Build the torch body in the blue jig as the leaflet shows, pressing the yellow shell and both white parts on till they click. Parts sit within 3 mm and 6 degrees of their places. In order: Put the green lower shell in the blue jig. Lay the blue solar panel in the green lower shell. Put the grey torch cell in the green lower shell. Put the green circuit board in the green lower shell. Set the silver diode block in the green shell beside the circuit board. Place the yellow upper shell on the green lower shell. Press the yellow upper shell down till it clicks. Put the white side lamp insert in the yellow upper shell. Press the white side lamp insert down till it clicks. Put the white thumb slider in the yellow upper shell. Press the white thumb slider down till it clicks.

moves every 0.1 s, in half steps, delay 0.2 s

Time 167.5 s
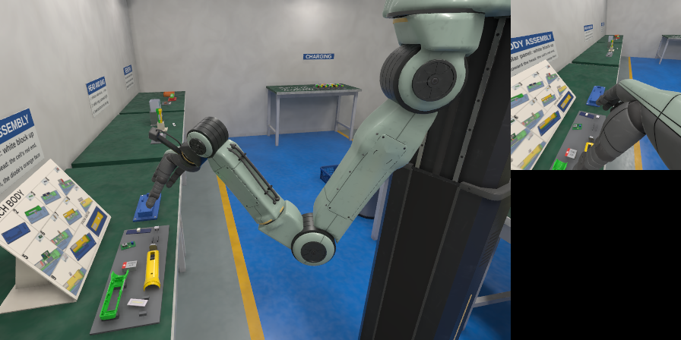C524 R434595426443581490483500599115t519487648i527625649m505626650r484626645e535612395

hold
B500500499
B500500495
B500500491
B500500486
B500500481
B500500476
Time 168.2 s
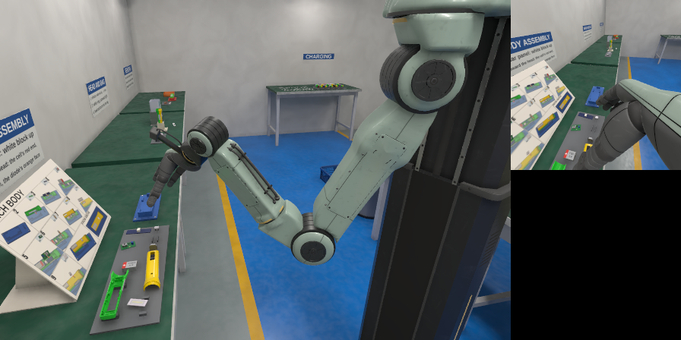C524 R434595429442581491485500599115t519487648i527625649m505626650r484626645e535612397

R501500502 B500500472
B500500469
B500500465
B500500460
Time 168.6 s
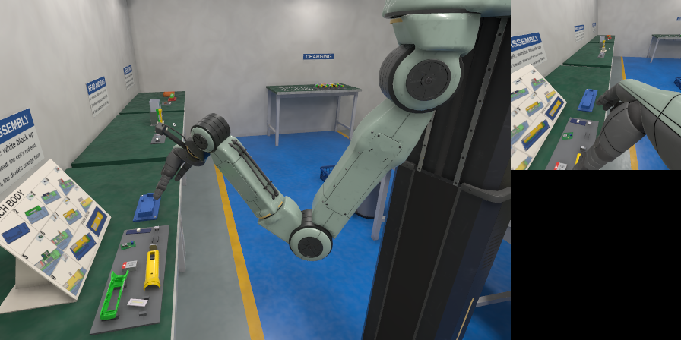C524 R437595441442581496492500600115t519487648i527625649m505626650r484626645e535612402

B500500456
R501500502 B500500453
B500500450
B500500447
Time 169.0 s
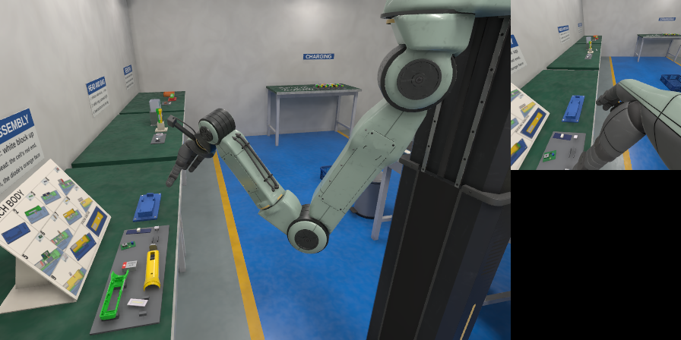C524 R443595460442581503505500600115t519487648i527625649m505626650r484626645e536612409

B500500444
B500500441
B500500439
B500500436
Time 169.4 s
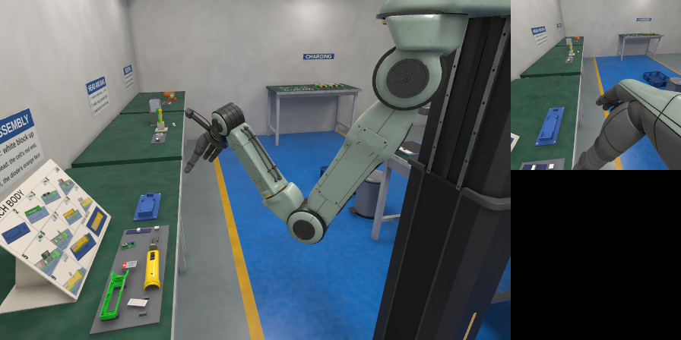C524 R455595485443581512521500598115t519487648i527625649m505626650r484626645e538612419

B500500434
B500500433
B500500432
B500500431
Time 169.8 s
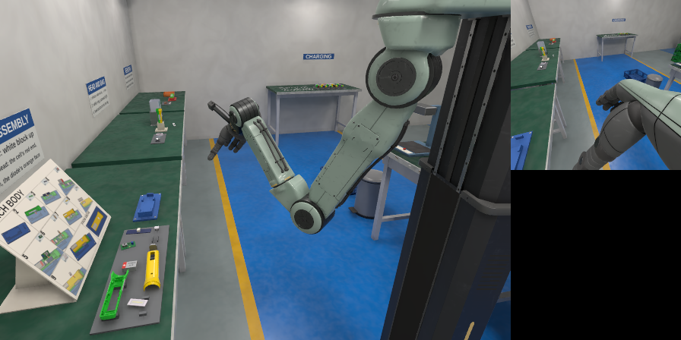C524 R474595510447581523540500592115t519487648i527625649m505626650r484626645e543612430

B500500430
B500500429
B500500429
B500500430
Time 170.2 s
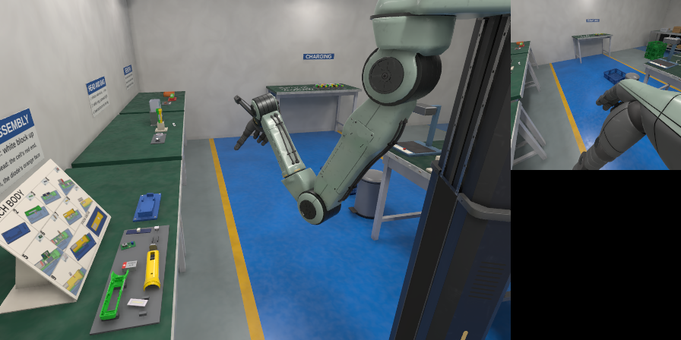C524 R500595533453581534559500581115t519487648i527625649m505626650r484626645e550612440

B500500430
B500500431
B500500432
B500500433
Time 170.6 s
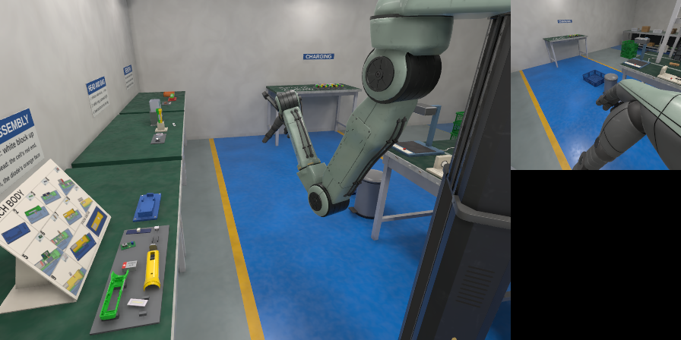C524 R527595548460581542573500568115t519487648i527625649m505626650r484626645e557612447

B500500435
B500500437
B500500440
B500500442
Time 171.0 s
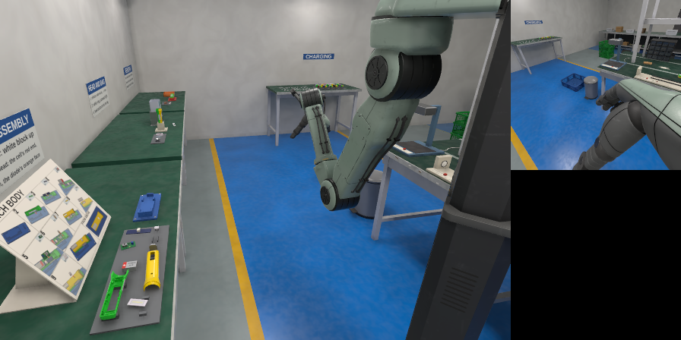C524 R559595559470581550585500552115t519487648i527625649m505626650r484626645e567612453

B500500445
B500500447
B500500450
B500500454
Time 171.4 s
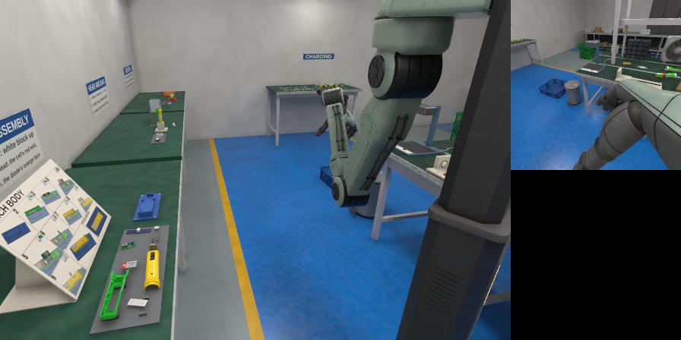C524 R591595563480581555594500534115t519487648i527625649m505626650r484626645e579612458

B500500458
B500500462
B500500465
B500500469
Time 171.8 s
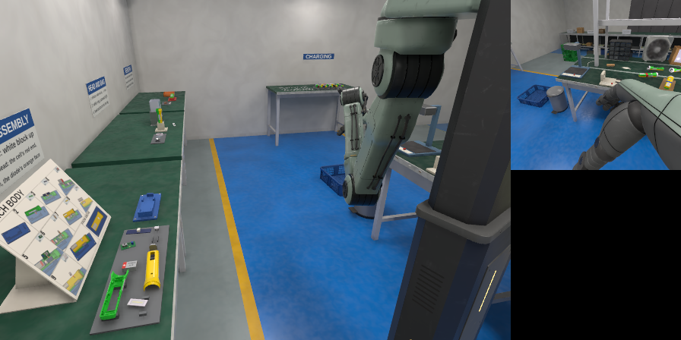C524 R613595562488581557598500521115t519487648i527625649m505626650r484626645e587612459

R498500501 B500500474
B500500479
B500500483
R497498499 B500500487
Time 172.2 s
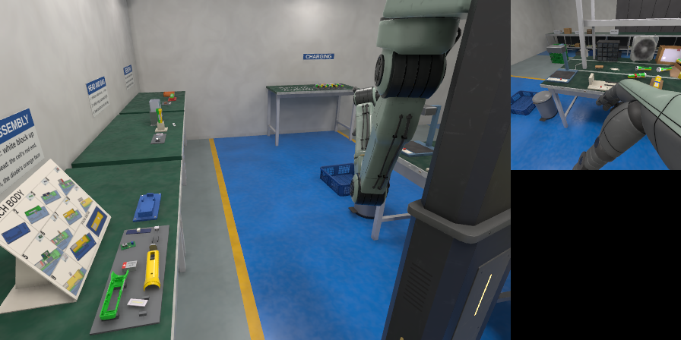C524 R626595560493581558599500513115t519487648i527625649m505626650r484626645e591612460

B500500491
hold
B502500499
B507500501
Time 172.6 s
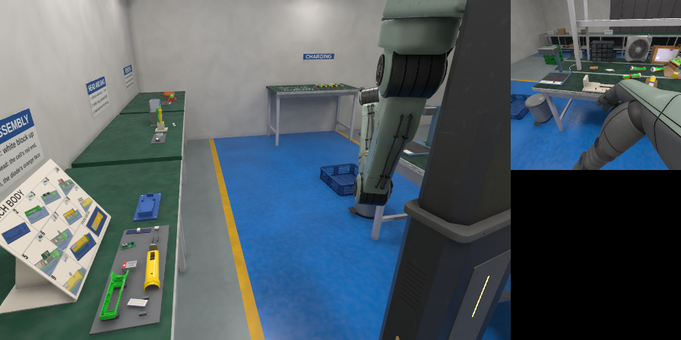C524 R633595558495581558600500508115t519487648i527625649m505626650r484626645e593612460

B513500501
B518500501
B524500500
B529500500
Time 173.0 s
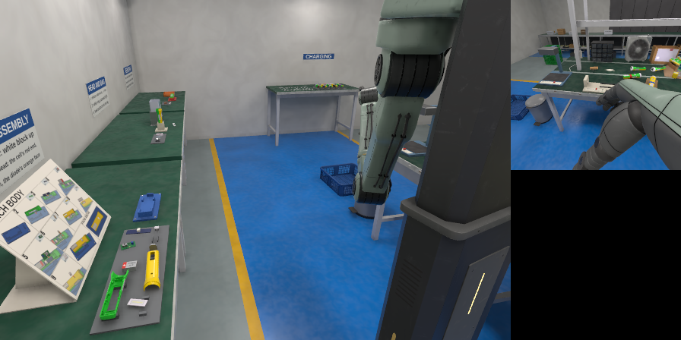C524 R631594561495581558600500508115t519487648i527625649m505626650r484626645e591612464

B534500500
R499502503 B539500501
B543500501
B547500500
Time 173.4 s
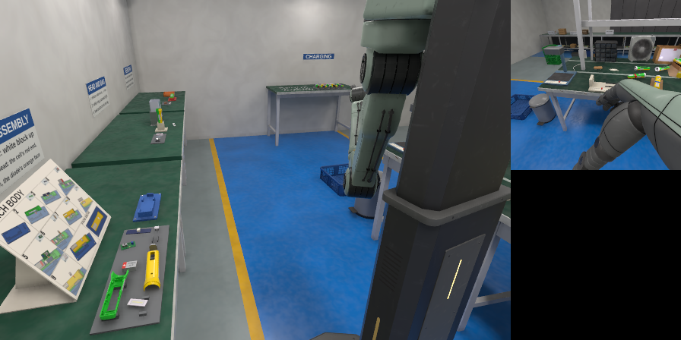C524 R625594573495581558600500508115t519487648i527625649m505626650r484626645e585612478

B551500500
B555500500
B558500501
B560500501
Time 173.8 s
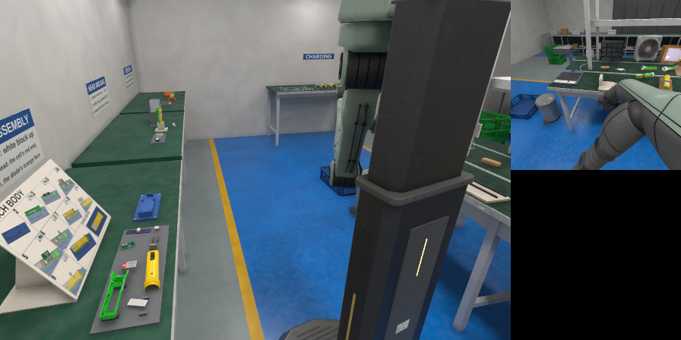C524 R615595593495581558600500508115t519487648i527625649m505626650r484626645e575612497

B562500501
B564500500
B565500500
B565500500
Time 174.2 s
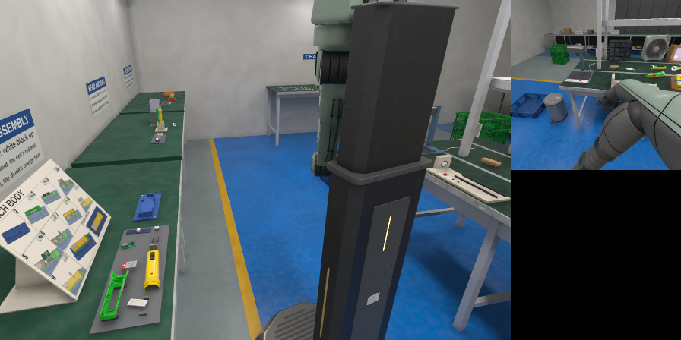C524 R605595614495581558600500509115t519487648i527625649m505626650r484626645e566612516

B565500501
B565500501
B564500501
B562500500
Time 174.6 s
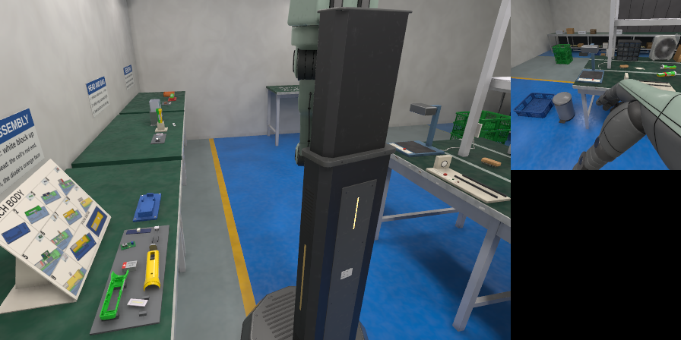C524 R590595643495581558600500509115t519487648i527625649m505626650r484626645e550612548

B560500500
B558500501
B555500501
B552500500
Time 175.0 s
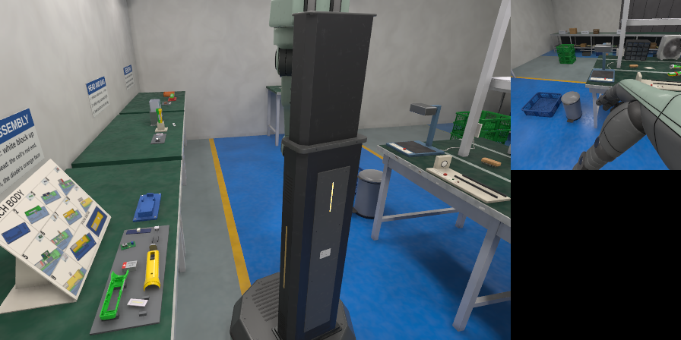C524 R578595668495581558600500509115t519487648i527625649m505626650r484626645e538612572

B548500500
B544500500
B539500501
B535500501
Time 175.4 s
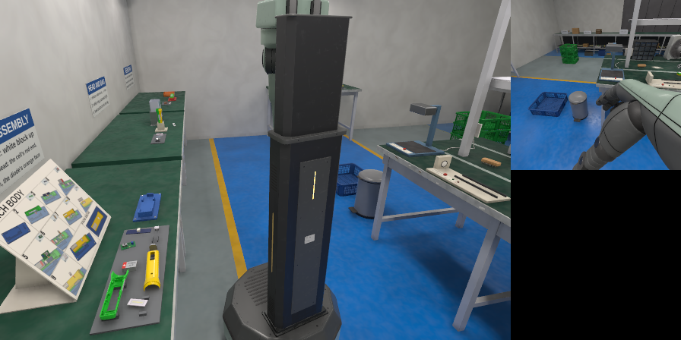C524 R568595688495581558600500509115t519487648i527625649m505626650r484626645e528612591

B530500500
B525500500
B519500500
B513500500
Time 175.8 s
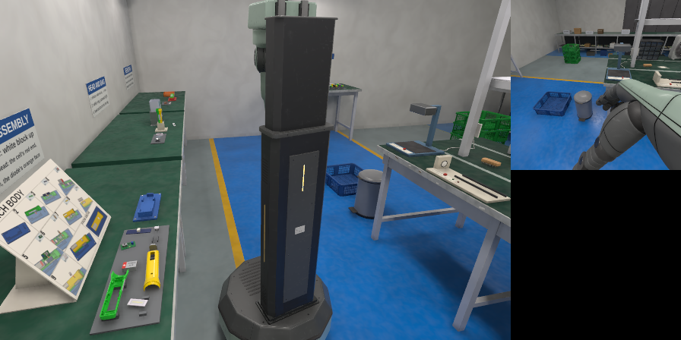C524 R561595701495581558600500509115t519487648i527625649m505626650r484626645e522612603

B508500500
hold
B500500504
B499500509
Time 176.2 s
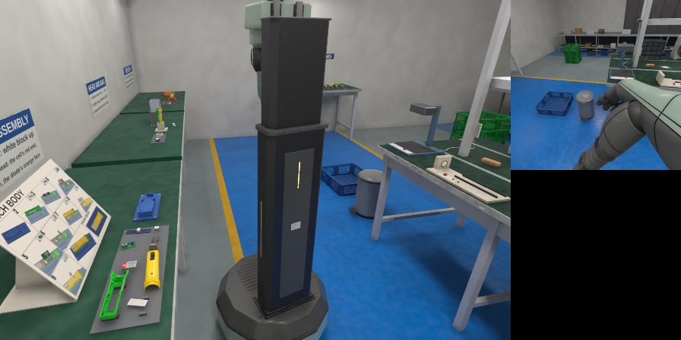C524 R559595705495581558600500509115t519487648i527625649m505626650r484626645e521612607

B500500515
B500500520
B500500526
R498500501 B500500532
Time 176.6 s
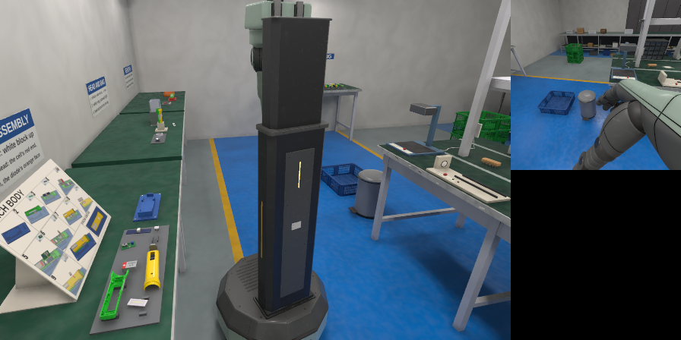C524 R554595706493581558599500512115t519487648i527625649m505626650r484626645e518612607

B500500536
B500500541
B500500545
R498500501 B500500550
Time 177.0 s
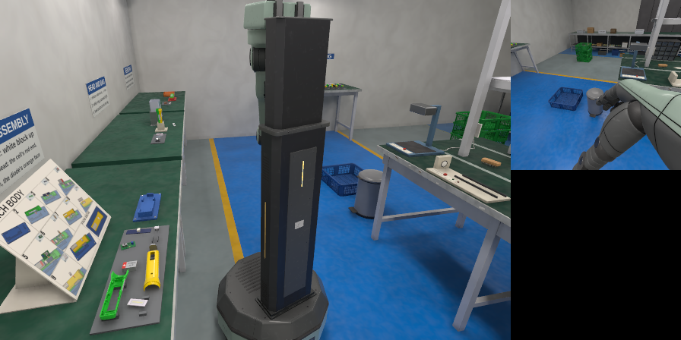C524 R538595709487581557598500522115t519487648i527625649m505626650r484626645e512612606

B500500553
B500500557
R499498498 B500500559
B500500562
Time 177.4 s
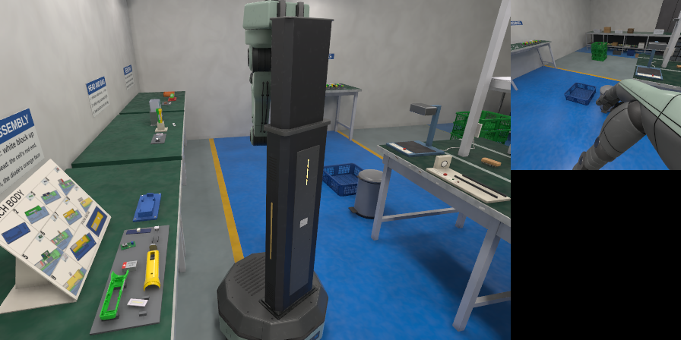C524 R512595710478581554593500537115t519487648i527625649m505626650r484626645e502612604

B500500565
B500500567
B500500568
B500500569
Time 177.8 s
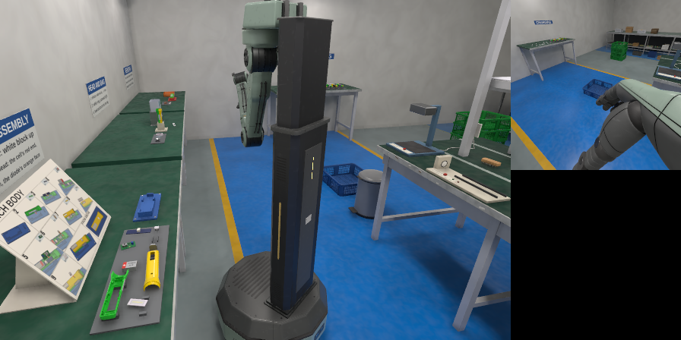C524 R485595706470581550585500552115t519487648i527625649m505626650r484626645e495612600

B500500569
B500500570
B500500569
B500500568
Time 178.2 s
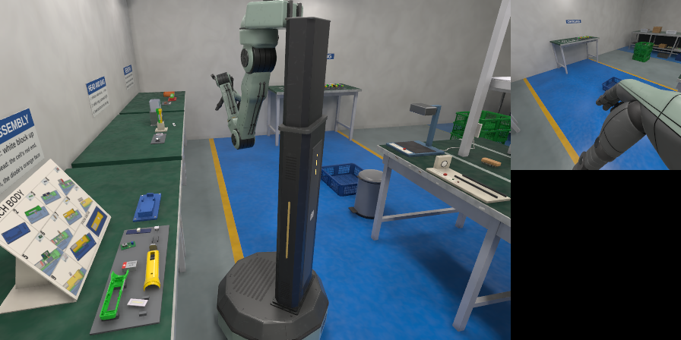C524 R449595692459581541571500571115t519487648i527625649m505626650r484626645e482612591

B500500566
R500500500 B500500565
B500500563
B500500560
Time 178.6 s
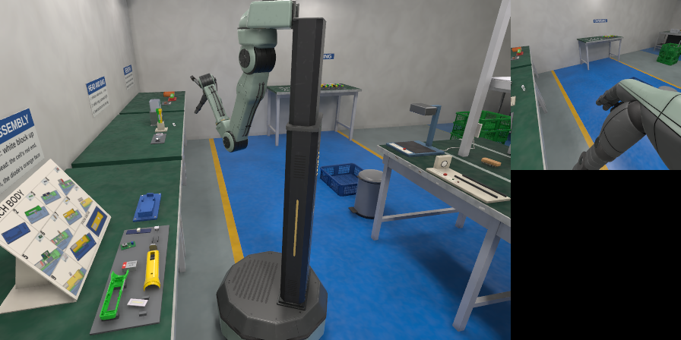C524 R421595674451581532554500584115t519487648i527625649m505626650r484626645e474612582

B500500557
B500500553
B500500550
B500500545
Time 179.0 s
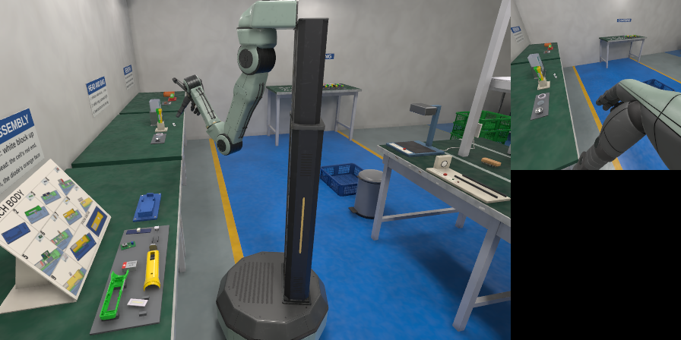C524 R399595654446581522538500592115t519487648i527625649m505626650r484626645e468612573

B500500541
B500500536
R501500502 B500500532
B500500526
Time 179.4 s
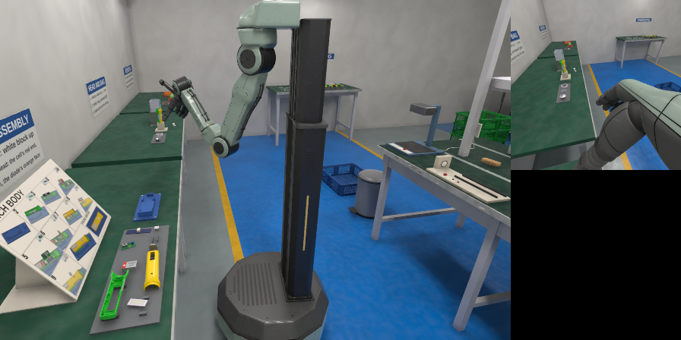C524 R386595636444581515526500597115t519487648i527625649m505626650r484626645e466612566

B500500521
B500500515
R503500501 B500500509
B500500504
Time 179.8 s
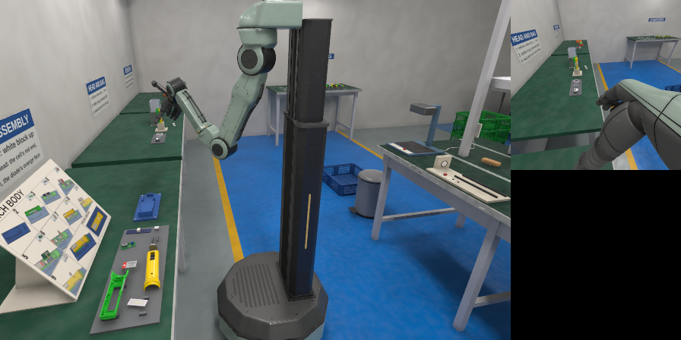C524 R380595626443581511518500598115t519487648i527625649m505626650r484626645e465612562

hold
hold
hold
Ri499500500m500494500r500499500
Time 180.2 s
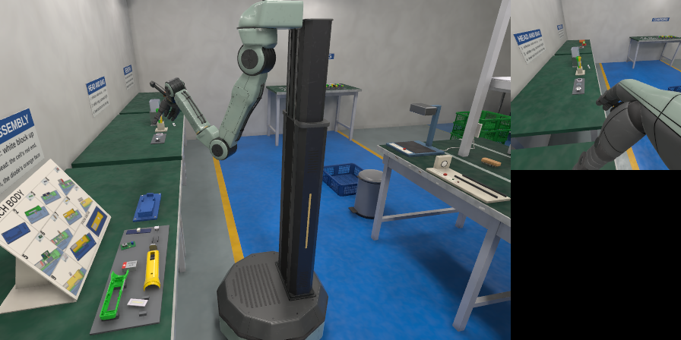C524 R379595625443581510517500599115t519487648i527625649m505626650r484626645e465612562

Ri496500500m500466495r500479501
Ri494500500m501437471r500444487
Ri494500499m502440450r502427452
Rm503465449r503450440
Rm502489469r502480455
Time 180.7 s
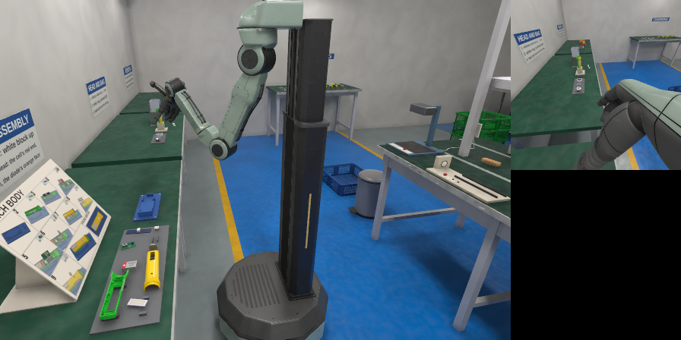C524 R379595625443581510517500599088t519487647i521624649m506563621r484567629e465612562

hold
Rr501499492
Rt500501500i499500500m500500499r500501495
R502500493t500504501i499497500
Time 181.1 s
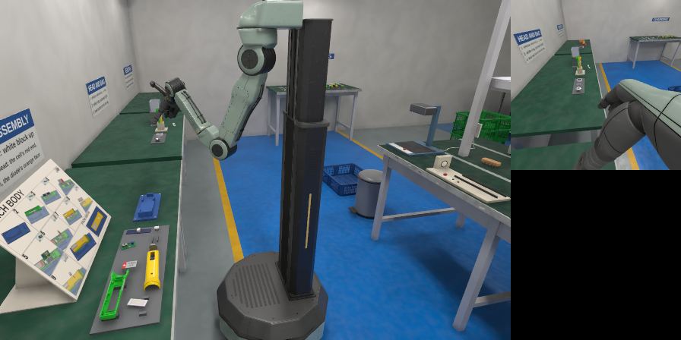C524 R379595625443581510517500599080t519487648i520620650m508552590r486547583e465612562

R502500482t500508501i500494500
R506502453t500510501i500491500
R509506422502498499500t500511500i500490499
R512508397503494497500t500510500i500490500
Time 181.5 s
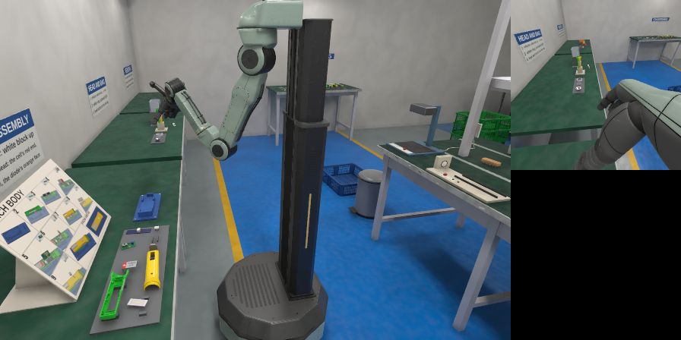C524 R380595620443581510517500599069t520495649i520613650m508553590r486548580e466613560

R513508382505492496500t500510500i500490496
R513508375507490495500t500509499i500490490
R515510375506486493500t500510493i501490485
R515512375508484493500t501511486i502493487
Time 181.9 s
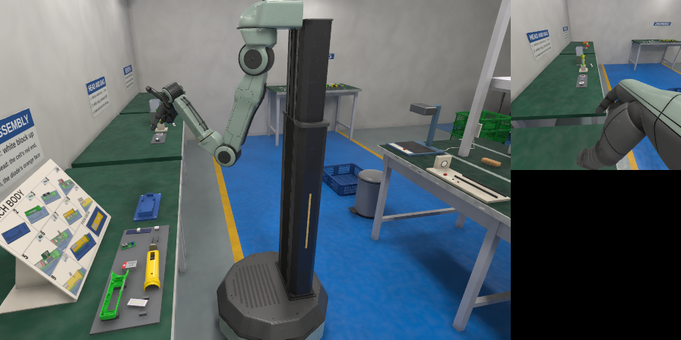C524 R383597595444582511512495599048t520508649i520598646m508553590r486548580e473616549

R513512375510482492500t501510484i501497492
R513512375511478494500t501505489i501498495
R513514377509478496500t500503496i500499500
R515516377509476496500t500503499i500497499m500500498r500500498
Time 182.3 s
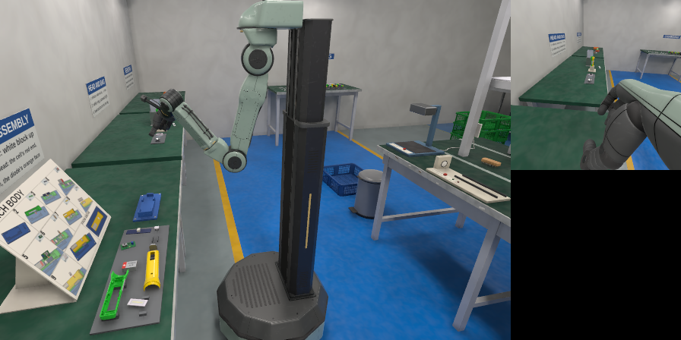C524 R386599568447584510499487599032t521521632i522591632m508553590r486548580e481619541

R515516377511474496500t500502497i500499499m500500499r501500500
R513516377511472496500t500500501i500499499r500500499
R513516377511470494500t501503498i501497498m500500498r500500498
R513518377511470494500t501500499i500501500m500500501r500500501
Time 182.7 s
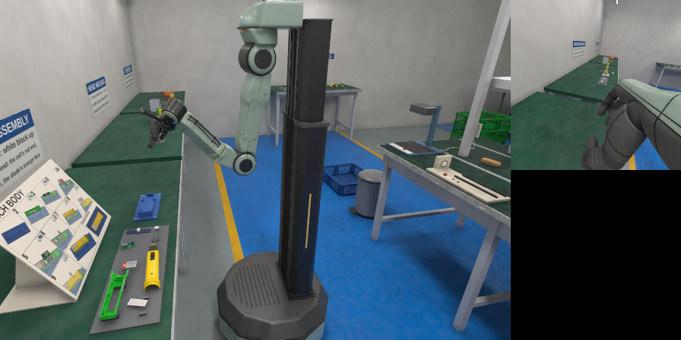C524 R390602541447584509481478596028t521523630i522589631m508553589r487548579e488620537

R513518377509468495500r500500501
R514518379509466495500t500498499
R514518379507464495500
R512520380507464495500
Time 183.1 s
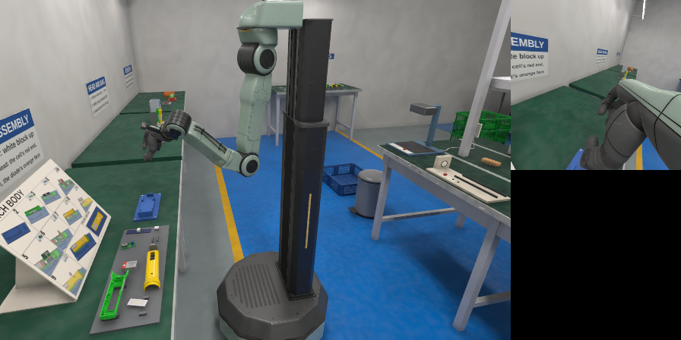C524 R393606515449586504459471587029t522524629i522589631m508552590r487548579e490620533

R512520380507464495500
R512522380507462495500
R513522382505460496500
R514522384504460494500
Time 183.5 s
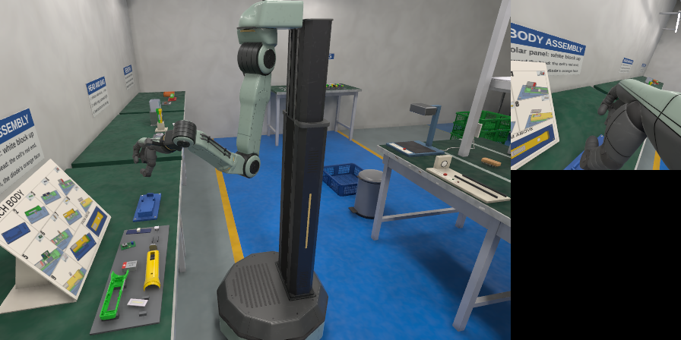C524 R396610488451587496437468571029t522523629i522589631m508553590r487548579e490619529

R511524382504458494500
R511526382504458494500
R511528382506458493500
R511528382505458492500
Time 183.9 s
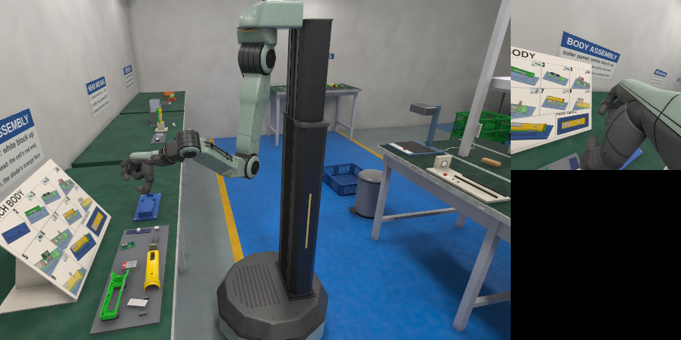C524 R399616463457589487418468548029t522523629i522590631m508553590r487548579e490618523

R512530384507458489500
R510532385508458488500
R508534386511458485500
R509538388514458482500
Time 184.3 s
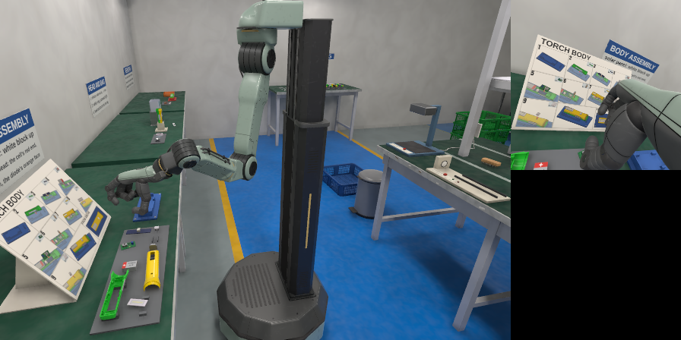C524 R402623437469593482406472518029t522523629i522590631m508553590r487548579e486615515

R507542388516460479500
R505546400517466478500
R505550411521474477500
R504554432518482480500
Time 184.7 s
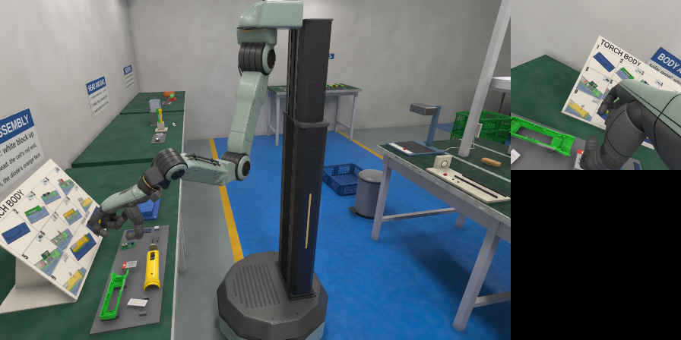C524 R405632414488599489402486488029t522523629i522590631m508553590r487548579e479609501

R501552457513490484500
R500540478507496491500
R499520492
R500510500500500500500
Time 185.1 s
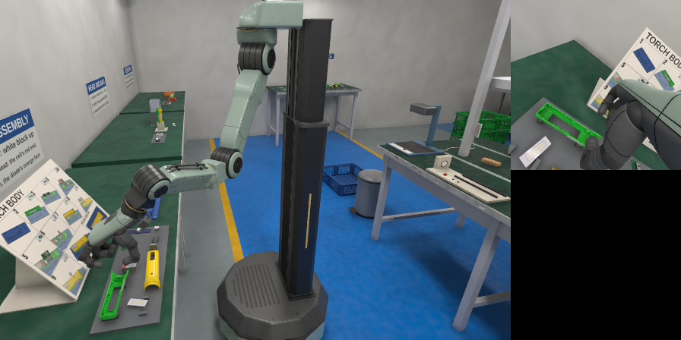C524 R406643404500600500402500479029t522523629i522590631m508553590r487548579e474601490

hold
hold
R499510492
R500522483
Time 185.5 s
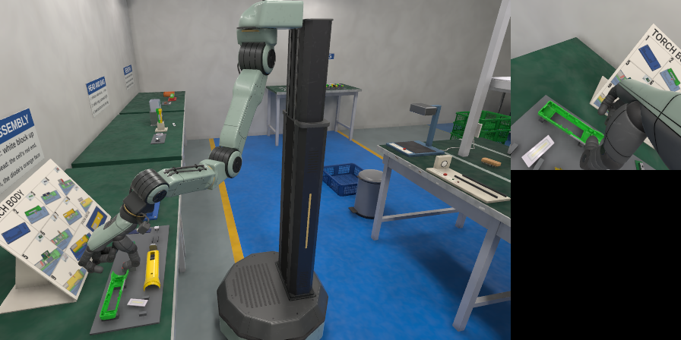C524 R406644404500600500402500479029t522523629i522590631m508553590r487548579e474601490

R501530480
R501532480
R503534484
R501534487
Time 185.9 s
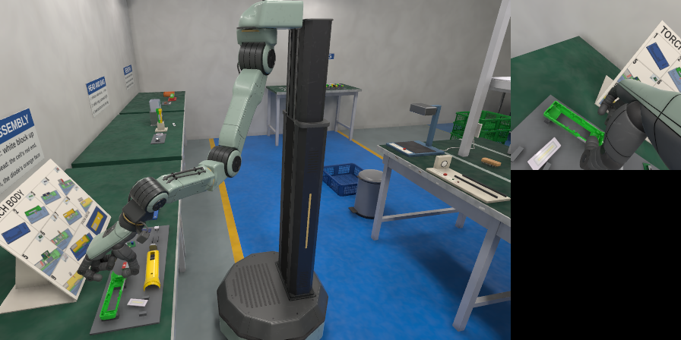C524 R406650401500600500402500479029t522523629i522590631m508553590r487548579e474600488

R502532493
R501528497
R500522500
R500514500
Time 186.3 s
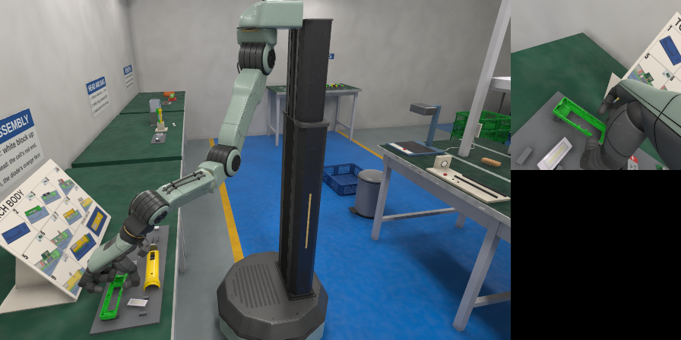C524 R407658398500600500402500479029t522523629i522590631m508553590r487548579e474598486

hold
hold
hold
Rt500503500i500496500
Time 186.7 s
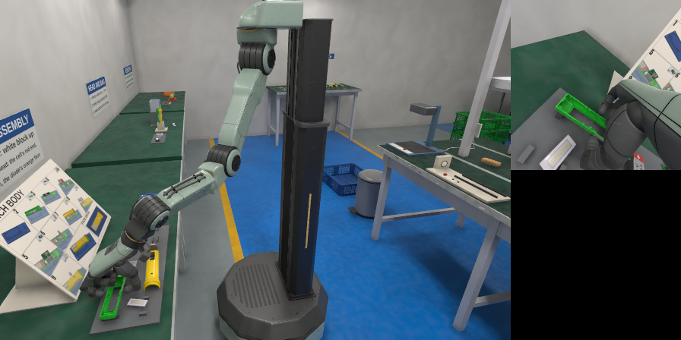C524 R407660398500600500402500479029t522523629i522590631m508553590r487548579e474598486

Rt500504500i500495500
Ri500495500
Rt500504500i501495500
Rt500504500i501495500
Ri500495500
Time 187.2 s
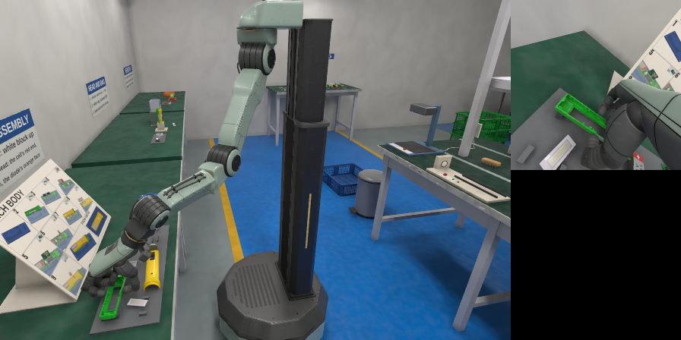C524 R407660398500600500402500479022t522527629i523584631m508553590r487548579e474598486

Rt500499500i500499500
Rt500500499i500498499m500500499r500500499
Rt501503499i501496498m500499496r500500496
Rt501505498i501495497
R500496500i501496498m500500496r500500496
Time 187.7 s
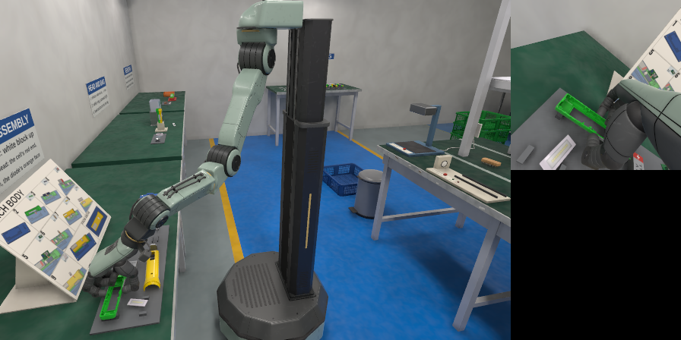C524 R407660398500600500402500479020t522528629i523581631m508553589r487548579e474598486

R500488500t500506498i501494498m500500496r500500497
R498468511t500505499m500500496r500500497
R495444527498500501500m500500496r500501497
R495440543493500505500m500500496r500501497
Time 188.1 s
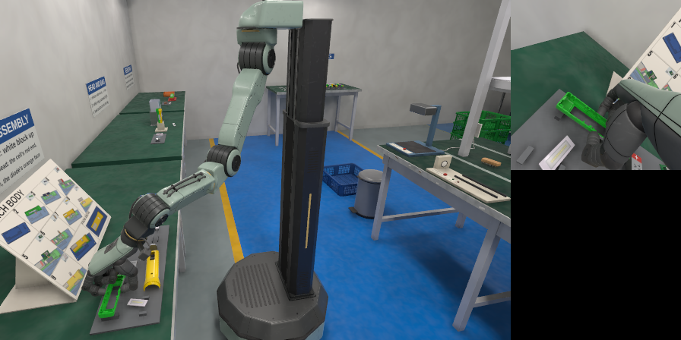C524 R406656399500600500402500479017t523531628i523581630m508552583r487549573e474599487

R494454558486500509500
R494468564482500513500m500500497r500501497
R494472569480500516500
R494476579479500519500m500501498r500501498
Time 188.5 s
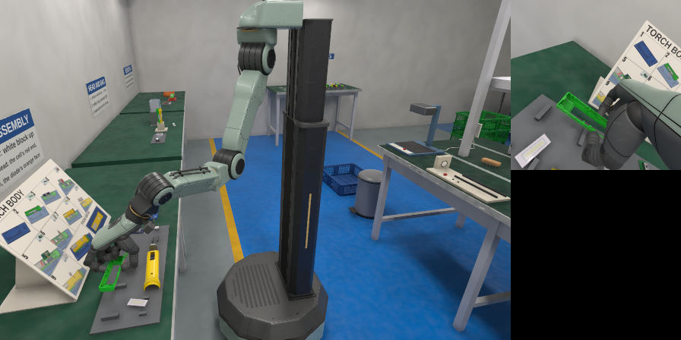C524 R405645410493599490403491480017t523531629i523581630m508552579r487550570e478608500

R492480591477502524500
R490482602479502523500m500502499r500501499
R486484615483502522500
R484488622490502519500
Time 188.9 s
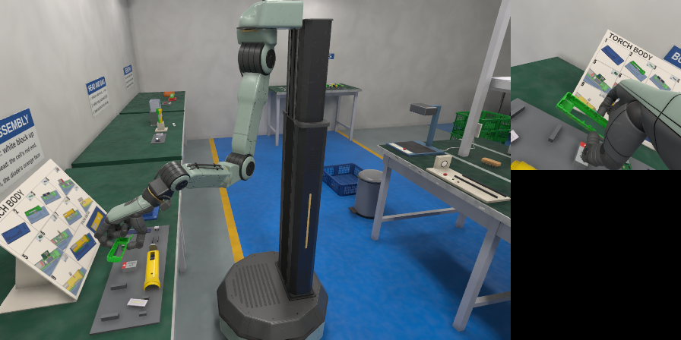C524 R402640428478594475405473483017t523531629i523581630m508553576r486551568e488618522

R485492623497502516500
R485494623504502511500
R482498622508502505500
R481500620511504502500
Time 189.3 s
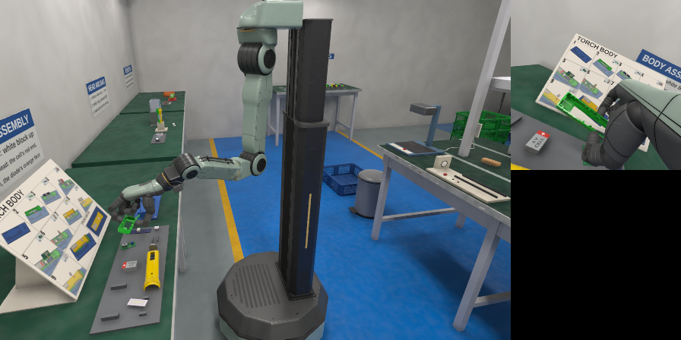C524 R398638455467590471409462485018t523531629i523581630m508554576r486551568e500621541

R481504620515504499500
R481508619517502494500
R479510619518502491500
R478516617518504485500
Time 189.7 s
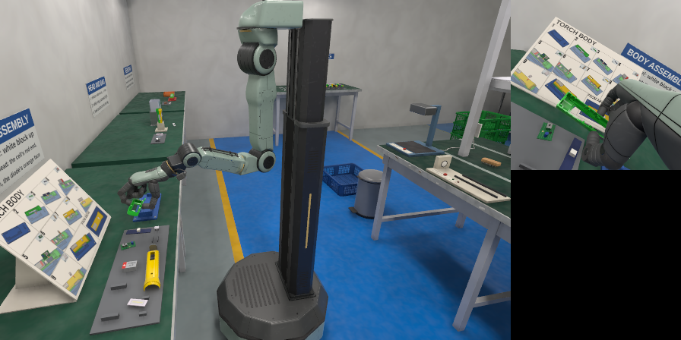C524 R394638482468593481408465482018t523531629i523581630m508554576r486551568e508621548

R479522613519502478500
R478530607519502471500
R477538598517502466500
R482546575512500470500
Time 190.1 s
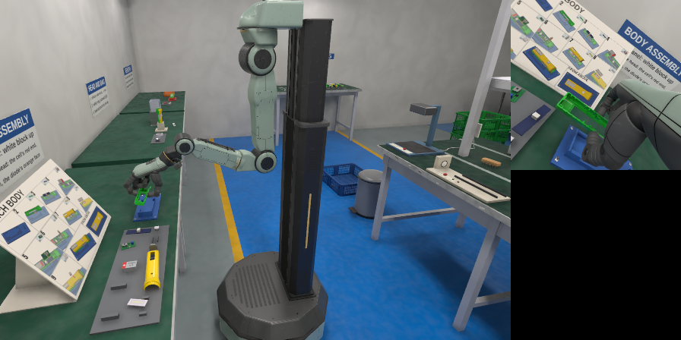C524 R390643507483598493404482480018t523531629i523581630m508554576r486551568e506621545

R487548545509500479500
R495540521507502489500
R498524507502502495500
R500510500
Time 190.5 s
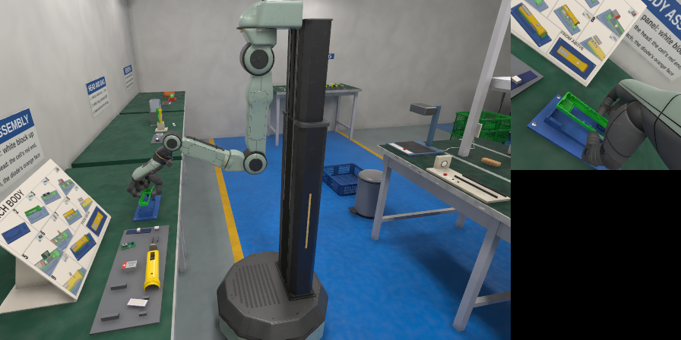C524 R388653519500600500402499479018t523531629i523581630m508554576r486551568e498621543

hold
hold
R498504501501498504500
R498508501503496503500
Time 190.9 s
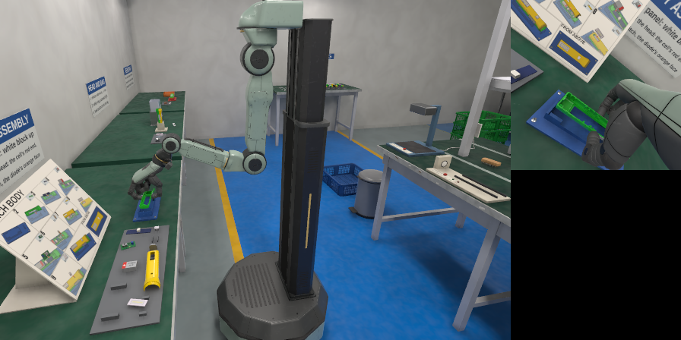C524 R388654519500600500402500480018t523531629i523581630m508554576r486551568e498621543

R500510500503498501500
R499510498
R500512500
R500512500
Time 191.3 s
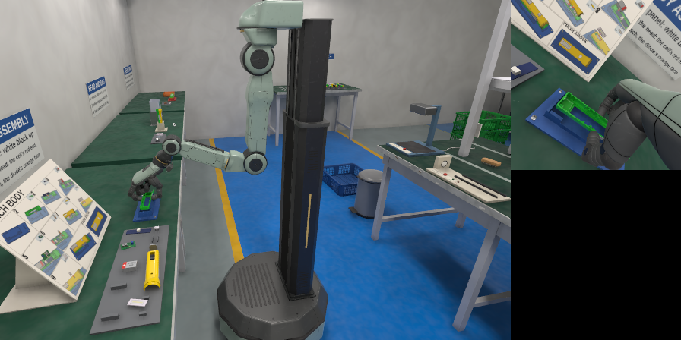C524 R388656519499600501402499478018t523531629i523581630m508554576r486551568e499621543

R500512500
R500508500
hold
hold
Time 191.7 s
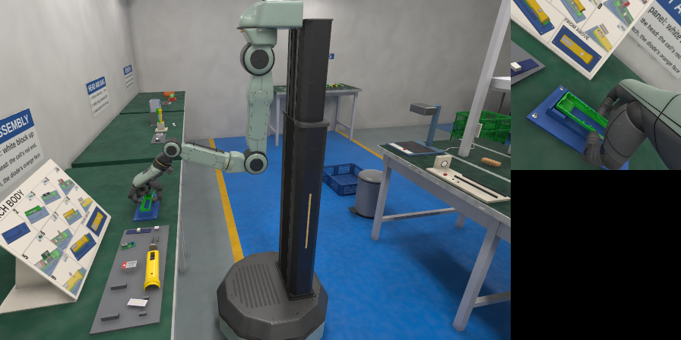C524 R388659519499600501402499478018t523531629i523581630m508554576r486551568e500621543

R500502500t499503499i500495499
Rt500501500i500498500
Rt500499500i501500500
Ri500500499
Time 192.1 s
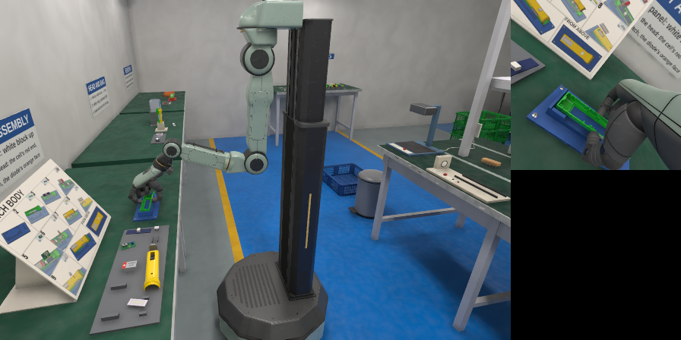C524 R388659519499600501402499478018t522531629i523581631m508554576r486551568e500621543

Rt500499500i500501499
R500500500t500498500
R500492500t500496500i500503500
R501480497499500503500t500494500i499506500m500499504r500499503
R504454488498502511500i499505500m500500507r500497507
R508434471495502521500t500499500m500500507r500497508
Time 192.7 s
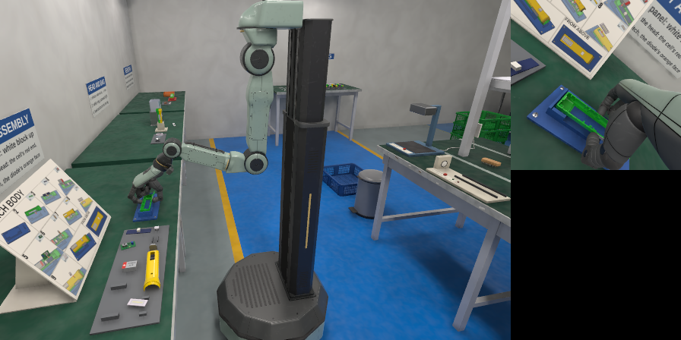C524 R388658519498600501402499478024t522527629i523584630m508554576r486551568e500621543

R515436443488506530500m500500507r500499507
R520452418481508535500m500499506r500500505
R520472400483508523500m500499505
R515490394487510505500r500500502
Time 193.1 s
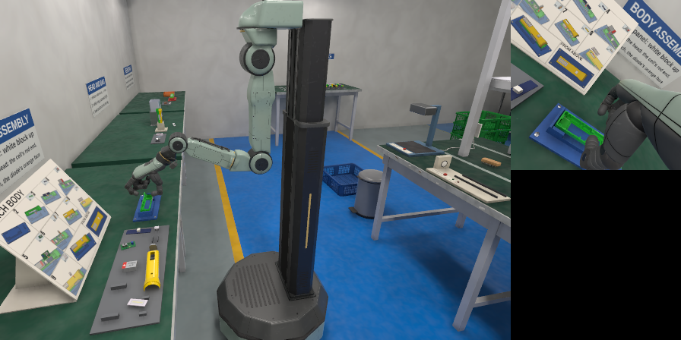C524 R389647512484599497403484481028t522524629i522588630m508554584r487548576e506621545

R509510394496510489500
R508528397505508473500
R506540414511506466500
R503546445513502472500
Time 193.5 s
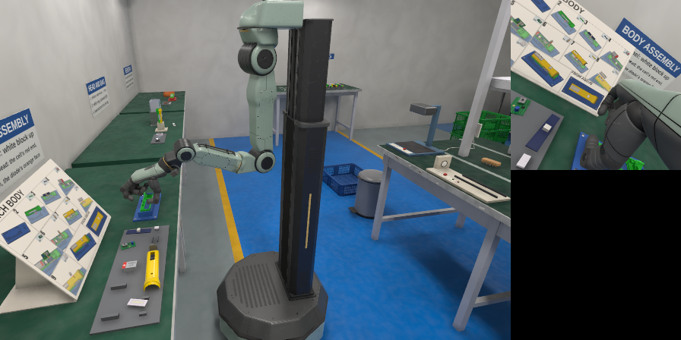C524 R393645487480598491403479491027t522525629i522588630m508553589r487549579e500621542

R501540474510500481500
R501524491
R502512499
R501504502499500498500
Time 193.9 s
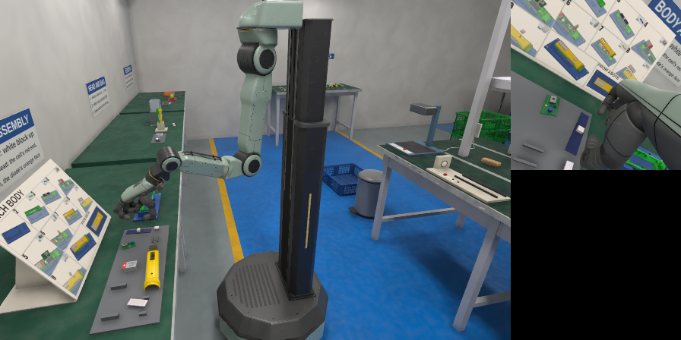C524 R394654477497600500400498492027t522525629i522588630m508553589r487549579e491620535

hold
hold
hold
R500504496t500504500i500497500
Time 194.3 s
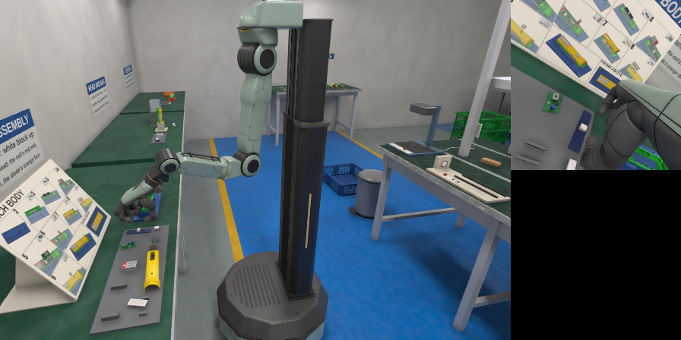C524 R394655477498600500400498492027t522525629i522588630m508553589r487549579e491620535

R502510493500498500500t500507500i501493500
R501512491t500510500i501491501
R501514491500498500500t500510500i501490501
R499514492501498502500i501495500
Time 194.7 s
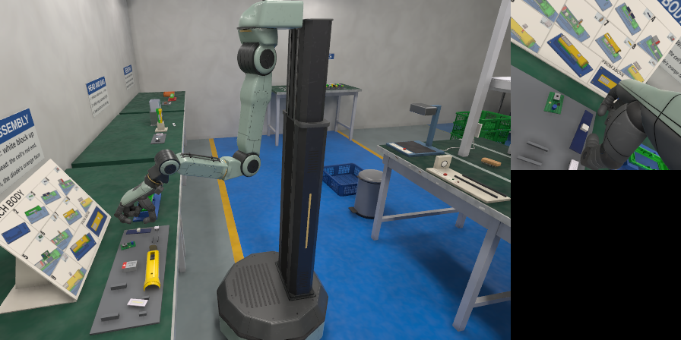C524 R394656476498600500400498492020t522529629i523584630m508553589r487549579e490620535

R500514494501498502500t500502500
R500514496500498500500t500495499i501497499m500500499
R501516497t500494500i500499500m500500501
R500514500t500499500i500498500m500500501
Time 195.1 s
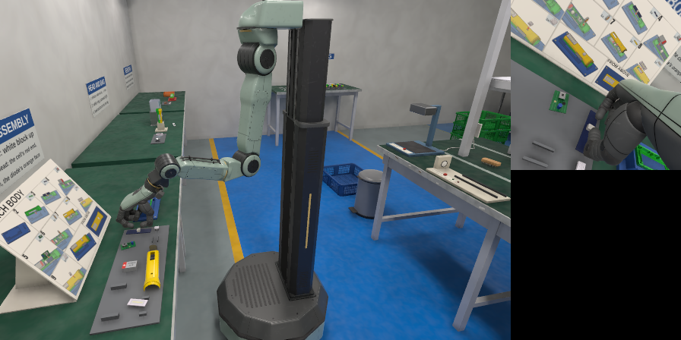C524 R394659474498600500401498490009t522537629i524577630m508553589r487549579e491620535

R500510500t500503500m500500501
R500508500t500505500
R500506500t500501500i500498500m500500499
Rt500502499i500496499m500500497r500500498
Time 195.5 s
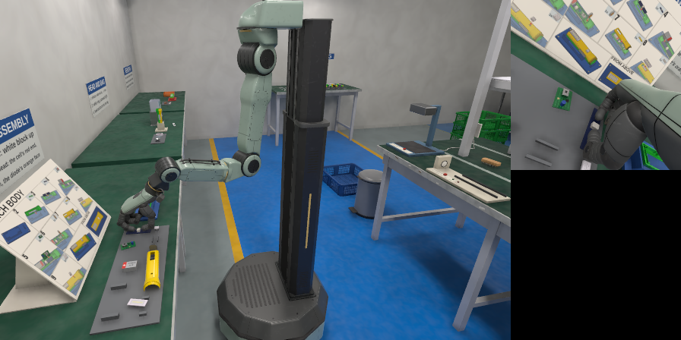C524 R394662474498600500401498490010t522535629i524575630m508553590r487549579e491620535

Rt500504498i500495498m500499496r500500496
Rt501505498i501496498m500500496
Rt500500501i500503501m500500503r500500502
Ri500501502r500500504
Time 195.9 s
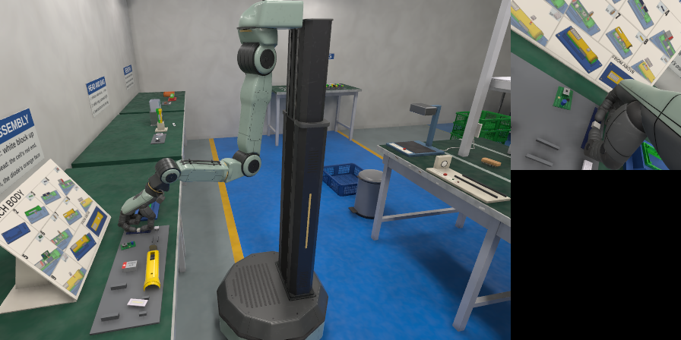C524 R394663474498600500401498490003t523539627i524570629m508552586r487549576e491620535

Rt499501502i500497502
Rt500504501i500496501
Rt500506500i500495500
Rt500501500i500495500
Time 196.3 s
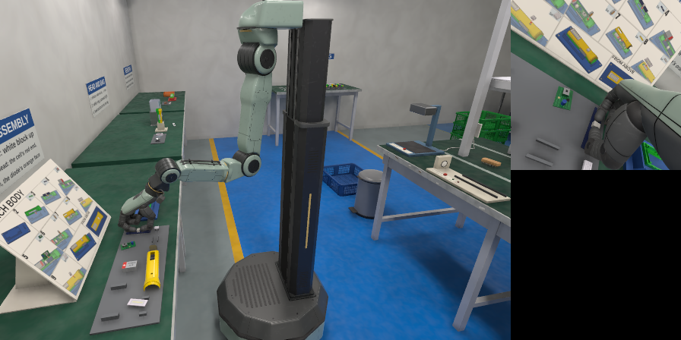C524 R394662474498600500401498490002t522540629i525569630m508552590r487549580e491620535

Rt500501499i500499499m500500499
Rt500503498i500497498m500500497r500500497
Rt501505498i501497498m500499496r500500496
R500500500m500500496
R500492500m500500496r500500497
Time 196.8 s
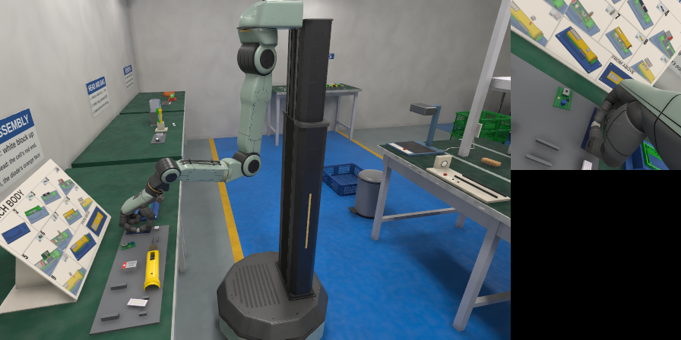C524 R394662474498600500401498490000t522542629i525567630m508552588r487549578e491620535

R501480502498498501500i500496498m500500496r500500497
R500454511496486506500t500504498m500500496r500500497
R500434523494474513500m500500496r500501497
R499442532495464515500m500500496r500501497
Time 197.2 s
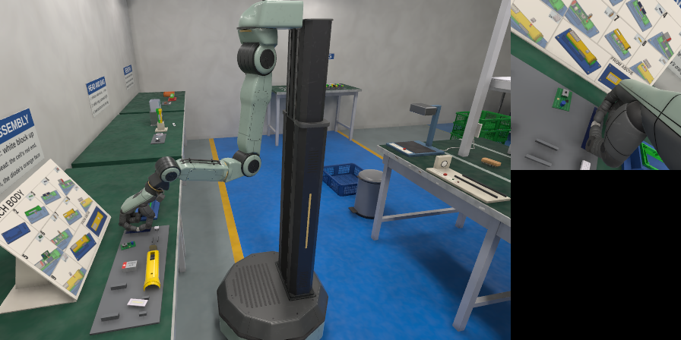C524 R394659474497600499401497488000t523542629i525567630m508552583r487549574e492620536

R499460537495456515500
R498470539497454514500m500501497r500501497
R498478539499454515500
R497484537501456515500
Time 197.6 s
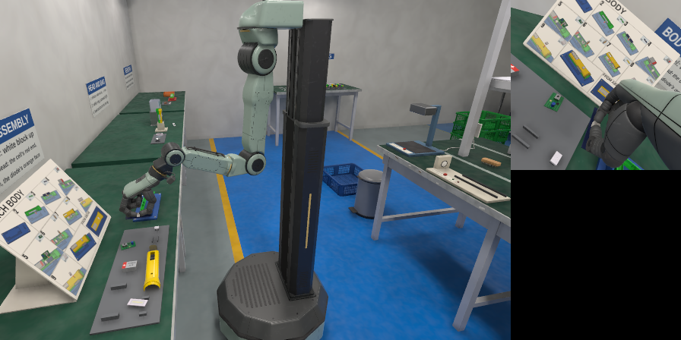C524 R394648481488599493409486460000t522543628i525567630m508552578r487550571e499621542

R500490539502456516500m500501499r500501498
R498490539504456516500
R496492540507454512500
R494494541510452509500
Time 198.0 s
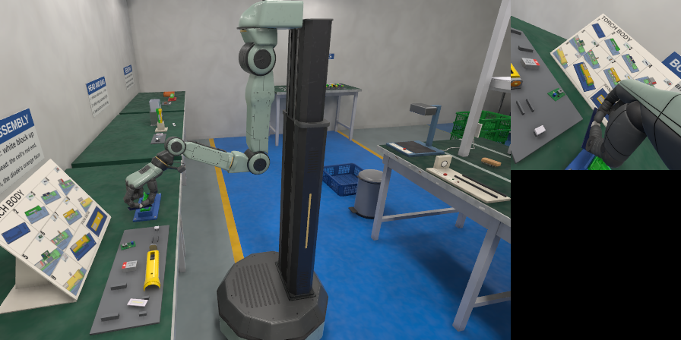C524 R393644489479597488430477432000t522543628i525567630m508554576r486551568e501621544

R493498543513448506500
R494504552517442500500
R492506557519436495500
R489516560520432486500
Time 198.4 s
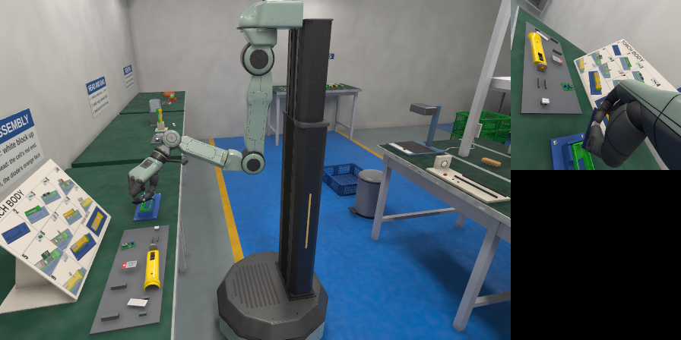C524 R392643499477596487462479410000t522543628i525567630m508554576r486551567e491620543

R486526559519434476500
R488534547515452473500
R492542531510474477500
R499536513505490485500
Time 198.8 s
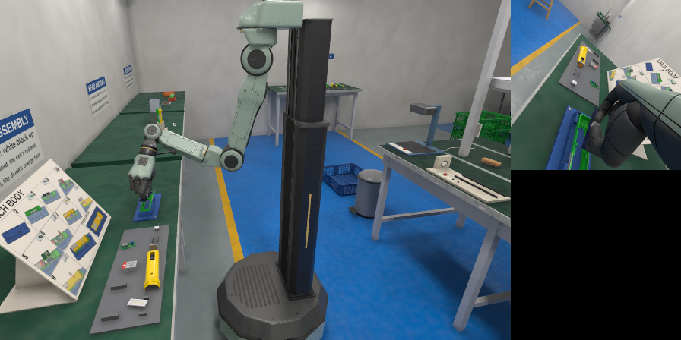C524 R390647510490599491503491400000t522543628i525567630m508554576r486551567e472617544

R501520504
R501508502502500499500
R500502500
hold
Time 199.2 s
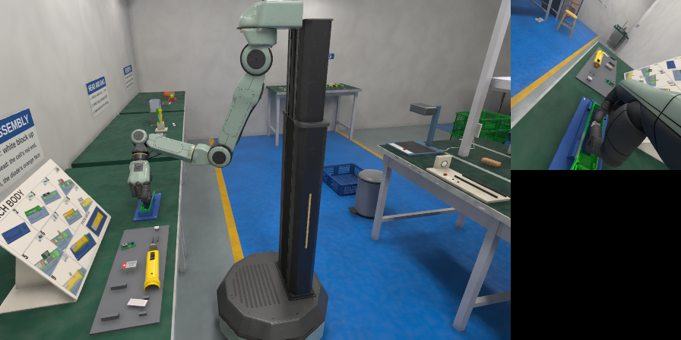C524 R390654515502600494514494401000t522543628i525567630m508554576r486551567e464614545

hold
R494500500502496499500
R489500500502494499500
R491502499
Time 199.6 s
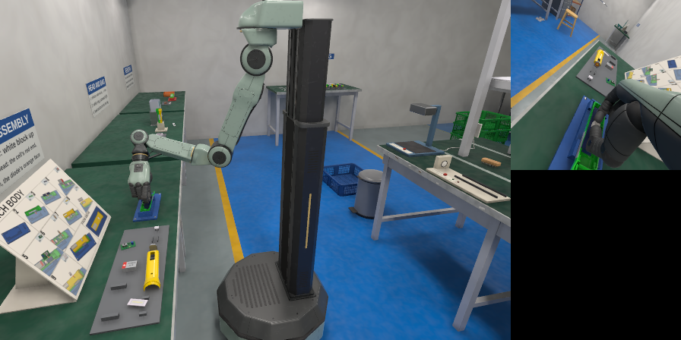C524 R390654515502600495515495401000t522543628i525567630m508554576r486551567e463613545

R496504500
R500504500
R500506500
R500512500
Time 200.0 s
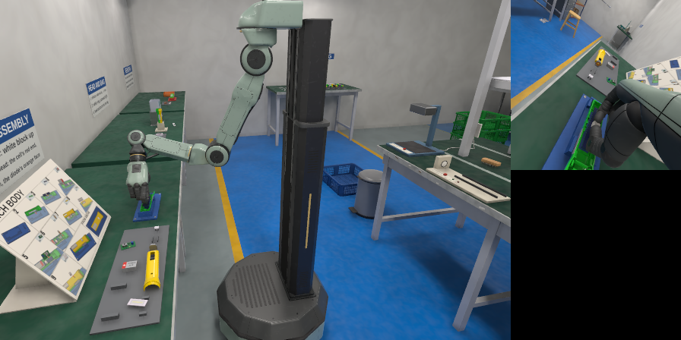C524 R388655515502600496517495402000t522543628i525567630m508554576r486551567e461612545

R500516500
R502512499
R502508499
R501506497
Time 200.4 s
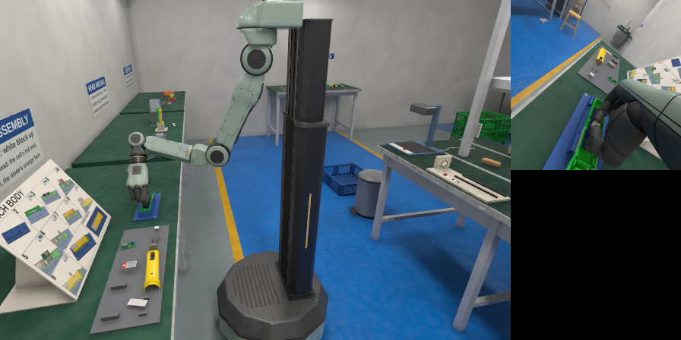C524 R388657515502600496517495402000t522543628i525567630m508554576r486551567e462613545

R500502496
R499500498
hold
hold
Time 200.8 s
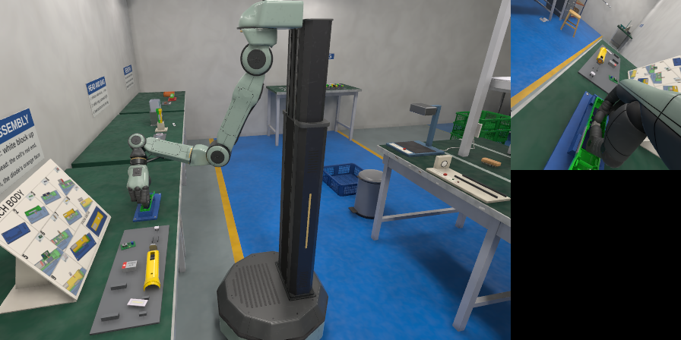C524 R388658514502600496517495402000t522543628i525567630m508554576r486551567e462613545

hold
R501502502t500502499i500498499
Rt501500500i500499500
R500502500t500499500i500501500
Rt500499500
Rt500499500i500502500
Rt500498500
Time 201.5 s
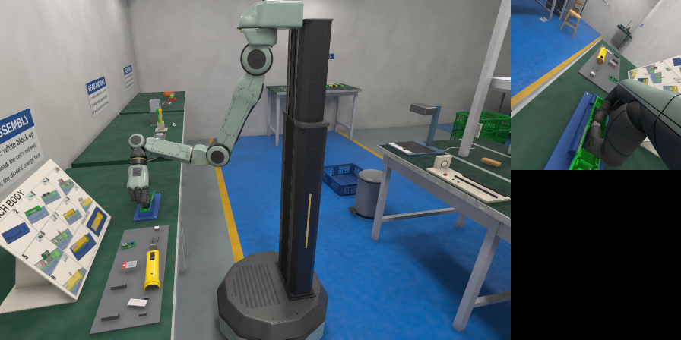C524 R388658514502600496517495402001t522541628i525569630m508554576r486551567e462613545

R500494500t500494500i499506500m500500501r500500501
R501482497499500503500t500489501i498512500m500499506r500498506
R505458490497500514500t500489501i498512500m500498509r500497508
R510438477494500528500t500490501i499510500m500498509r500497508
R514436448487500539500t500496500m500500507r500499506
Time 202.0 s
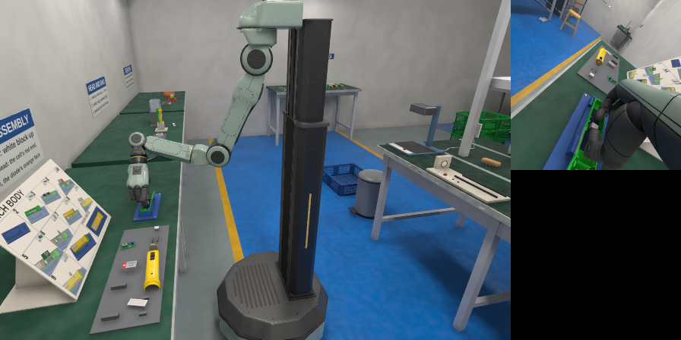C524 R388654513498600495517495402016t522532629i523580630m508553582r487549572e464614545

R521444419483498541500r500500504
R522456400481498535500m500501503
R520468390480498527500r500500502
R520478383483496517500
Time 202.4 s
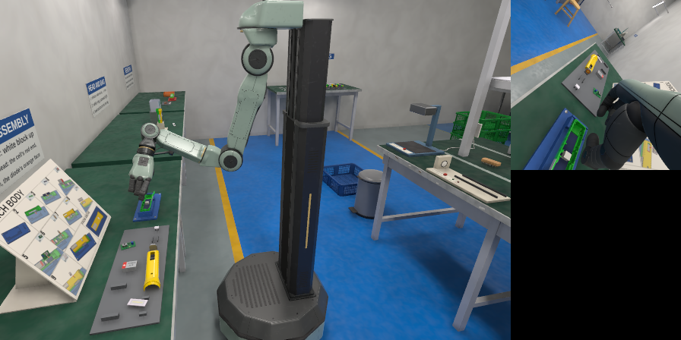C524 R391641497470594484519490402022t522528629i523585630m508553589r487548579e478618542

R519486381485496510500
R519492380486496503500
R516498378490496495500
R515504377496496489500
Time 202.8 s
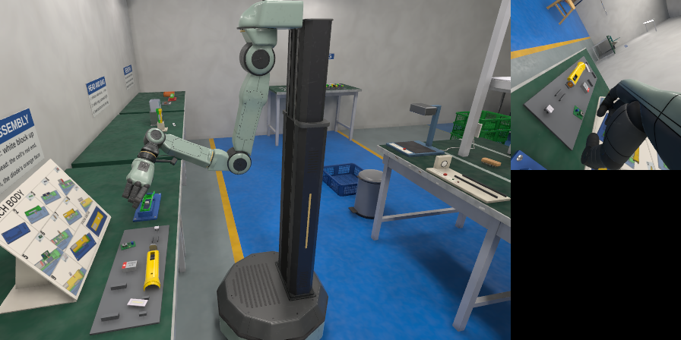C524 R395638471464589474523481404022t522528629i523585630m508553589r487548580e482619538

R515512377501496485500
R513518377507498480500
R511524382516498475500
R509530400522498474500
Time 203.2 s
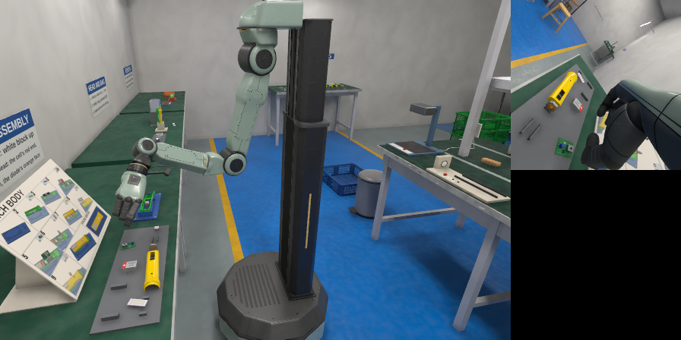C524 R399640445475593475523481405022t522528629i523585630m508553589r487548580e473616528

R507538416524498474500
R504542437525500476500
R501544457522500479500
R502538476514500486500
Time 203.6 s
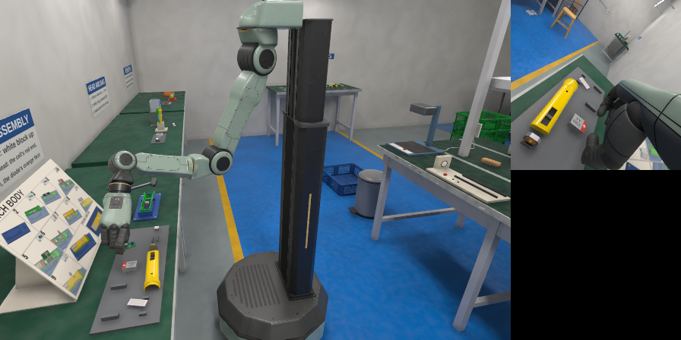C524 R401649427494600493521495402022t522528629i523585630m508553589r487548580e461606512

R501524491
R500510500
R501502502500500500500
hold
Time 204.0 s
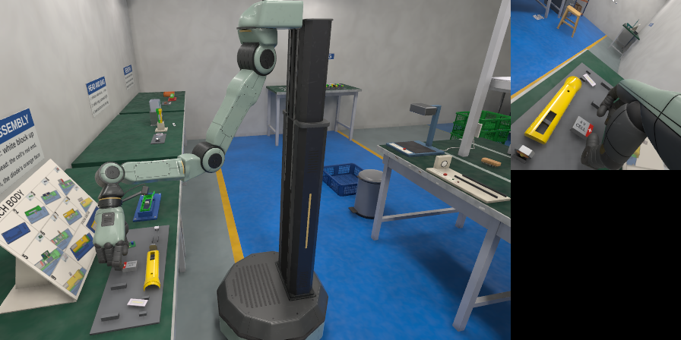C524 R402654424500600500521500402022t522528629i523585630m508553589r487548580e457603507

hold
R510512503
R517522506
R515528505
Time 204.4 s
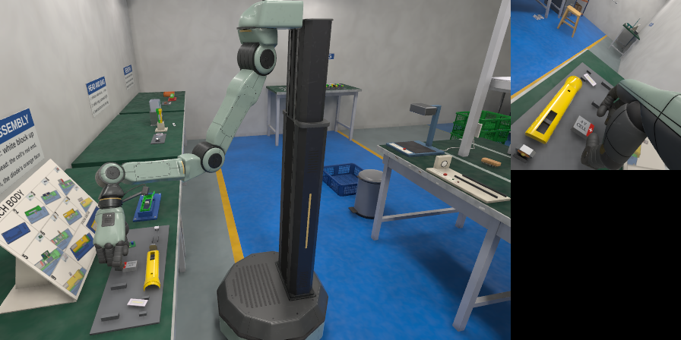C524 R402655424500600500521500402022t522528629i523585630m508553589r487548580e457603507

R507524502
R502518499
R500510500
hold
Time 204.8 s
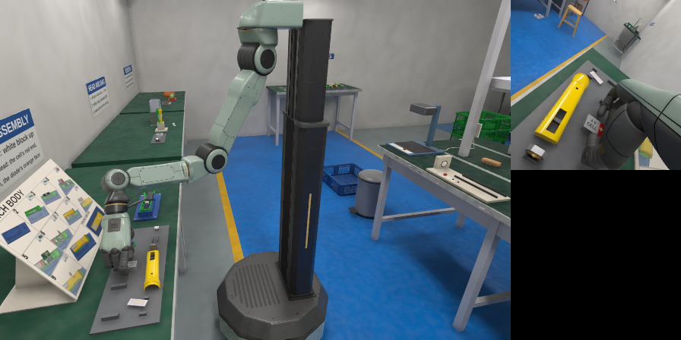C524 R405661425500600500521500402022t522528629i523585630m508553589r487548580e459605509

hold
hold
Rt500503500i500497500
Rt500505500i500495500
hold
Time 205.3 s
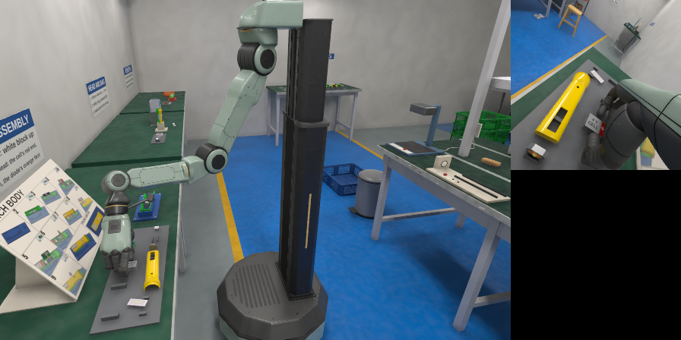C524 R405661425500600500521500402022t522528629i523585630m508553589r487548580e459605509

Rt500503500i501495500
Ri501495500
Rt500502500i501495500
Rt500498500i499500500
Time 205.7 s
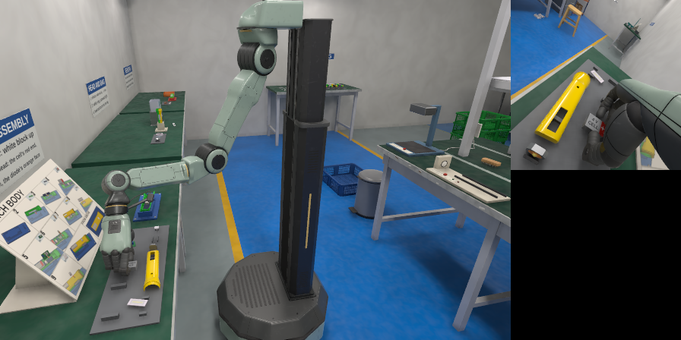C524 R405661425500600500521500402014t522533629i523579630m508553589r487548580e459605509

Rt500500499i500499499m500500499r500500499
Rt500503498i500497498m500499496r500500496
hold
R500496500t501504499i501496499m500500496r500500496
R502488499i501495499m500500496r500500497
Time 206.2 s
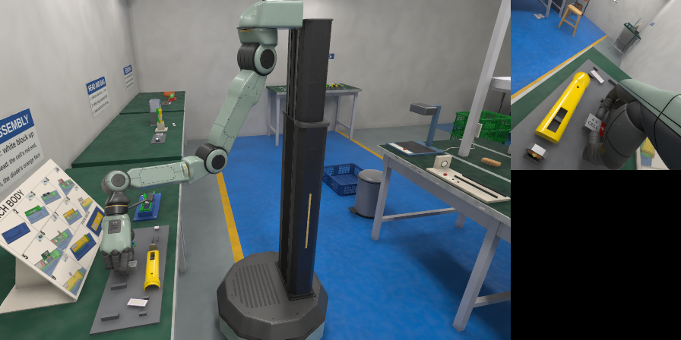C524 R405661425500600500521500402012t522533628i523577630m508552587r487548577e459605509

R501466508499506503500t500503499m500500496r500500497
R498438522495514504500m500500496r500501497
R495432538488520509500m500500496r500501497
R495448549480526514500
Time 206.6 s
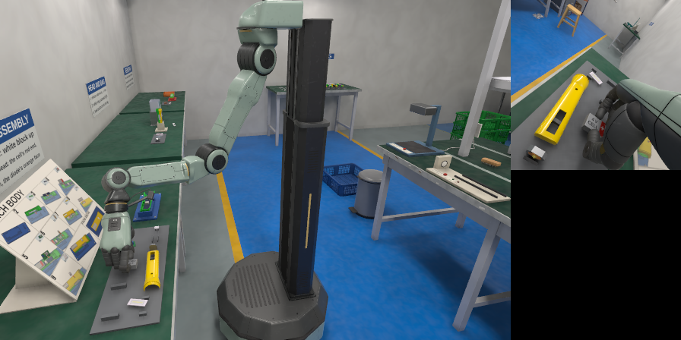C524 R405656426499600499518499402011t523534629i524576630m508552582r487548573e462607511

R495464555477530517500m500500497r500501497
R495470560475532518500
R493472567470538518500m500501498r500501498
R493476578468542517500r500501498
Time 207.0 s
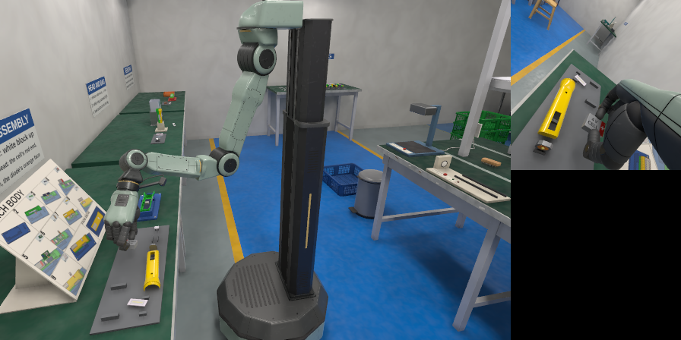C524 R403644436487598485499485401011t523534629i524576631m508552578r486550570e476616525

R490480592473548513500
R488482603476556505500
R483488607480560497500
R482494610484560491500
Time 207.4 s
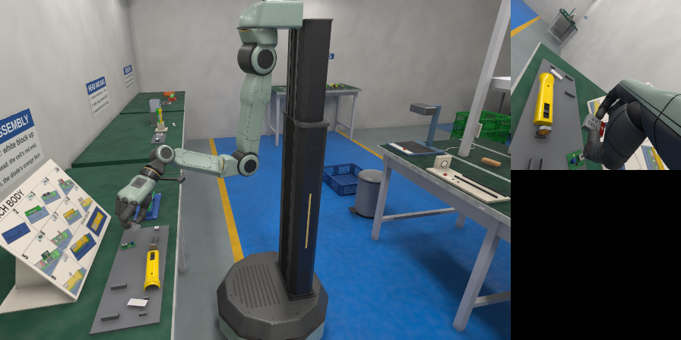C524 R400639454470591472469463412011t523534629i524576631m508553577r486551568e497621541

R479500608491560486500
R479504608497562480500
R477510607501560474500
R476518605506556470500
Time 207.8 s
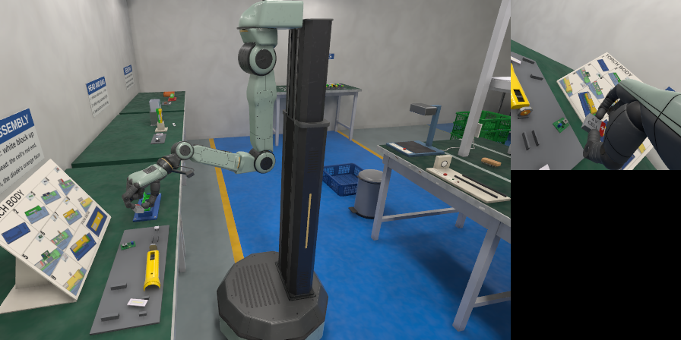C524 R396638478466591477432459439012t523534629i524576631m508553576r486551567e509621547

R475528597514550463500
R476538584518544457500
R480546561516530462500
R486550535512514470500
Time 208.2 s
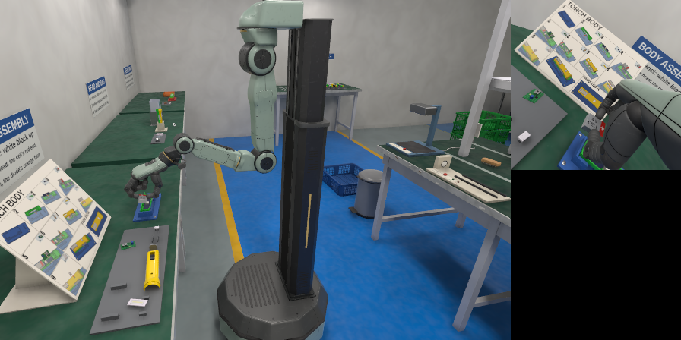C524 R392642500484598492406483470011t523534629i524576631m508553576r486551567e502621544

R494538517508504482500
R498522505
hold
R500502500
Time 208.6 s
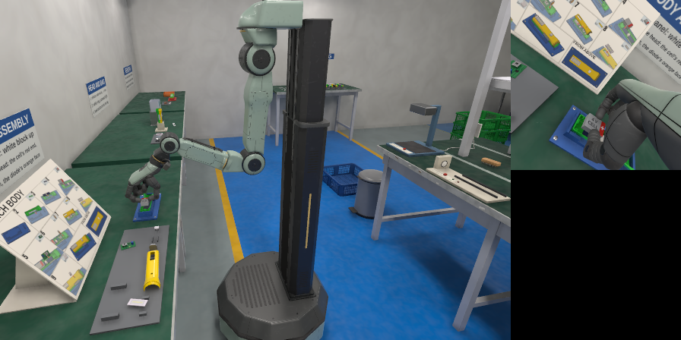C524 R391652508502600500402502479011t523534629i524576631m508553576r486551567e496621542

hold
hold
R500502500501502502500
R500504500500502504500
R500506500
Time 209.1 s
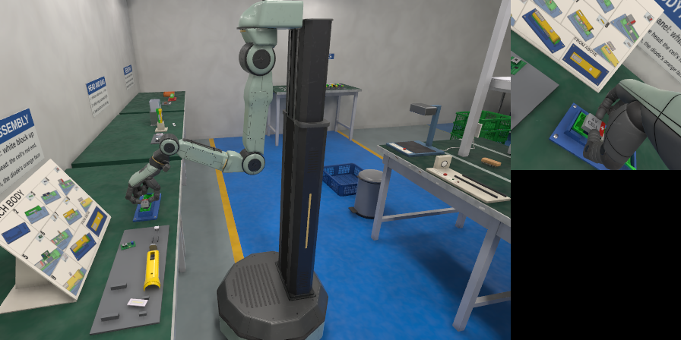C524 R390652507502600500402502479011t523534629i524576631m508553576r486551567e496621542

R500506500
R500508500
R500510500
R500510500
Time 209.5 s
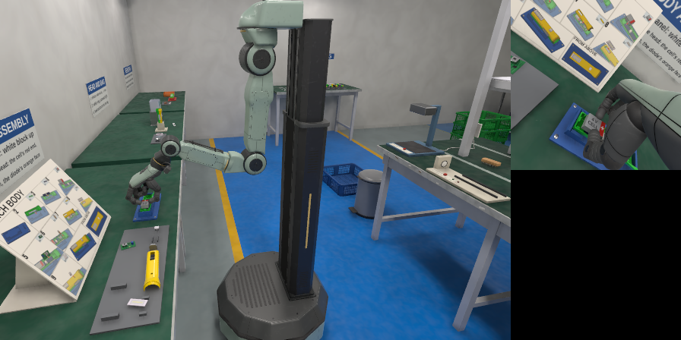C524 R390654507500600500402500480011t523534629i524576631m508553576r486551567e498621542

R500506500
hold
R500502500
hold
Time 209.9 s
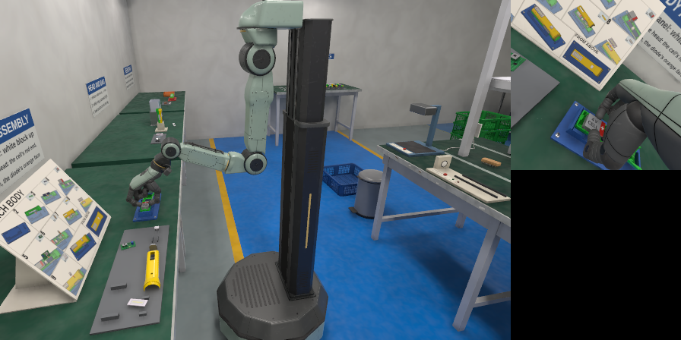C524 R390655507500600500402500480011t523534629i524576631m508553576r486551567e498621543

R500500500
Rt500502499i501496498m500501499r500501500
R500502500t500501500i500499500m500500499r500501500
Rt500499500i500501500m500499500r500499500
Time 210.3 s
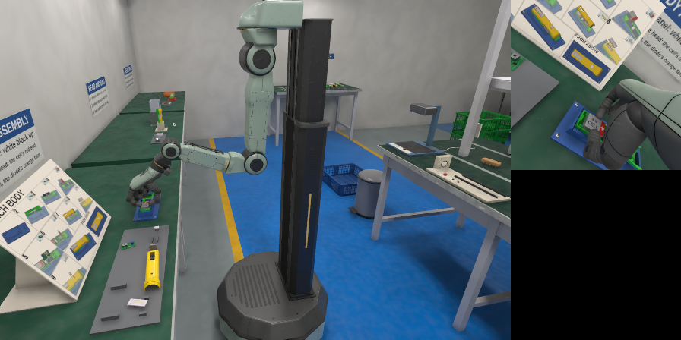C524 R390656507500600500402500480012t523534629i524576631m508553576r486551567e498621543

Rm500499501r500499500
Rt500499499i500501500
Rt500499500i500501500
Rt500496500i499504500
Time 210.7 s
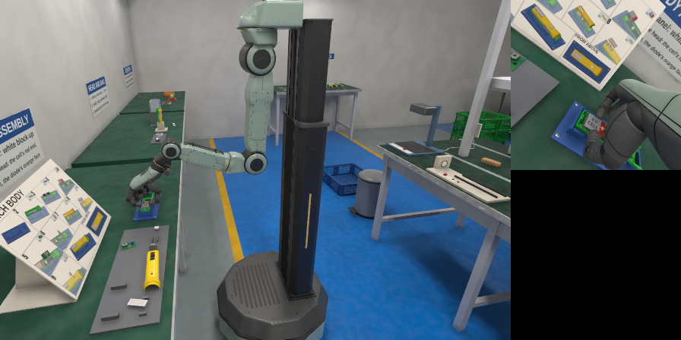C524 R390656507500600500402500480013t523533629i524577630m508553576r486551567e498621543

R500494500t500494501i499507500m500500504r500499503
R499482498499498503500t500496500i499508501m500500507r500499506
R502460493497492514500t500499500i499504500m500500507r500499506
R504444483493482526500i499500500m500500507r500499507
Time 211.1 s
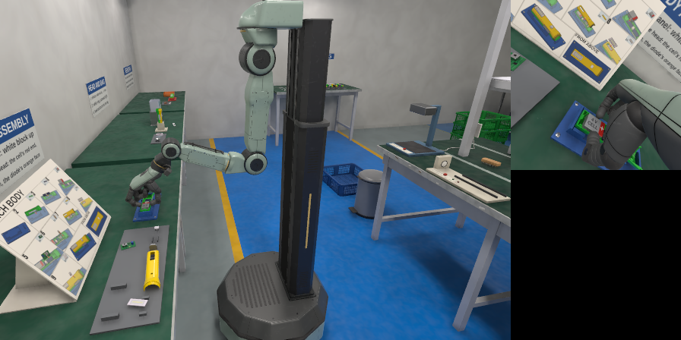C524 R390655507500600500402500480020t523528629i523583630m508553579r487550569e498621543

R507446467490466536500t500501500i500498500m500500506r500499506
R505456456492452541500r500499505
R502470448497446537500
R500480444501446530500
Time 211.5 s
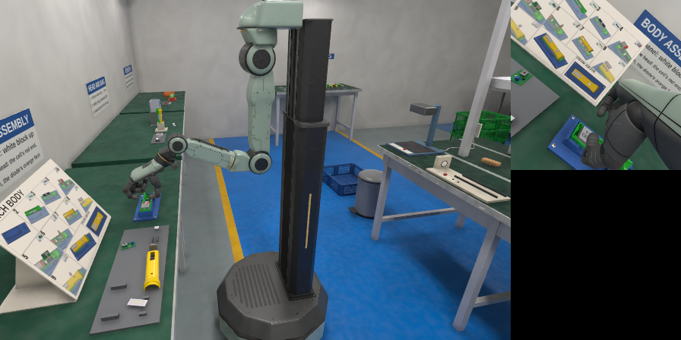C524 R390645503483598494408482466021t522528629i522584630m508552587r487548577e504621545

R499486441505442524500
R497490437510438520500m500500501
R495492431513434518500
R495496425516430515500
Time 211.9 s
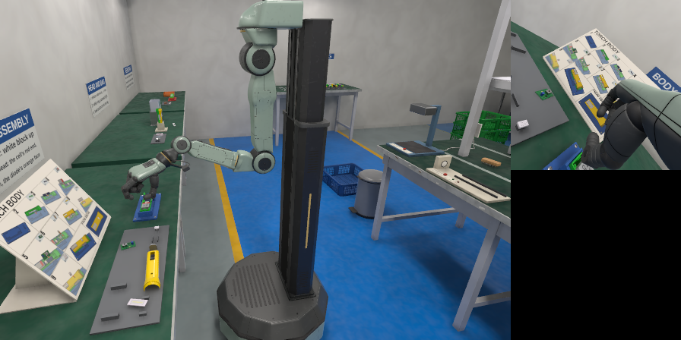C524 R390639489464592483440463429020t522529629i523583631m508553589r487548579e503621544

R494502423521430509500
R494506421523430504500
R492512424523434500500
R492516428525438493500
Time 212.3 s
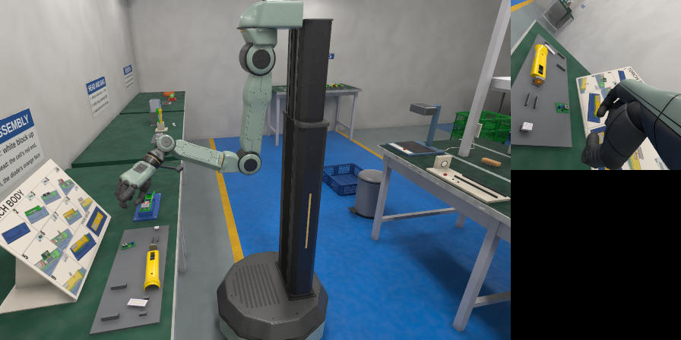C524 R389639473465591478487472405020t522529629i523583631m508553590r487548579e483619538

R493520432525444486500
R494522445523458483500
R493524458521468481500
R495526464518474480500
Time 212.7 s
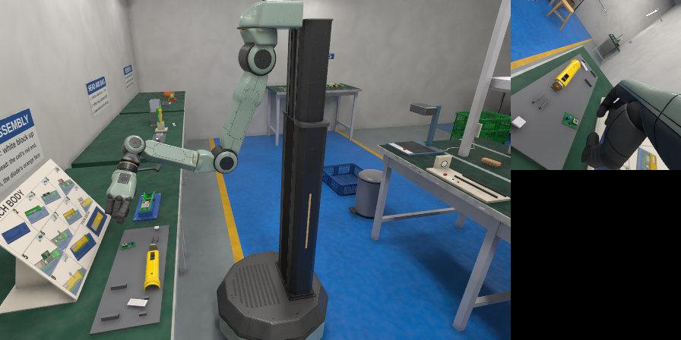C524 R388643458480596483529489405020t522529629i523583631m508553590r487548579e460610526

R495534470518482480500
R495542476516490481500
R497534486510496488500
R499520496
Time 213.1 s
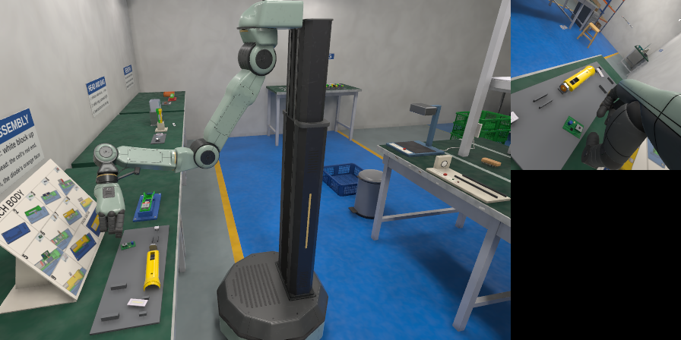C524 R388651451497600496544497410020t522529629i523583631m508553590r487548579e447600516

hold
hold
hold
hold
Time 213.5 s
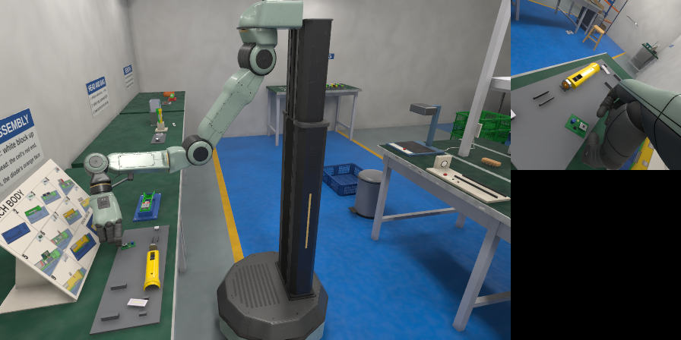C524 R388655450500600499545499411020t522529629i523583631m508553590r487548579e445599515

R505506502t500503500i500497500
R508512505t500505500i501495500
R510516505i501495500
R510518505i501495500
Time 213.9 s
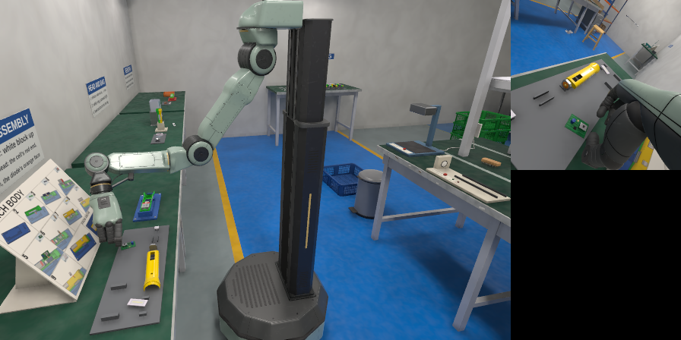C524 R388656450500600498545499411018t522530629i523582631m508553590r487548579e446600515

R508520503t500502500i501495500
R505518502i500496500
R503516501t500503500i500498500
R503514501t500503500
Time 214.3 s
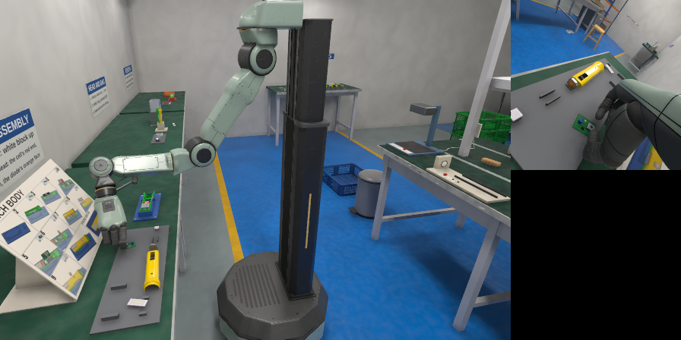C524 R390660451500600498545499411010t523534629i524575631m508553590r487548579e448601516

R500510500t500500499i500499499
R500508500t500502498i500497498m500500498r500501498
Rt500502500i499500500m499500500r500500501
Rt500501500i500499500r500500501
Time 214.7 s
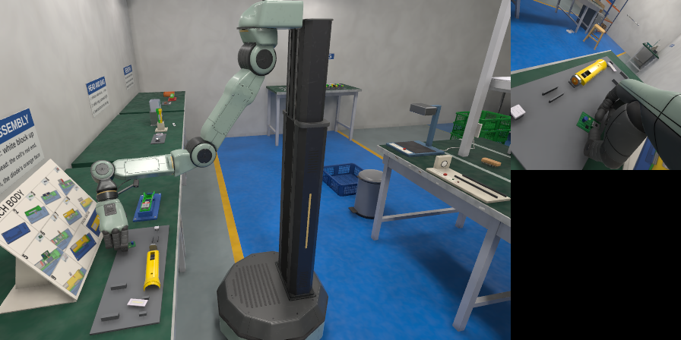C524 R390662451500600498545499411008t523537629i524574630m508553590r487548579e448601516

Rt500502499i500498499m500500498r500500498
Rt499500500i500501501m500500501r500501500
Rt500500501i500500501m500500501r500500501
Rt500503501i500497501
Rt500505501i500496501
Rt500505500i501496500
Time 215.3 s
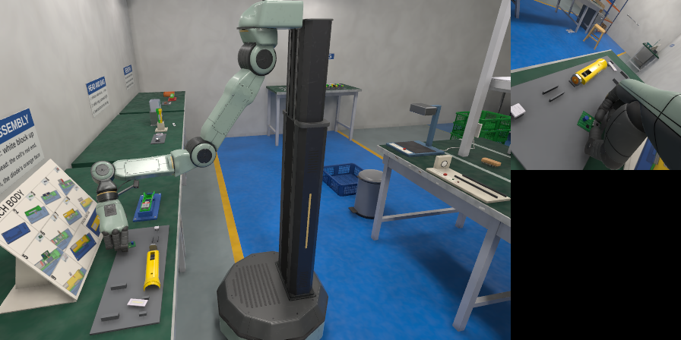C524 R390663451500600498545499411005t522539629i524572630m508552590r487549580e448601516

Rt500499499i501495500
Rt500501498i500499499r500500499
Rt500503498i500497498m500500497r500500497
Rt500506498m500500496r500500496
Rr500500496
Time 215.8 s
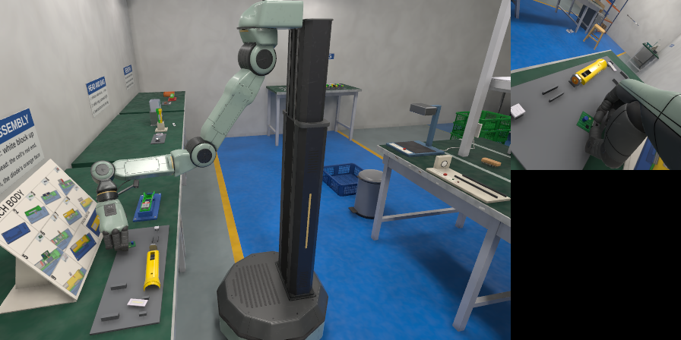C524 R390663451500600498545499411001t522540628i525568630m508552590r487548579e448601516

R500492500i501497499m500500496r500500496
R501480502m500500496r500500497
R500456511498508501500i501496498m500500496r500500497
R500438522495516504500t501504499m500500496r500501497
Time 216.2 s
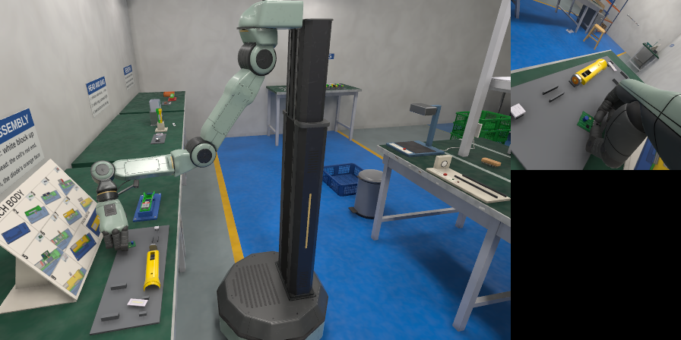C524 R390662451500600498545498411000t522542628i525569630m508553585r487548575e448601516

R501440530491522510500
R502456538487526516500m500500496r500501497
R502466540483530517500
R502470544479532519500i500495498m500501497r500501498
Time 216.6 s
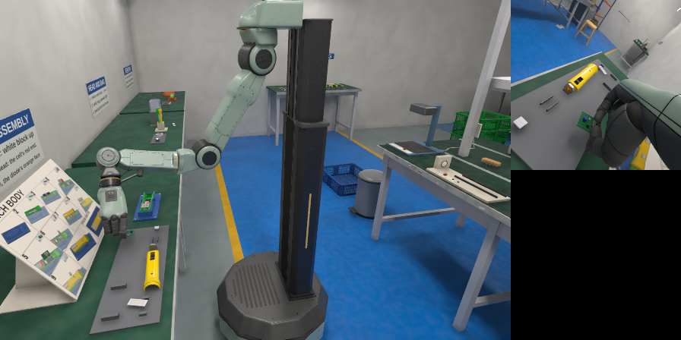C524 R390650456494600493533496406000t522542629i525569630m508553580r487549571e457608524

R503472552477538519500
R503474565475546520500r500502499
R501476577474556516500
R499480588473564508500
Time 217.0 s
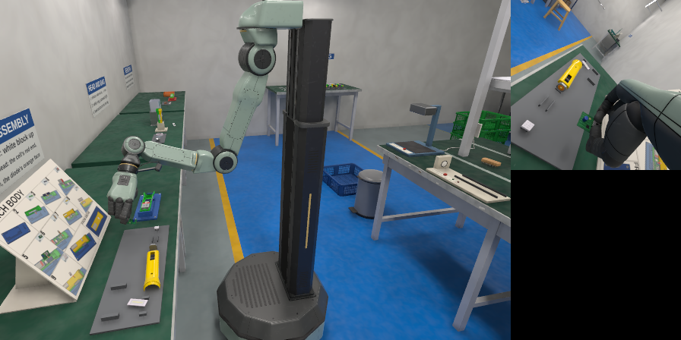C524 R390644464479596483512485402000t522542629i524569631m508553576r487550569e470615532

R497484593475568501500
R496490598477572496500
R495494598479572491500
R495500598484572485500
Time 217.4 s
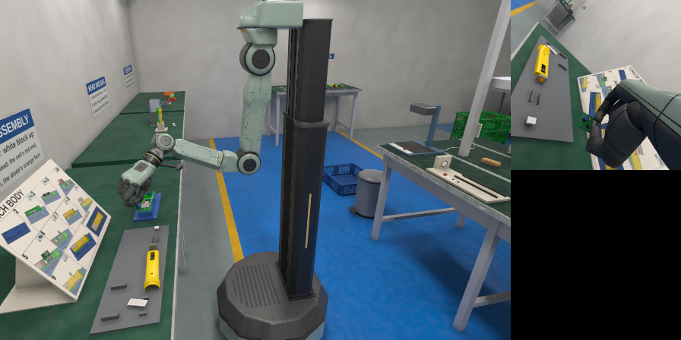C524 R389638485463590479464465414000t522542629i524568631m508554576r487552568e500621543

R492508597487570482500
R491514595491568476500
R490522592495562470500
R488534586501556463500
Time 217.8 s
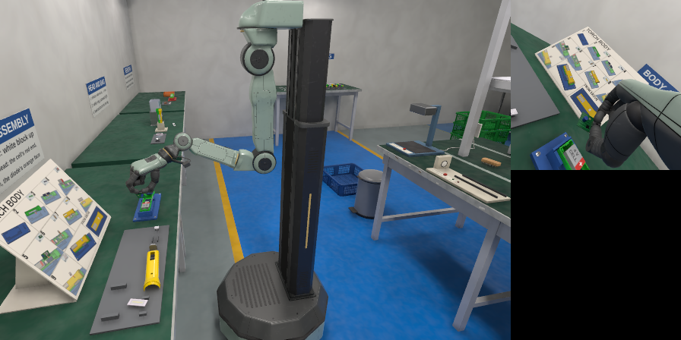C524 R388639506466593486422464449000t522542629i524568631m508554576r487552568e510621545

R487546573505546462500
R491552548505526468500
R495548527505510479500
R498532511505504490500
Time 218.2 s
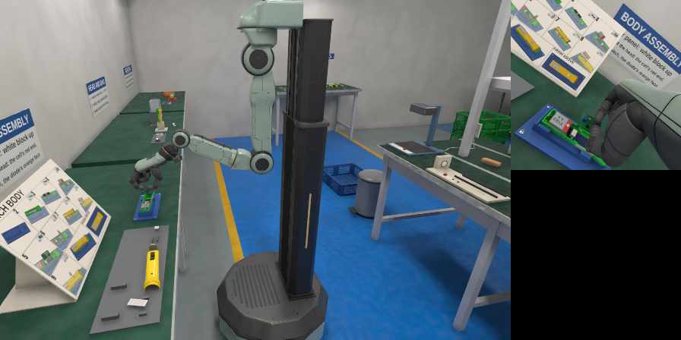C524 R386647523488599494402487482000t522542629i524568631m508554576r487552568e503621544

R499516503
hold
R500500500500500500500
R500500500
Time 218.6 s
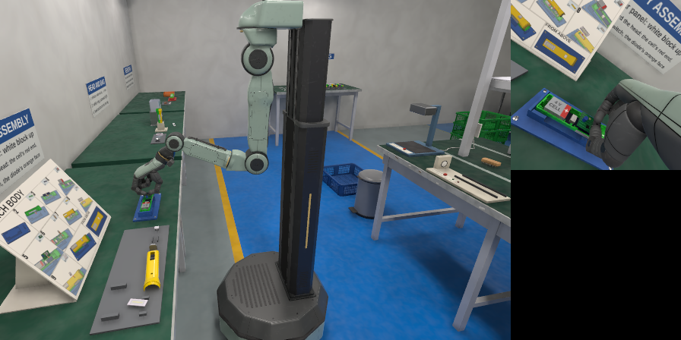C524 R386653526495600497401494485000t522542629i524568631m508554576r487552568e501621544

hold
R500502500500500496500
R498504501504498483500
R497506499505496479500
R499508498503498486500
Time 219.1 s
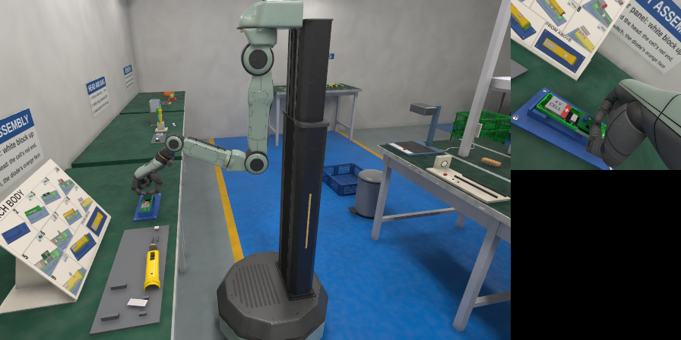C524 R387654526498600497401497484000t522542629i524568631m508554576r487552568e498621543

R500508500
R497502499
R496500500499500503500
R497502503497500510500
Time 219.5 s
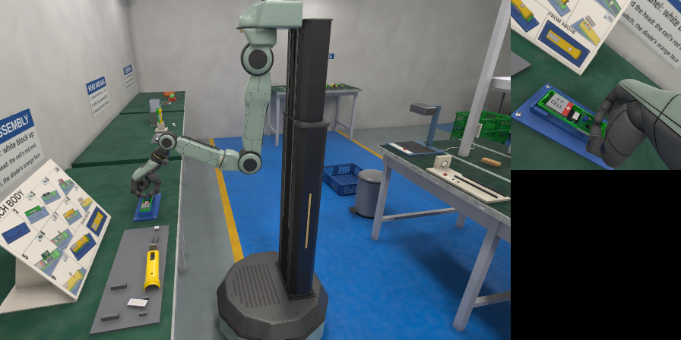C524 R387655526506600499402506483000t522542629i524568631m508554576r487552568e494621543

R500504504497500516500
R503502503496500519500
R504502500496500517500
R504502499
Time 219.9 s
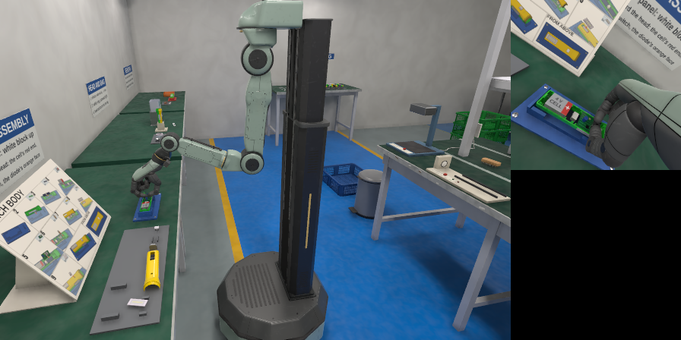C524 R386656526500600498401500483000t522542629i524568631m508554576r487552568e498621543

hold
hold
hold
R502504499t501502499i501497498
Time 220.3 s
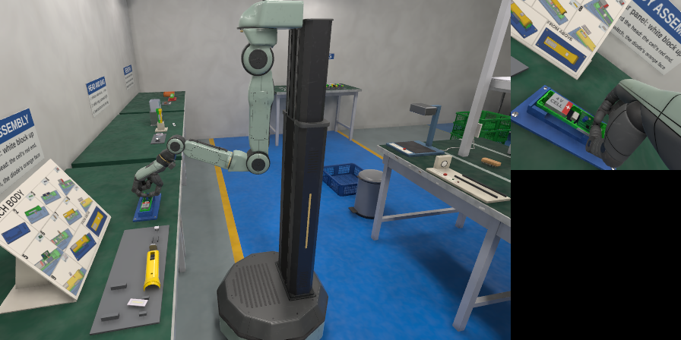C524 R386656526493600496402492483000t522542629i524568631m508554576r487552568e503621544

Rt500501500i500499500
Rt500499500i500501500
hold
Rt500498500i500501499
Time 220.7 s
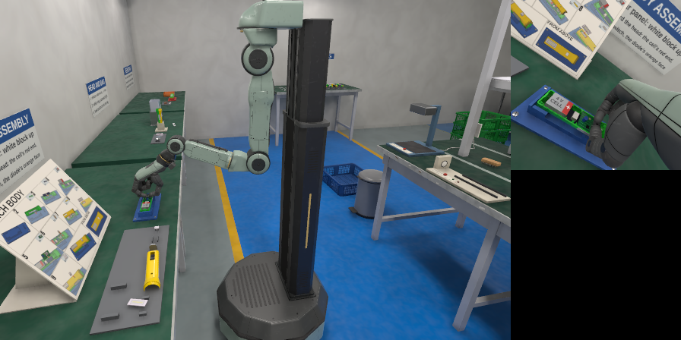C524 R386656526493600496402492483000t522542628i524569631m508554576r487552568e503621544

R500502500t500497501i500501500
R500494500t500495501i499503500
R501482497501500502500t500494501i499504500
R506458487500492511500t500496501m500500502r500499502
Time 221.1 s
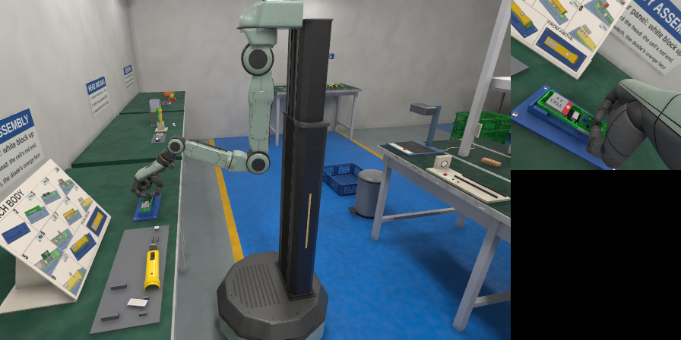C524 R386656526493600496402492483002t522541628i524571631m508554576r487552568e502621544

R513440473496484519500t500501500m500499507r500498506
R521440449495470527500m500500507r500497508
R528452427498456533500m500500507r500498508
R531464413501450532500m500500503
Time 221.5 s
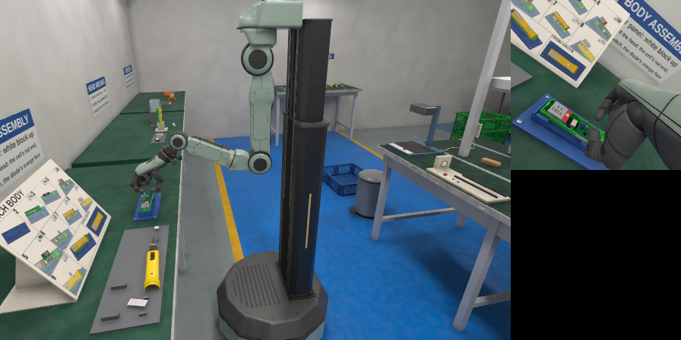C524 R388646521483598493405482475008t522537629i524574631m508553581r487550572e508621544

R533474406504446526500m500500503r500500503
R531484403506444521500m500500503r500500502
R531490403508444521500
R533496400509446522500m500500502
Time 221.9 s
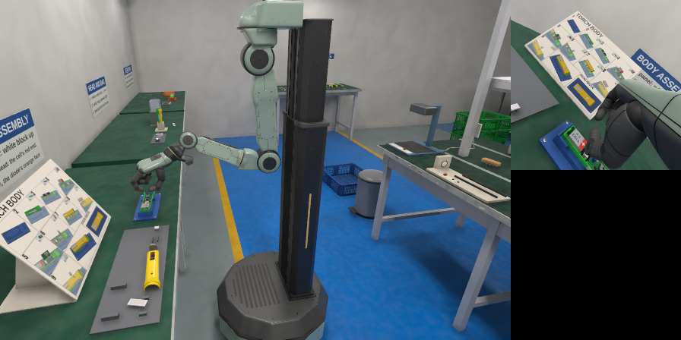C524 R394638502466593486427465441006t522539629i524575631m508553586r487549579e513620546

R533500400509446524500m500500502
R532504398512448521500
R532510398517448517500
R531518396520450514500
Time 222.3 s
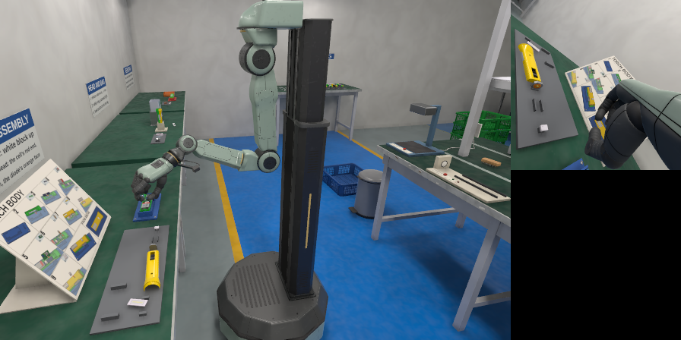C524 R401637480458588478463461416006t522539629i524575631m508553589r487549580e510621547

R531526396521452511500
R529534401523456510500
R527544413520464507500
R519550437512478504500
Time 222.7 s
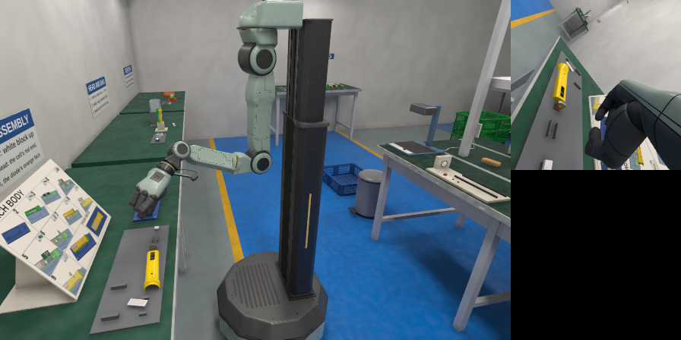C524 R408642458456587477499475403006t522539629i524575631m508553589r487549580e498621542

R512550463505488502500
R504536483
R502520495
R500508500499500498500
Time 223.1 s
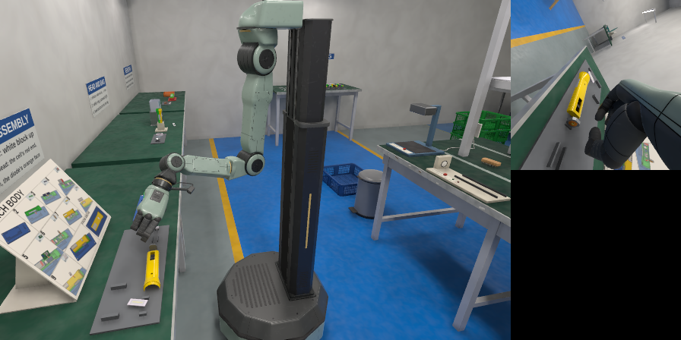C524 R412652446456587479515484402006t522539629i524575631m508553589r487549580e495621538

hold
hold
hold
R511508500
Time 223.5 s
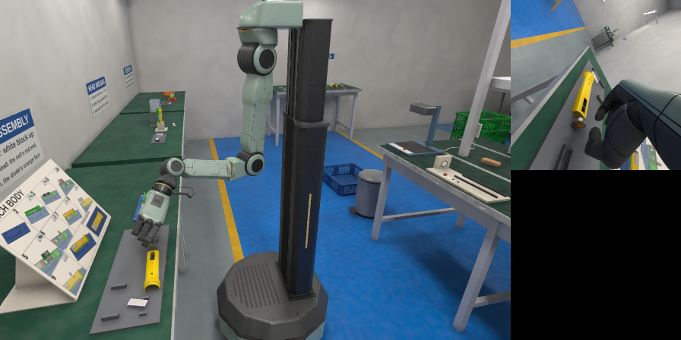C524 R412653446457588478514483403006t522539629i524575631m508553589r487549580e495621538

R520516501
R516520503
R507518502
R502514499
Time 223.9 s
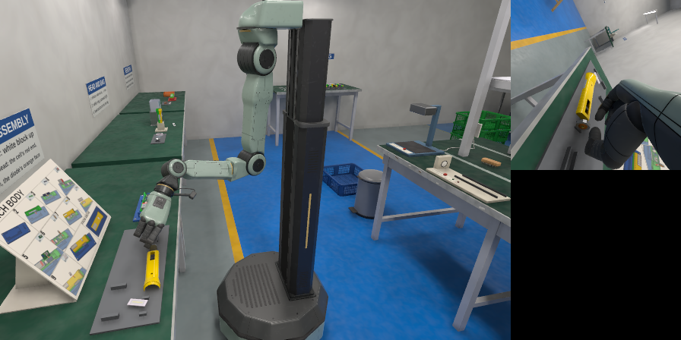C524 R414656446457588478514483403006t522539629i524575631m508553589r487549580e497621540

R502508499
R502504499
hold
hold
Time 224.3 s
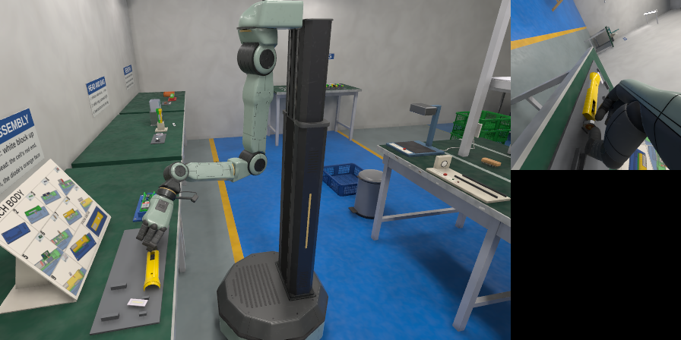C524 R415658446457588478514483403006t522539629i524575631m508553589r487549580e498621540

Rt500501500i500498500
Rt500504500i500495500
hold
Rt500504500i501495500
Rt500503500i501495500
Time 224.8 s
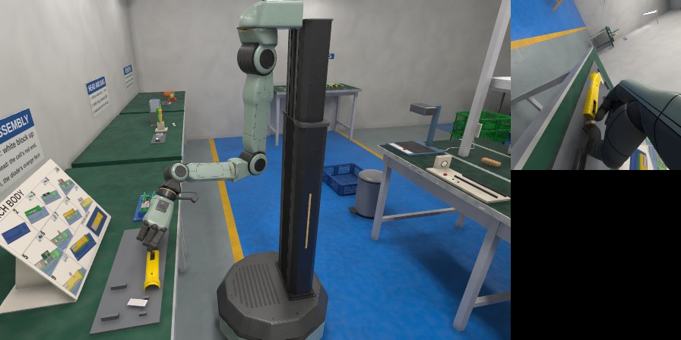C524 R415658446457588478514483403002t522541629i524572631m508553589r487549580e498621540

Rt500503500i501495500
Rt500503500i500495500
Rt500500499i500499499
Rt501502498i501497498m500500498r500500498
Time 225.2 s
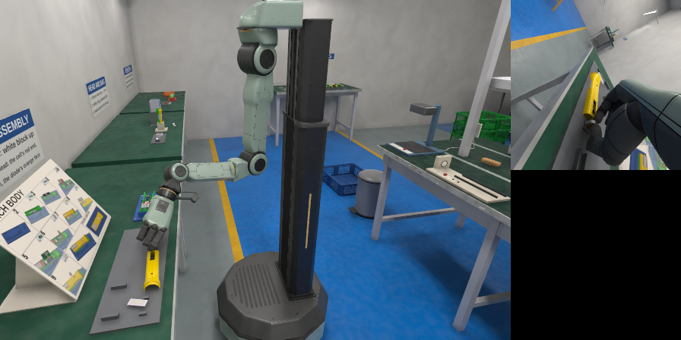C524 R415658446457588478514483403000t522544629i525566631m508553589r487549580e498621540

Ri501497497m500500496r500500496
R498498501t501504498i501496498
R500492500i500497499m500500496r500500496
R499480503m500500496r500500497
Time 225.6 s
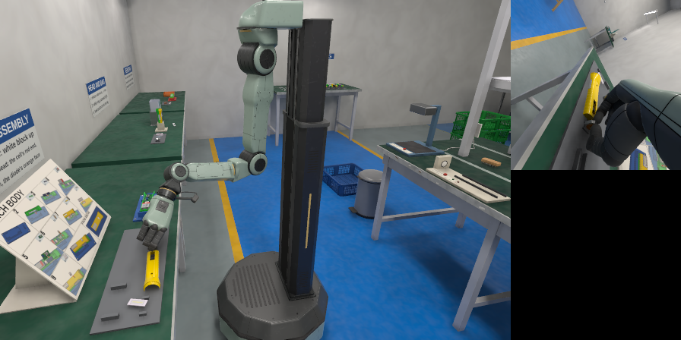C524 R415658446457588478514483403000t522544628i525565630m508553586r487549577e498621540

R494454517m500500496r500500497
R486432537m500500496r500501497
R475430569
R464442597m500501497r500501498
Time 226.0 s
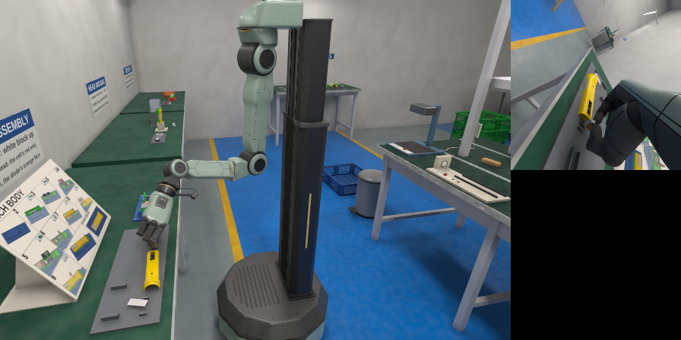C524 R414651449457587478515483403000t522544628i525565631m508553582r487549573e497621540

R457456613500502500500r500501498
R455470618500502500500
R456480620
R456488620500502500500
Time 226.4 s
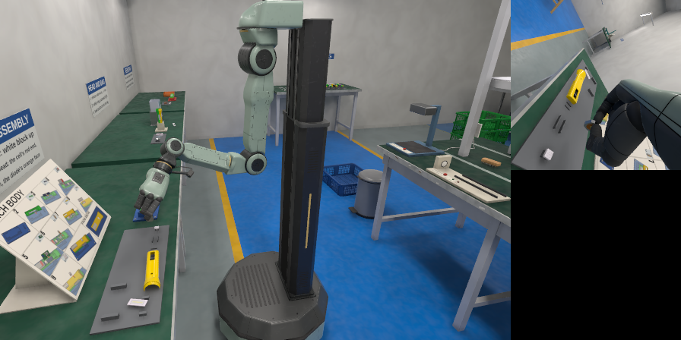C524 R406639470456587477514482403000t522544628i525565631m508554578r487550570e497621542

R456496621
R454502622
R452508623
R454516622500502500500
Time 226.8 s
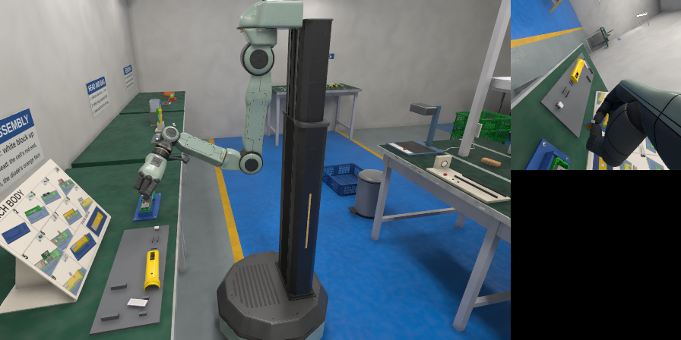C524 R397637496456587476514481403000t522544628i525565631m508554578r487550569e492620544

R457526617
R461536607
R471546577
R484550547
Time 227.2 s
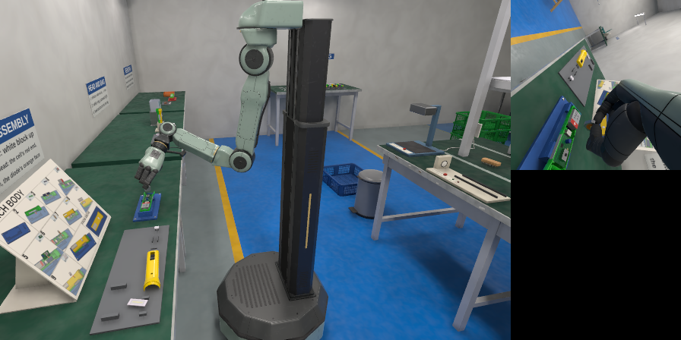C524 R387641521456586476513479403000t522544628i525565631m508554578r487550569e483619548

R493538522503502501500
R498520505
R500508500
hold
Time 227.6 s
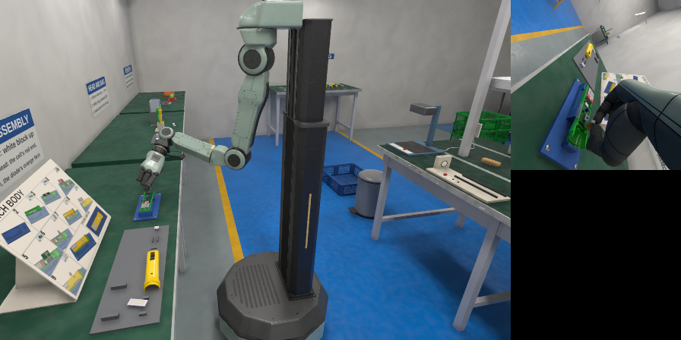C524 R384650530456586476513480403000t522544628i525565631m508554578r487550569e482619550

hold
R500500500
hold
R502502499
R501502497501498502500
R499504498
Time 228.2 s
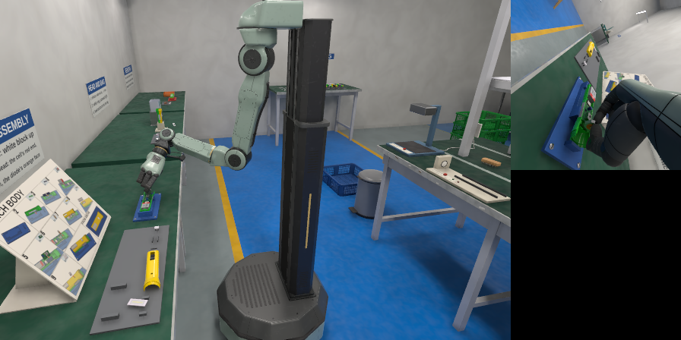C524 R384651530455586477513481403000t522544628i525565631m508554578r487550569e482619550

R500506500
R500508500
R500508500
R500508500
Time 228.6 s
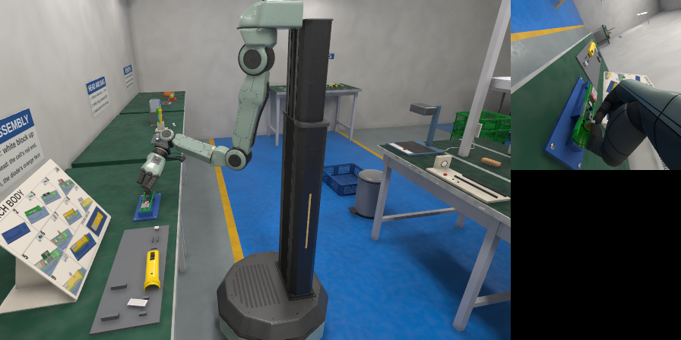C524 R384652530455586477514481403000t522544628i525565631m508554578r487550569e482619550

R500506500
hold
hold
R500502500t500502499
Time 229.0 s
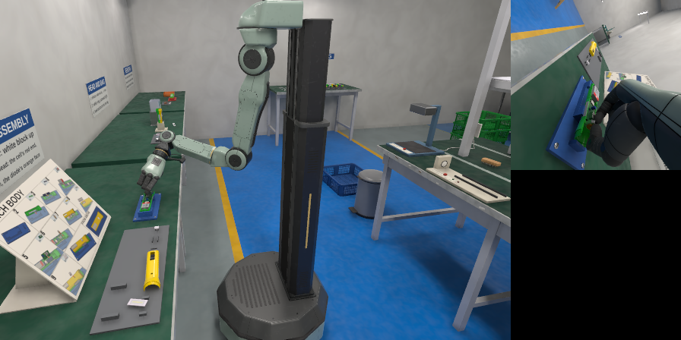C524 R384653530455586477514481403000t522544628i525565631m508554578r487550569e482619549

Rt500501500i500499500
Rt500499500i500501500
R500502500
Rt500499500i500501500
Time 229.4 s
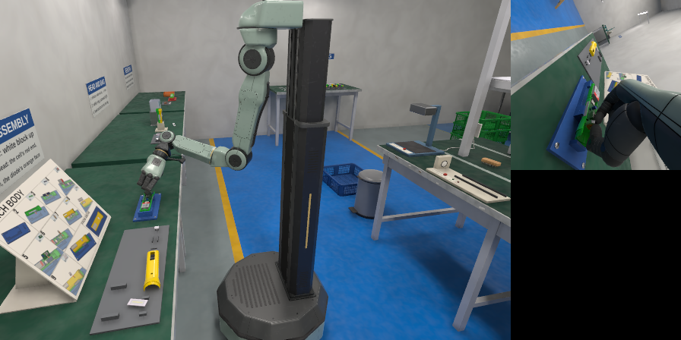C524 R384653530455586477514481403000t522544629i525566631m508554578r487550569e482619549

R500500500t500499500i500501500
R500496500t500497500i499503500
R500490500t500495499i499505500
R500482500t500497500i499506500m500500502r500499503
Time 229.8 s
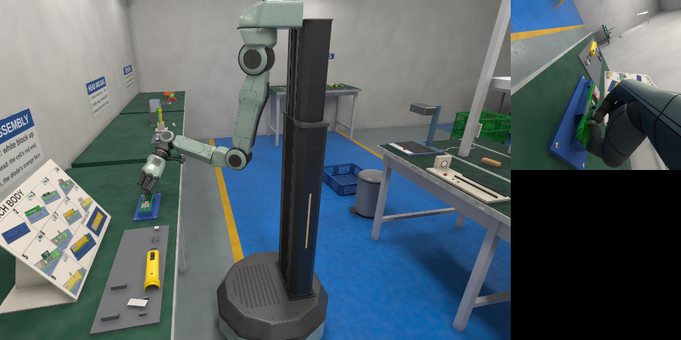C524 R384653530455586477514481403000t522542629i525567631m508554578r487550569e482619549

R500478500t500499500m500499506r500499506
R500482500t500501501i500502500m500499509r500499507
R500488500m500499508r500499506
Rm500500503r500499504
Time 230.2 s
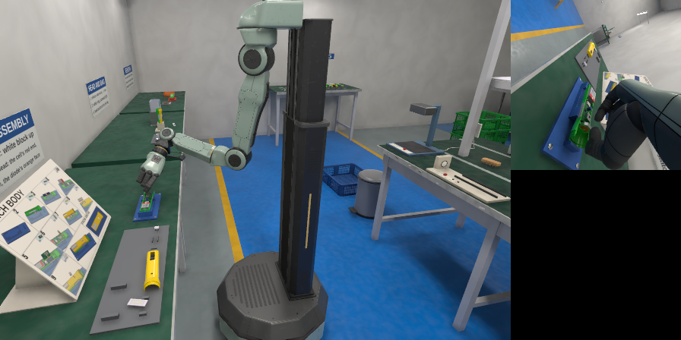C524 R384649530455586477514481403005t522539628i524573631m508553584r487549575e482619550

Rm500500502
Rm500500502
Rr500500501
R500498500t500498500i499502500
R499492498t500495500i499505500
R502482493502498499500t500491502i499508500
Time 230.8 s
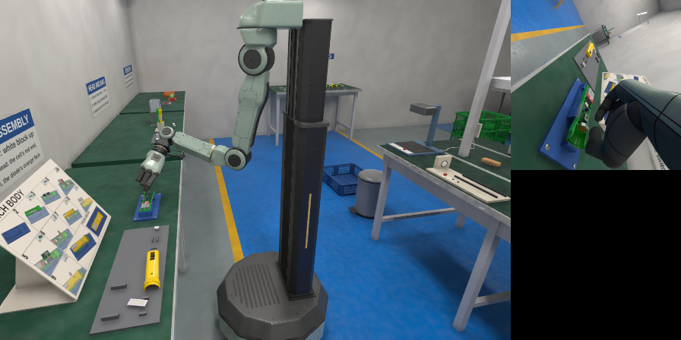C524 R384649530455586477514481403004t522540629i524573631m508552589r487548579e482619550

R511470472504486500500t500489502i499510500
R519460448508474503500t500489501i499511500
R529464423509464507500t500492498
R535472406508458510500
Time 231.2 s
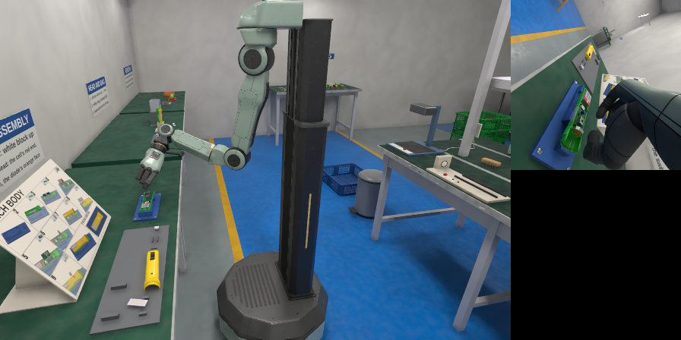C524 R385644526456586476521483404020t522529631i523583631m508552589r487548580e480618549

R536480399507454512500
R538484398507452512500
R538490398504450511500
R536494399502450512500
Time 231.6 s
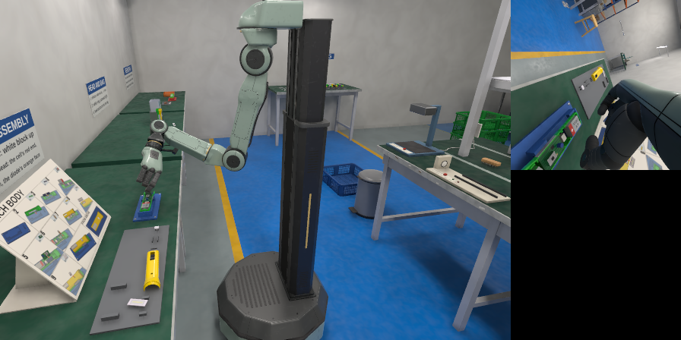C524 R393638505458585468551493414028t522523628i522589631m508552589r487548580e478618544

R538498396502452512500
R538498396501452513500
R538500396497452514500
R538504398496452512500
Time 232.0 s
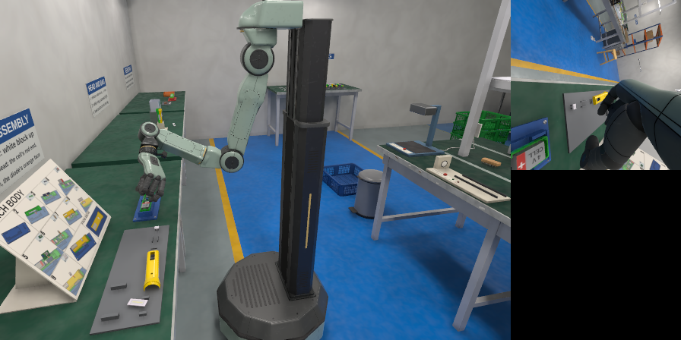C524 R402636482464582457579502438028t522523628i522589631m508552589r487548580e473617537

R536508399496452512500
R536510397496454512500
R535512395495454510500
R535516395498454507500
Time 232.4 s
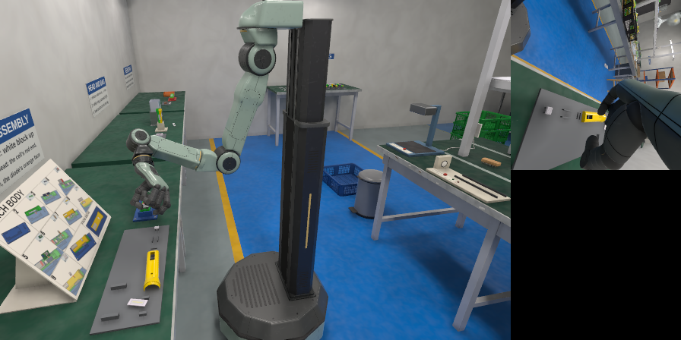C524 R410637459474578444595511470028t522523628i522589631m508552589r487548580e469614528

R535520395501454504500
R532524398505458502500
R525524420509468496500
R517522442514476492500
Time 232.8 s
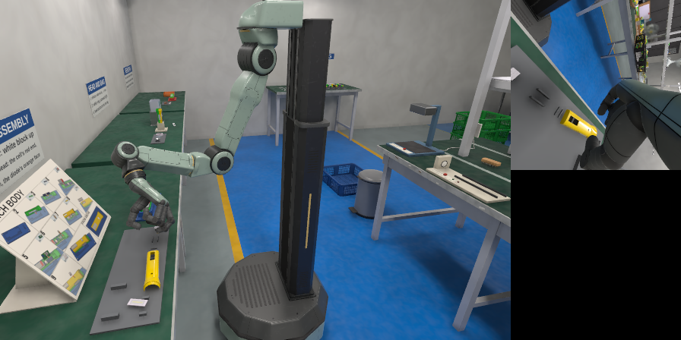C524 R418641438488577438599515500028t522523628i522589631m508552589r487548580e463609517

R512522453515480490500
R510524460515484490500
R508528469516490492500
R504530477516494492500
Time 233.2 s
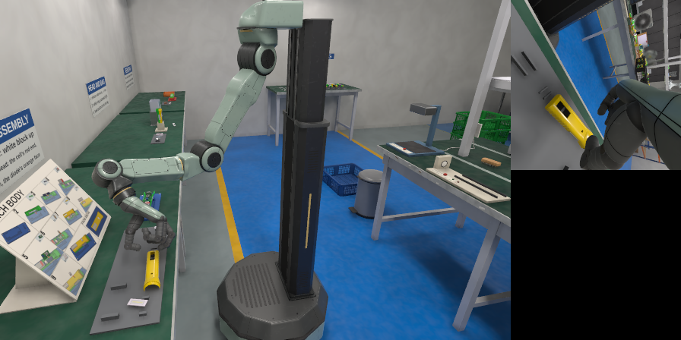C524 R424647422507584446597508524028t522523628i522589631m508552589r487548580e453596498

R503524486511498494500
R501514497
R501508502502500499500
hold
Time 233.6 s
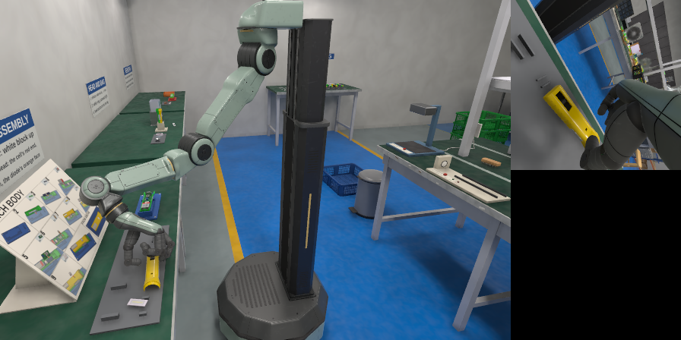C524 R425653418513588455596500528028t522523628i522589631m508552589r487548580e449589491

hold
hold
R498508507
R497518514
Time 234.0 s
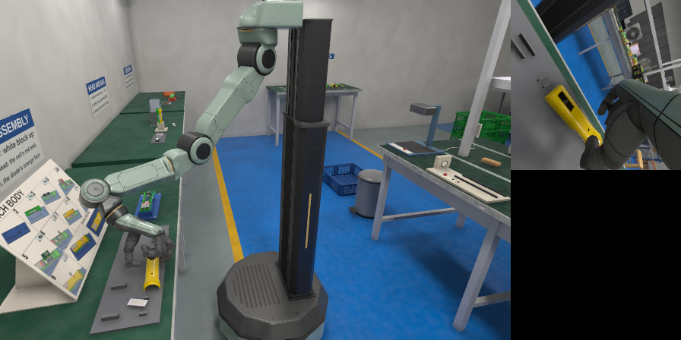C524 R425654419514588455596499528028t522523628i522589631m508552589r487548580e449588491

R497526516
R498530511
R500526504
R500520500
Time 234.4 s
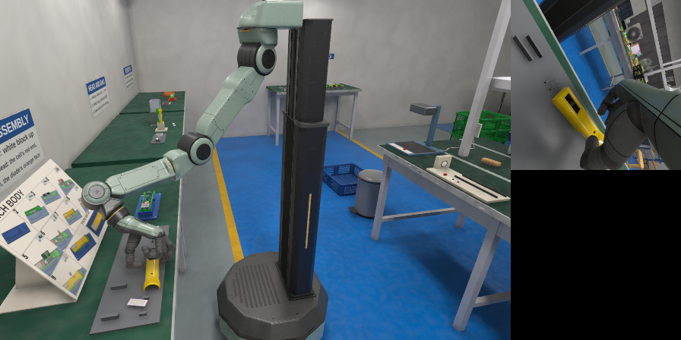C524 R425658421514588455596499528028t522523628i522589631m508552589r487548580e449589492

R500514500
R500508500
hold
Ri500501500
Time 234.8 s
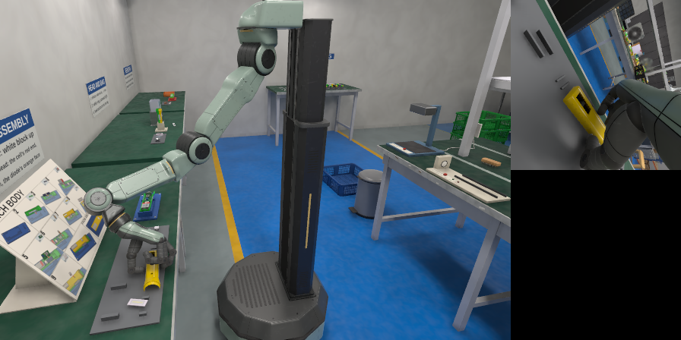C524 R425662421514588455596499528028t522523628i522589630m508552589r487548580e448588492

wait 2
Rt500502500i500497500
Rt500504501i500496501
Rt500505500
Rt500504500i500495500
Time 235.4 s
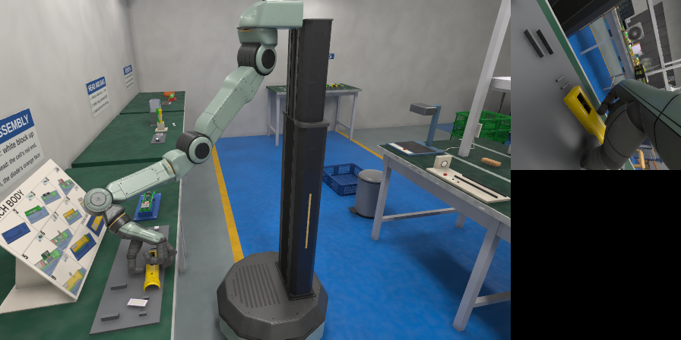C524 R425662421514588455596499528027t522525629i522589630m508552589r487548580e448588492

Rt501503500i501495500
Ri501495500
Rt500498500i501495500
Rt500497500i501495500
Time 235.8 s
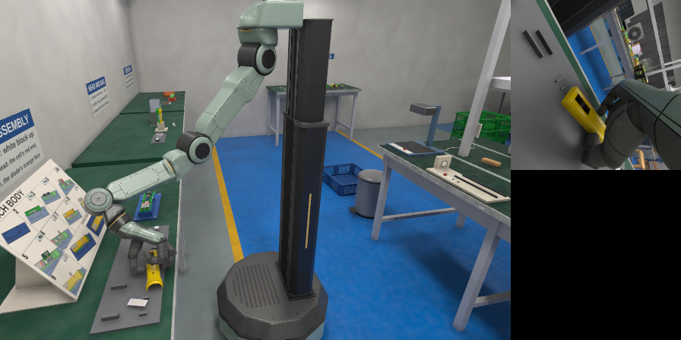C524 R425662421514588455596499528021t522529629i522586630m508552589r487548580e448588492

Ri501495500
Ri501495500
Ri501495500
Ri501495500
Ri501495500
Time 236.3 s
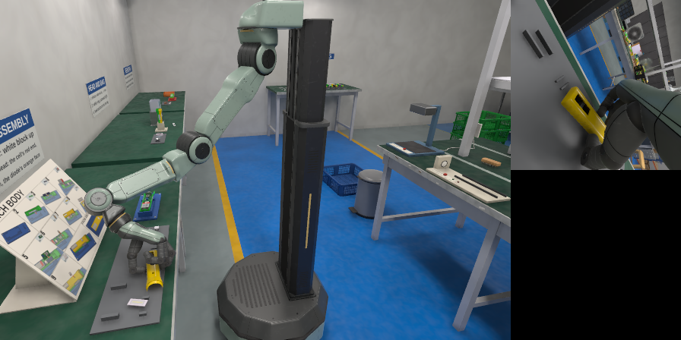C524 R425662421514588455596499528022t522526629i523582631m508552589r487548580e448588492

Ri501495500
Ri501495500
Ri501495500
Rt500501500i500499500
Rt500503499i500497499m500500499r500500499
Rt500506499i500495498m500500496r500500497
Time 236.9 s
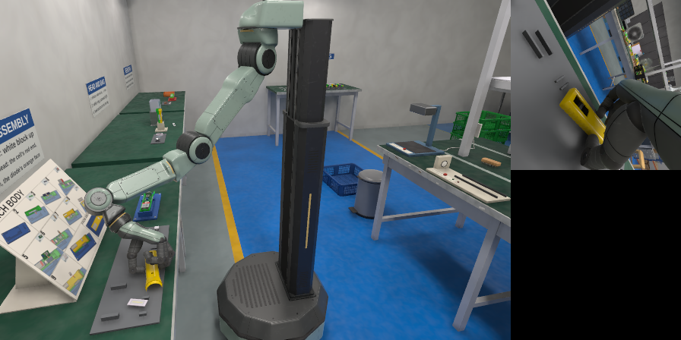C524 R425662421514588455596499528021t522526629i523579631m508552589r487548580e448588492

Ri501494498r500500496
R497498499t500504499m500500496
R498490501t500505499i501492498m500500496r500500497
R498478505498504501500t500503499i501493498m500500496r500500497
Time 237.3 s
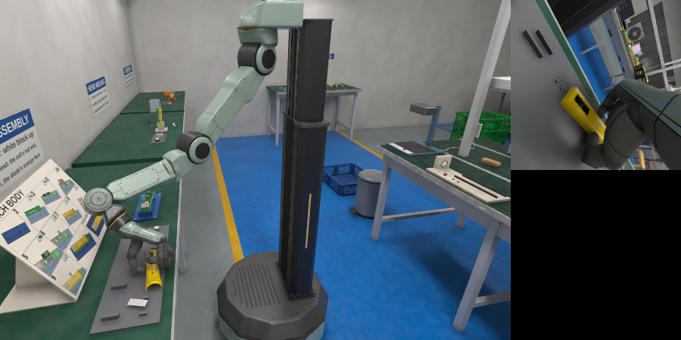C524 R425662421514588455596499528018t522529629i523579631m508553585r487548576e448588492

R498464511496512501500t500501499i501495498m500500496r500500497
R496454519496518500500m500500496r500501497
R495454526497524497500t499502499i501494498m500501497r500501497
R489460534496534495500m500501498
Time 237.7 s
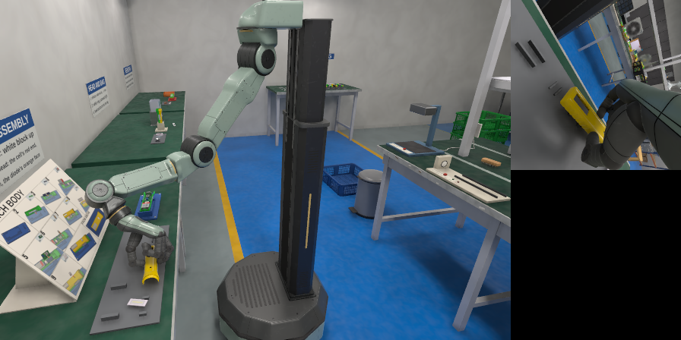C524 R424654423510588453598500520018t523529629i523579631m508553580r487549572e452595498

R487466544496542495500t499504498i501493497m500501498r500501498
R486466552497548493500i501492497r500501498
R483468562498556488500m500500498
R479472568499566485500r500501498
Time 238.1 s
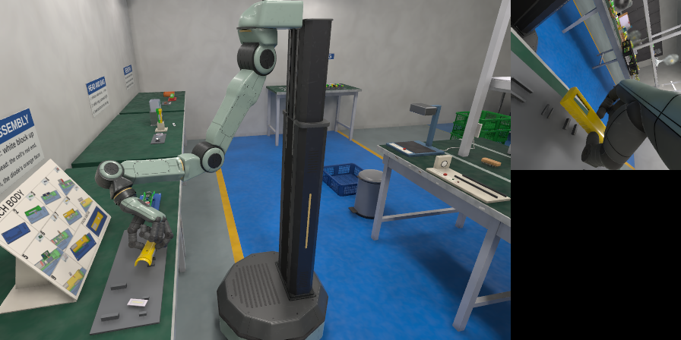C524 R420646432498586450599497490018t523530629i523579631m508554577r487550569e459605511

R476476573500572483500
R477478575500574483500
R475482576501574485500
R475486574501574487500
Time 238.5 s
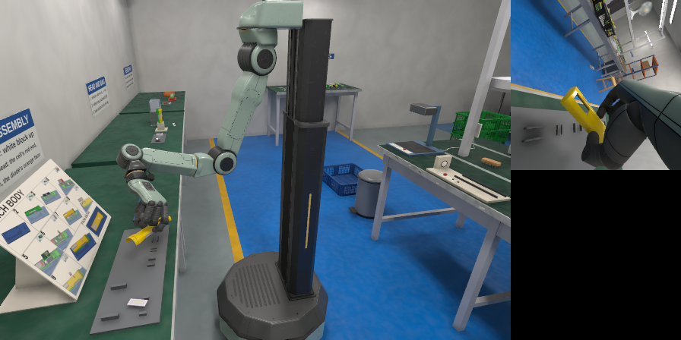C524 R416641446484587454584487448017t523530629i523579631m508554576r487551568e467613523

R475490574502576489500
R475492574501576491500
R475492574500576494500
R475494574500576496500
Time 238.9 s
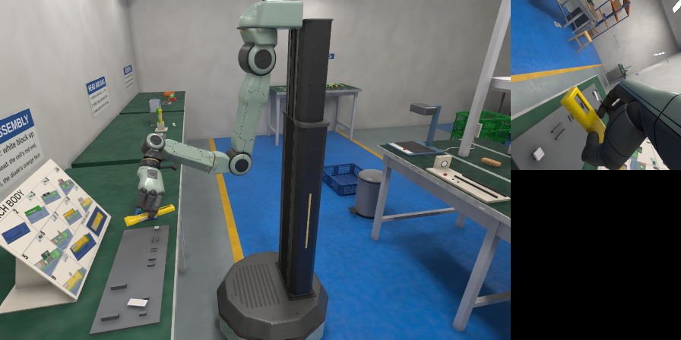C524 R409638465469590470535481408017t523530629i523579631m508554576r487551567e486620538

R474498572501576497500
R472500573502576499500
R472502573503576501500
R471502571505574502500
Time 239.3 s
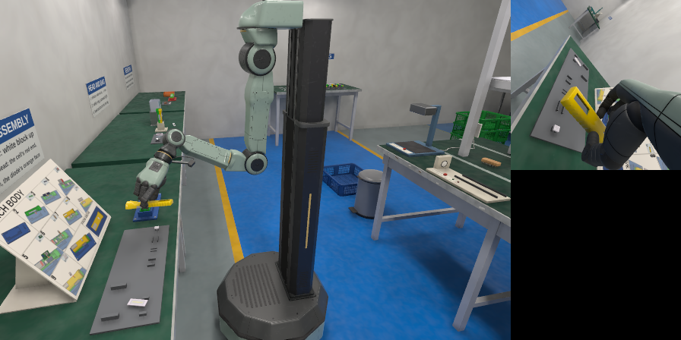C524 R404637480462592487486481403017t523530629i523579631m508554576r487551567e498621543

R472504566508570503500
R473506564508566503500
R471510564510566503500
R469514565511566502500
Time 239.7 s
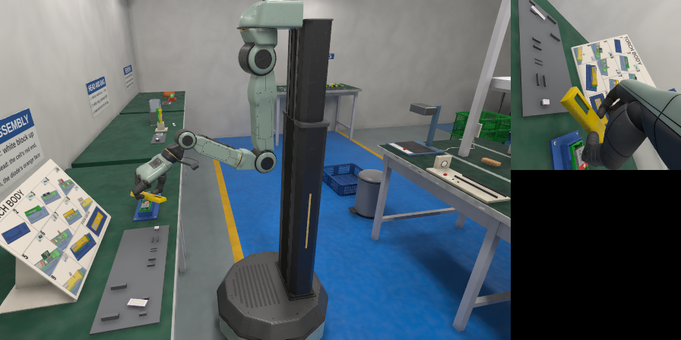C524 R397638498462591514434484427017t523530629i523579631m508554576r487551567e509621547

R469518565513564499500
R468526568516562496500
R470534561515552490500
R476540543513532484500
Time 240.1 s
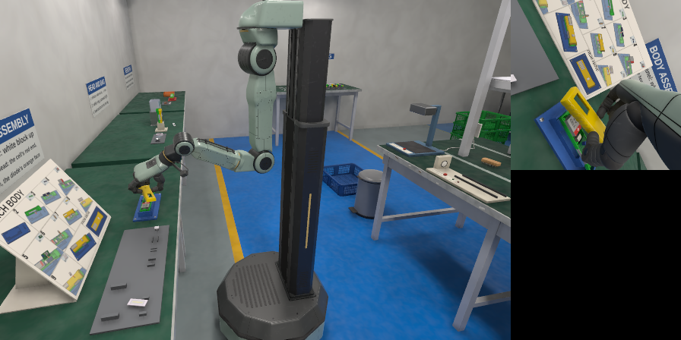C524 R391642514476590537407490465017t523530629i523579631m508554576r487551567e503621544

R486538525510516486500
R493526511
R499514503t498502499i501493497r500501500
hold
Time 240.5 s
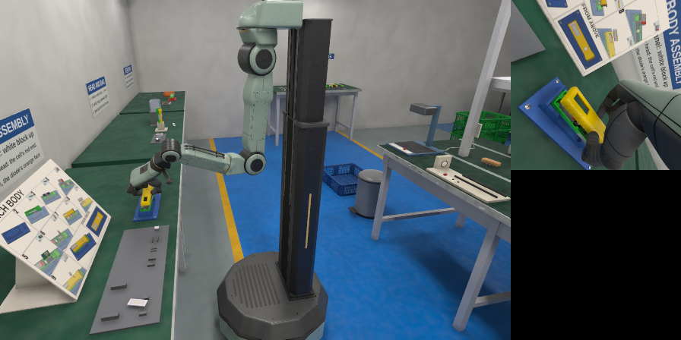C524 R388650520491589546402500480017t523530629i523579631m508554576r487551567e496621541

Rt498500499i501495498m500500501r500500501
Rm500500502r500499502
Rm500500503r500499503
R499500503499504498500t500501499m500499503
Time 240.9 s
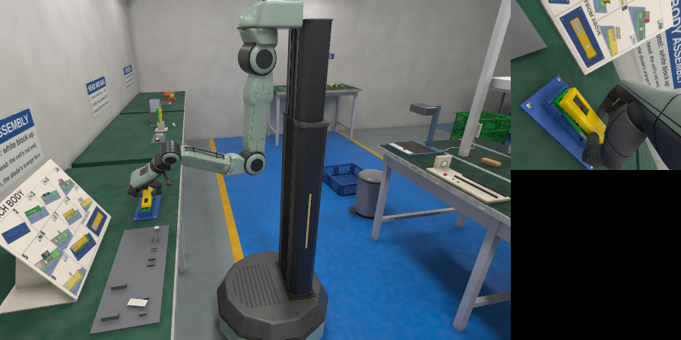C524 R388650520490588546402500480019t522529629i523579631m508554577r487551568e496621541

R497504503497512499500
R496508501497514499500
R498510501499508498500m500500501r500499501
R500510500
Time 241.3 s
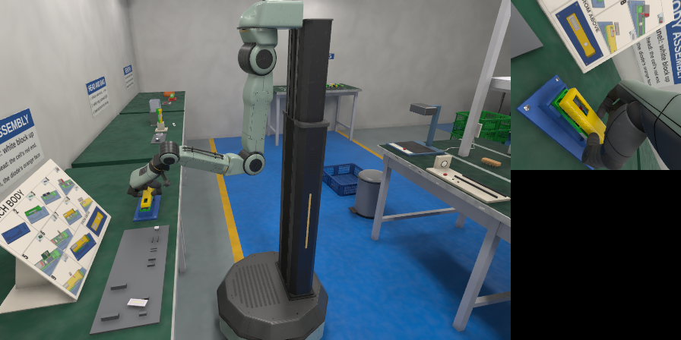C524 R388651521494589545401500486018t522529629i523579631m508553580r487551570e495621540

R500508500
R500506500
R502506499500496500500
R502504499500498500500
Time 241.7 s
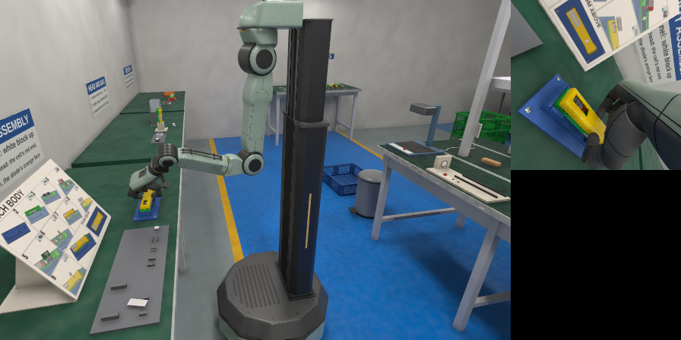C524 R388653521495589545401501487018t522529629i523579631m508553580r487550571e494621540

R498502501500506500500i501495498
R497500499500508500500t500502499i501494497
R500500500500502500500t500501499i501495498
R502500499500496500500
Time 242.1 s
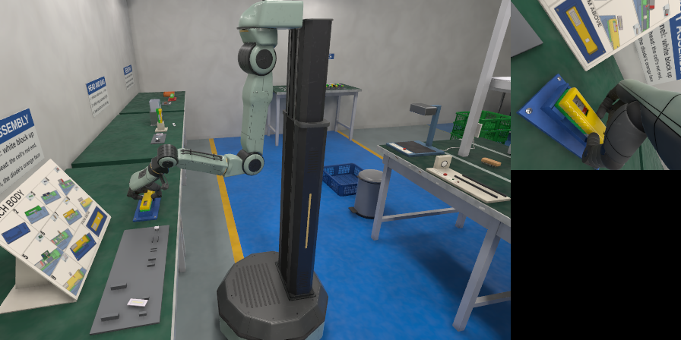C524 R387654521496589545401501489018t521529629i523579631m508553580r487550571e494621540

hold
hold
hold
Ri500497499
R500502500t500501500i500499500
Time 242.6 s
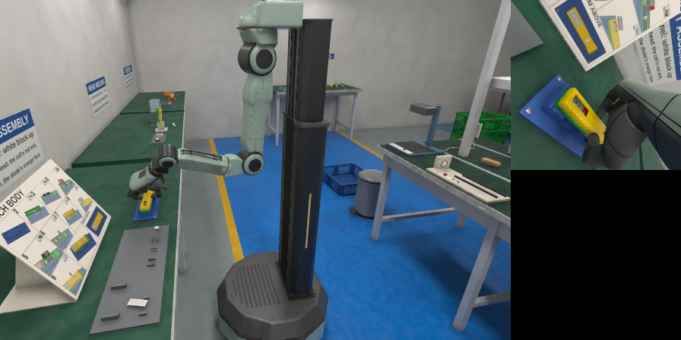C524 R388654521495589545401501488018t522529629i523579631m508553580r487550571e494621540

Rt500499500i500501500
hold
Rt500498500i500501500
Rt500498500i500501500
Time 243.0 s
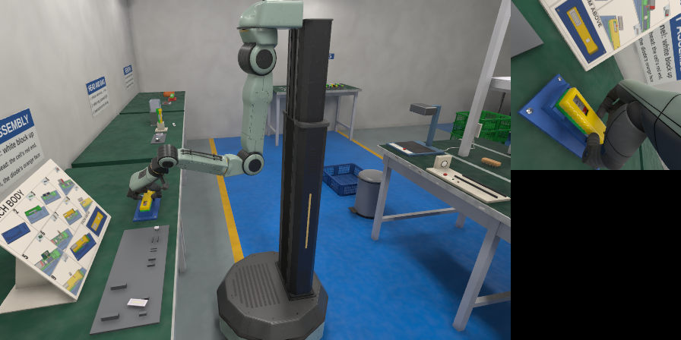C524 R388654521495589545401501488019t521528629i523580631m508553580r487550571e494621540

R501492502t500494501i500505500
R503484501496500501500t500495500i499508499m500500504r500499504
R504476500485498506500t500498499i499506499m500500506r500499506
R507472502471496509500t500502499i499502499m500500507r500499506
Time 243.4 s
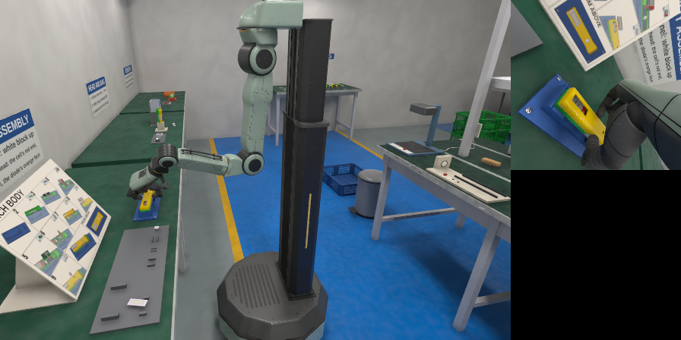C524 R388653521495589545401501488025t521524629i523584631m508553581r487550571e494621540

R510474503456496514500t501503500m500500505r500500504
R512478504445494519500
R514484503449494517500r500500502
R511488502458496514500m500500501
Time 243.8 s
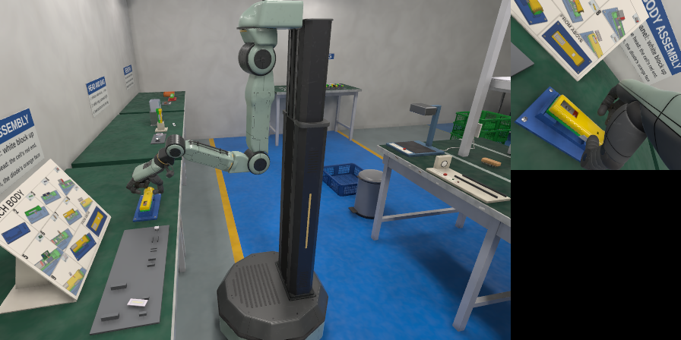C524 R389647520485598515402487486026t522525629i522588630m508553589r487549579e505621545

R505494502475498507500
hold
hold
hold
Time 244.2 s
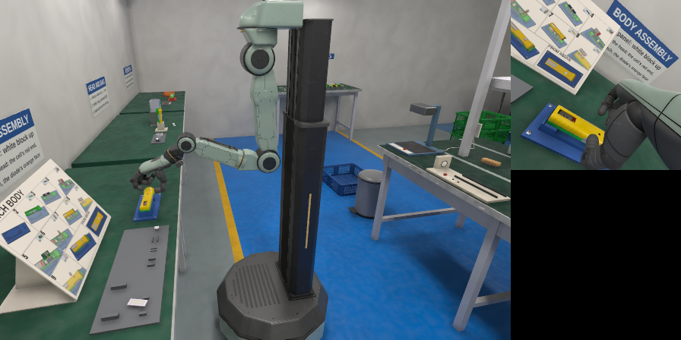C524 R390646519478597495403478488026t522526629i522588630m508552590r487549580e513620546

Ri500500501
Rt515508503i499510505m499500506r500500501
Rt544530500i501534510m498513537r499501521
Rt557553487i506563499m497564560r496528555
Rt543570469i509563486m498616533r492588556
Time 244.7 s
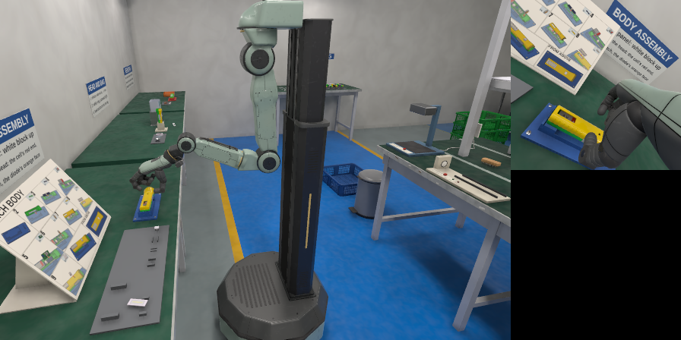C524 R390646519478598495403478488023t541535633i521601637m507553602r487548585e513620546

Rt506570459i510546477m500615491r492619514
Rt486549469i507517488r495593481
Rt493520483i504507494m501515489r500531485
Rt496501501i498490510m500490508r500502498
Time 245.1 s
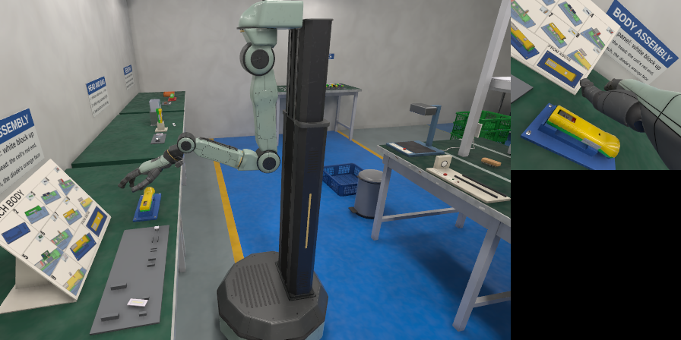C524 R390646519478598495403478488037t578617592i532668620m506679627r478662628e513620546

Rt496481514i490455529m499443525r501469517
Rt484466518i489417533m500394501r504420512
Rt470452509i494410517m502395461r508392472
Rt463451495i500435501m503435444r507419443
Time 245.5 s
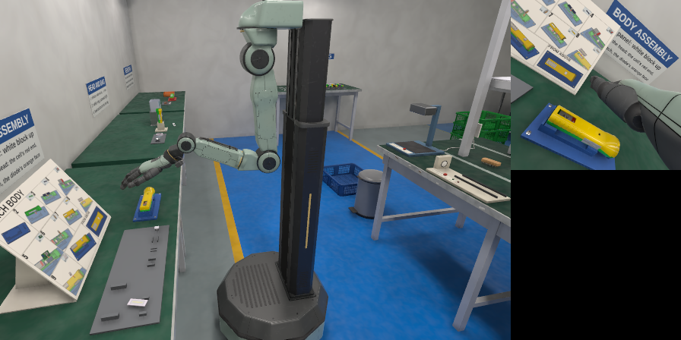C524 R390646519479598495403478488000t567604604i524625649m505617650r479629642e513620546

Rt473466491i501470496m502480463r504467446
Rt485483493i500492498
Rt490495494i500499500m500499493r500500491
R499502498t495498497
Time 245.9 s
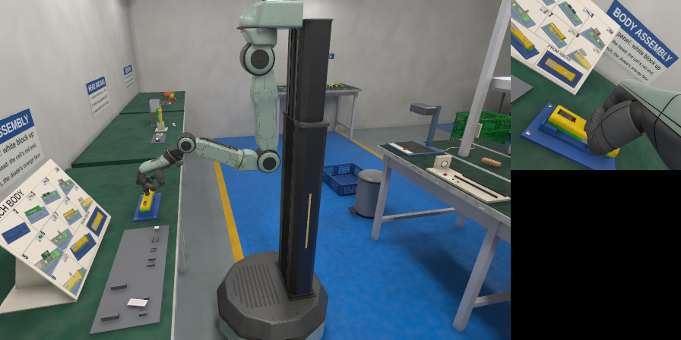C524 R390646519478598495403478488000t533554601i523561650m508553594r486548583e513620546

R500506500t497499498
R500512500
R500516500
R500516500
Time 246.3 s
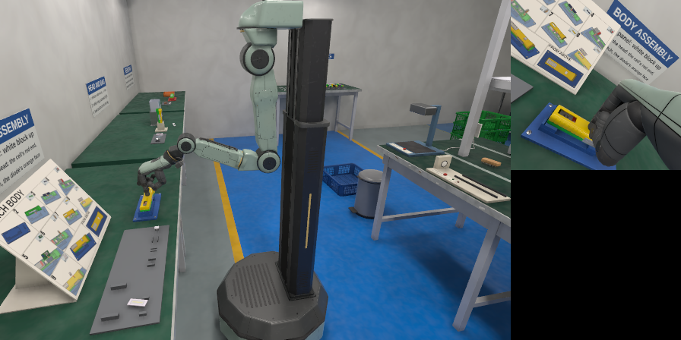C524 R390647519478598495403478488000t528553597i523558649m508552590r486548580e513620546

R503522501500500500500
R503528501
R503536501
R503542501
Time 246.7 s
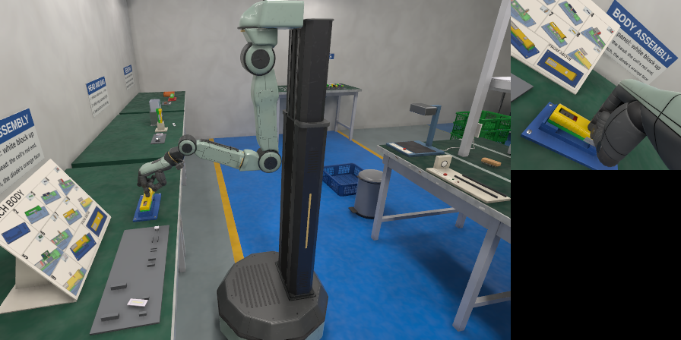C524 R390648519476597494404476488000t528553597i523557649m508552590r486548580e514620546

R504548500
R504554500
R504554500i500502501
R504552500i499503501
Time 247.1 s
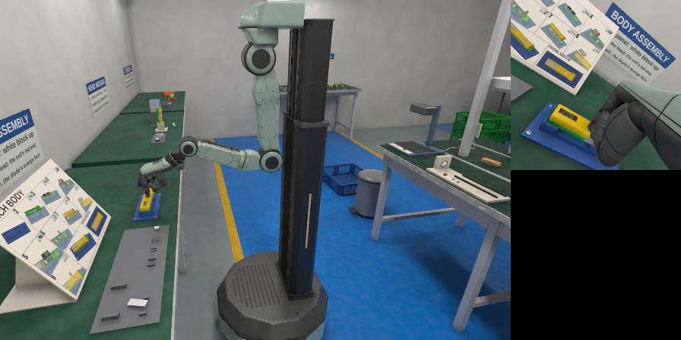C524 R390648519474596493404474488000t527552597i523557649m508552590r486548580e515620546

R502540499
R502526499
R500510500i500501500
R498498501
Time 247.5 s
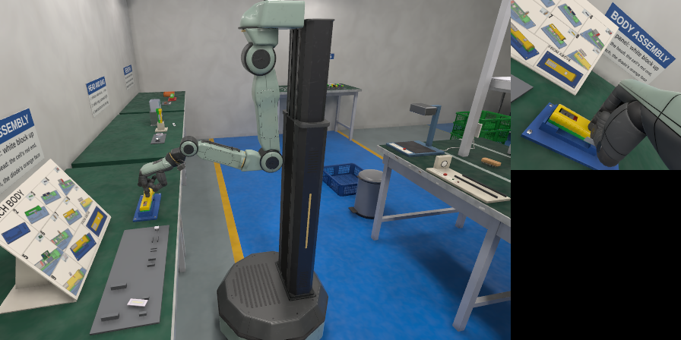C524 R391648519476597494404475488000t527553597i523558649m508552590r486548580e515620546

R498490501
R500486500
Ri500499500
hold
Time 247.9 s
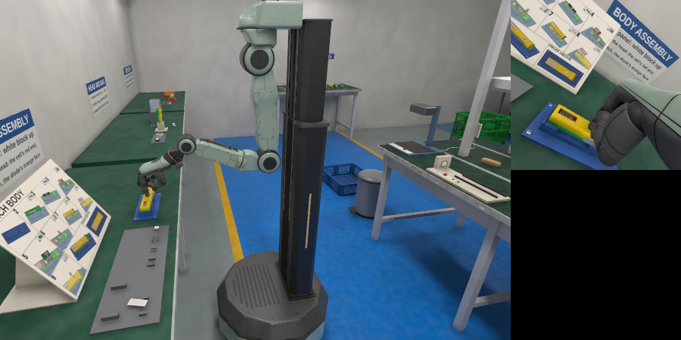C524 R390646519478597495403478488000t527553597i523559649m508552590r486548580e513620546

hold
hold
Rt500500509i499509503
Rt497491534i497531505
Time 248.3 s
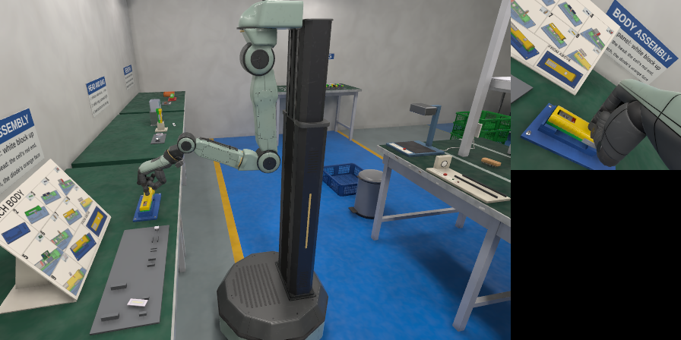C524 R390646519478597495403478488000t527553597i523558649m508552590r486548580e513620546

Rt494463550i496552502
R500500500t493442540i498552498
Rt495445517i499537494
Rt498469501
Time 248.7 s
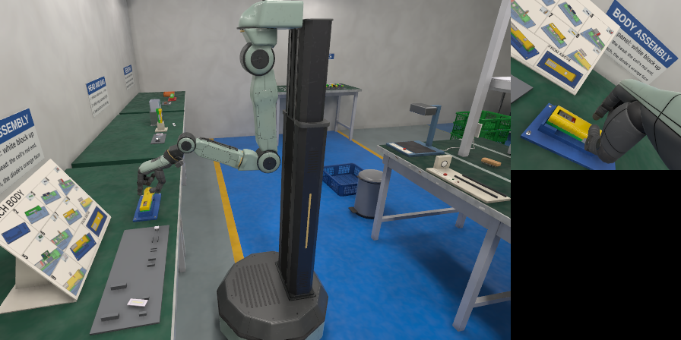C524 R390646519478597495403478488040t522520647i519607653m508552590r486548580e513620546

Rt499487497
Rt500496499i500503499
R500498500t500501501i500498501
R499492498t500506501i500494501
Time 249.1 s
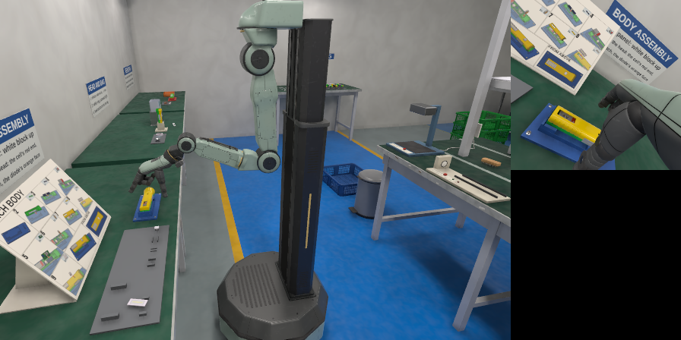C524 R390646519478597495403478488080t519489648i519624649m508552590r486548580e513620546

R501484491500498500500t500510501i500491501
R508474465501488504500t500511500i500490500
R518468433505478507500t500508500i500490500
R525472407504470509500t500505499i500490500
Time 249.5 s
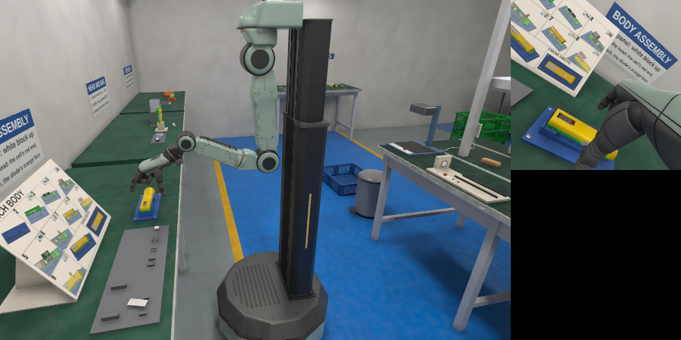C524 R391642516477597495404477484067t519497650i519614650m508552590r486548580e512620546

R527478391502464512500t500504499i500490498
R529486384502462512500t500507500i500489492
R528490382501462513500t500508499i501490486
R528496382497462514500t500509494i502491483
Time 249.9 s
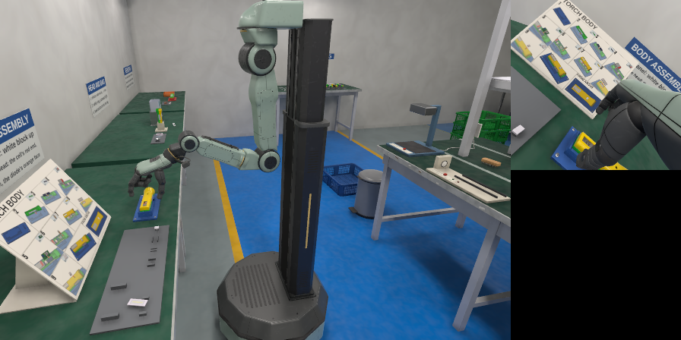C524 R397637493471595492413470460052t519505649i519599647m508552590r486548580e511620548

R529498384497460514500t501510488i503492489
R529500384496460512500t502510483i502491495
R527502381497462508500t502509485i501491499
R527504381500462504500t501509491i500495499
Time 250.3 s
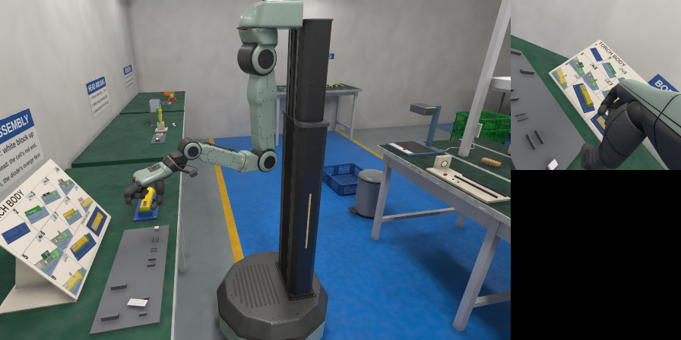C524 R403636467465592482432462438032t521519637i522587631m508552590r486548580e507621547

R525506379503462501500t500510497i500497500
R525508379506462498500t499499502i500499500
R523510380511462494500t500498502i501496499m500500498r500500498
R522512383515464488500t501496499i500499500m500501500r501500500
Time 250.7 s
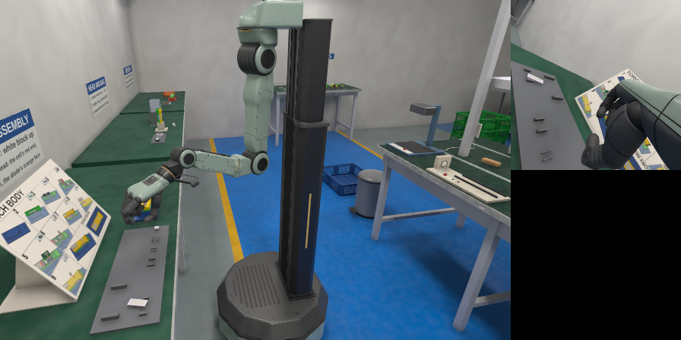C524 R409637441469592476452463420019t521528629i523581630m508552589r486548580e496621538

R521514387520466484500t501502498m500500501r500500501
R518514395523470483500t501506498r500500501
R515516404525474480500i500501500
R514520413523478481500t500501500
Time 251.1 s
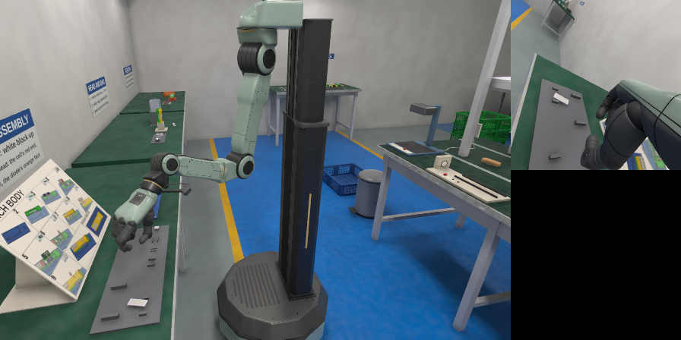C524 R414641417484597484471480406020t522528629i523580630m508552590r487548580e481615518

R514526420518480487500t500501499i500498499m500500499r500500499
R514530424513482489500t500501500i499500500m500501500r500501500
R512536436511486489500i500499500r500500499
R508544452510492492500t500503499i500497499m500500498r500500498
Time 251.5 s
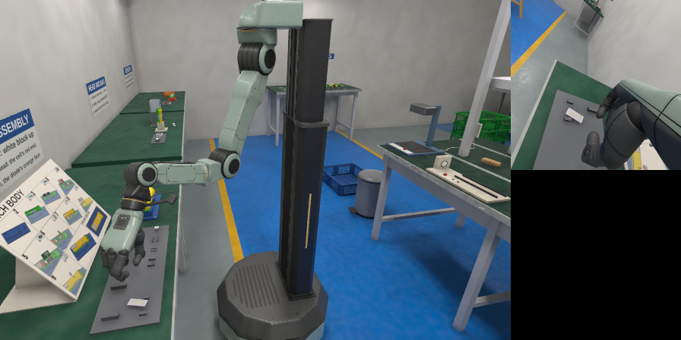C524 R419646399497600498485497401016t523531628i523580630m508552589r487549579e470605499

R505540473t500501500i500501500m500499500r500499500
R499526492502500499500m500500501r500500501
R498512501
hold
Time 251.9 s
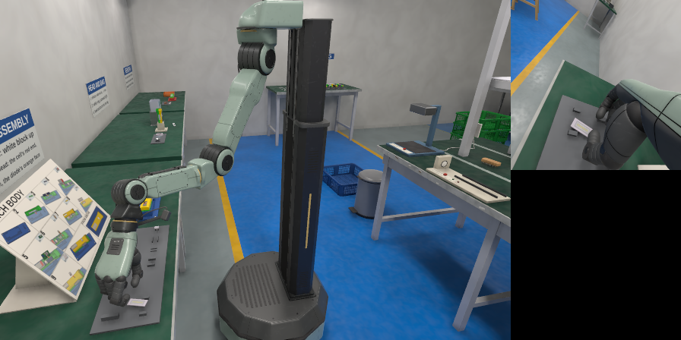C524 R420654392501600503489503401015t523533628i523580630m508552589r487548579e467599492

hold
R509512501494500500500
R517524500492500501500
R517530500494500500500
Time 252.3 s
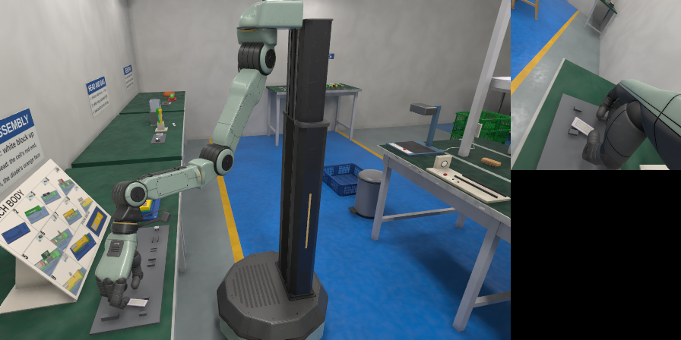C524 R421655392500600502489502401015t523532628i523581630m508553590r487549580e467600493

R508526499496500501500
R502520499
R500512500
R500504500
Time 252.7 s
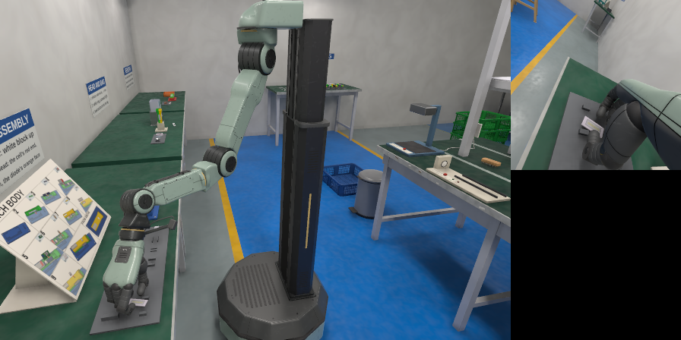C524 R423661392500600499489499401015t523532628i523581630m508553590r487549580e469602495

hold
Rt500499501
hold
Rt500501501i500499500
Rt500504501i501495500
hold
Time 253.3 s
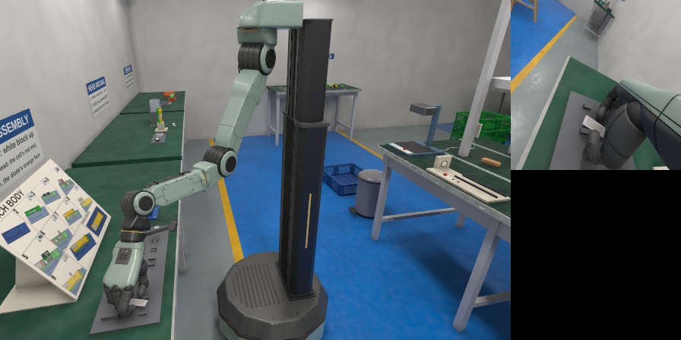C524 R423661392500600499489499401015t522533628i523581630m508553590r487549580e469602495

Ri501495500
Ri500495500
Rt500502500i500495500
Ri500495500
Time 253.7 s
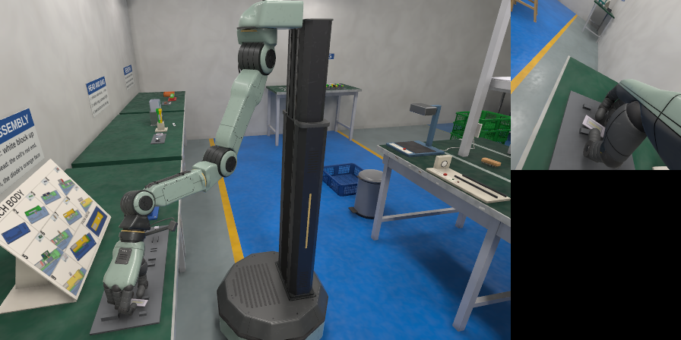C524 R423661392500600499489499401008t522536628i524575630m508553590r487549580e469602495

Rt500503500i501495500
Rt500499500i500499499
Rt500501499i500498498m500500497r500500498
R500502500t500502499i500497498m500499496r500500496
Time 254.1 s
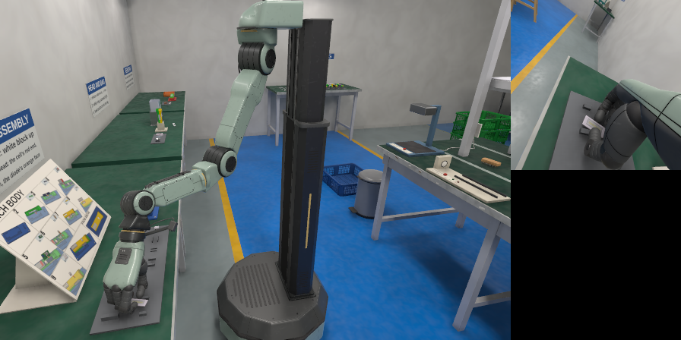C524 R423661392500600498489498401006t522537628i524572631m508553590r487549580e469602495

R500494500t500503500
R501482502498500501500m500500496r500500496
R497458514493504503500i501496499m500500496r500500497
R492440531487510505500t501504499m500500496r500500497
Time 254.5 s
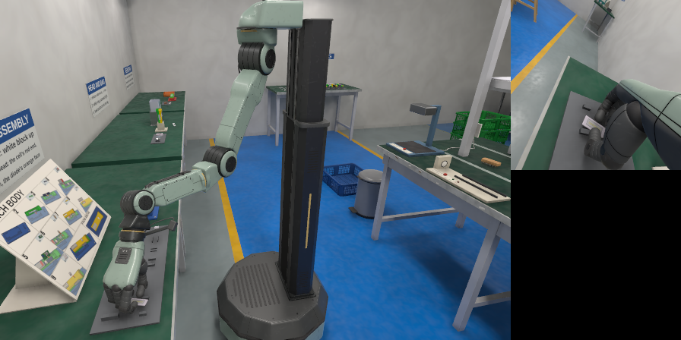C524 R423660392499600498489498401006t522537629i524571630m508552585r487549575e469603495

R490444547482514509500m500500496r500501497
R487456561476520511500
R486464570473522513500t500505498i500496498m500501497r500501498
R484468581471526513500
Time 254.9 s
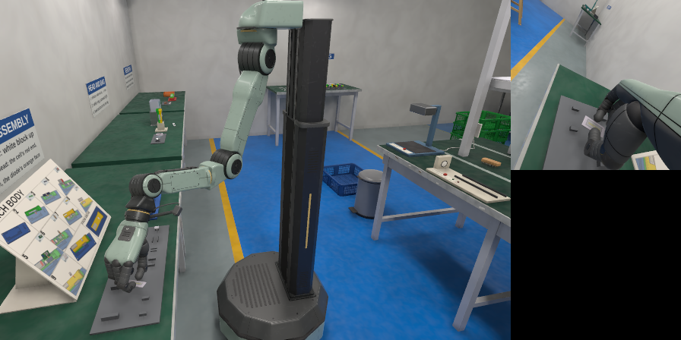C524 R421649399494599487481486403006t523537629i525571631m508552581r487549572e473608504

R478472594469530514500m500501498r500501498
R476474605472534511500
R472478611477538507500
R470484614484538502500
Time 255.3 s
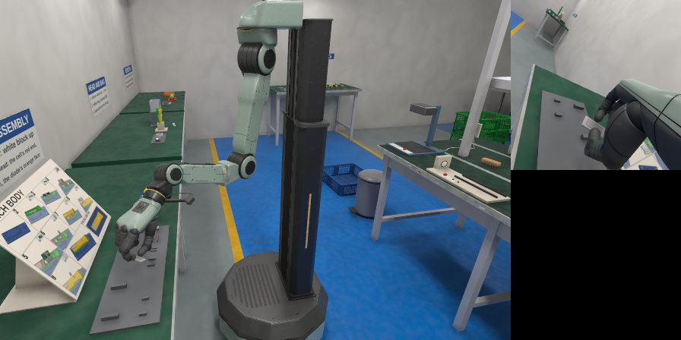C524 R415641420478592467462461416006t522537629i524571631m508553578r487551569e490619530

R469488615490538497500
R467490615495540493500
R467492615499540492500
R467496615501538491500
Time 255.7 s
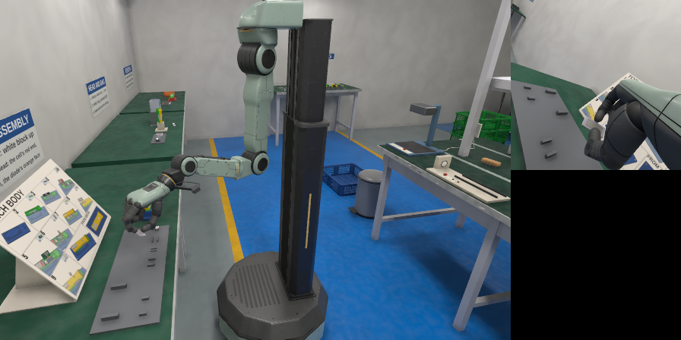C524 R408638445470589466440455435006t522537629i524571631m508554578r487551569e502621544

R466498613504538488500
R464502614507540485500
R464506614507540485500
R464512614510538481500
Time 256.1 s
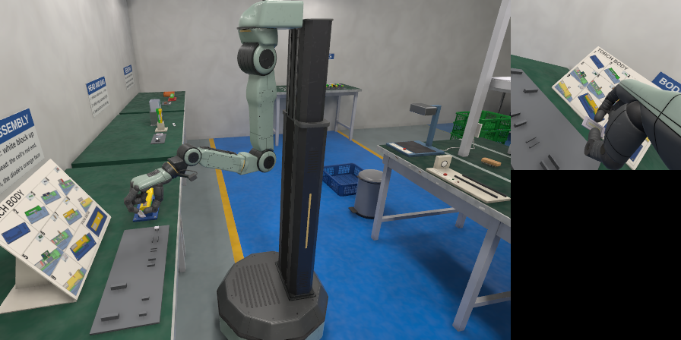C524 R401637470470592476420462454006t522537629i524571631m508554578r487551569e508621548

R465514612513536478500
R465518605515532473500
R464528597517528466500
R470536573516520468500
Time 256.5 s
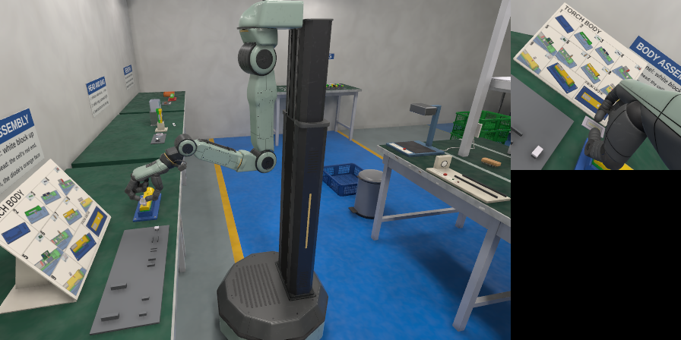C524 R394640494481598489406479474006t522537629i524571631m508554578r487551569e506621545

R480540548514510475500
R490534525509504484500
R497520508
R500510500
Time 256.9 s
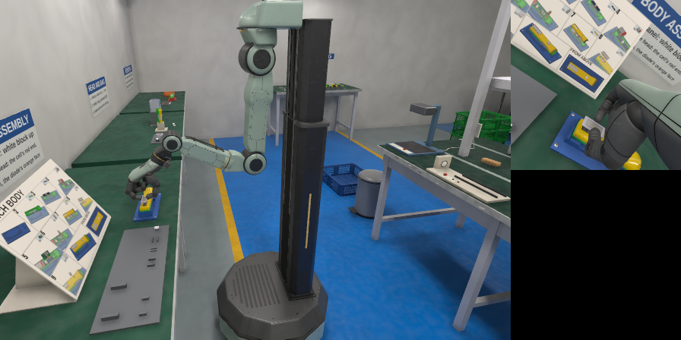C524 R390648506500600498402500483006t522537629i524571631m508554578r487551569e496621542

hold
hold
R498502501
R498504501499500498500
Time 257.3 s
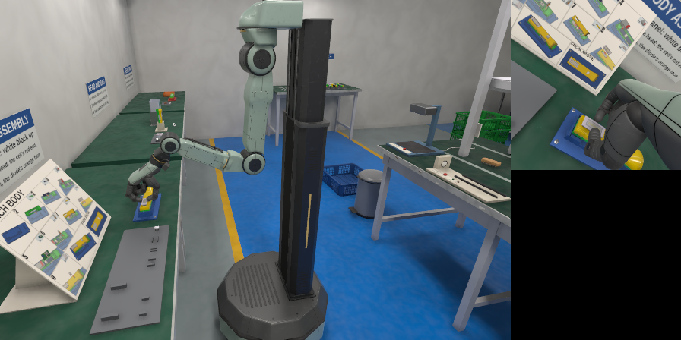C524 R390650506500600499401500483006t522537629i524571631m508554578r487551569e496621542

R498504501
R500506500
R500506500
R500506500
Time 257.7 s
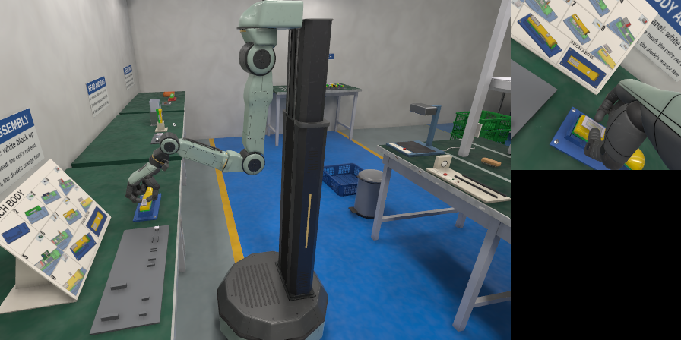C524 R390651506501600499401501483006t522537629i524571631m508554578r487551569e496621542

hold
hold
R500502500t501504499i501497499
Rt500501500i500499500
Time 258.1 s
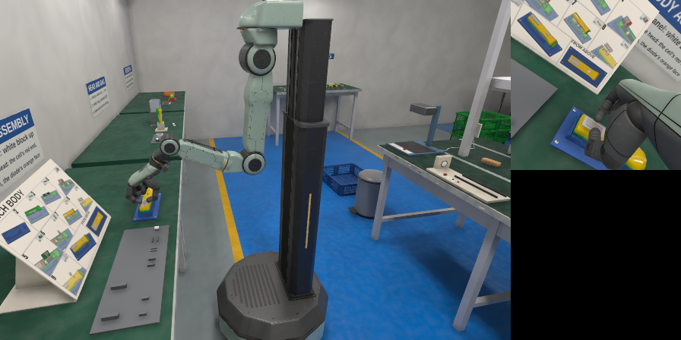C524 R390651506501600499401501483006t522537629i524571631m508554578r487551569e496621542

Rt500499500i500501500
R500502500
R500502500t500498500
Rt500496500i499505500m500499504r500499504
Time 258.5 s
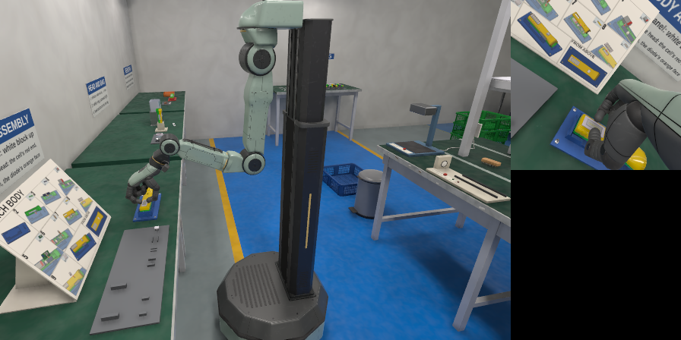C524 R390652506501600499401501483007t522537629i524572631m508554578r487551569e496621542

R500494500t500496500i499507499m500500507r500499506
R500486500t500498500m500499509r500499507
R503480501498500505500i500502500m500500507r500499506
R508478503496500512500t500501500r500499504
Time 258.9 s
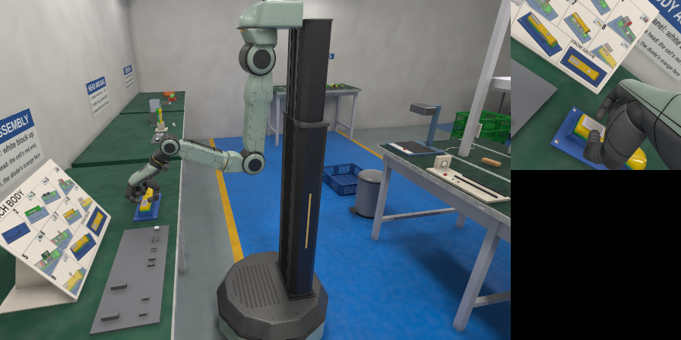C524 R390650506501600499401501483014t522533629i523578630m508553585r487549575e496621542

R513482506495500521500m500500502r500499503
R513482506495500526500
R513488506494500524500m500500501r500500501
R510494505494500519500
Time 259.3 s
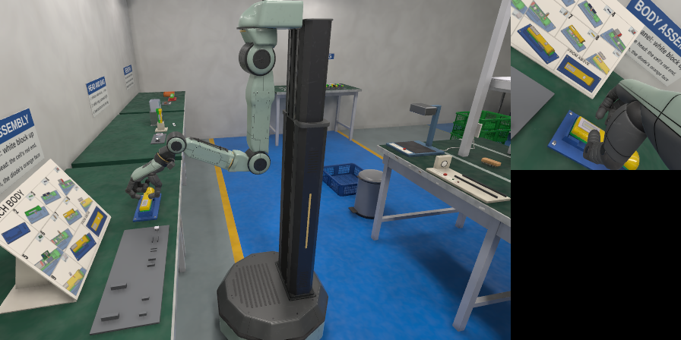C524 R392646507487599495402487483013t522534629i523578631m508552589r487548579e505621545

R505498502
hold
R500500500
hold
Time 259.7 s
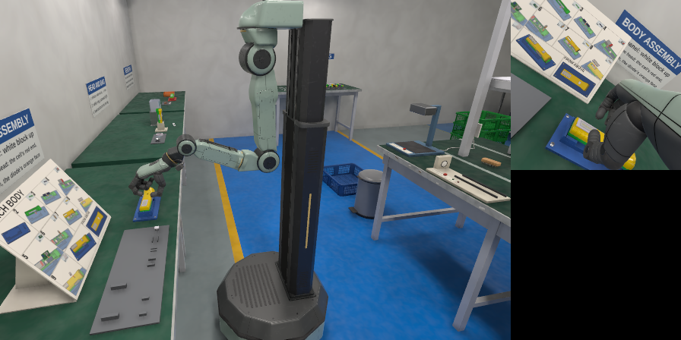C524 R393645508479597493404478483012t522534629i523578631m508552589r487548580e511620547

Ri500501500
Rt515507503i499508503m500499505r500500501
Rt542527500i499542510m498511535r500499519
Rt555548486i504570501m497561560r496531556
Rt542563469i508572486m498614537r492592555
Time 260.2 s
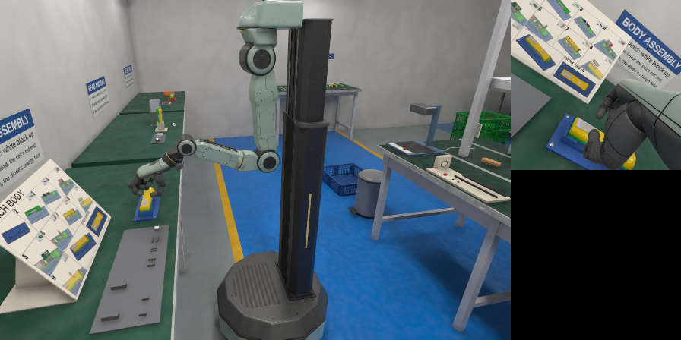C524 R393645508479597493404478483011t531538631i523584633m508552593r487548581e511620547

Rt509564460i509546479m500611499r492616519
Rt488546468i508519486r496588484
Rt484523484i505507494r499537479
Rt493503500i498490510m500499500r499511490
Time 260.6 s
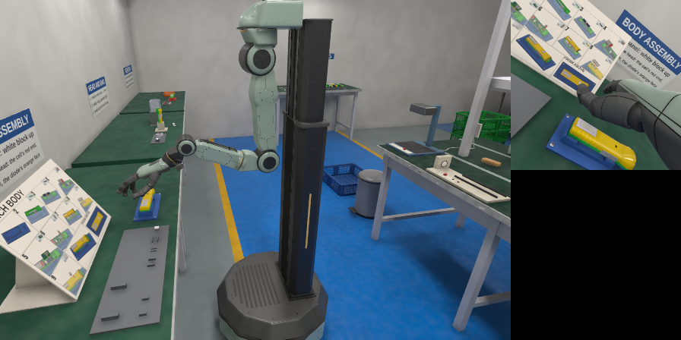C524 R393645508479598493404478483036t583611597i530664623m505667637r478649636e511620547

Rt498483511i490454529m499456520r500477514
Rt491465516i489417531m500398505r504415517
Rt476451511i494408515m502390463r508386476
Rt463450497m503429441r508414444
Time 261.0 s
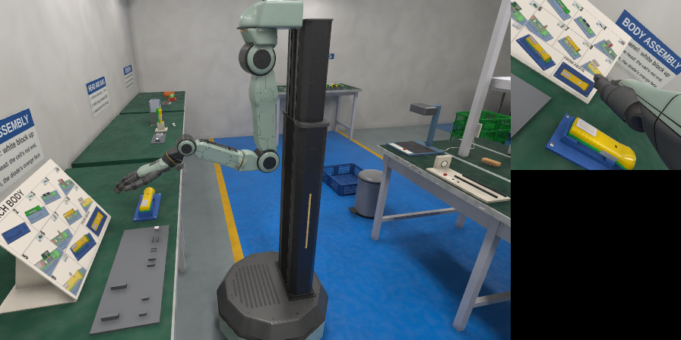C524 R393645508479598493404478483010t568614598i526638643m505648645r478653633e511620547

Rt472465493i502474496m502477457r504466445
Rt484481496i500495499
Rt490494496i501495499m500499496r500500491
Rt495498497
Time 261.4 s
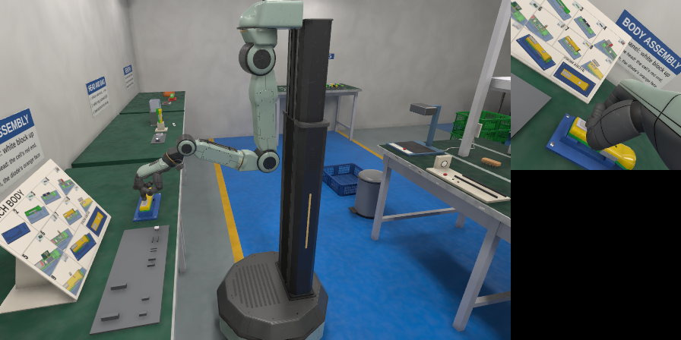C524 R393645508479598493404478483000t535556601i522564651m508553592r486548585e511620547

R500506500t497499498
R500512500t498499498i500498499
R500516500i500499500
R500516500
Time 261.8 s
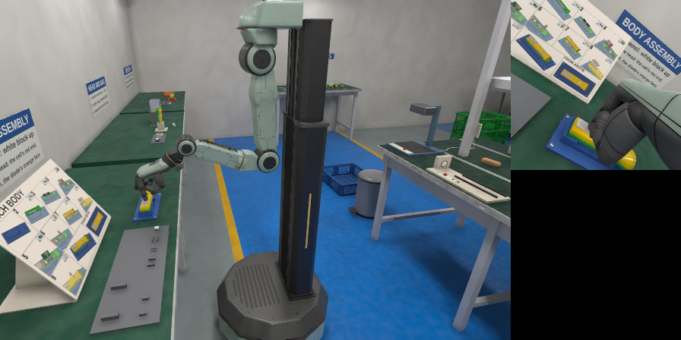C524 R393645508479598493404478483000t528553597i523558649m507552590r486548580e511620547

R503522501i500499500
R503528501i500501500
R503536501
R503542501i500502501
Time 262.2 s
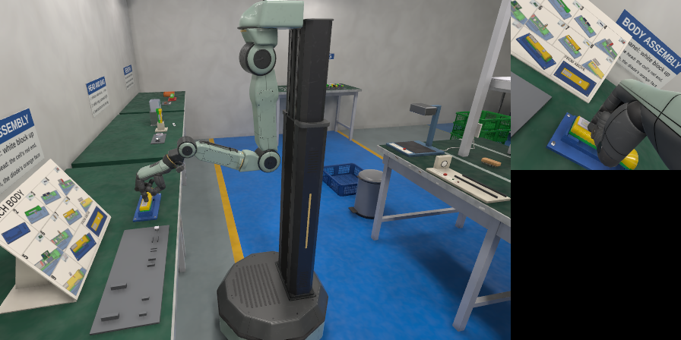C524 R393647508478597492404477484000t527553596i523556649m507552590r486548580e512620547

R503548501
R503552501i499503501
hold
Ri499504501
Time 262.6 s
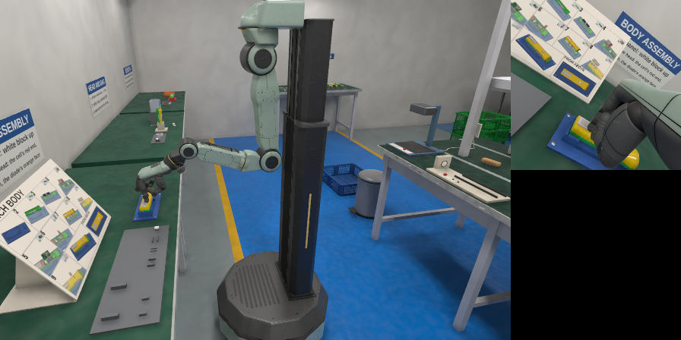C524 R393647508476597491405474484000t527552597i524555648m507552590r486548580e513620547

R500538500
R500524500i499505502
R498508501i499503501
R498496501i499505502
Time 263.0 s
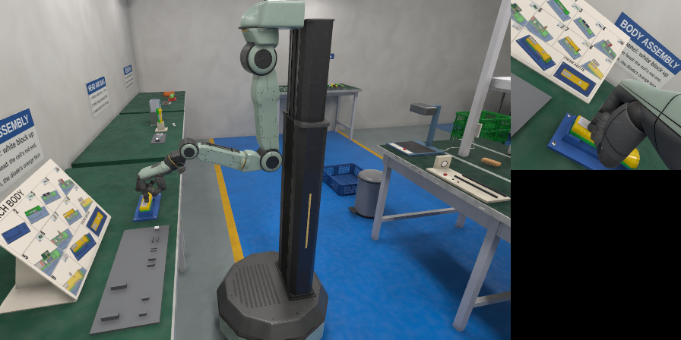C524 R393647508476597491404475484000t527552597i523556648m507552590r486548580e513620547

R498488501
R498486501i499503501
R500490500i500498500
hold
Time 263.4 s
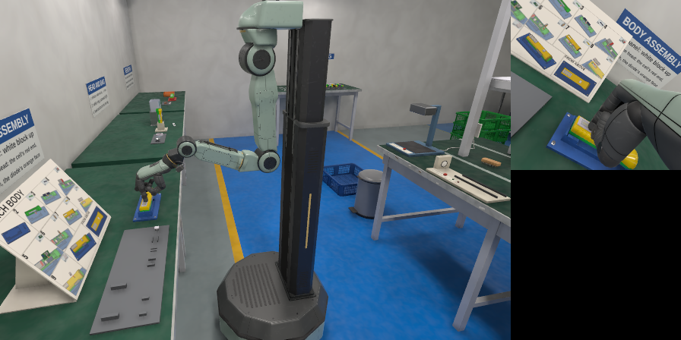C524 R393646508479597493404478483000t527553596i523561650m507552590r486548580e511621547

Ri500498499
Ri500498500
Ri500500501
Rt500501509i499510503
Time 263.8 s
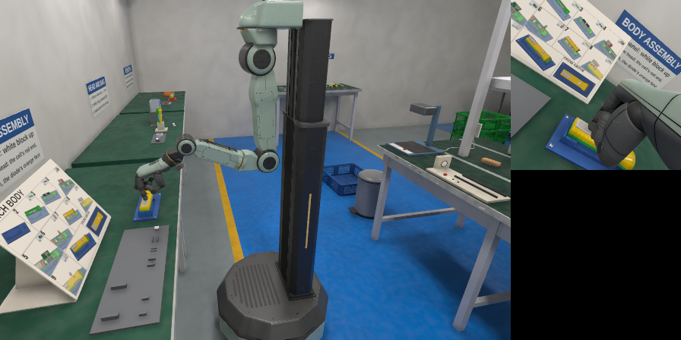C524 R393645508479598493404478483000t527553596i523558649m507552590r486548580e511621547

Rt498491534i497532505
Rt495462550i497546503
Rt494440540i498554497
Rt495447517i499540494
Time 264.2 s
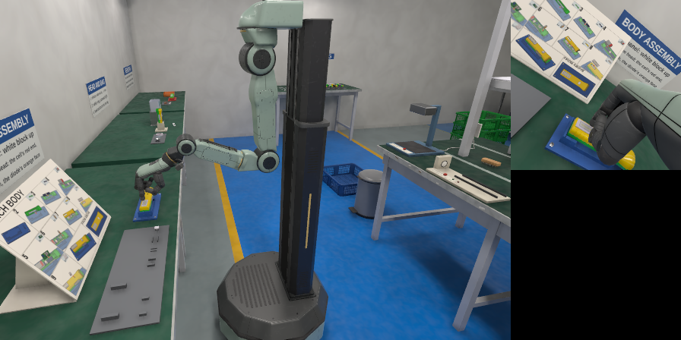C524 R393645508479598493404478483007t524543631i521585654m507552590r486548580e511621547

Rt498469500
Rt499488497
hold
hold
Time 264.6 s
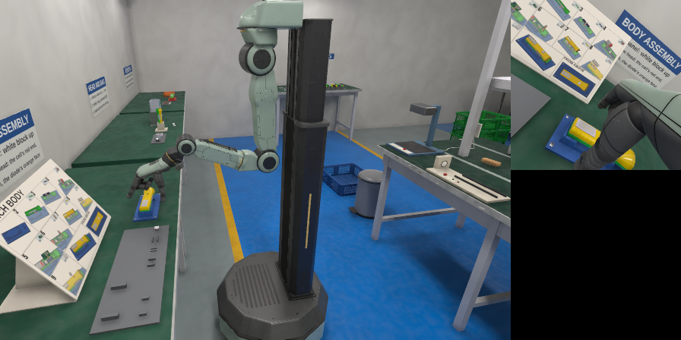C524 R393645508479598493404478483077t520491648i520621650m507552590r486548580e511621547

Rt500499500
hold
Rt500507501i500499500
R501494497t500511501i500496500
R505490492t500513501i500493500
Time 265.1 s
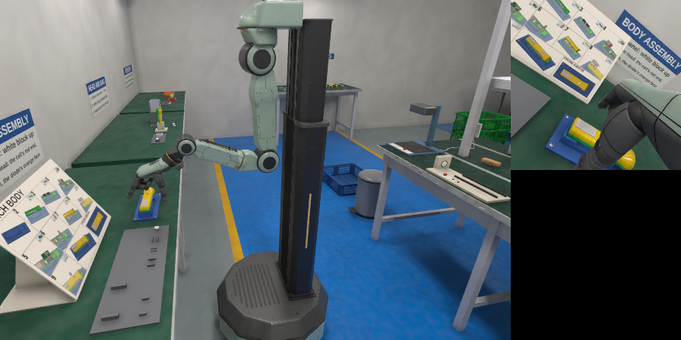C524 R393645508479598493404478483081t519487647i520621650m507552590r486548580e511620547

R518490468502500493500t500511500i500494499
R532494443504498488500t500511500
R542502424507498485500t500510499i500495499
R546512414507500480500t500510495i500493500
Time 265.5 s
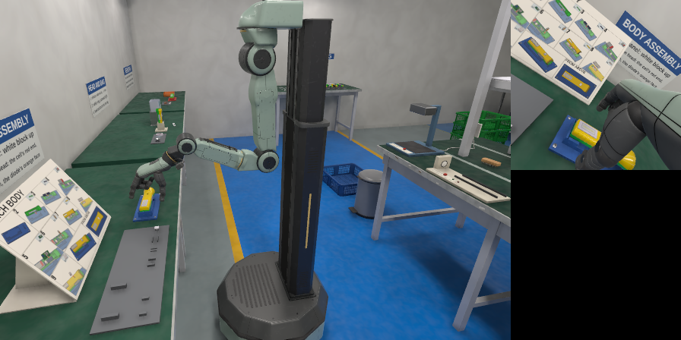C524 R396643503482598494403481483060t520503649i520610651m507552590r486548580e509621547

R545524415506500481500t501511487i500490495
R540534425504500483500t502511483i500490490
R530542448i501490485
R517544472500498496500t501506492i502491485
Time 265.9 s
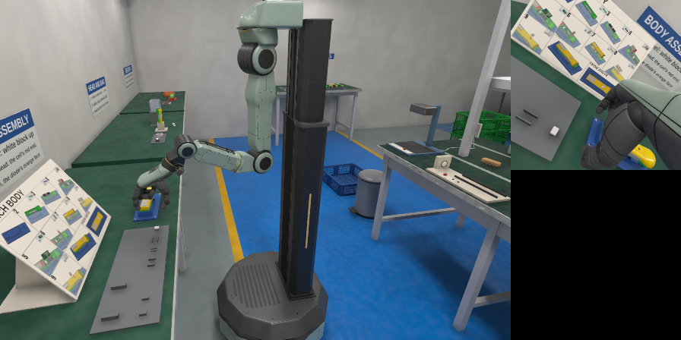C524 R406647485495600499402494482039t520518640i520599647m507552590r486548580e502621544

R507532489t501507497i502491491
R501516497t501509498i502491496
hold
Rt500505500i501495500
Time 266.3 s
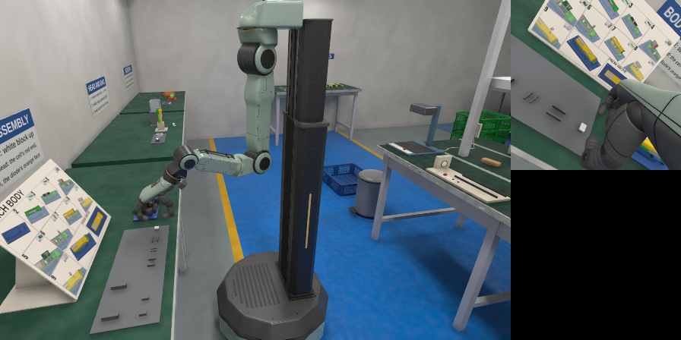C524 R409654479498600500402498482024t522527629i522587631m507552590r486548580e502621544

R501500502t499501500i500495500
Ri500496500
Rt500501500
Rt500499500
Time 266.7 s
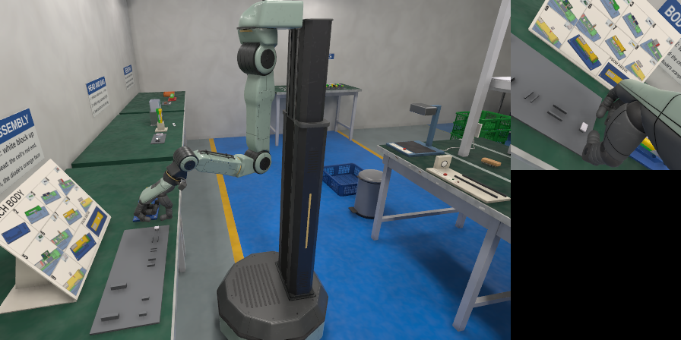C524 R410655480498600500402498482015t522532629i523580631m507552590r486548580e502621544

R499502498t501501499i501497499m500500499r500500499
R502510489t500502500i500499500m501500500r501500500
R504518481500502500500i500498499
R503522486i500501500m500500501r500500501
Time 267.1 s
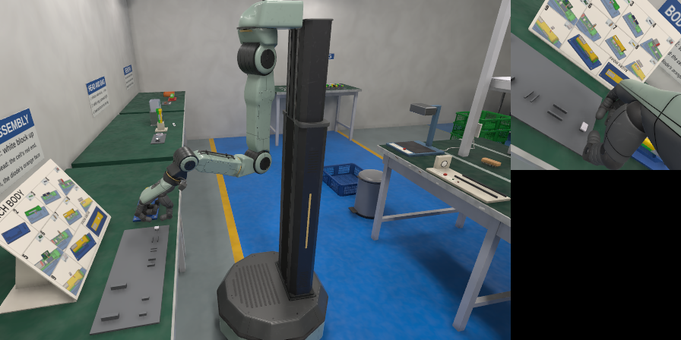C524 R410656479498600500402498482013t522533628i524577630m508552589r487549579e502621544

R502522493i500501500
R501516497
R500508500
hold
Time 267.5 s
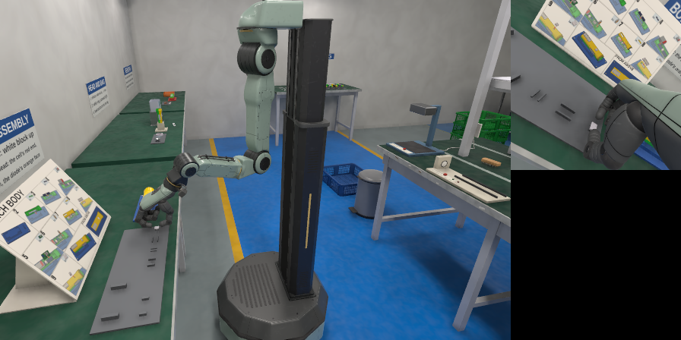C524 R410660477498600500402498482011t522535629i524578630m508552590r487549580e502621544

R500502500
hold
R500500500
Rt500502500i500499500
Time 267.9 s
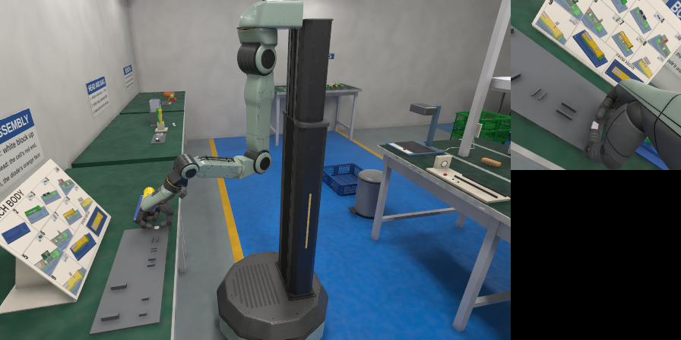C524 R410661477498600500402498482011t522535629i524578630m508552590r487549580e502621544

Rt500505500i500495500
hold
Ri500495500
Ri500495500
Rt500501500
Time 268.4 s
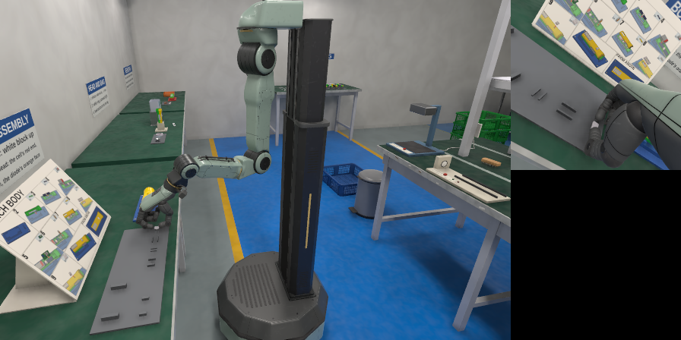C524 R410661477498600500402498482004t522539629i524573630m508552590r487549580e502621544

Rt500501500i501495500
Rt500503500i501495500
Rt500500499i500499499
Rt500503498i500498498m500500498r500500498
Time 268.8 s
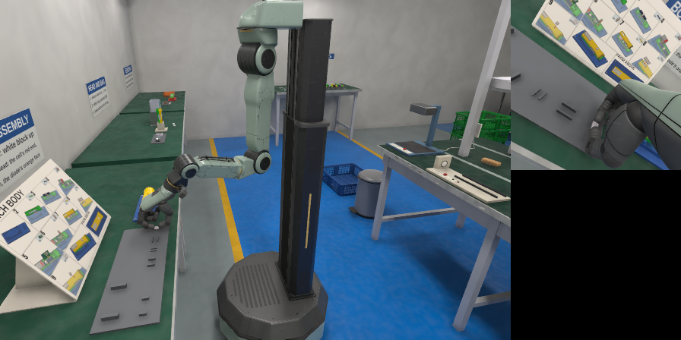C524 R410661477498600500402498482002t522540629i525569631m508552590r487549580e502621544

R500500500m500499496r500500496
R500492500t501504499i501496499
R499480503498500501500m500500496r500500496
R498454511493500509500m500500496r500500497
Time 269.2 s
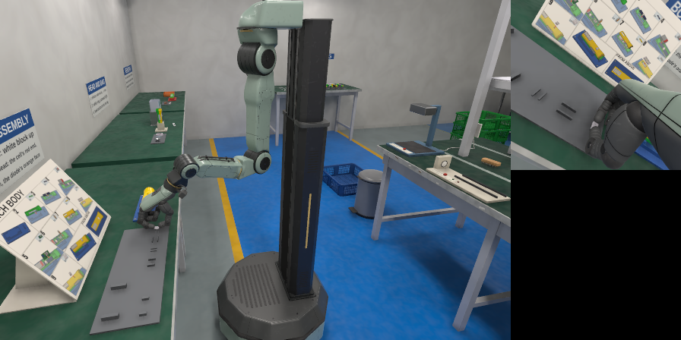C524 R410660477498600500402498482001t522540629i524569630m508552587r487549577e502621544

R493432526489500515500t500505498m500500496r500500497
R479424553489500517500m500500496r500501497
R464432580491502516500
R456450594494502513500i500496498m500501497r500501497
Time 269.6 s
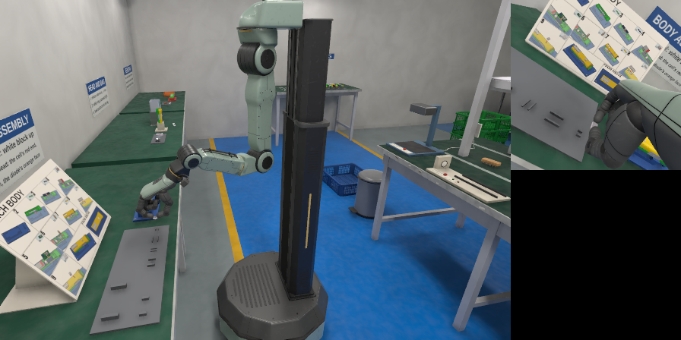C524 R407647483489599493402488483001t522540629i525569631m508552582r487549573e506621547

R454470599497502510500
R453484601501504508500
R453496601502504506500t501504498m500501499r500501499
R451510598505504496500
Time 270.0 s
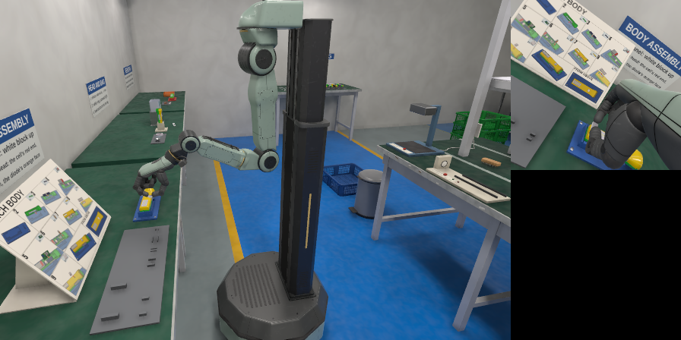C524 R397639504481598490403480485002t522540629i524569631m508553579r487550570e511620547

R450524594508502482500
R459536571509502473500
R471542543507502474500
R488536519506500481500
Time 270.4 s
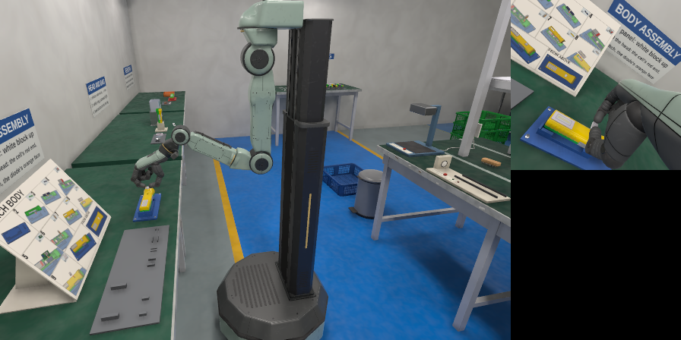C524 R388642522489599493402488486002t522540629i524569631m508553578r487551569e505621544

R498522505
R500510500
hold
hold
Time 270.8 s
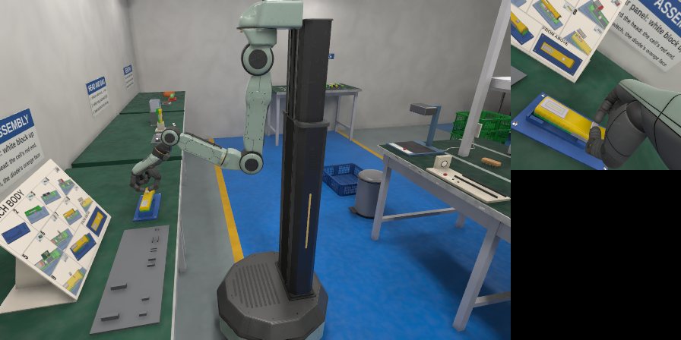C524 R386649526500600496401500485002t522540629i524569631m508553578r487551569e496621543

hold
R500502500
R501506502
R501508502
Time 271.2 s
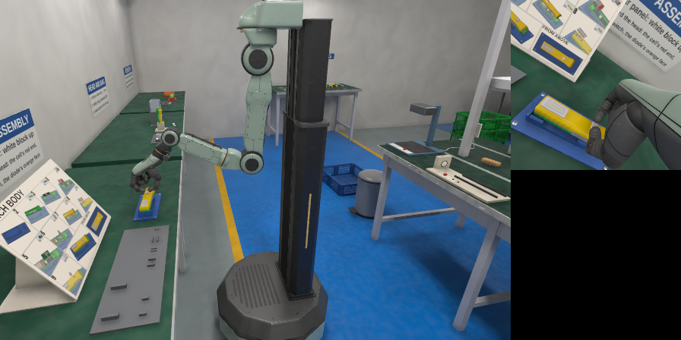C524 R386650526500600496401500486002t522540629i524569631m508553578r487551569e496621543

R500508500
R500506500
R500506500
hold
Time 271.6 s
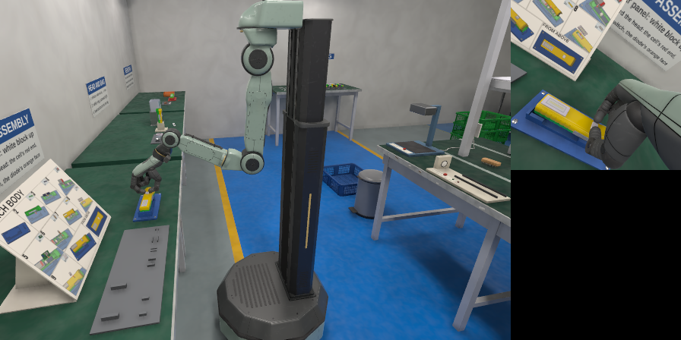C524 R386651526500600496401500486002t522540629i524569631m508553578r487551569e497621543

hold
Rt501503499i501497498
Rt500501500i500499500
R500504500t500499500i500501500
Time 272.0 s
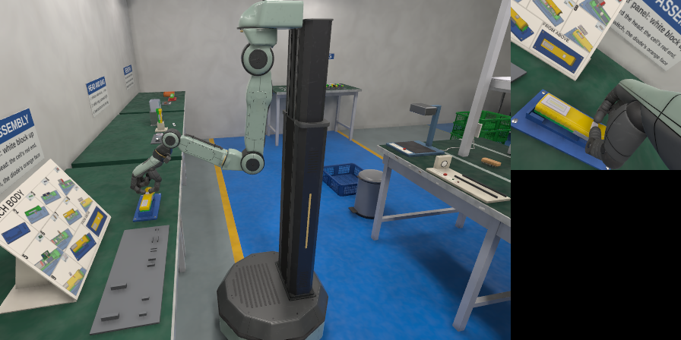C524 R386651526500600496401500486002t522540629i524568631m508553578r487551569e497621543

hold
Ri500502500
Rt500498500
Rt500496500i499503500
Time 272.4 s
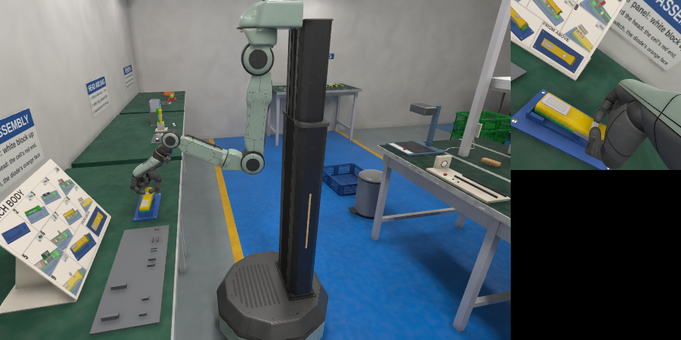C524 R386652526500600496401500486004t522539629i524570631m508553578r487551569e497621543

Rt500494500i499506500m500499503r500499503
Rt500497500m500499507r500499506
Rt500501500m500500507r500499507
Rm500500507r500499506
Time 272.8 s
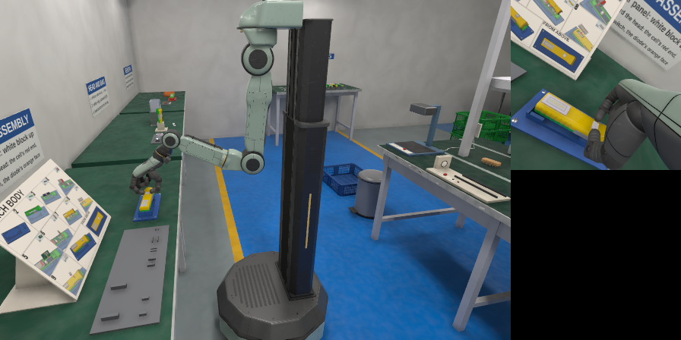C524 R386652526500600496401500486011t522534629i524575631m508552581r487550572e497621543

Rm500500505r500499504
Rm500500503r500499503
hold
Rm500500501
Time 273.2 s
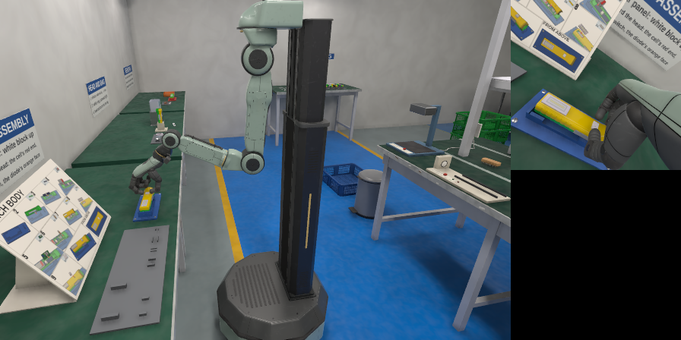C524 R386652526500600496401500486009t522536629i523576631m508552589r487549579e497621543

R500492500
R502486499
R503480501499500503500
R505476502497500508500
R509478501493500511500
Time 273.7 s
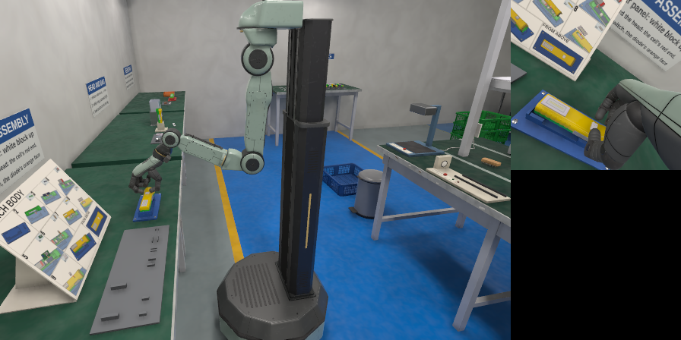C524 R386650526500600496401499486009t522536629i523576631m508552589r487548580e497621543

R509482501494502513500
R510488503494502513500
R508492503496500512500
R505496502
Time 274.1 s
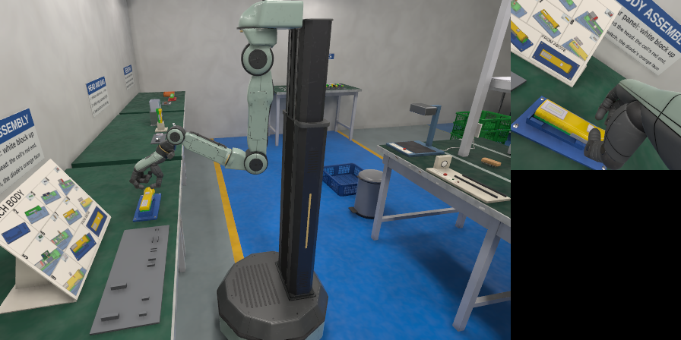C524 R387645526491599492401490487009t522536629i523576631m508552589r487548580e503621544

R502498499499500503500
hold
hold
hold
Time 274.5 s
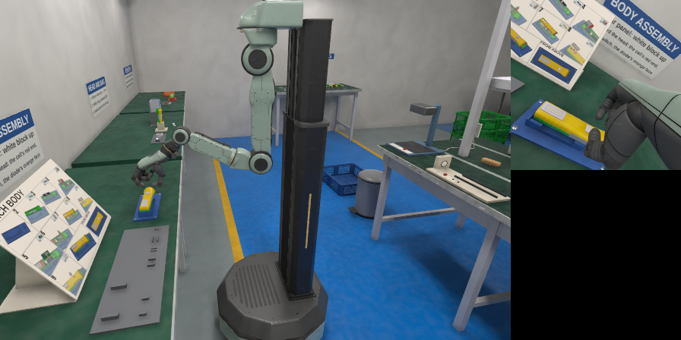C524 R388644526487599490402486487009t522536629i523576631m508552589r487548580e506621544

hold
Rt505502501i500504502m500500501
Rt529516502i498520510m499501517r500499508
Rt550536494i502562506m497536555r498510539
Rt551555478i507580489m497599551r494559563
Rt527563464i509567476m499620515r492611537
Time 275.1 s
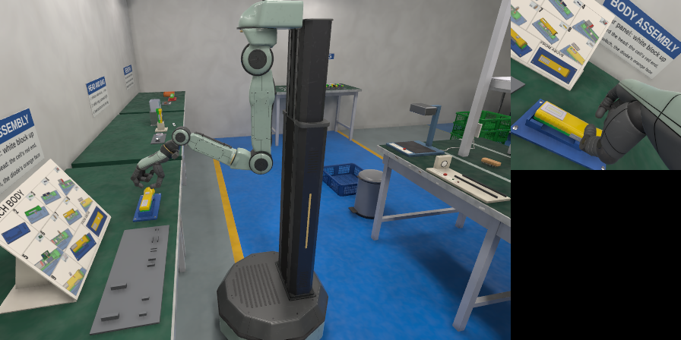C524 R388644526487599490402486487010t551551632i522603642m507555615r487547594e506621544

Rt499554464i510533479m501588481r494608498
Rt484534476i506512489
Rt487514491i502499501m500507494r499519486
Rt495495505i493473522m499474516r500493505
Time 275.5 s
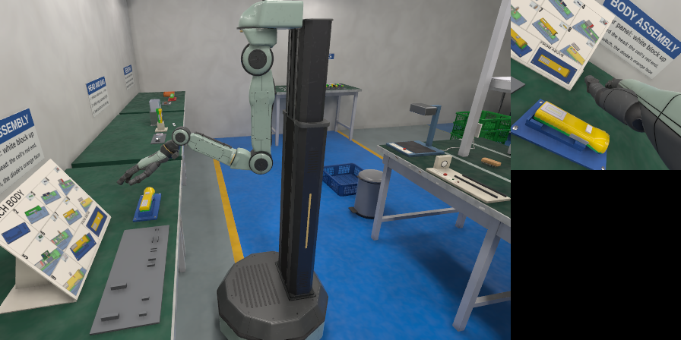C524 R388644526487599490402486487034t575620591i533670618m506676629r478664625e506621544

Rt496475514i489434535m499418518r502446522
Rt484458515i491404526m501386478r506396498
Rt469448504i498414507m503411446r508398453
Rt468456494i501452497m502461447r506441437
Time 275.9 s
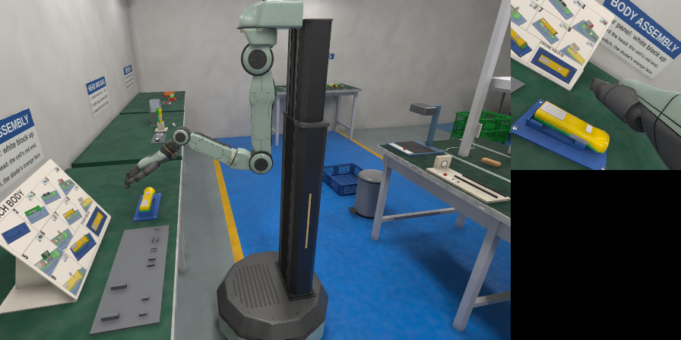C524 R388644526487599490402486487000t563600604i523607653m506592644r480607643e506621544

Ri501483496m501492476
Rt489488496i500497499m501498492
Rt490495496i499503500m500500497r500500497
R500504500502500499500t493498497m500500498
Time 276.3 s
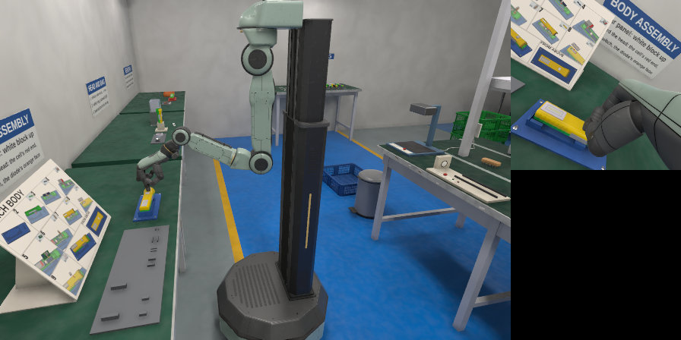C524 R388644526487599490402486487000t538556602i523557649m508553592r486548582e506621544

R499510498508502499500t497500497
R500514496509502501500t497501497
R501514497t499502497
R502516499t499502497
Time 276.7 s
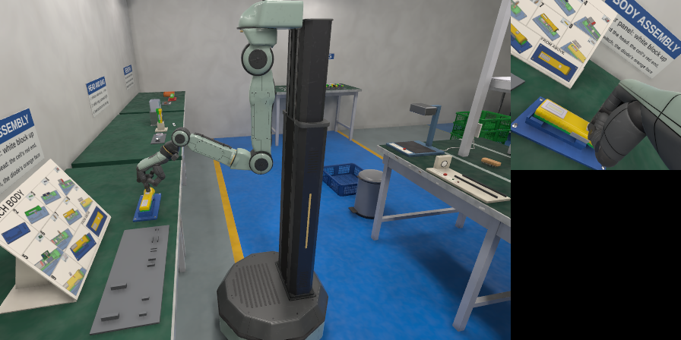C524 R388646526487599495402486487000t528551599i523556648m508552589r486548580e506621544

R503524501
R503530501
R503536501i500502501
R504544500i500502501
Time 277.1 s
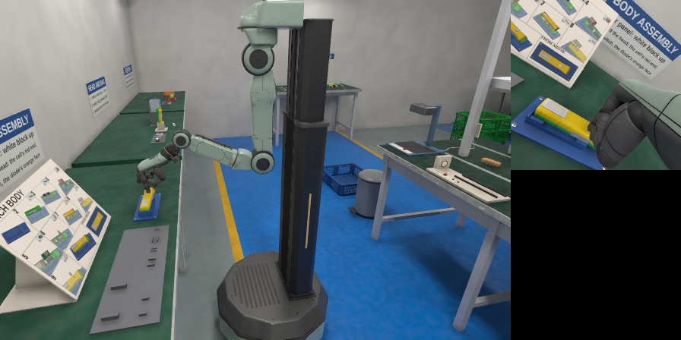C524 R388647526485599494402484487000t527551598i524555648m508552589r486548580e507621544

R506550500i499504501
R506554500
R506554500
R505554502496498491500i499503501
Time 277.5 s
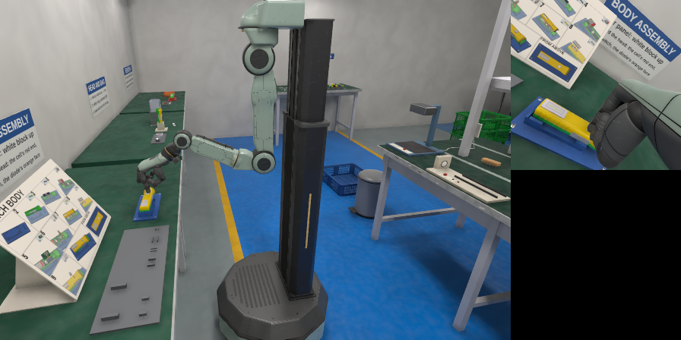C524 R388647526483598494402482487000t527551597i524554648m508552589r486548580e508621544

R505556507482496487500i499504501
R505546507481496488500
R503532503494498489500i499505502
R502516499503500492500i499506502
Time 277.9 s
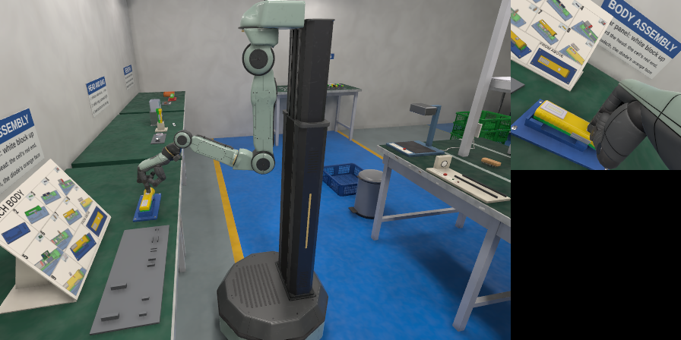C524 R388647527485597483402483487000t527551597i524554648m508552589r486548580e507621544

R502502499i499508502
R502492499i499508502
R500486500i499508502
R500488500i499503501
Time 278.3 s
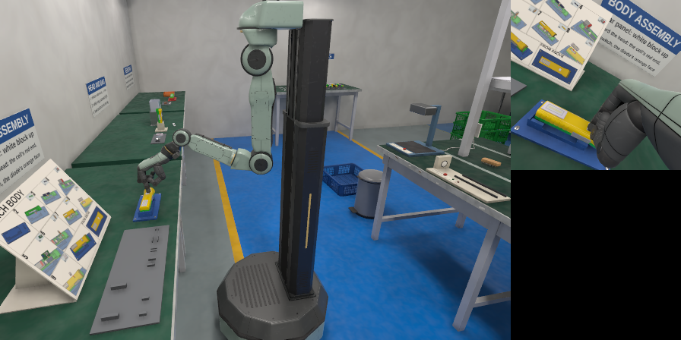C524 R388646527488598485402486487000t527552597i523558649m508552589r486548580e506621544

R500494500i500501500
Ri500499500
Ri500498499
hold
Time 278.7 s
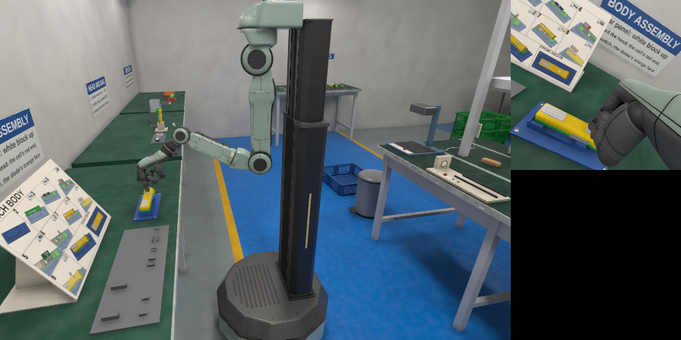C524 R388644527488598485402486487000t527553596i523559649m508552589r486548580e505621544

Rt500501502i500503501
Rt499498521i498520505
Rt496478545i497543504
Rt494451548i497555499
Rt494440528i499546495
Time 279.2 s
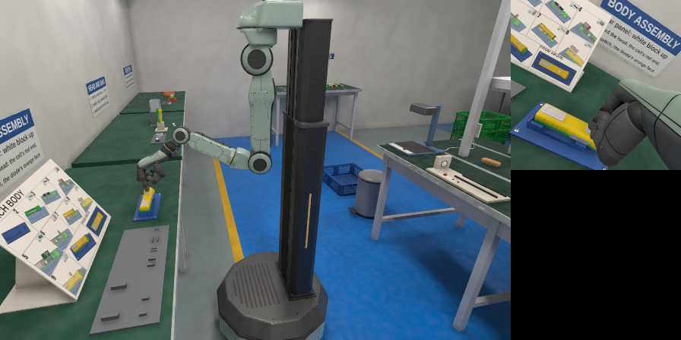C524 R388644527488598485402486487000t527553610i522570652m508552589r486548580e505621544

hold
Rt498479498
Rt499492498
hold
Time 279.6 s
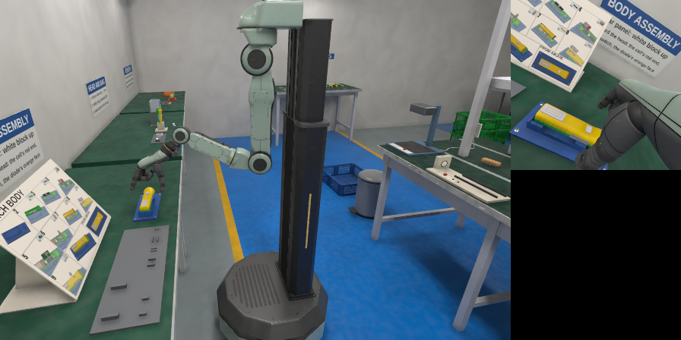C524 R388644527488598485402486487077t520493648i520624649m508552589r486548580e505621544

Rt500498500
hold
R500498500t500508501i499493501
R500492500t500506502i499494502
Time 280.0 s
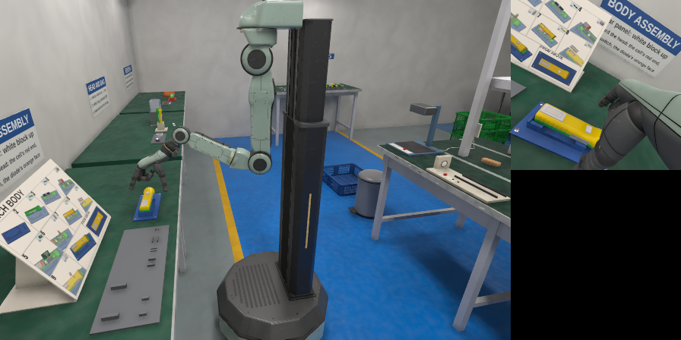C524 R388644527488598485402486487083t519487647i520625649m508552589r486548580e505621544

R501478502501500504500t500509502i500492502m500500498r500500498
R501452504502502512500t500502500i500497500m500500501r501500500
R504428509503502520500t501500500i500501500m500500501
R503416518506502528500t500502501i500502500m500500499r500500499
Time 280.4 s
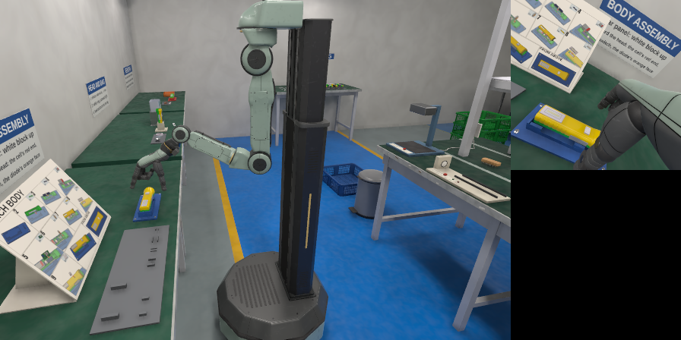C524 R388641527486598485402484487071t519494649i519615651m508552588r486548579e506621544

R501416525507502529500t500504501i500501500m500500496r500500496
R499430526504502522500
R500450522502502512500m500500496r500500496
R497472514m500500496r500500497
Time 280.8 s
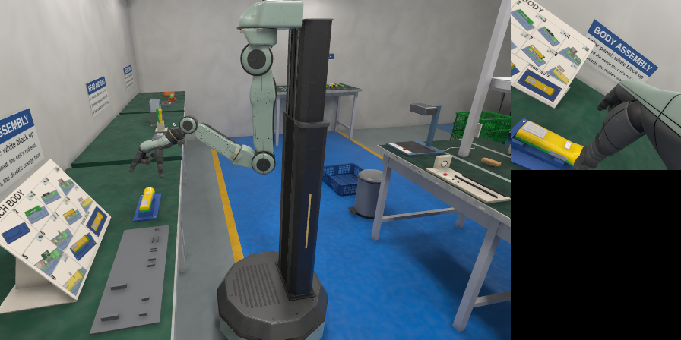C524 R388624531469594489406467487068t520496650i519615651m508552588r487548578e509621544

R498488507501500502500m500500496r500500497
Rm500500496r500500497
Rm500500496r500501497
hold
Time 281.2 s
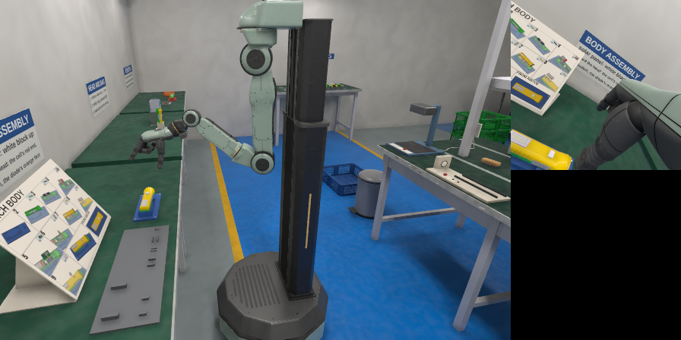C524 R387617534463592490408462488066t520499650i520614652m508552582r487548573e508621543

Rm500501498r500501498
Rr500502499
hold
Rr499501499
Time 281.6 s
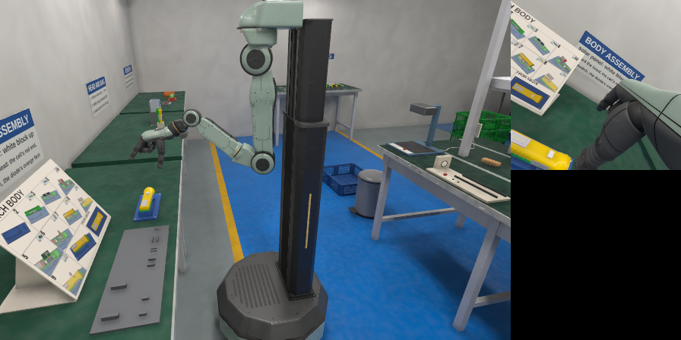C524 R387617534463592490408462488066t520498650i520614652m508553578r487549570e509621543

hold
hold
hold
hold
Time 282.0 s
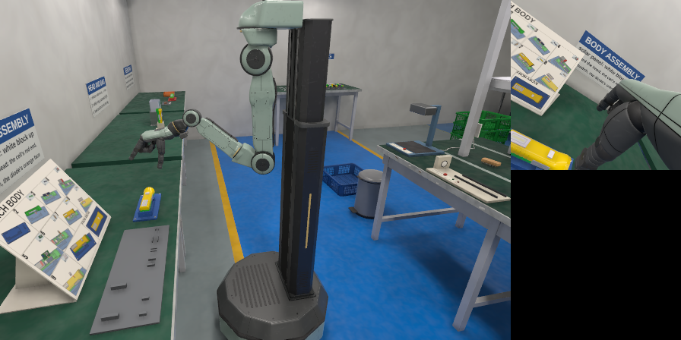C524 R387617534463592490408462488066t520498650i520614652m508553578r486551569e509621543

hold
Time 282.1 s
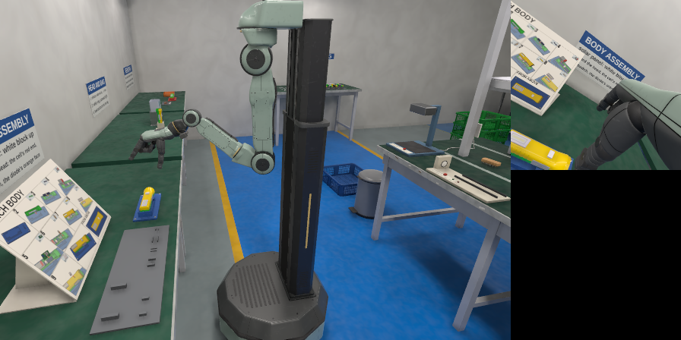C524 R387617534463592490408462488066t520498650i520614652m508553578r486551569e509621543

hold
hold
hold
hold
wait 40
done
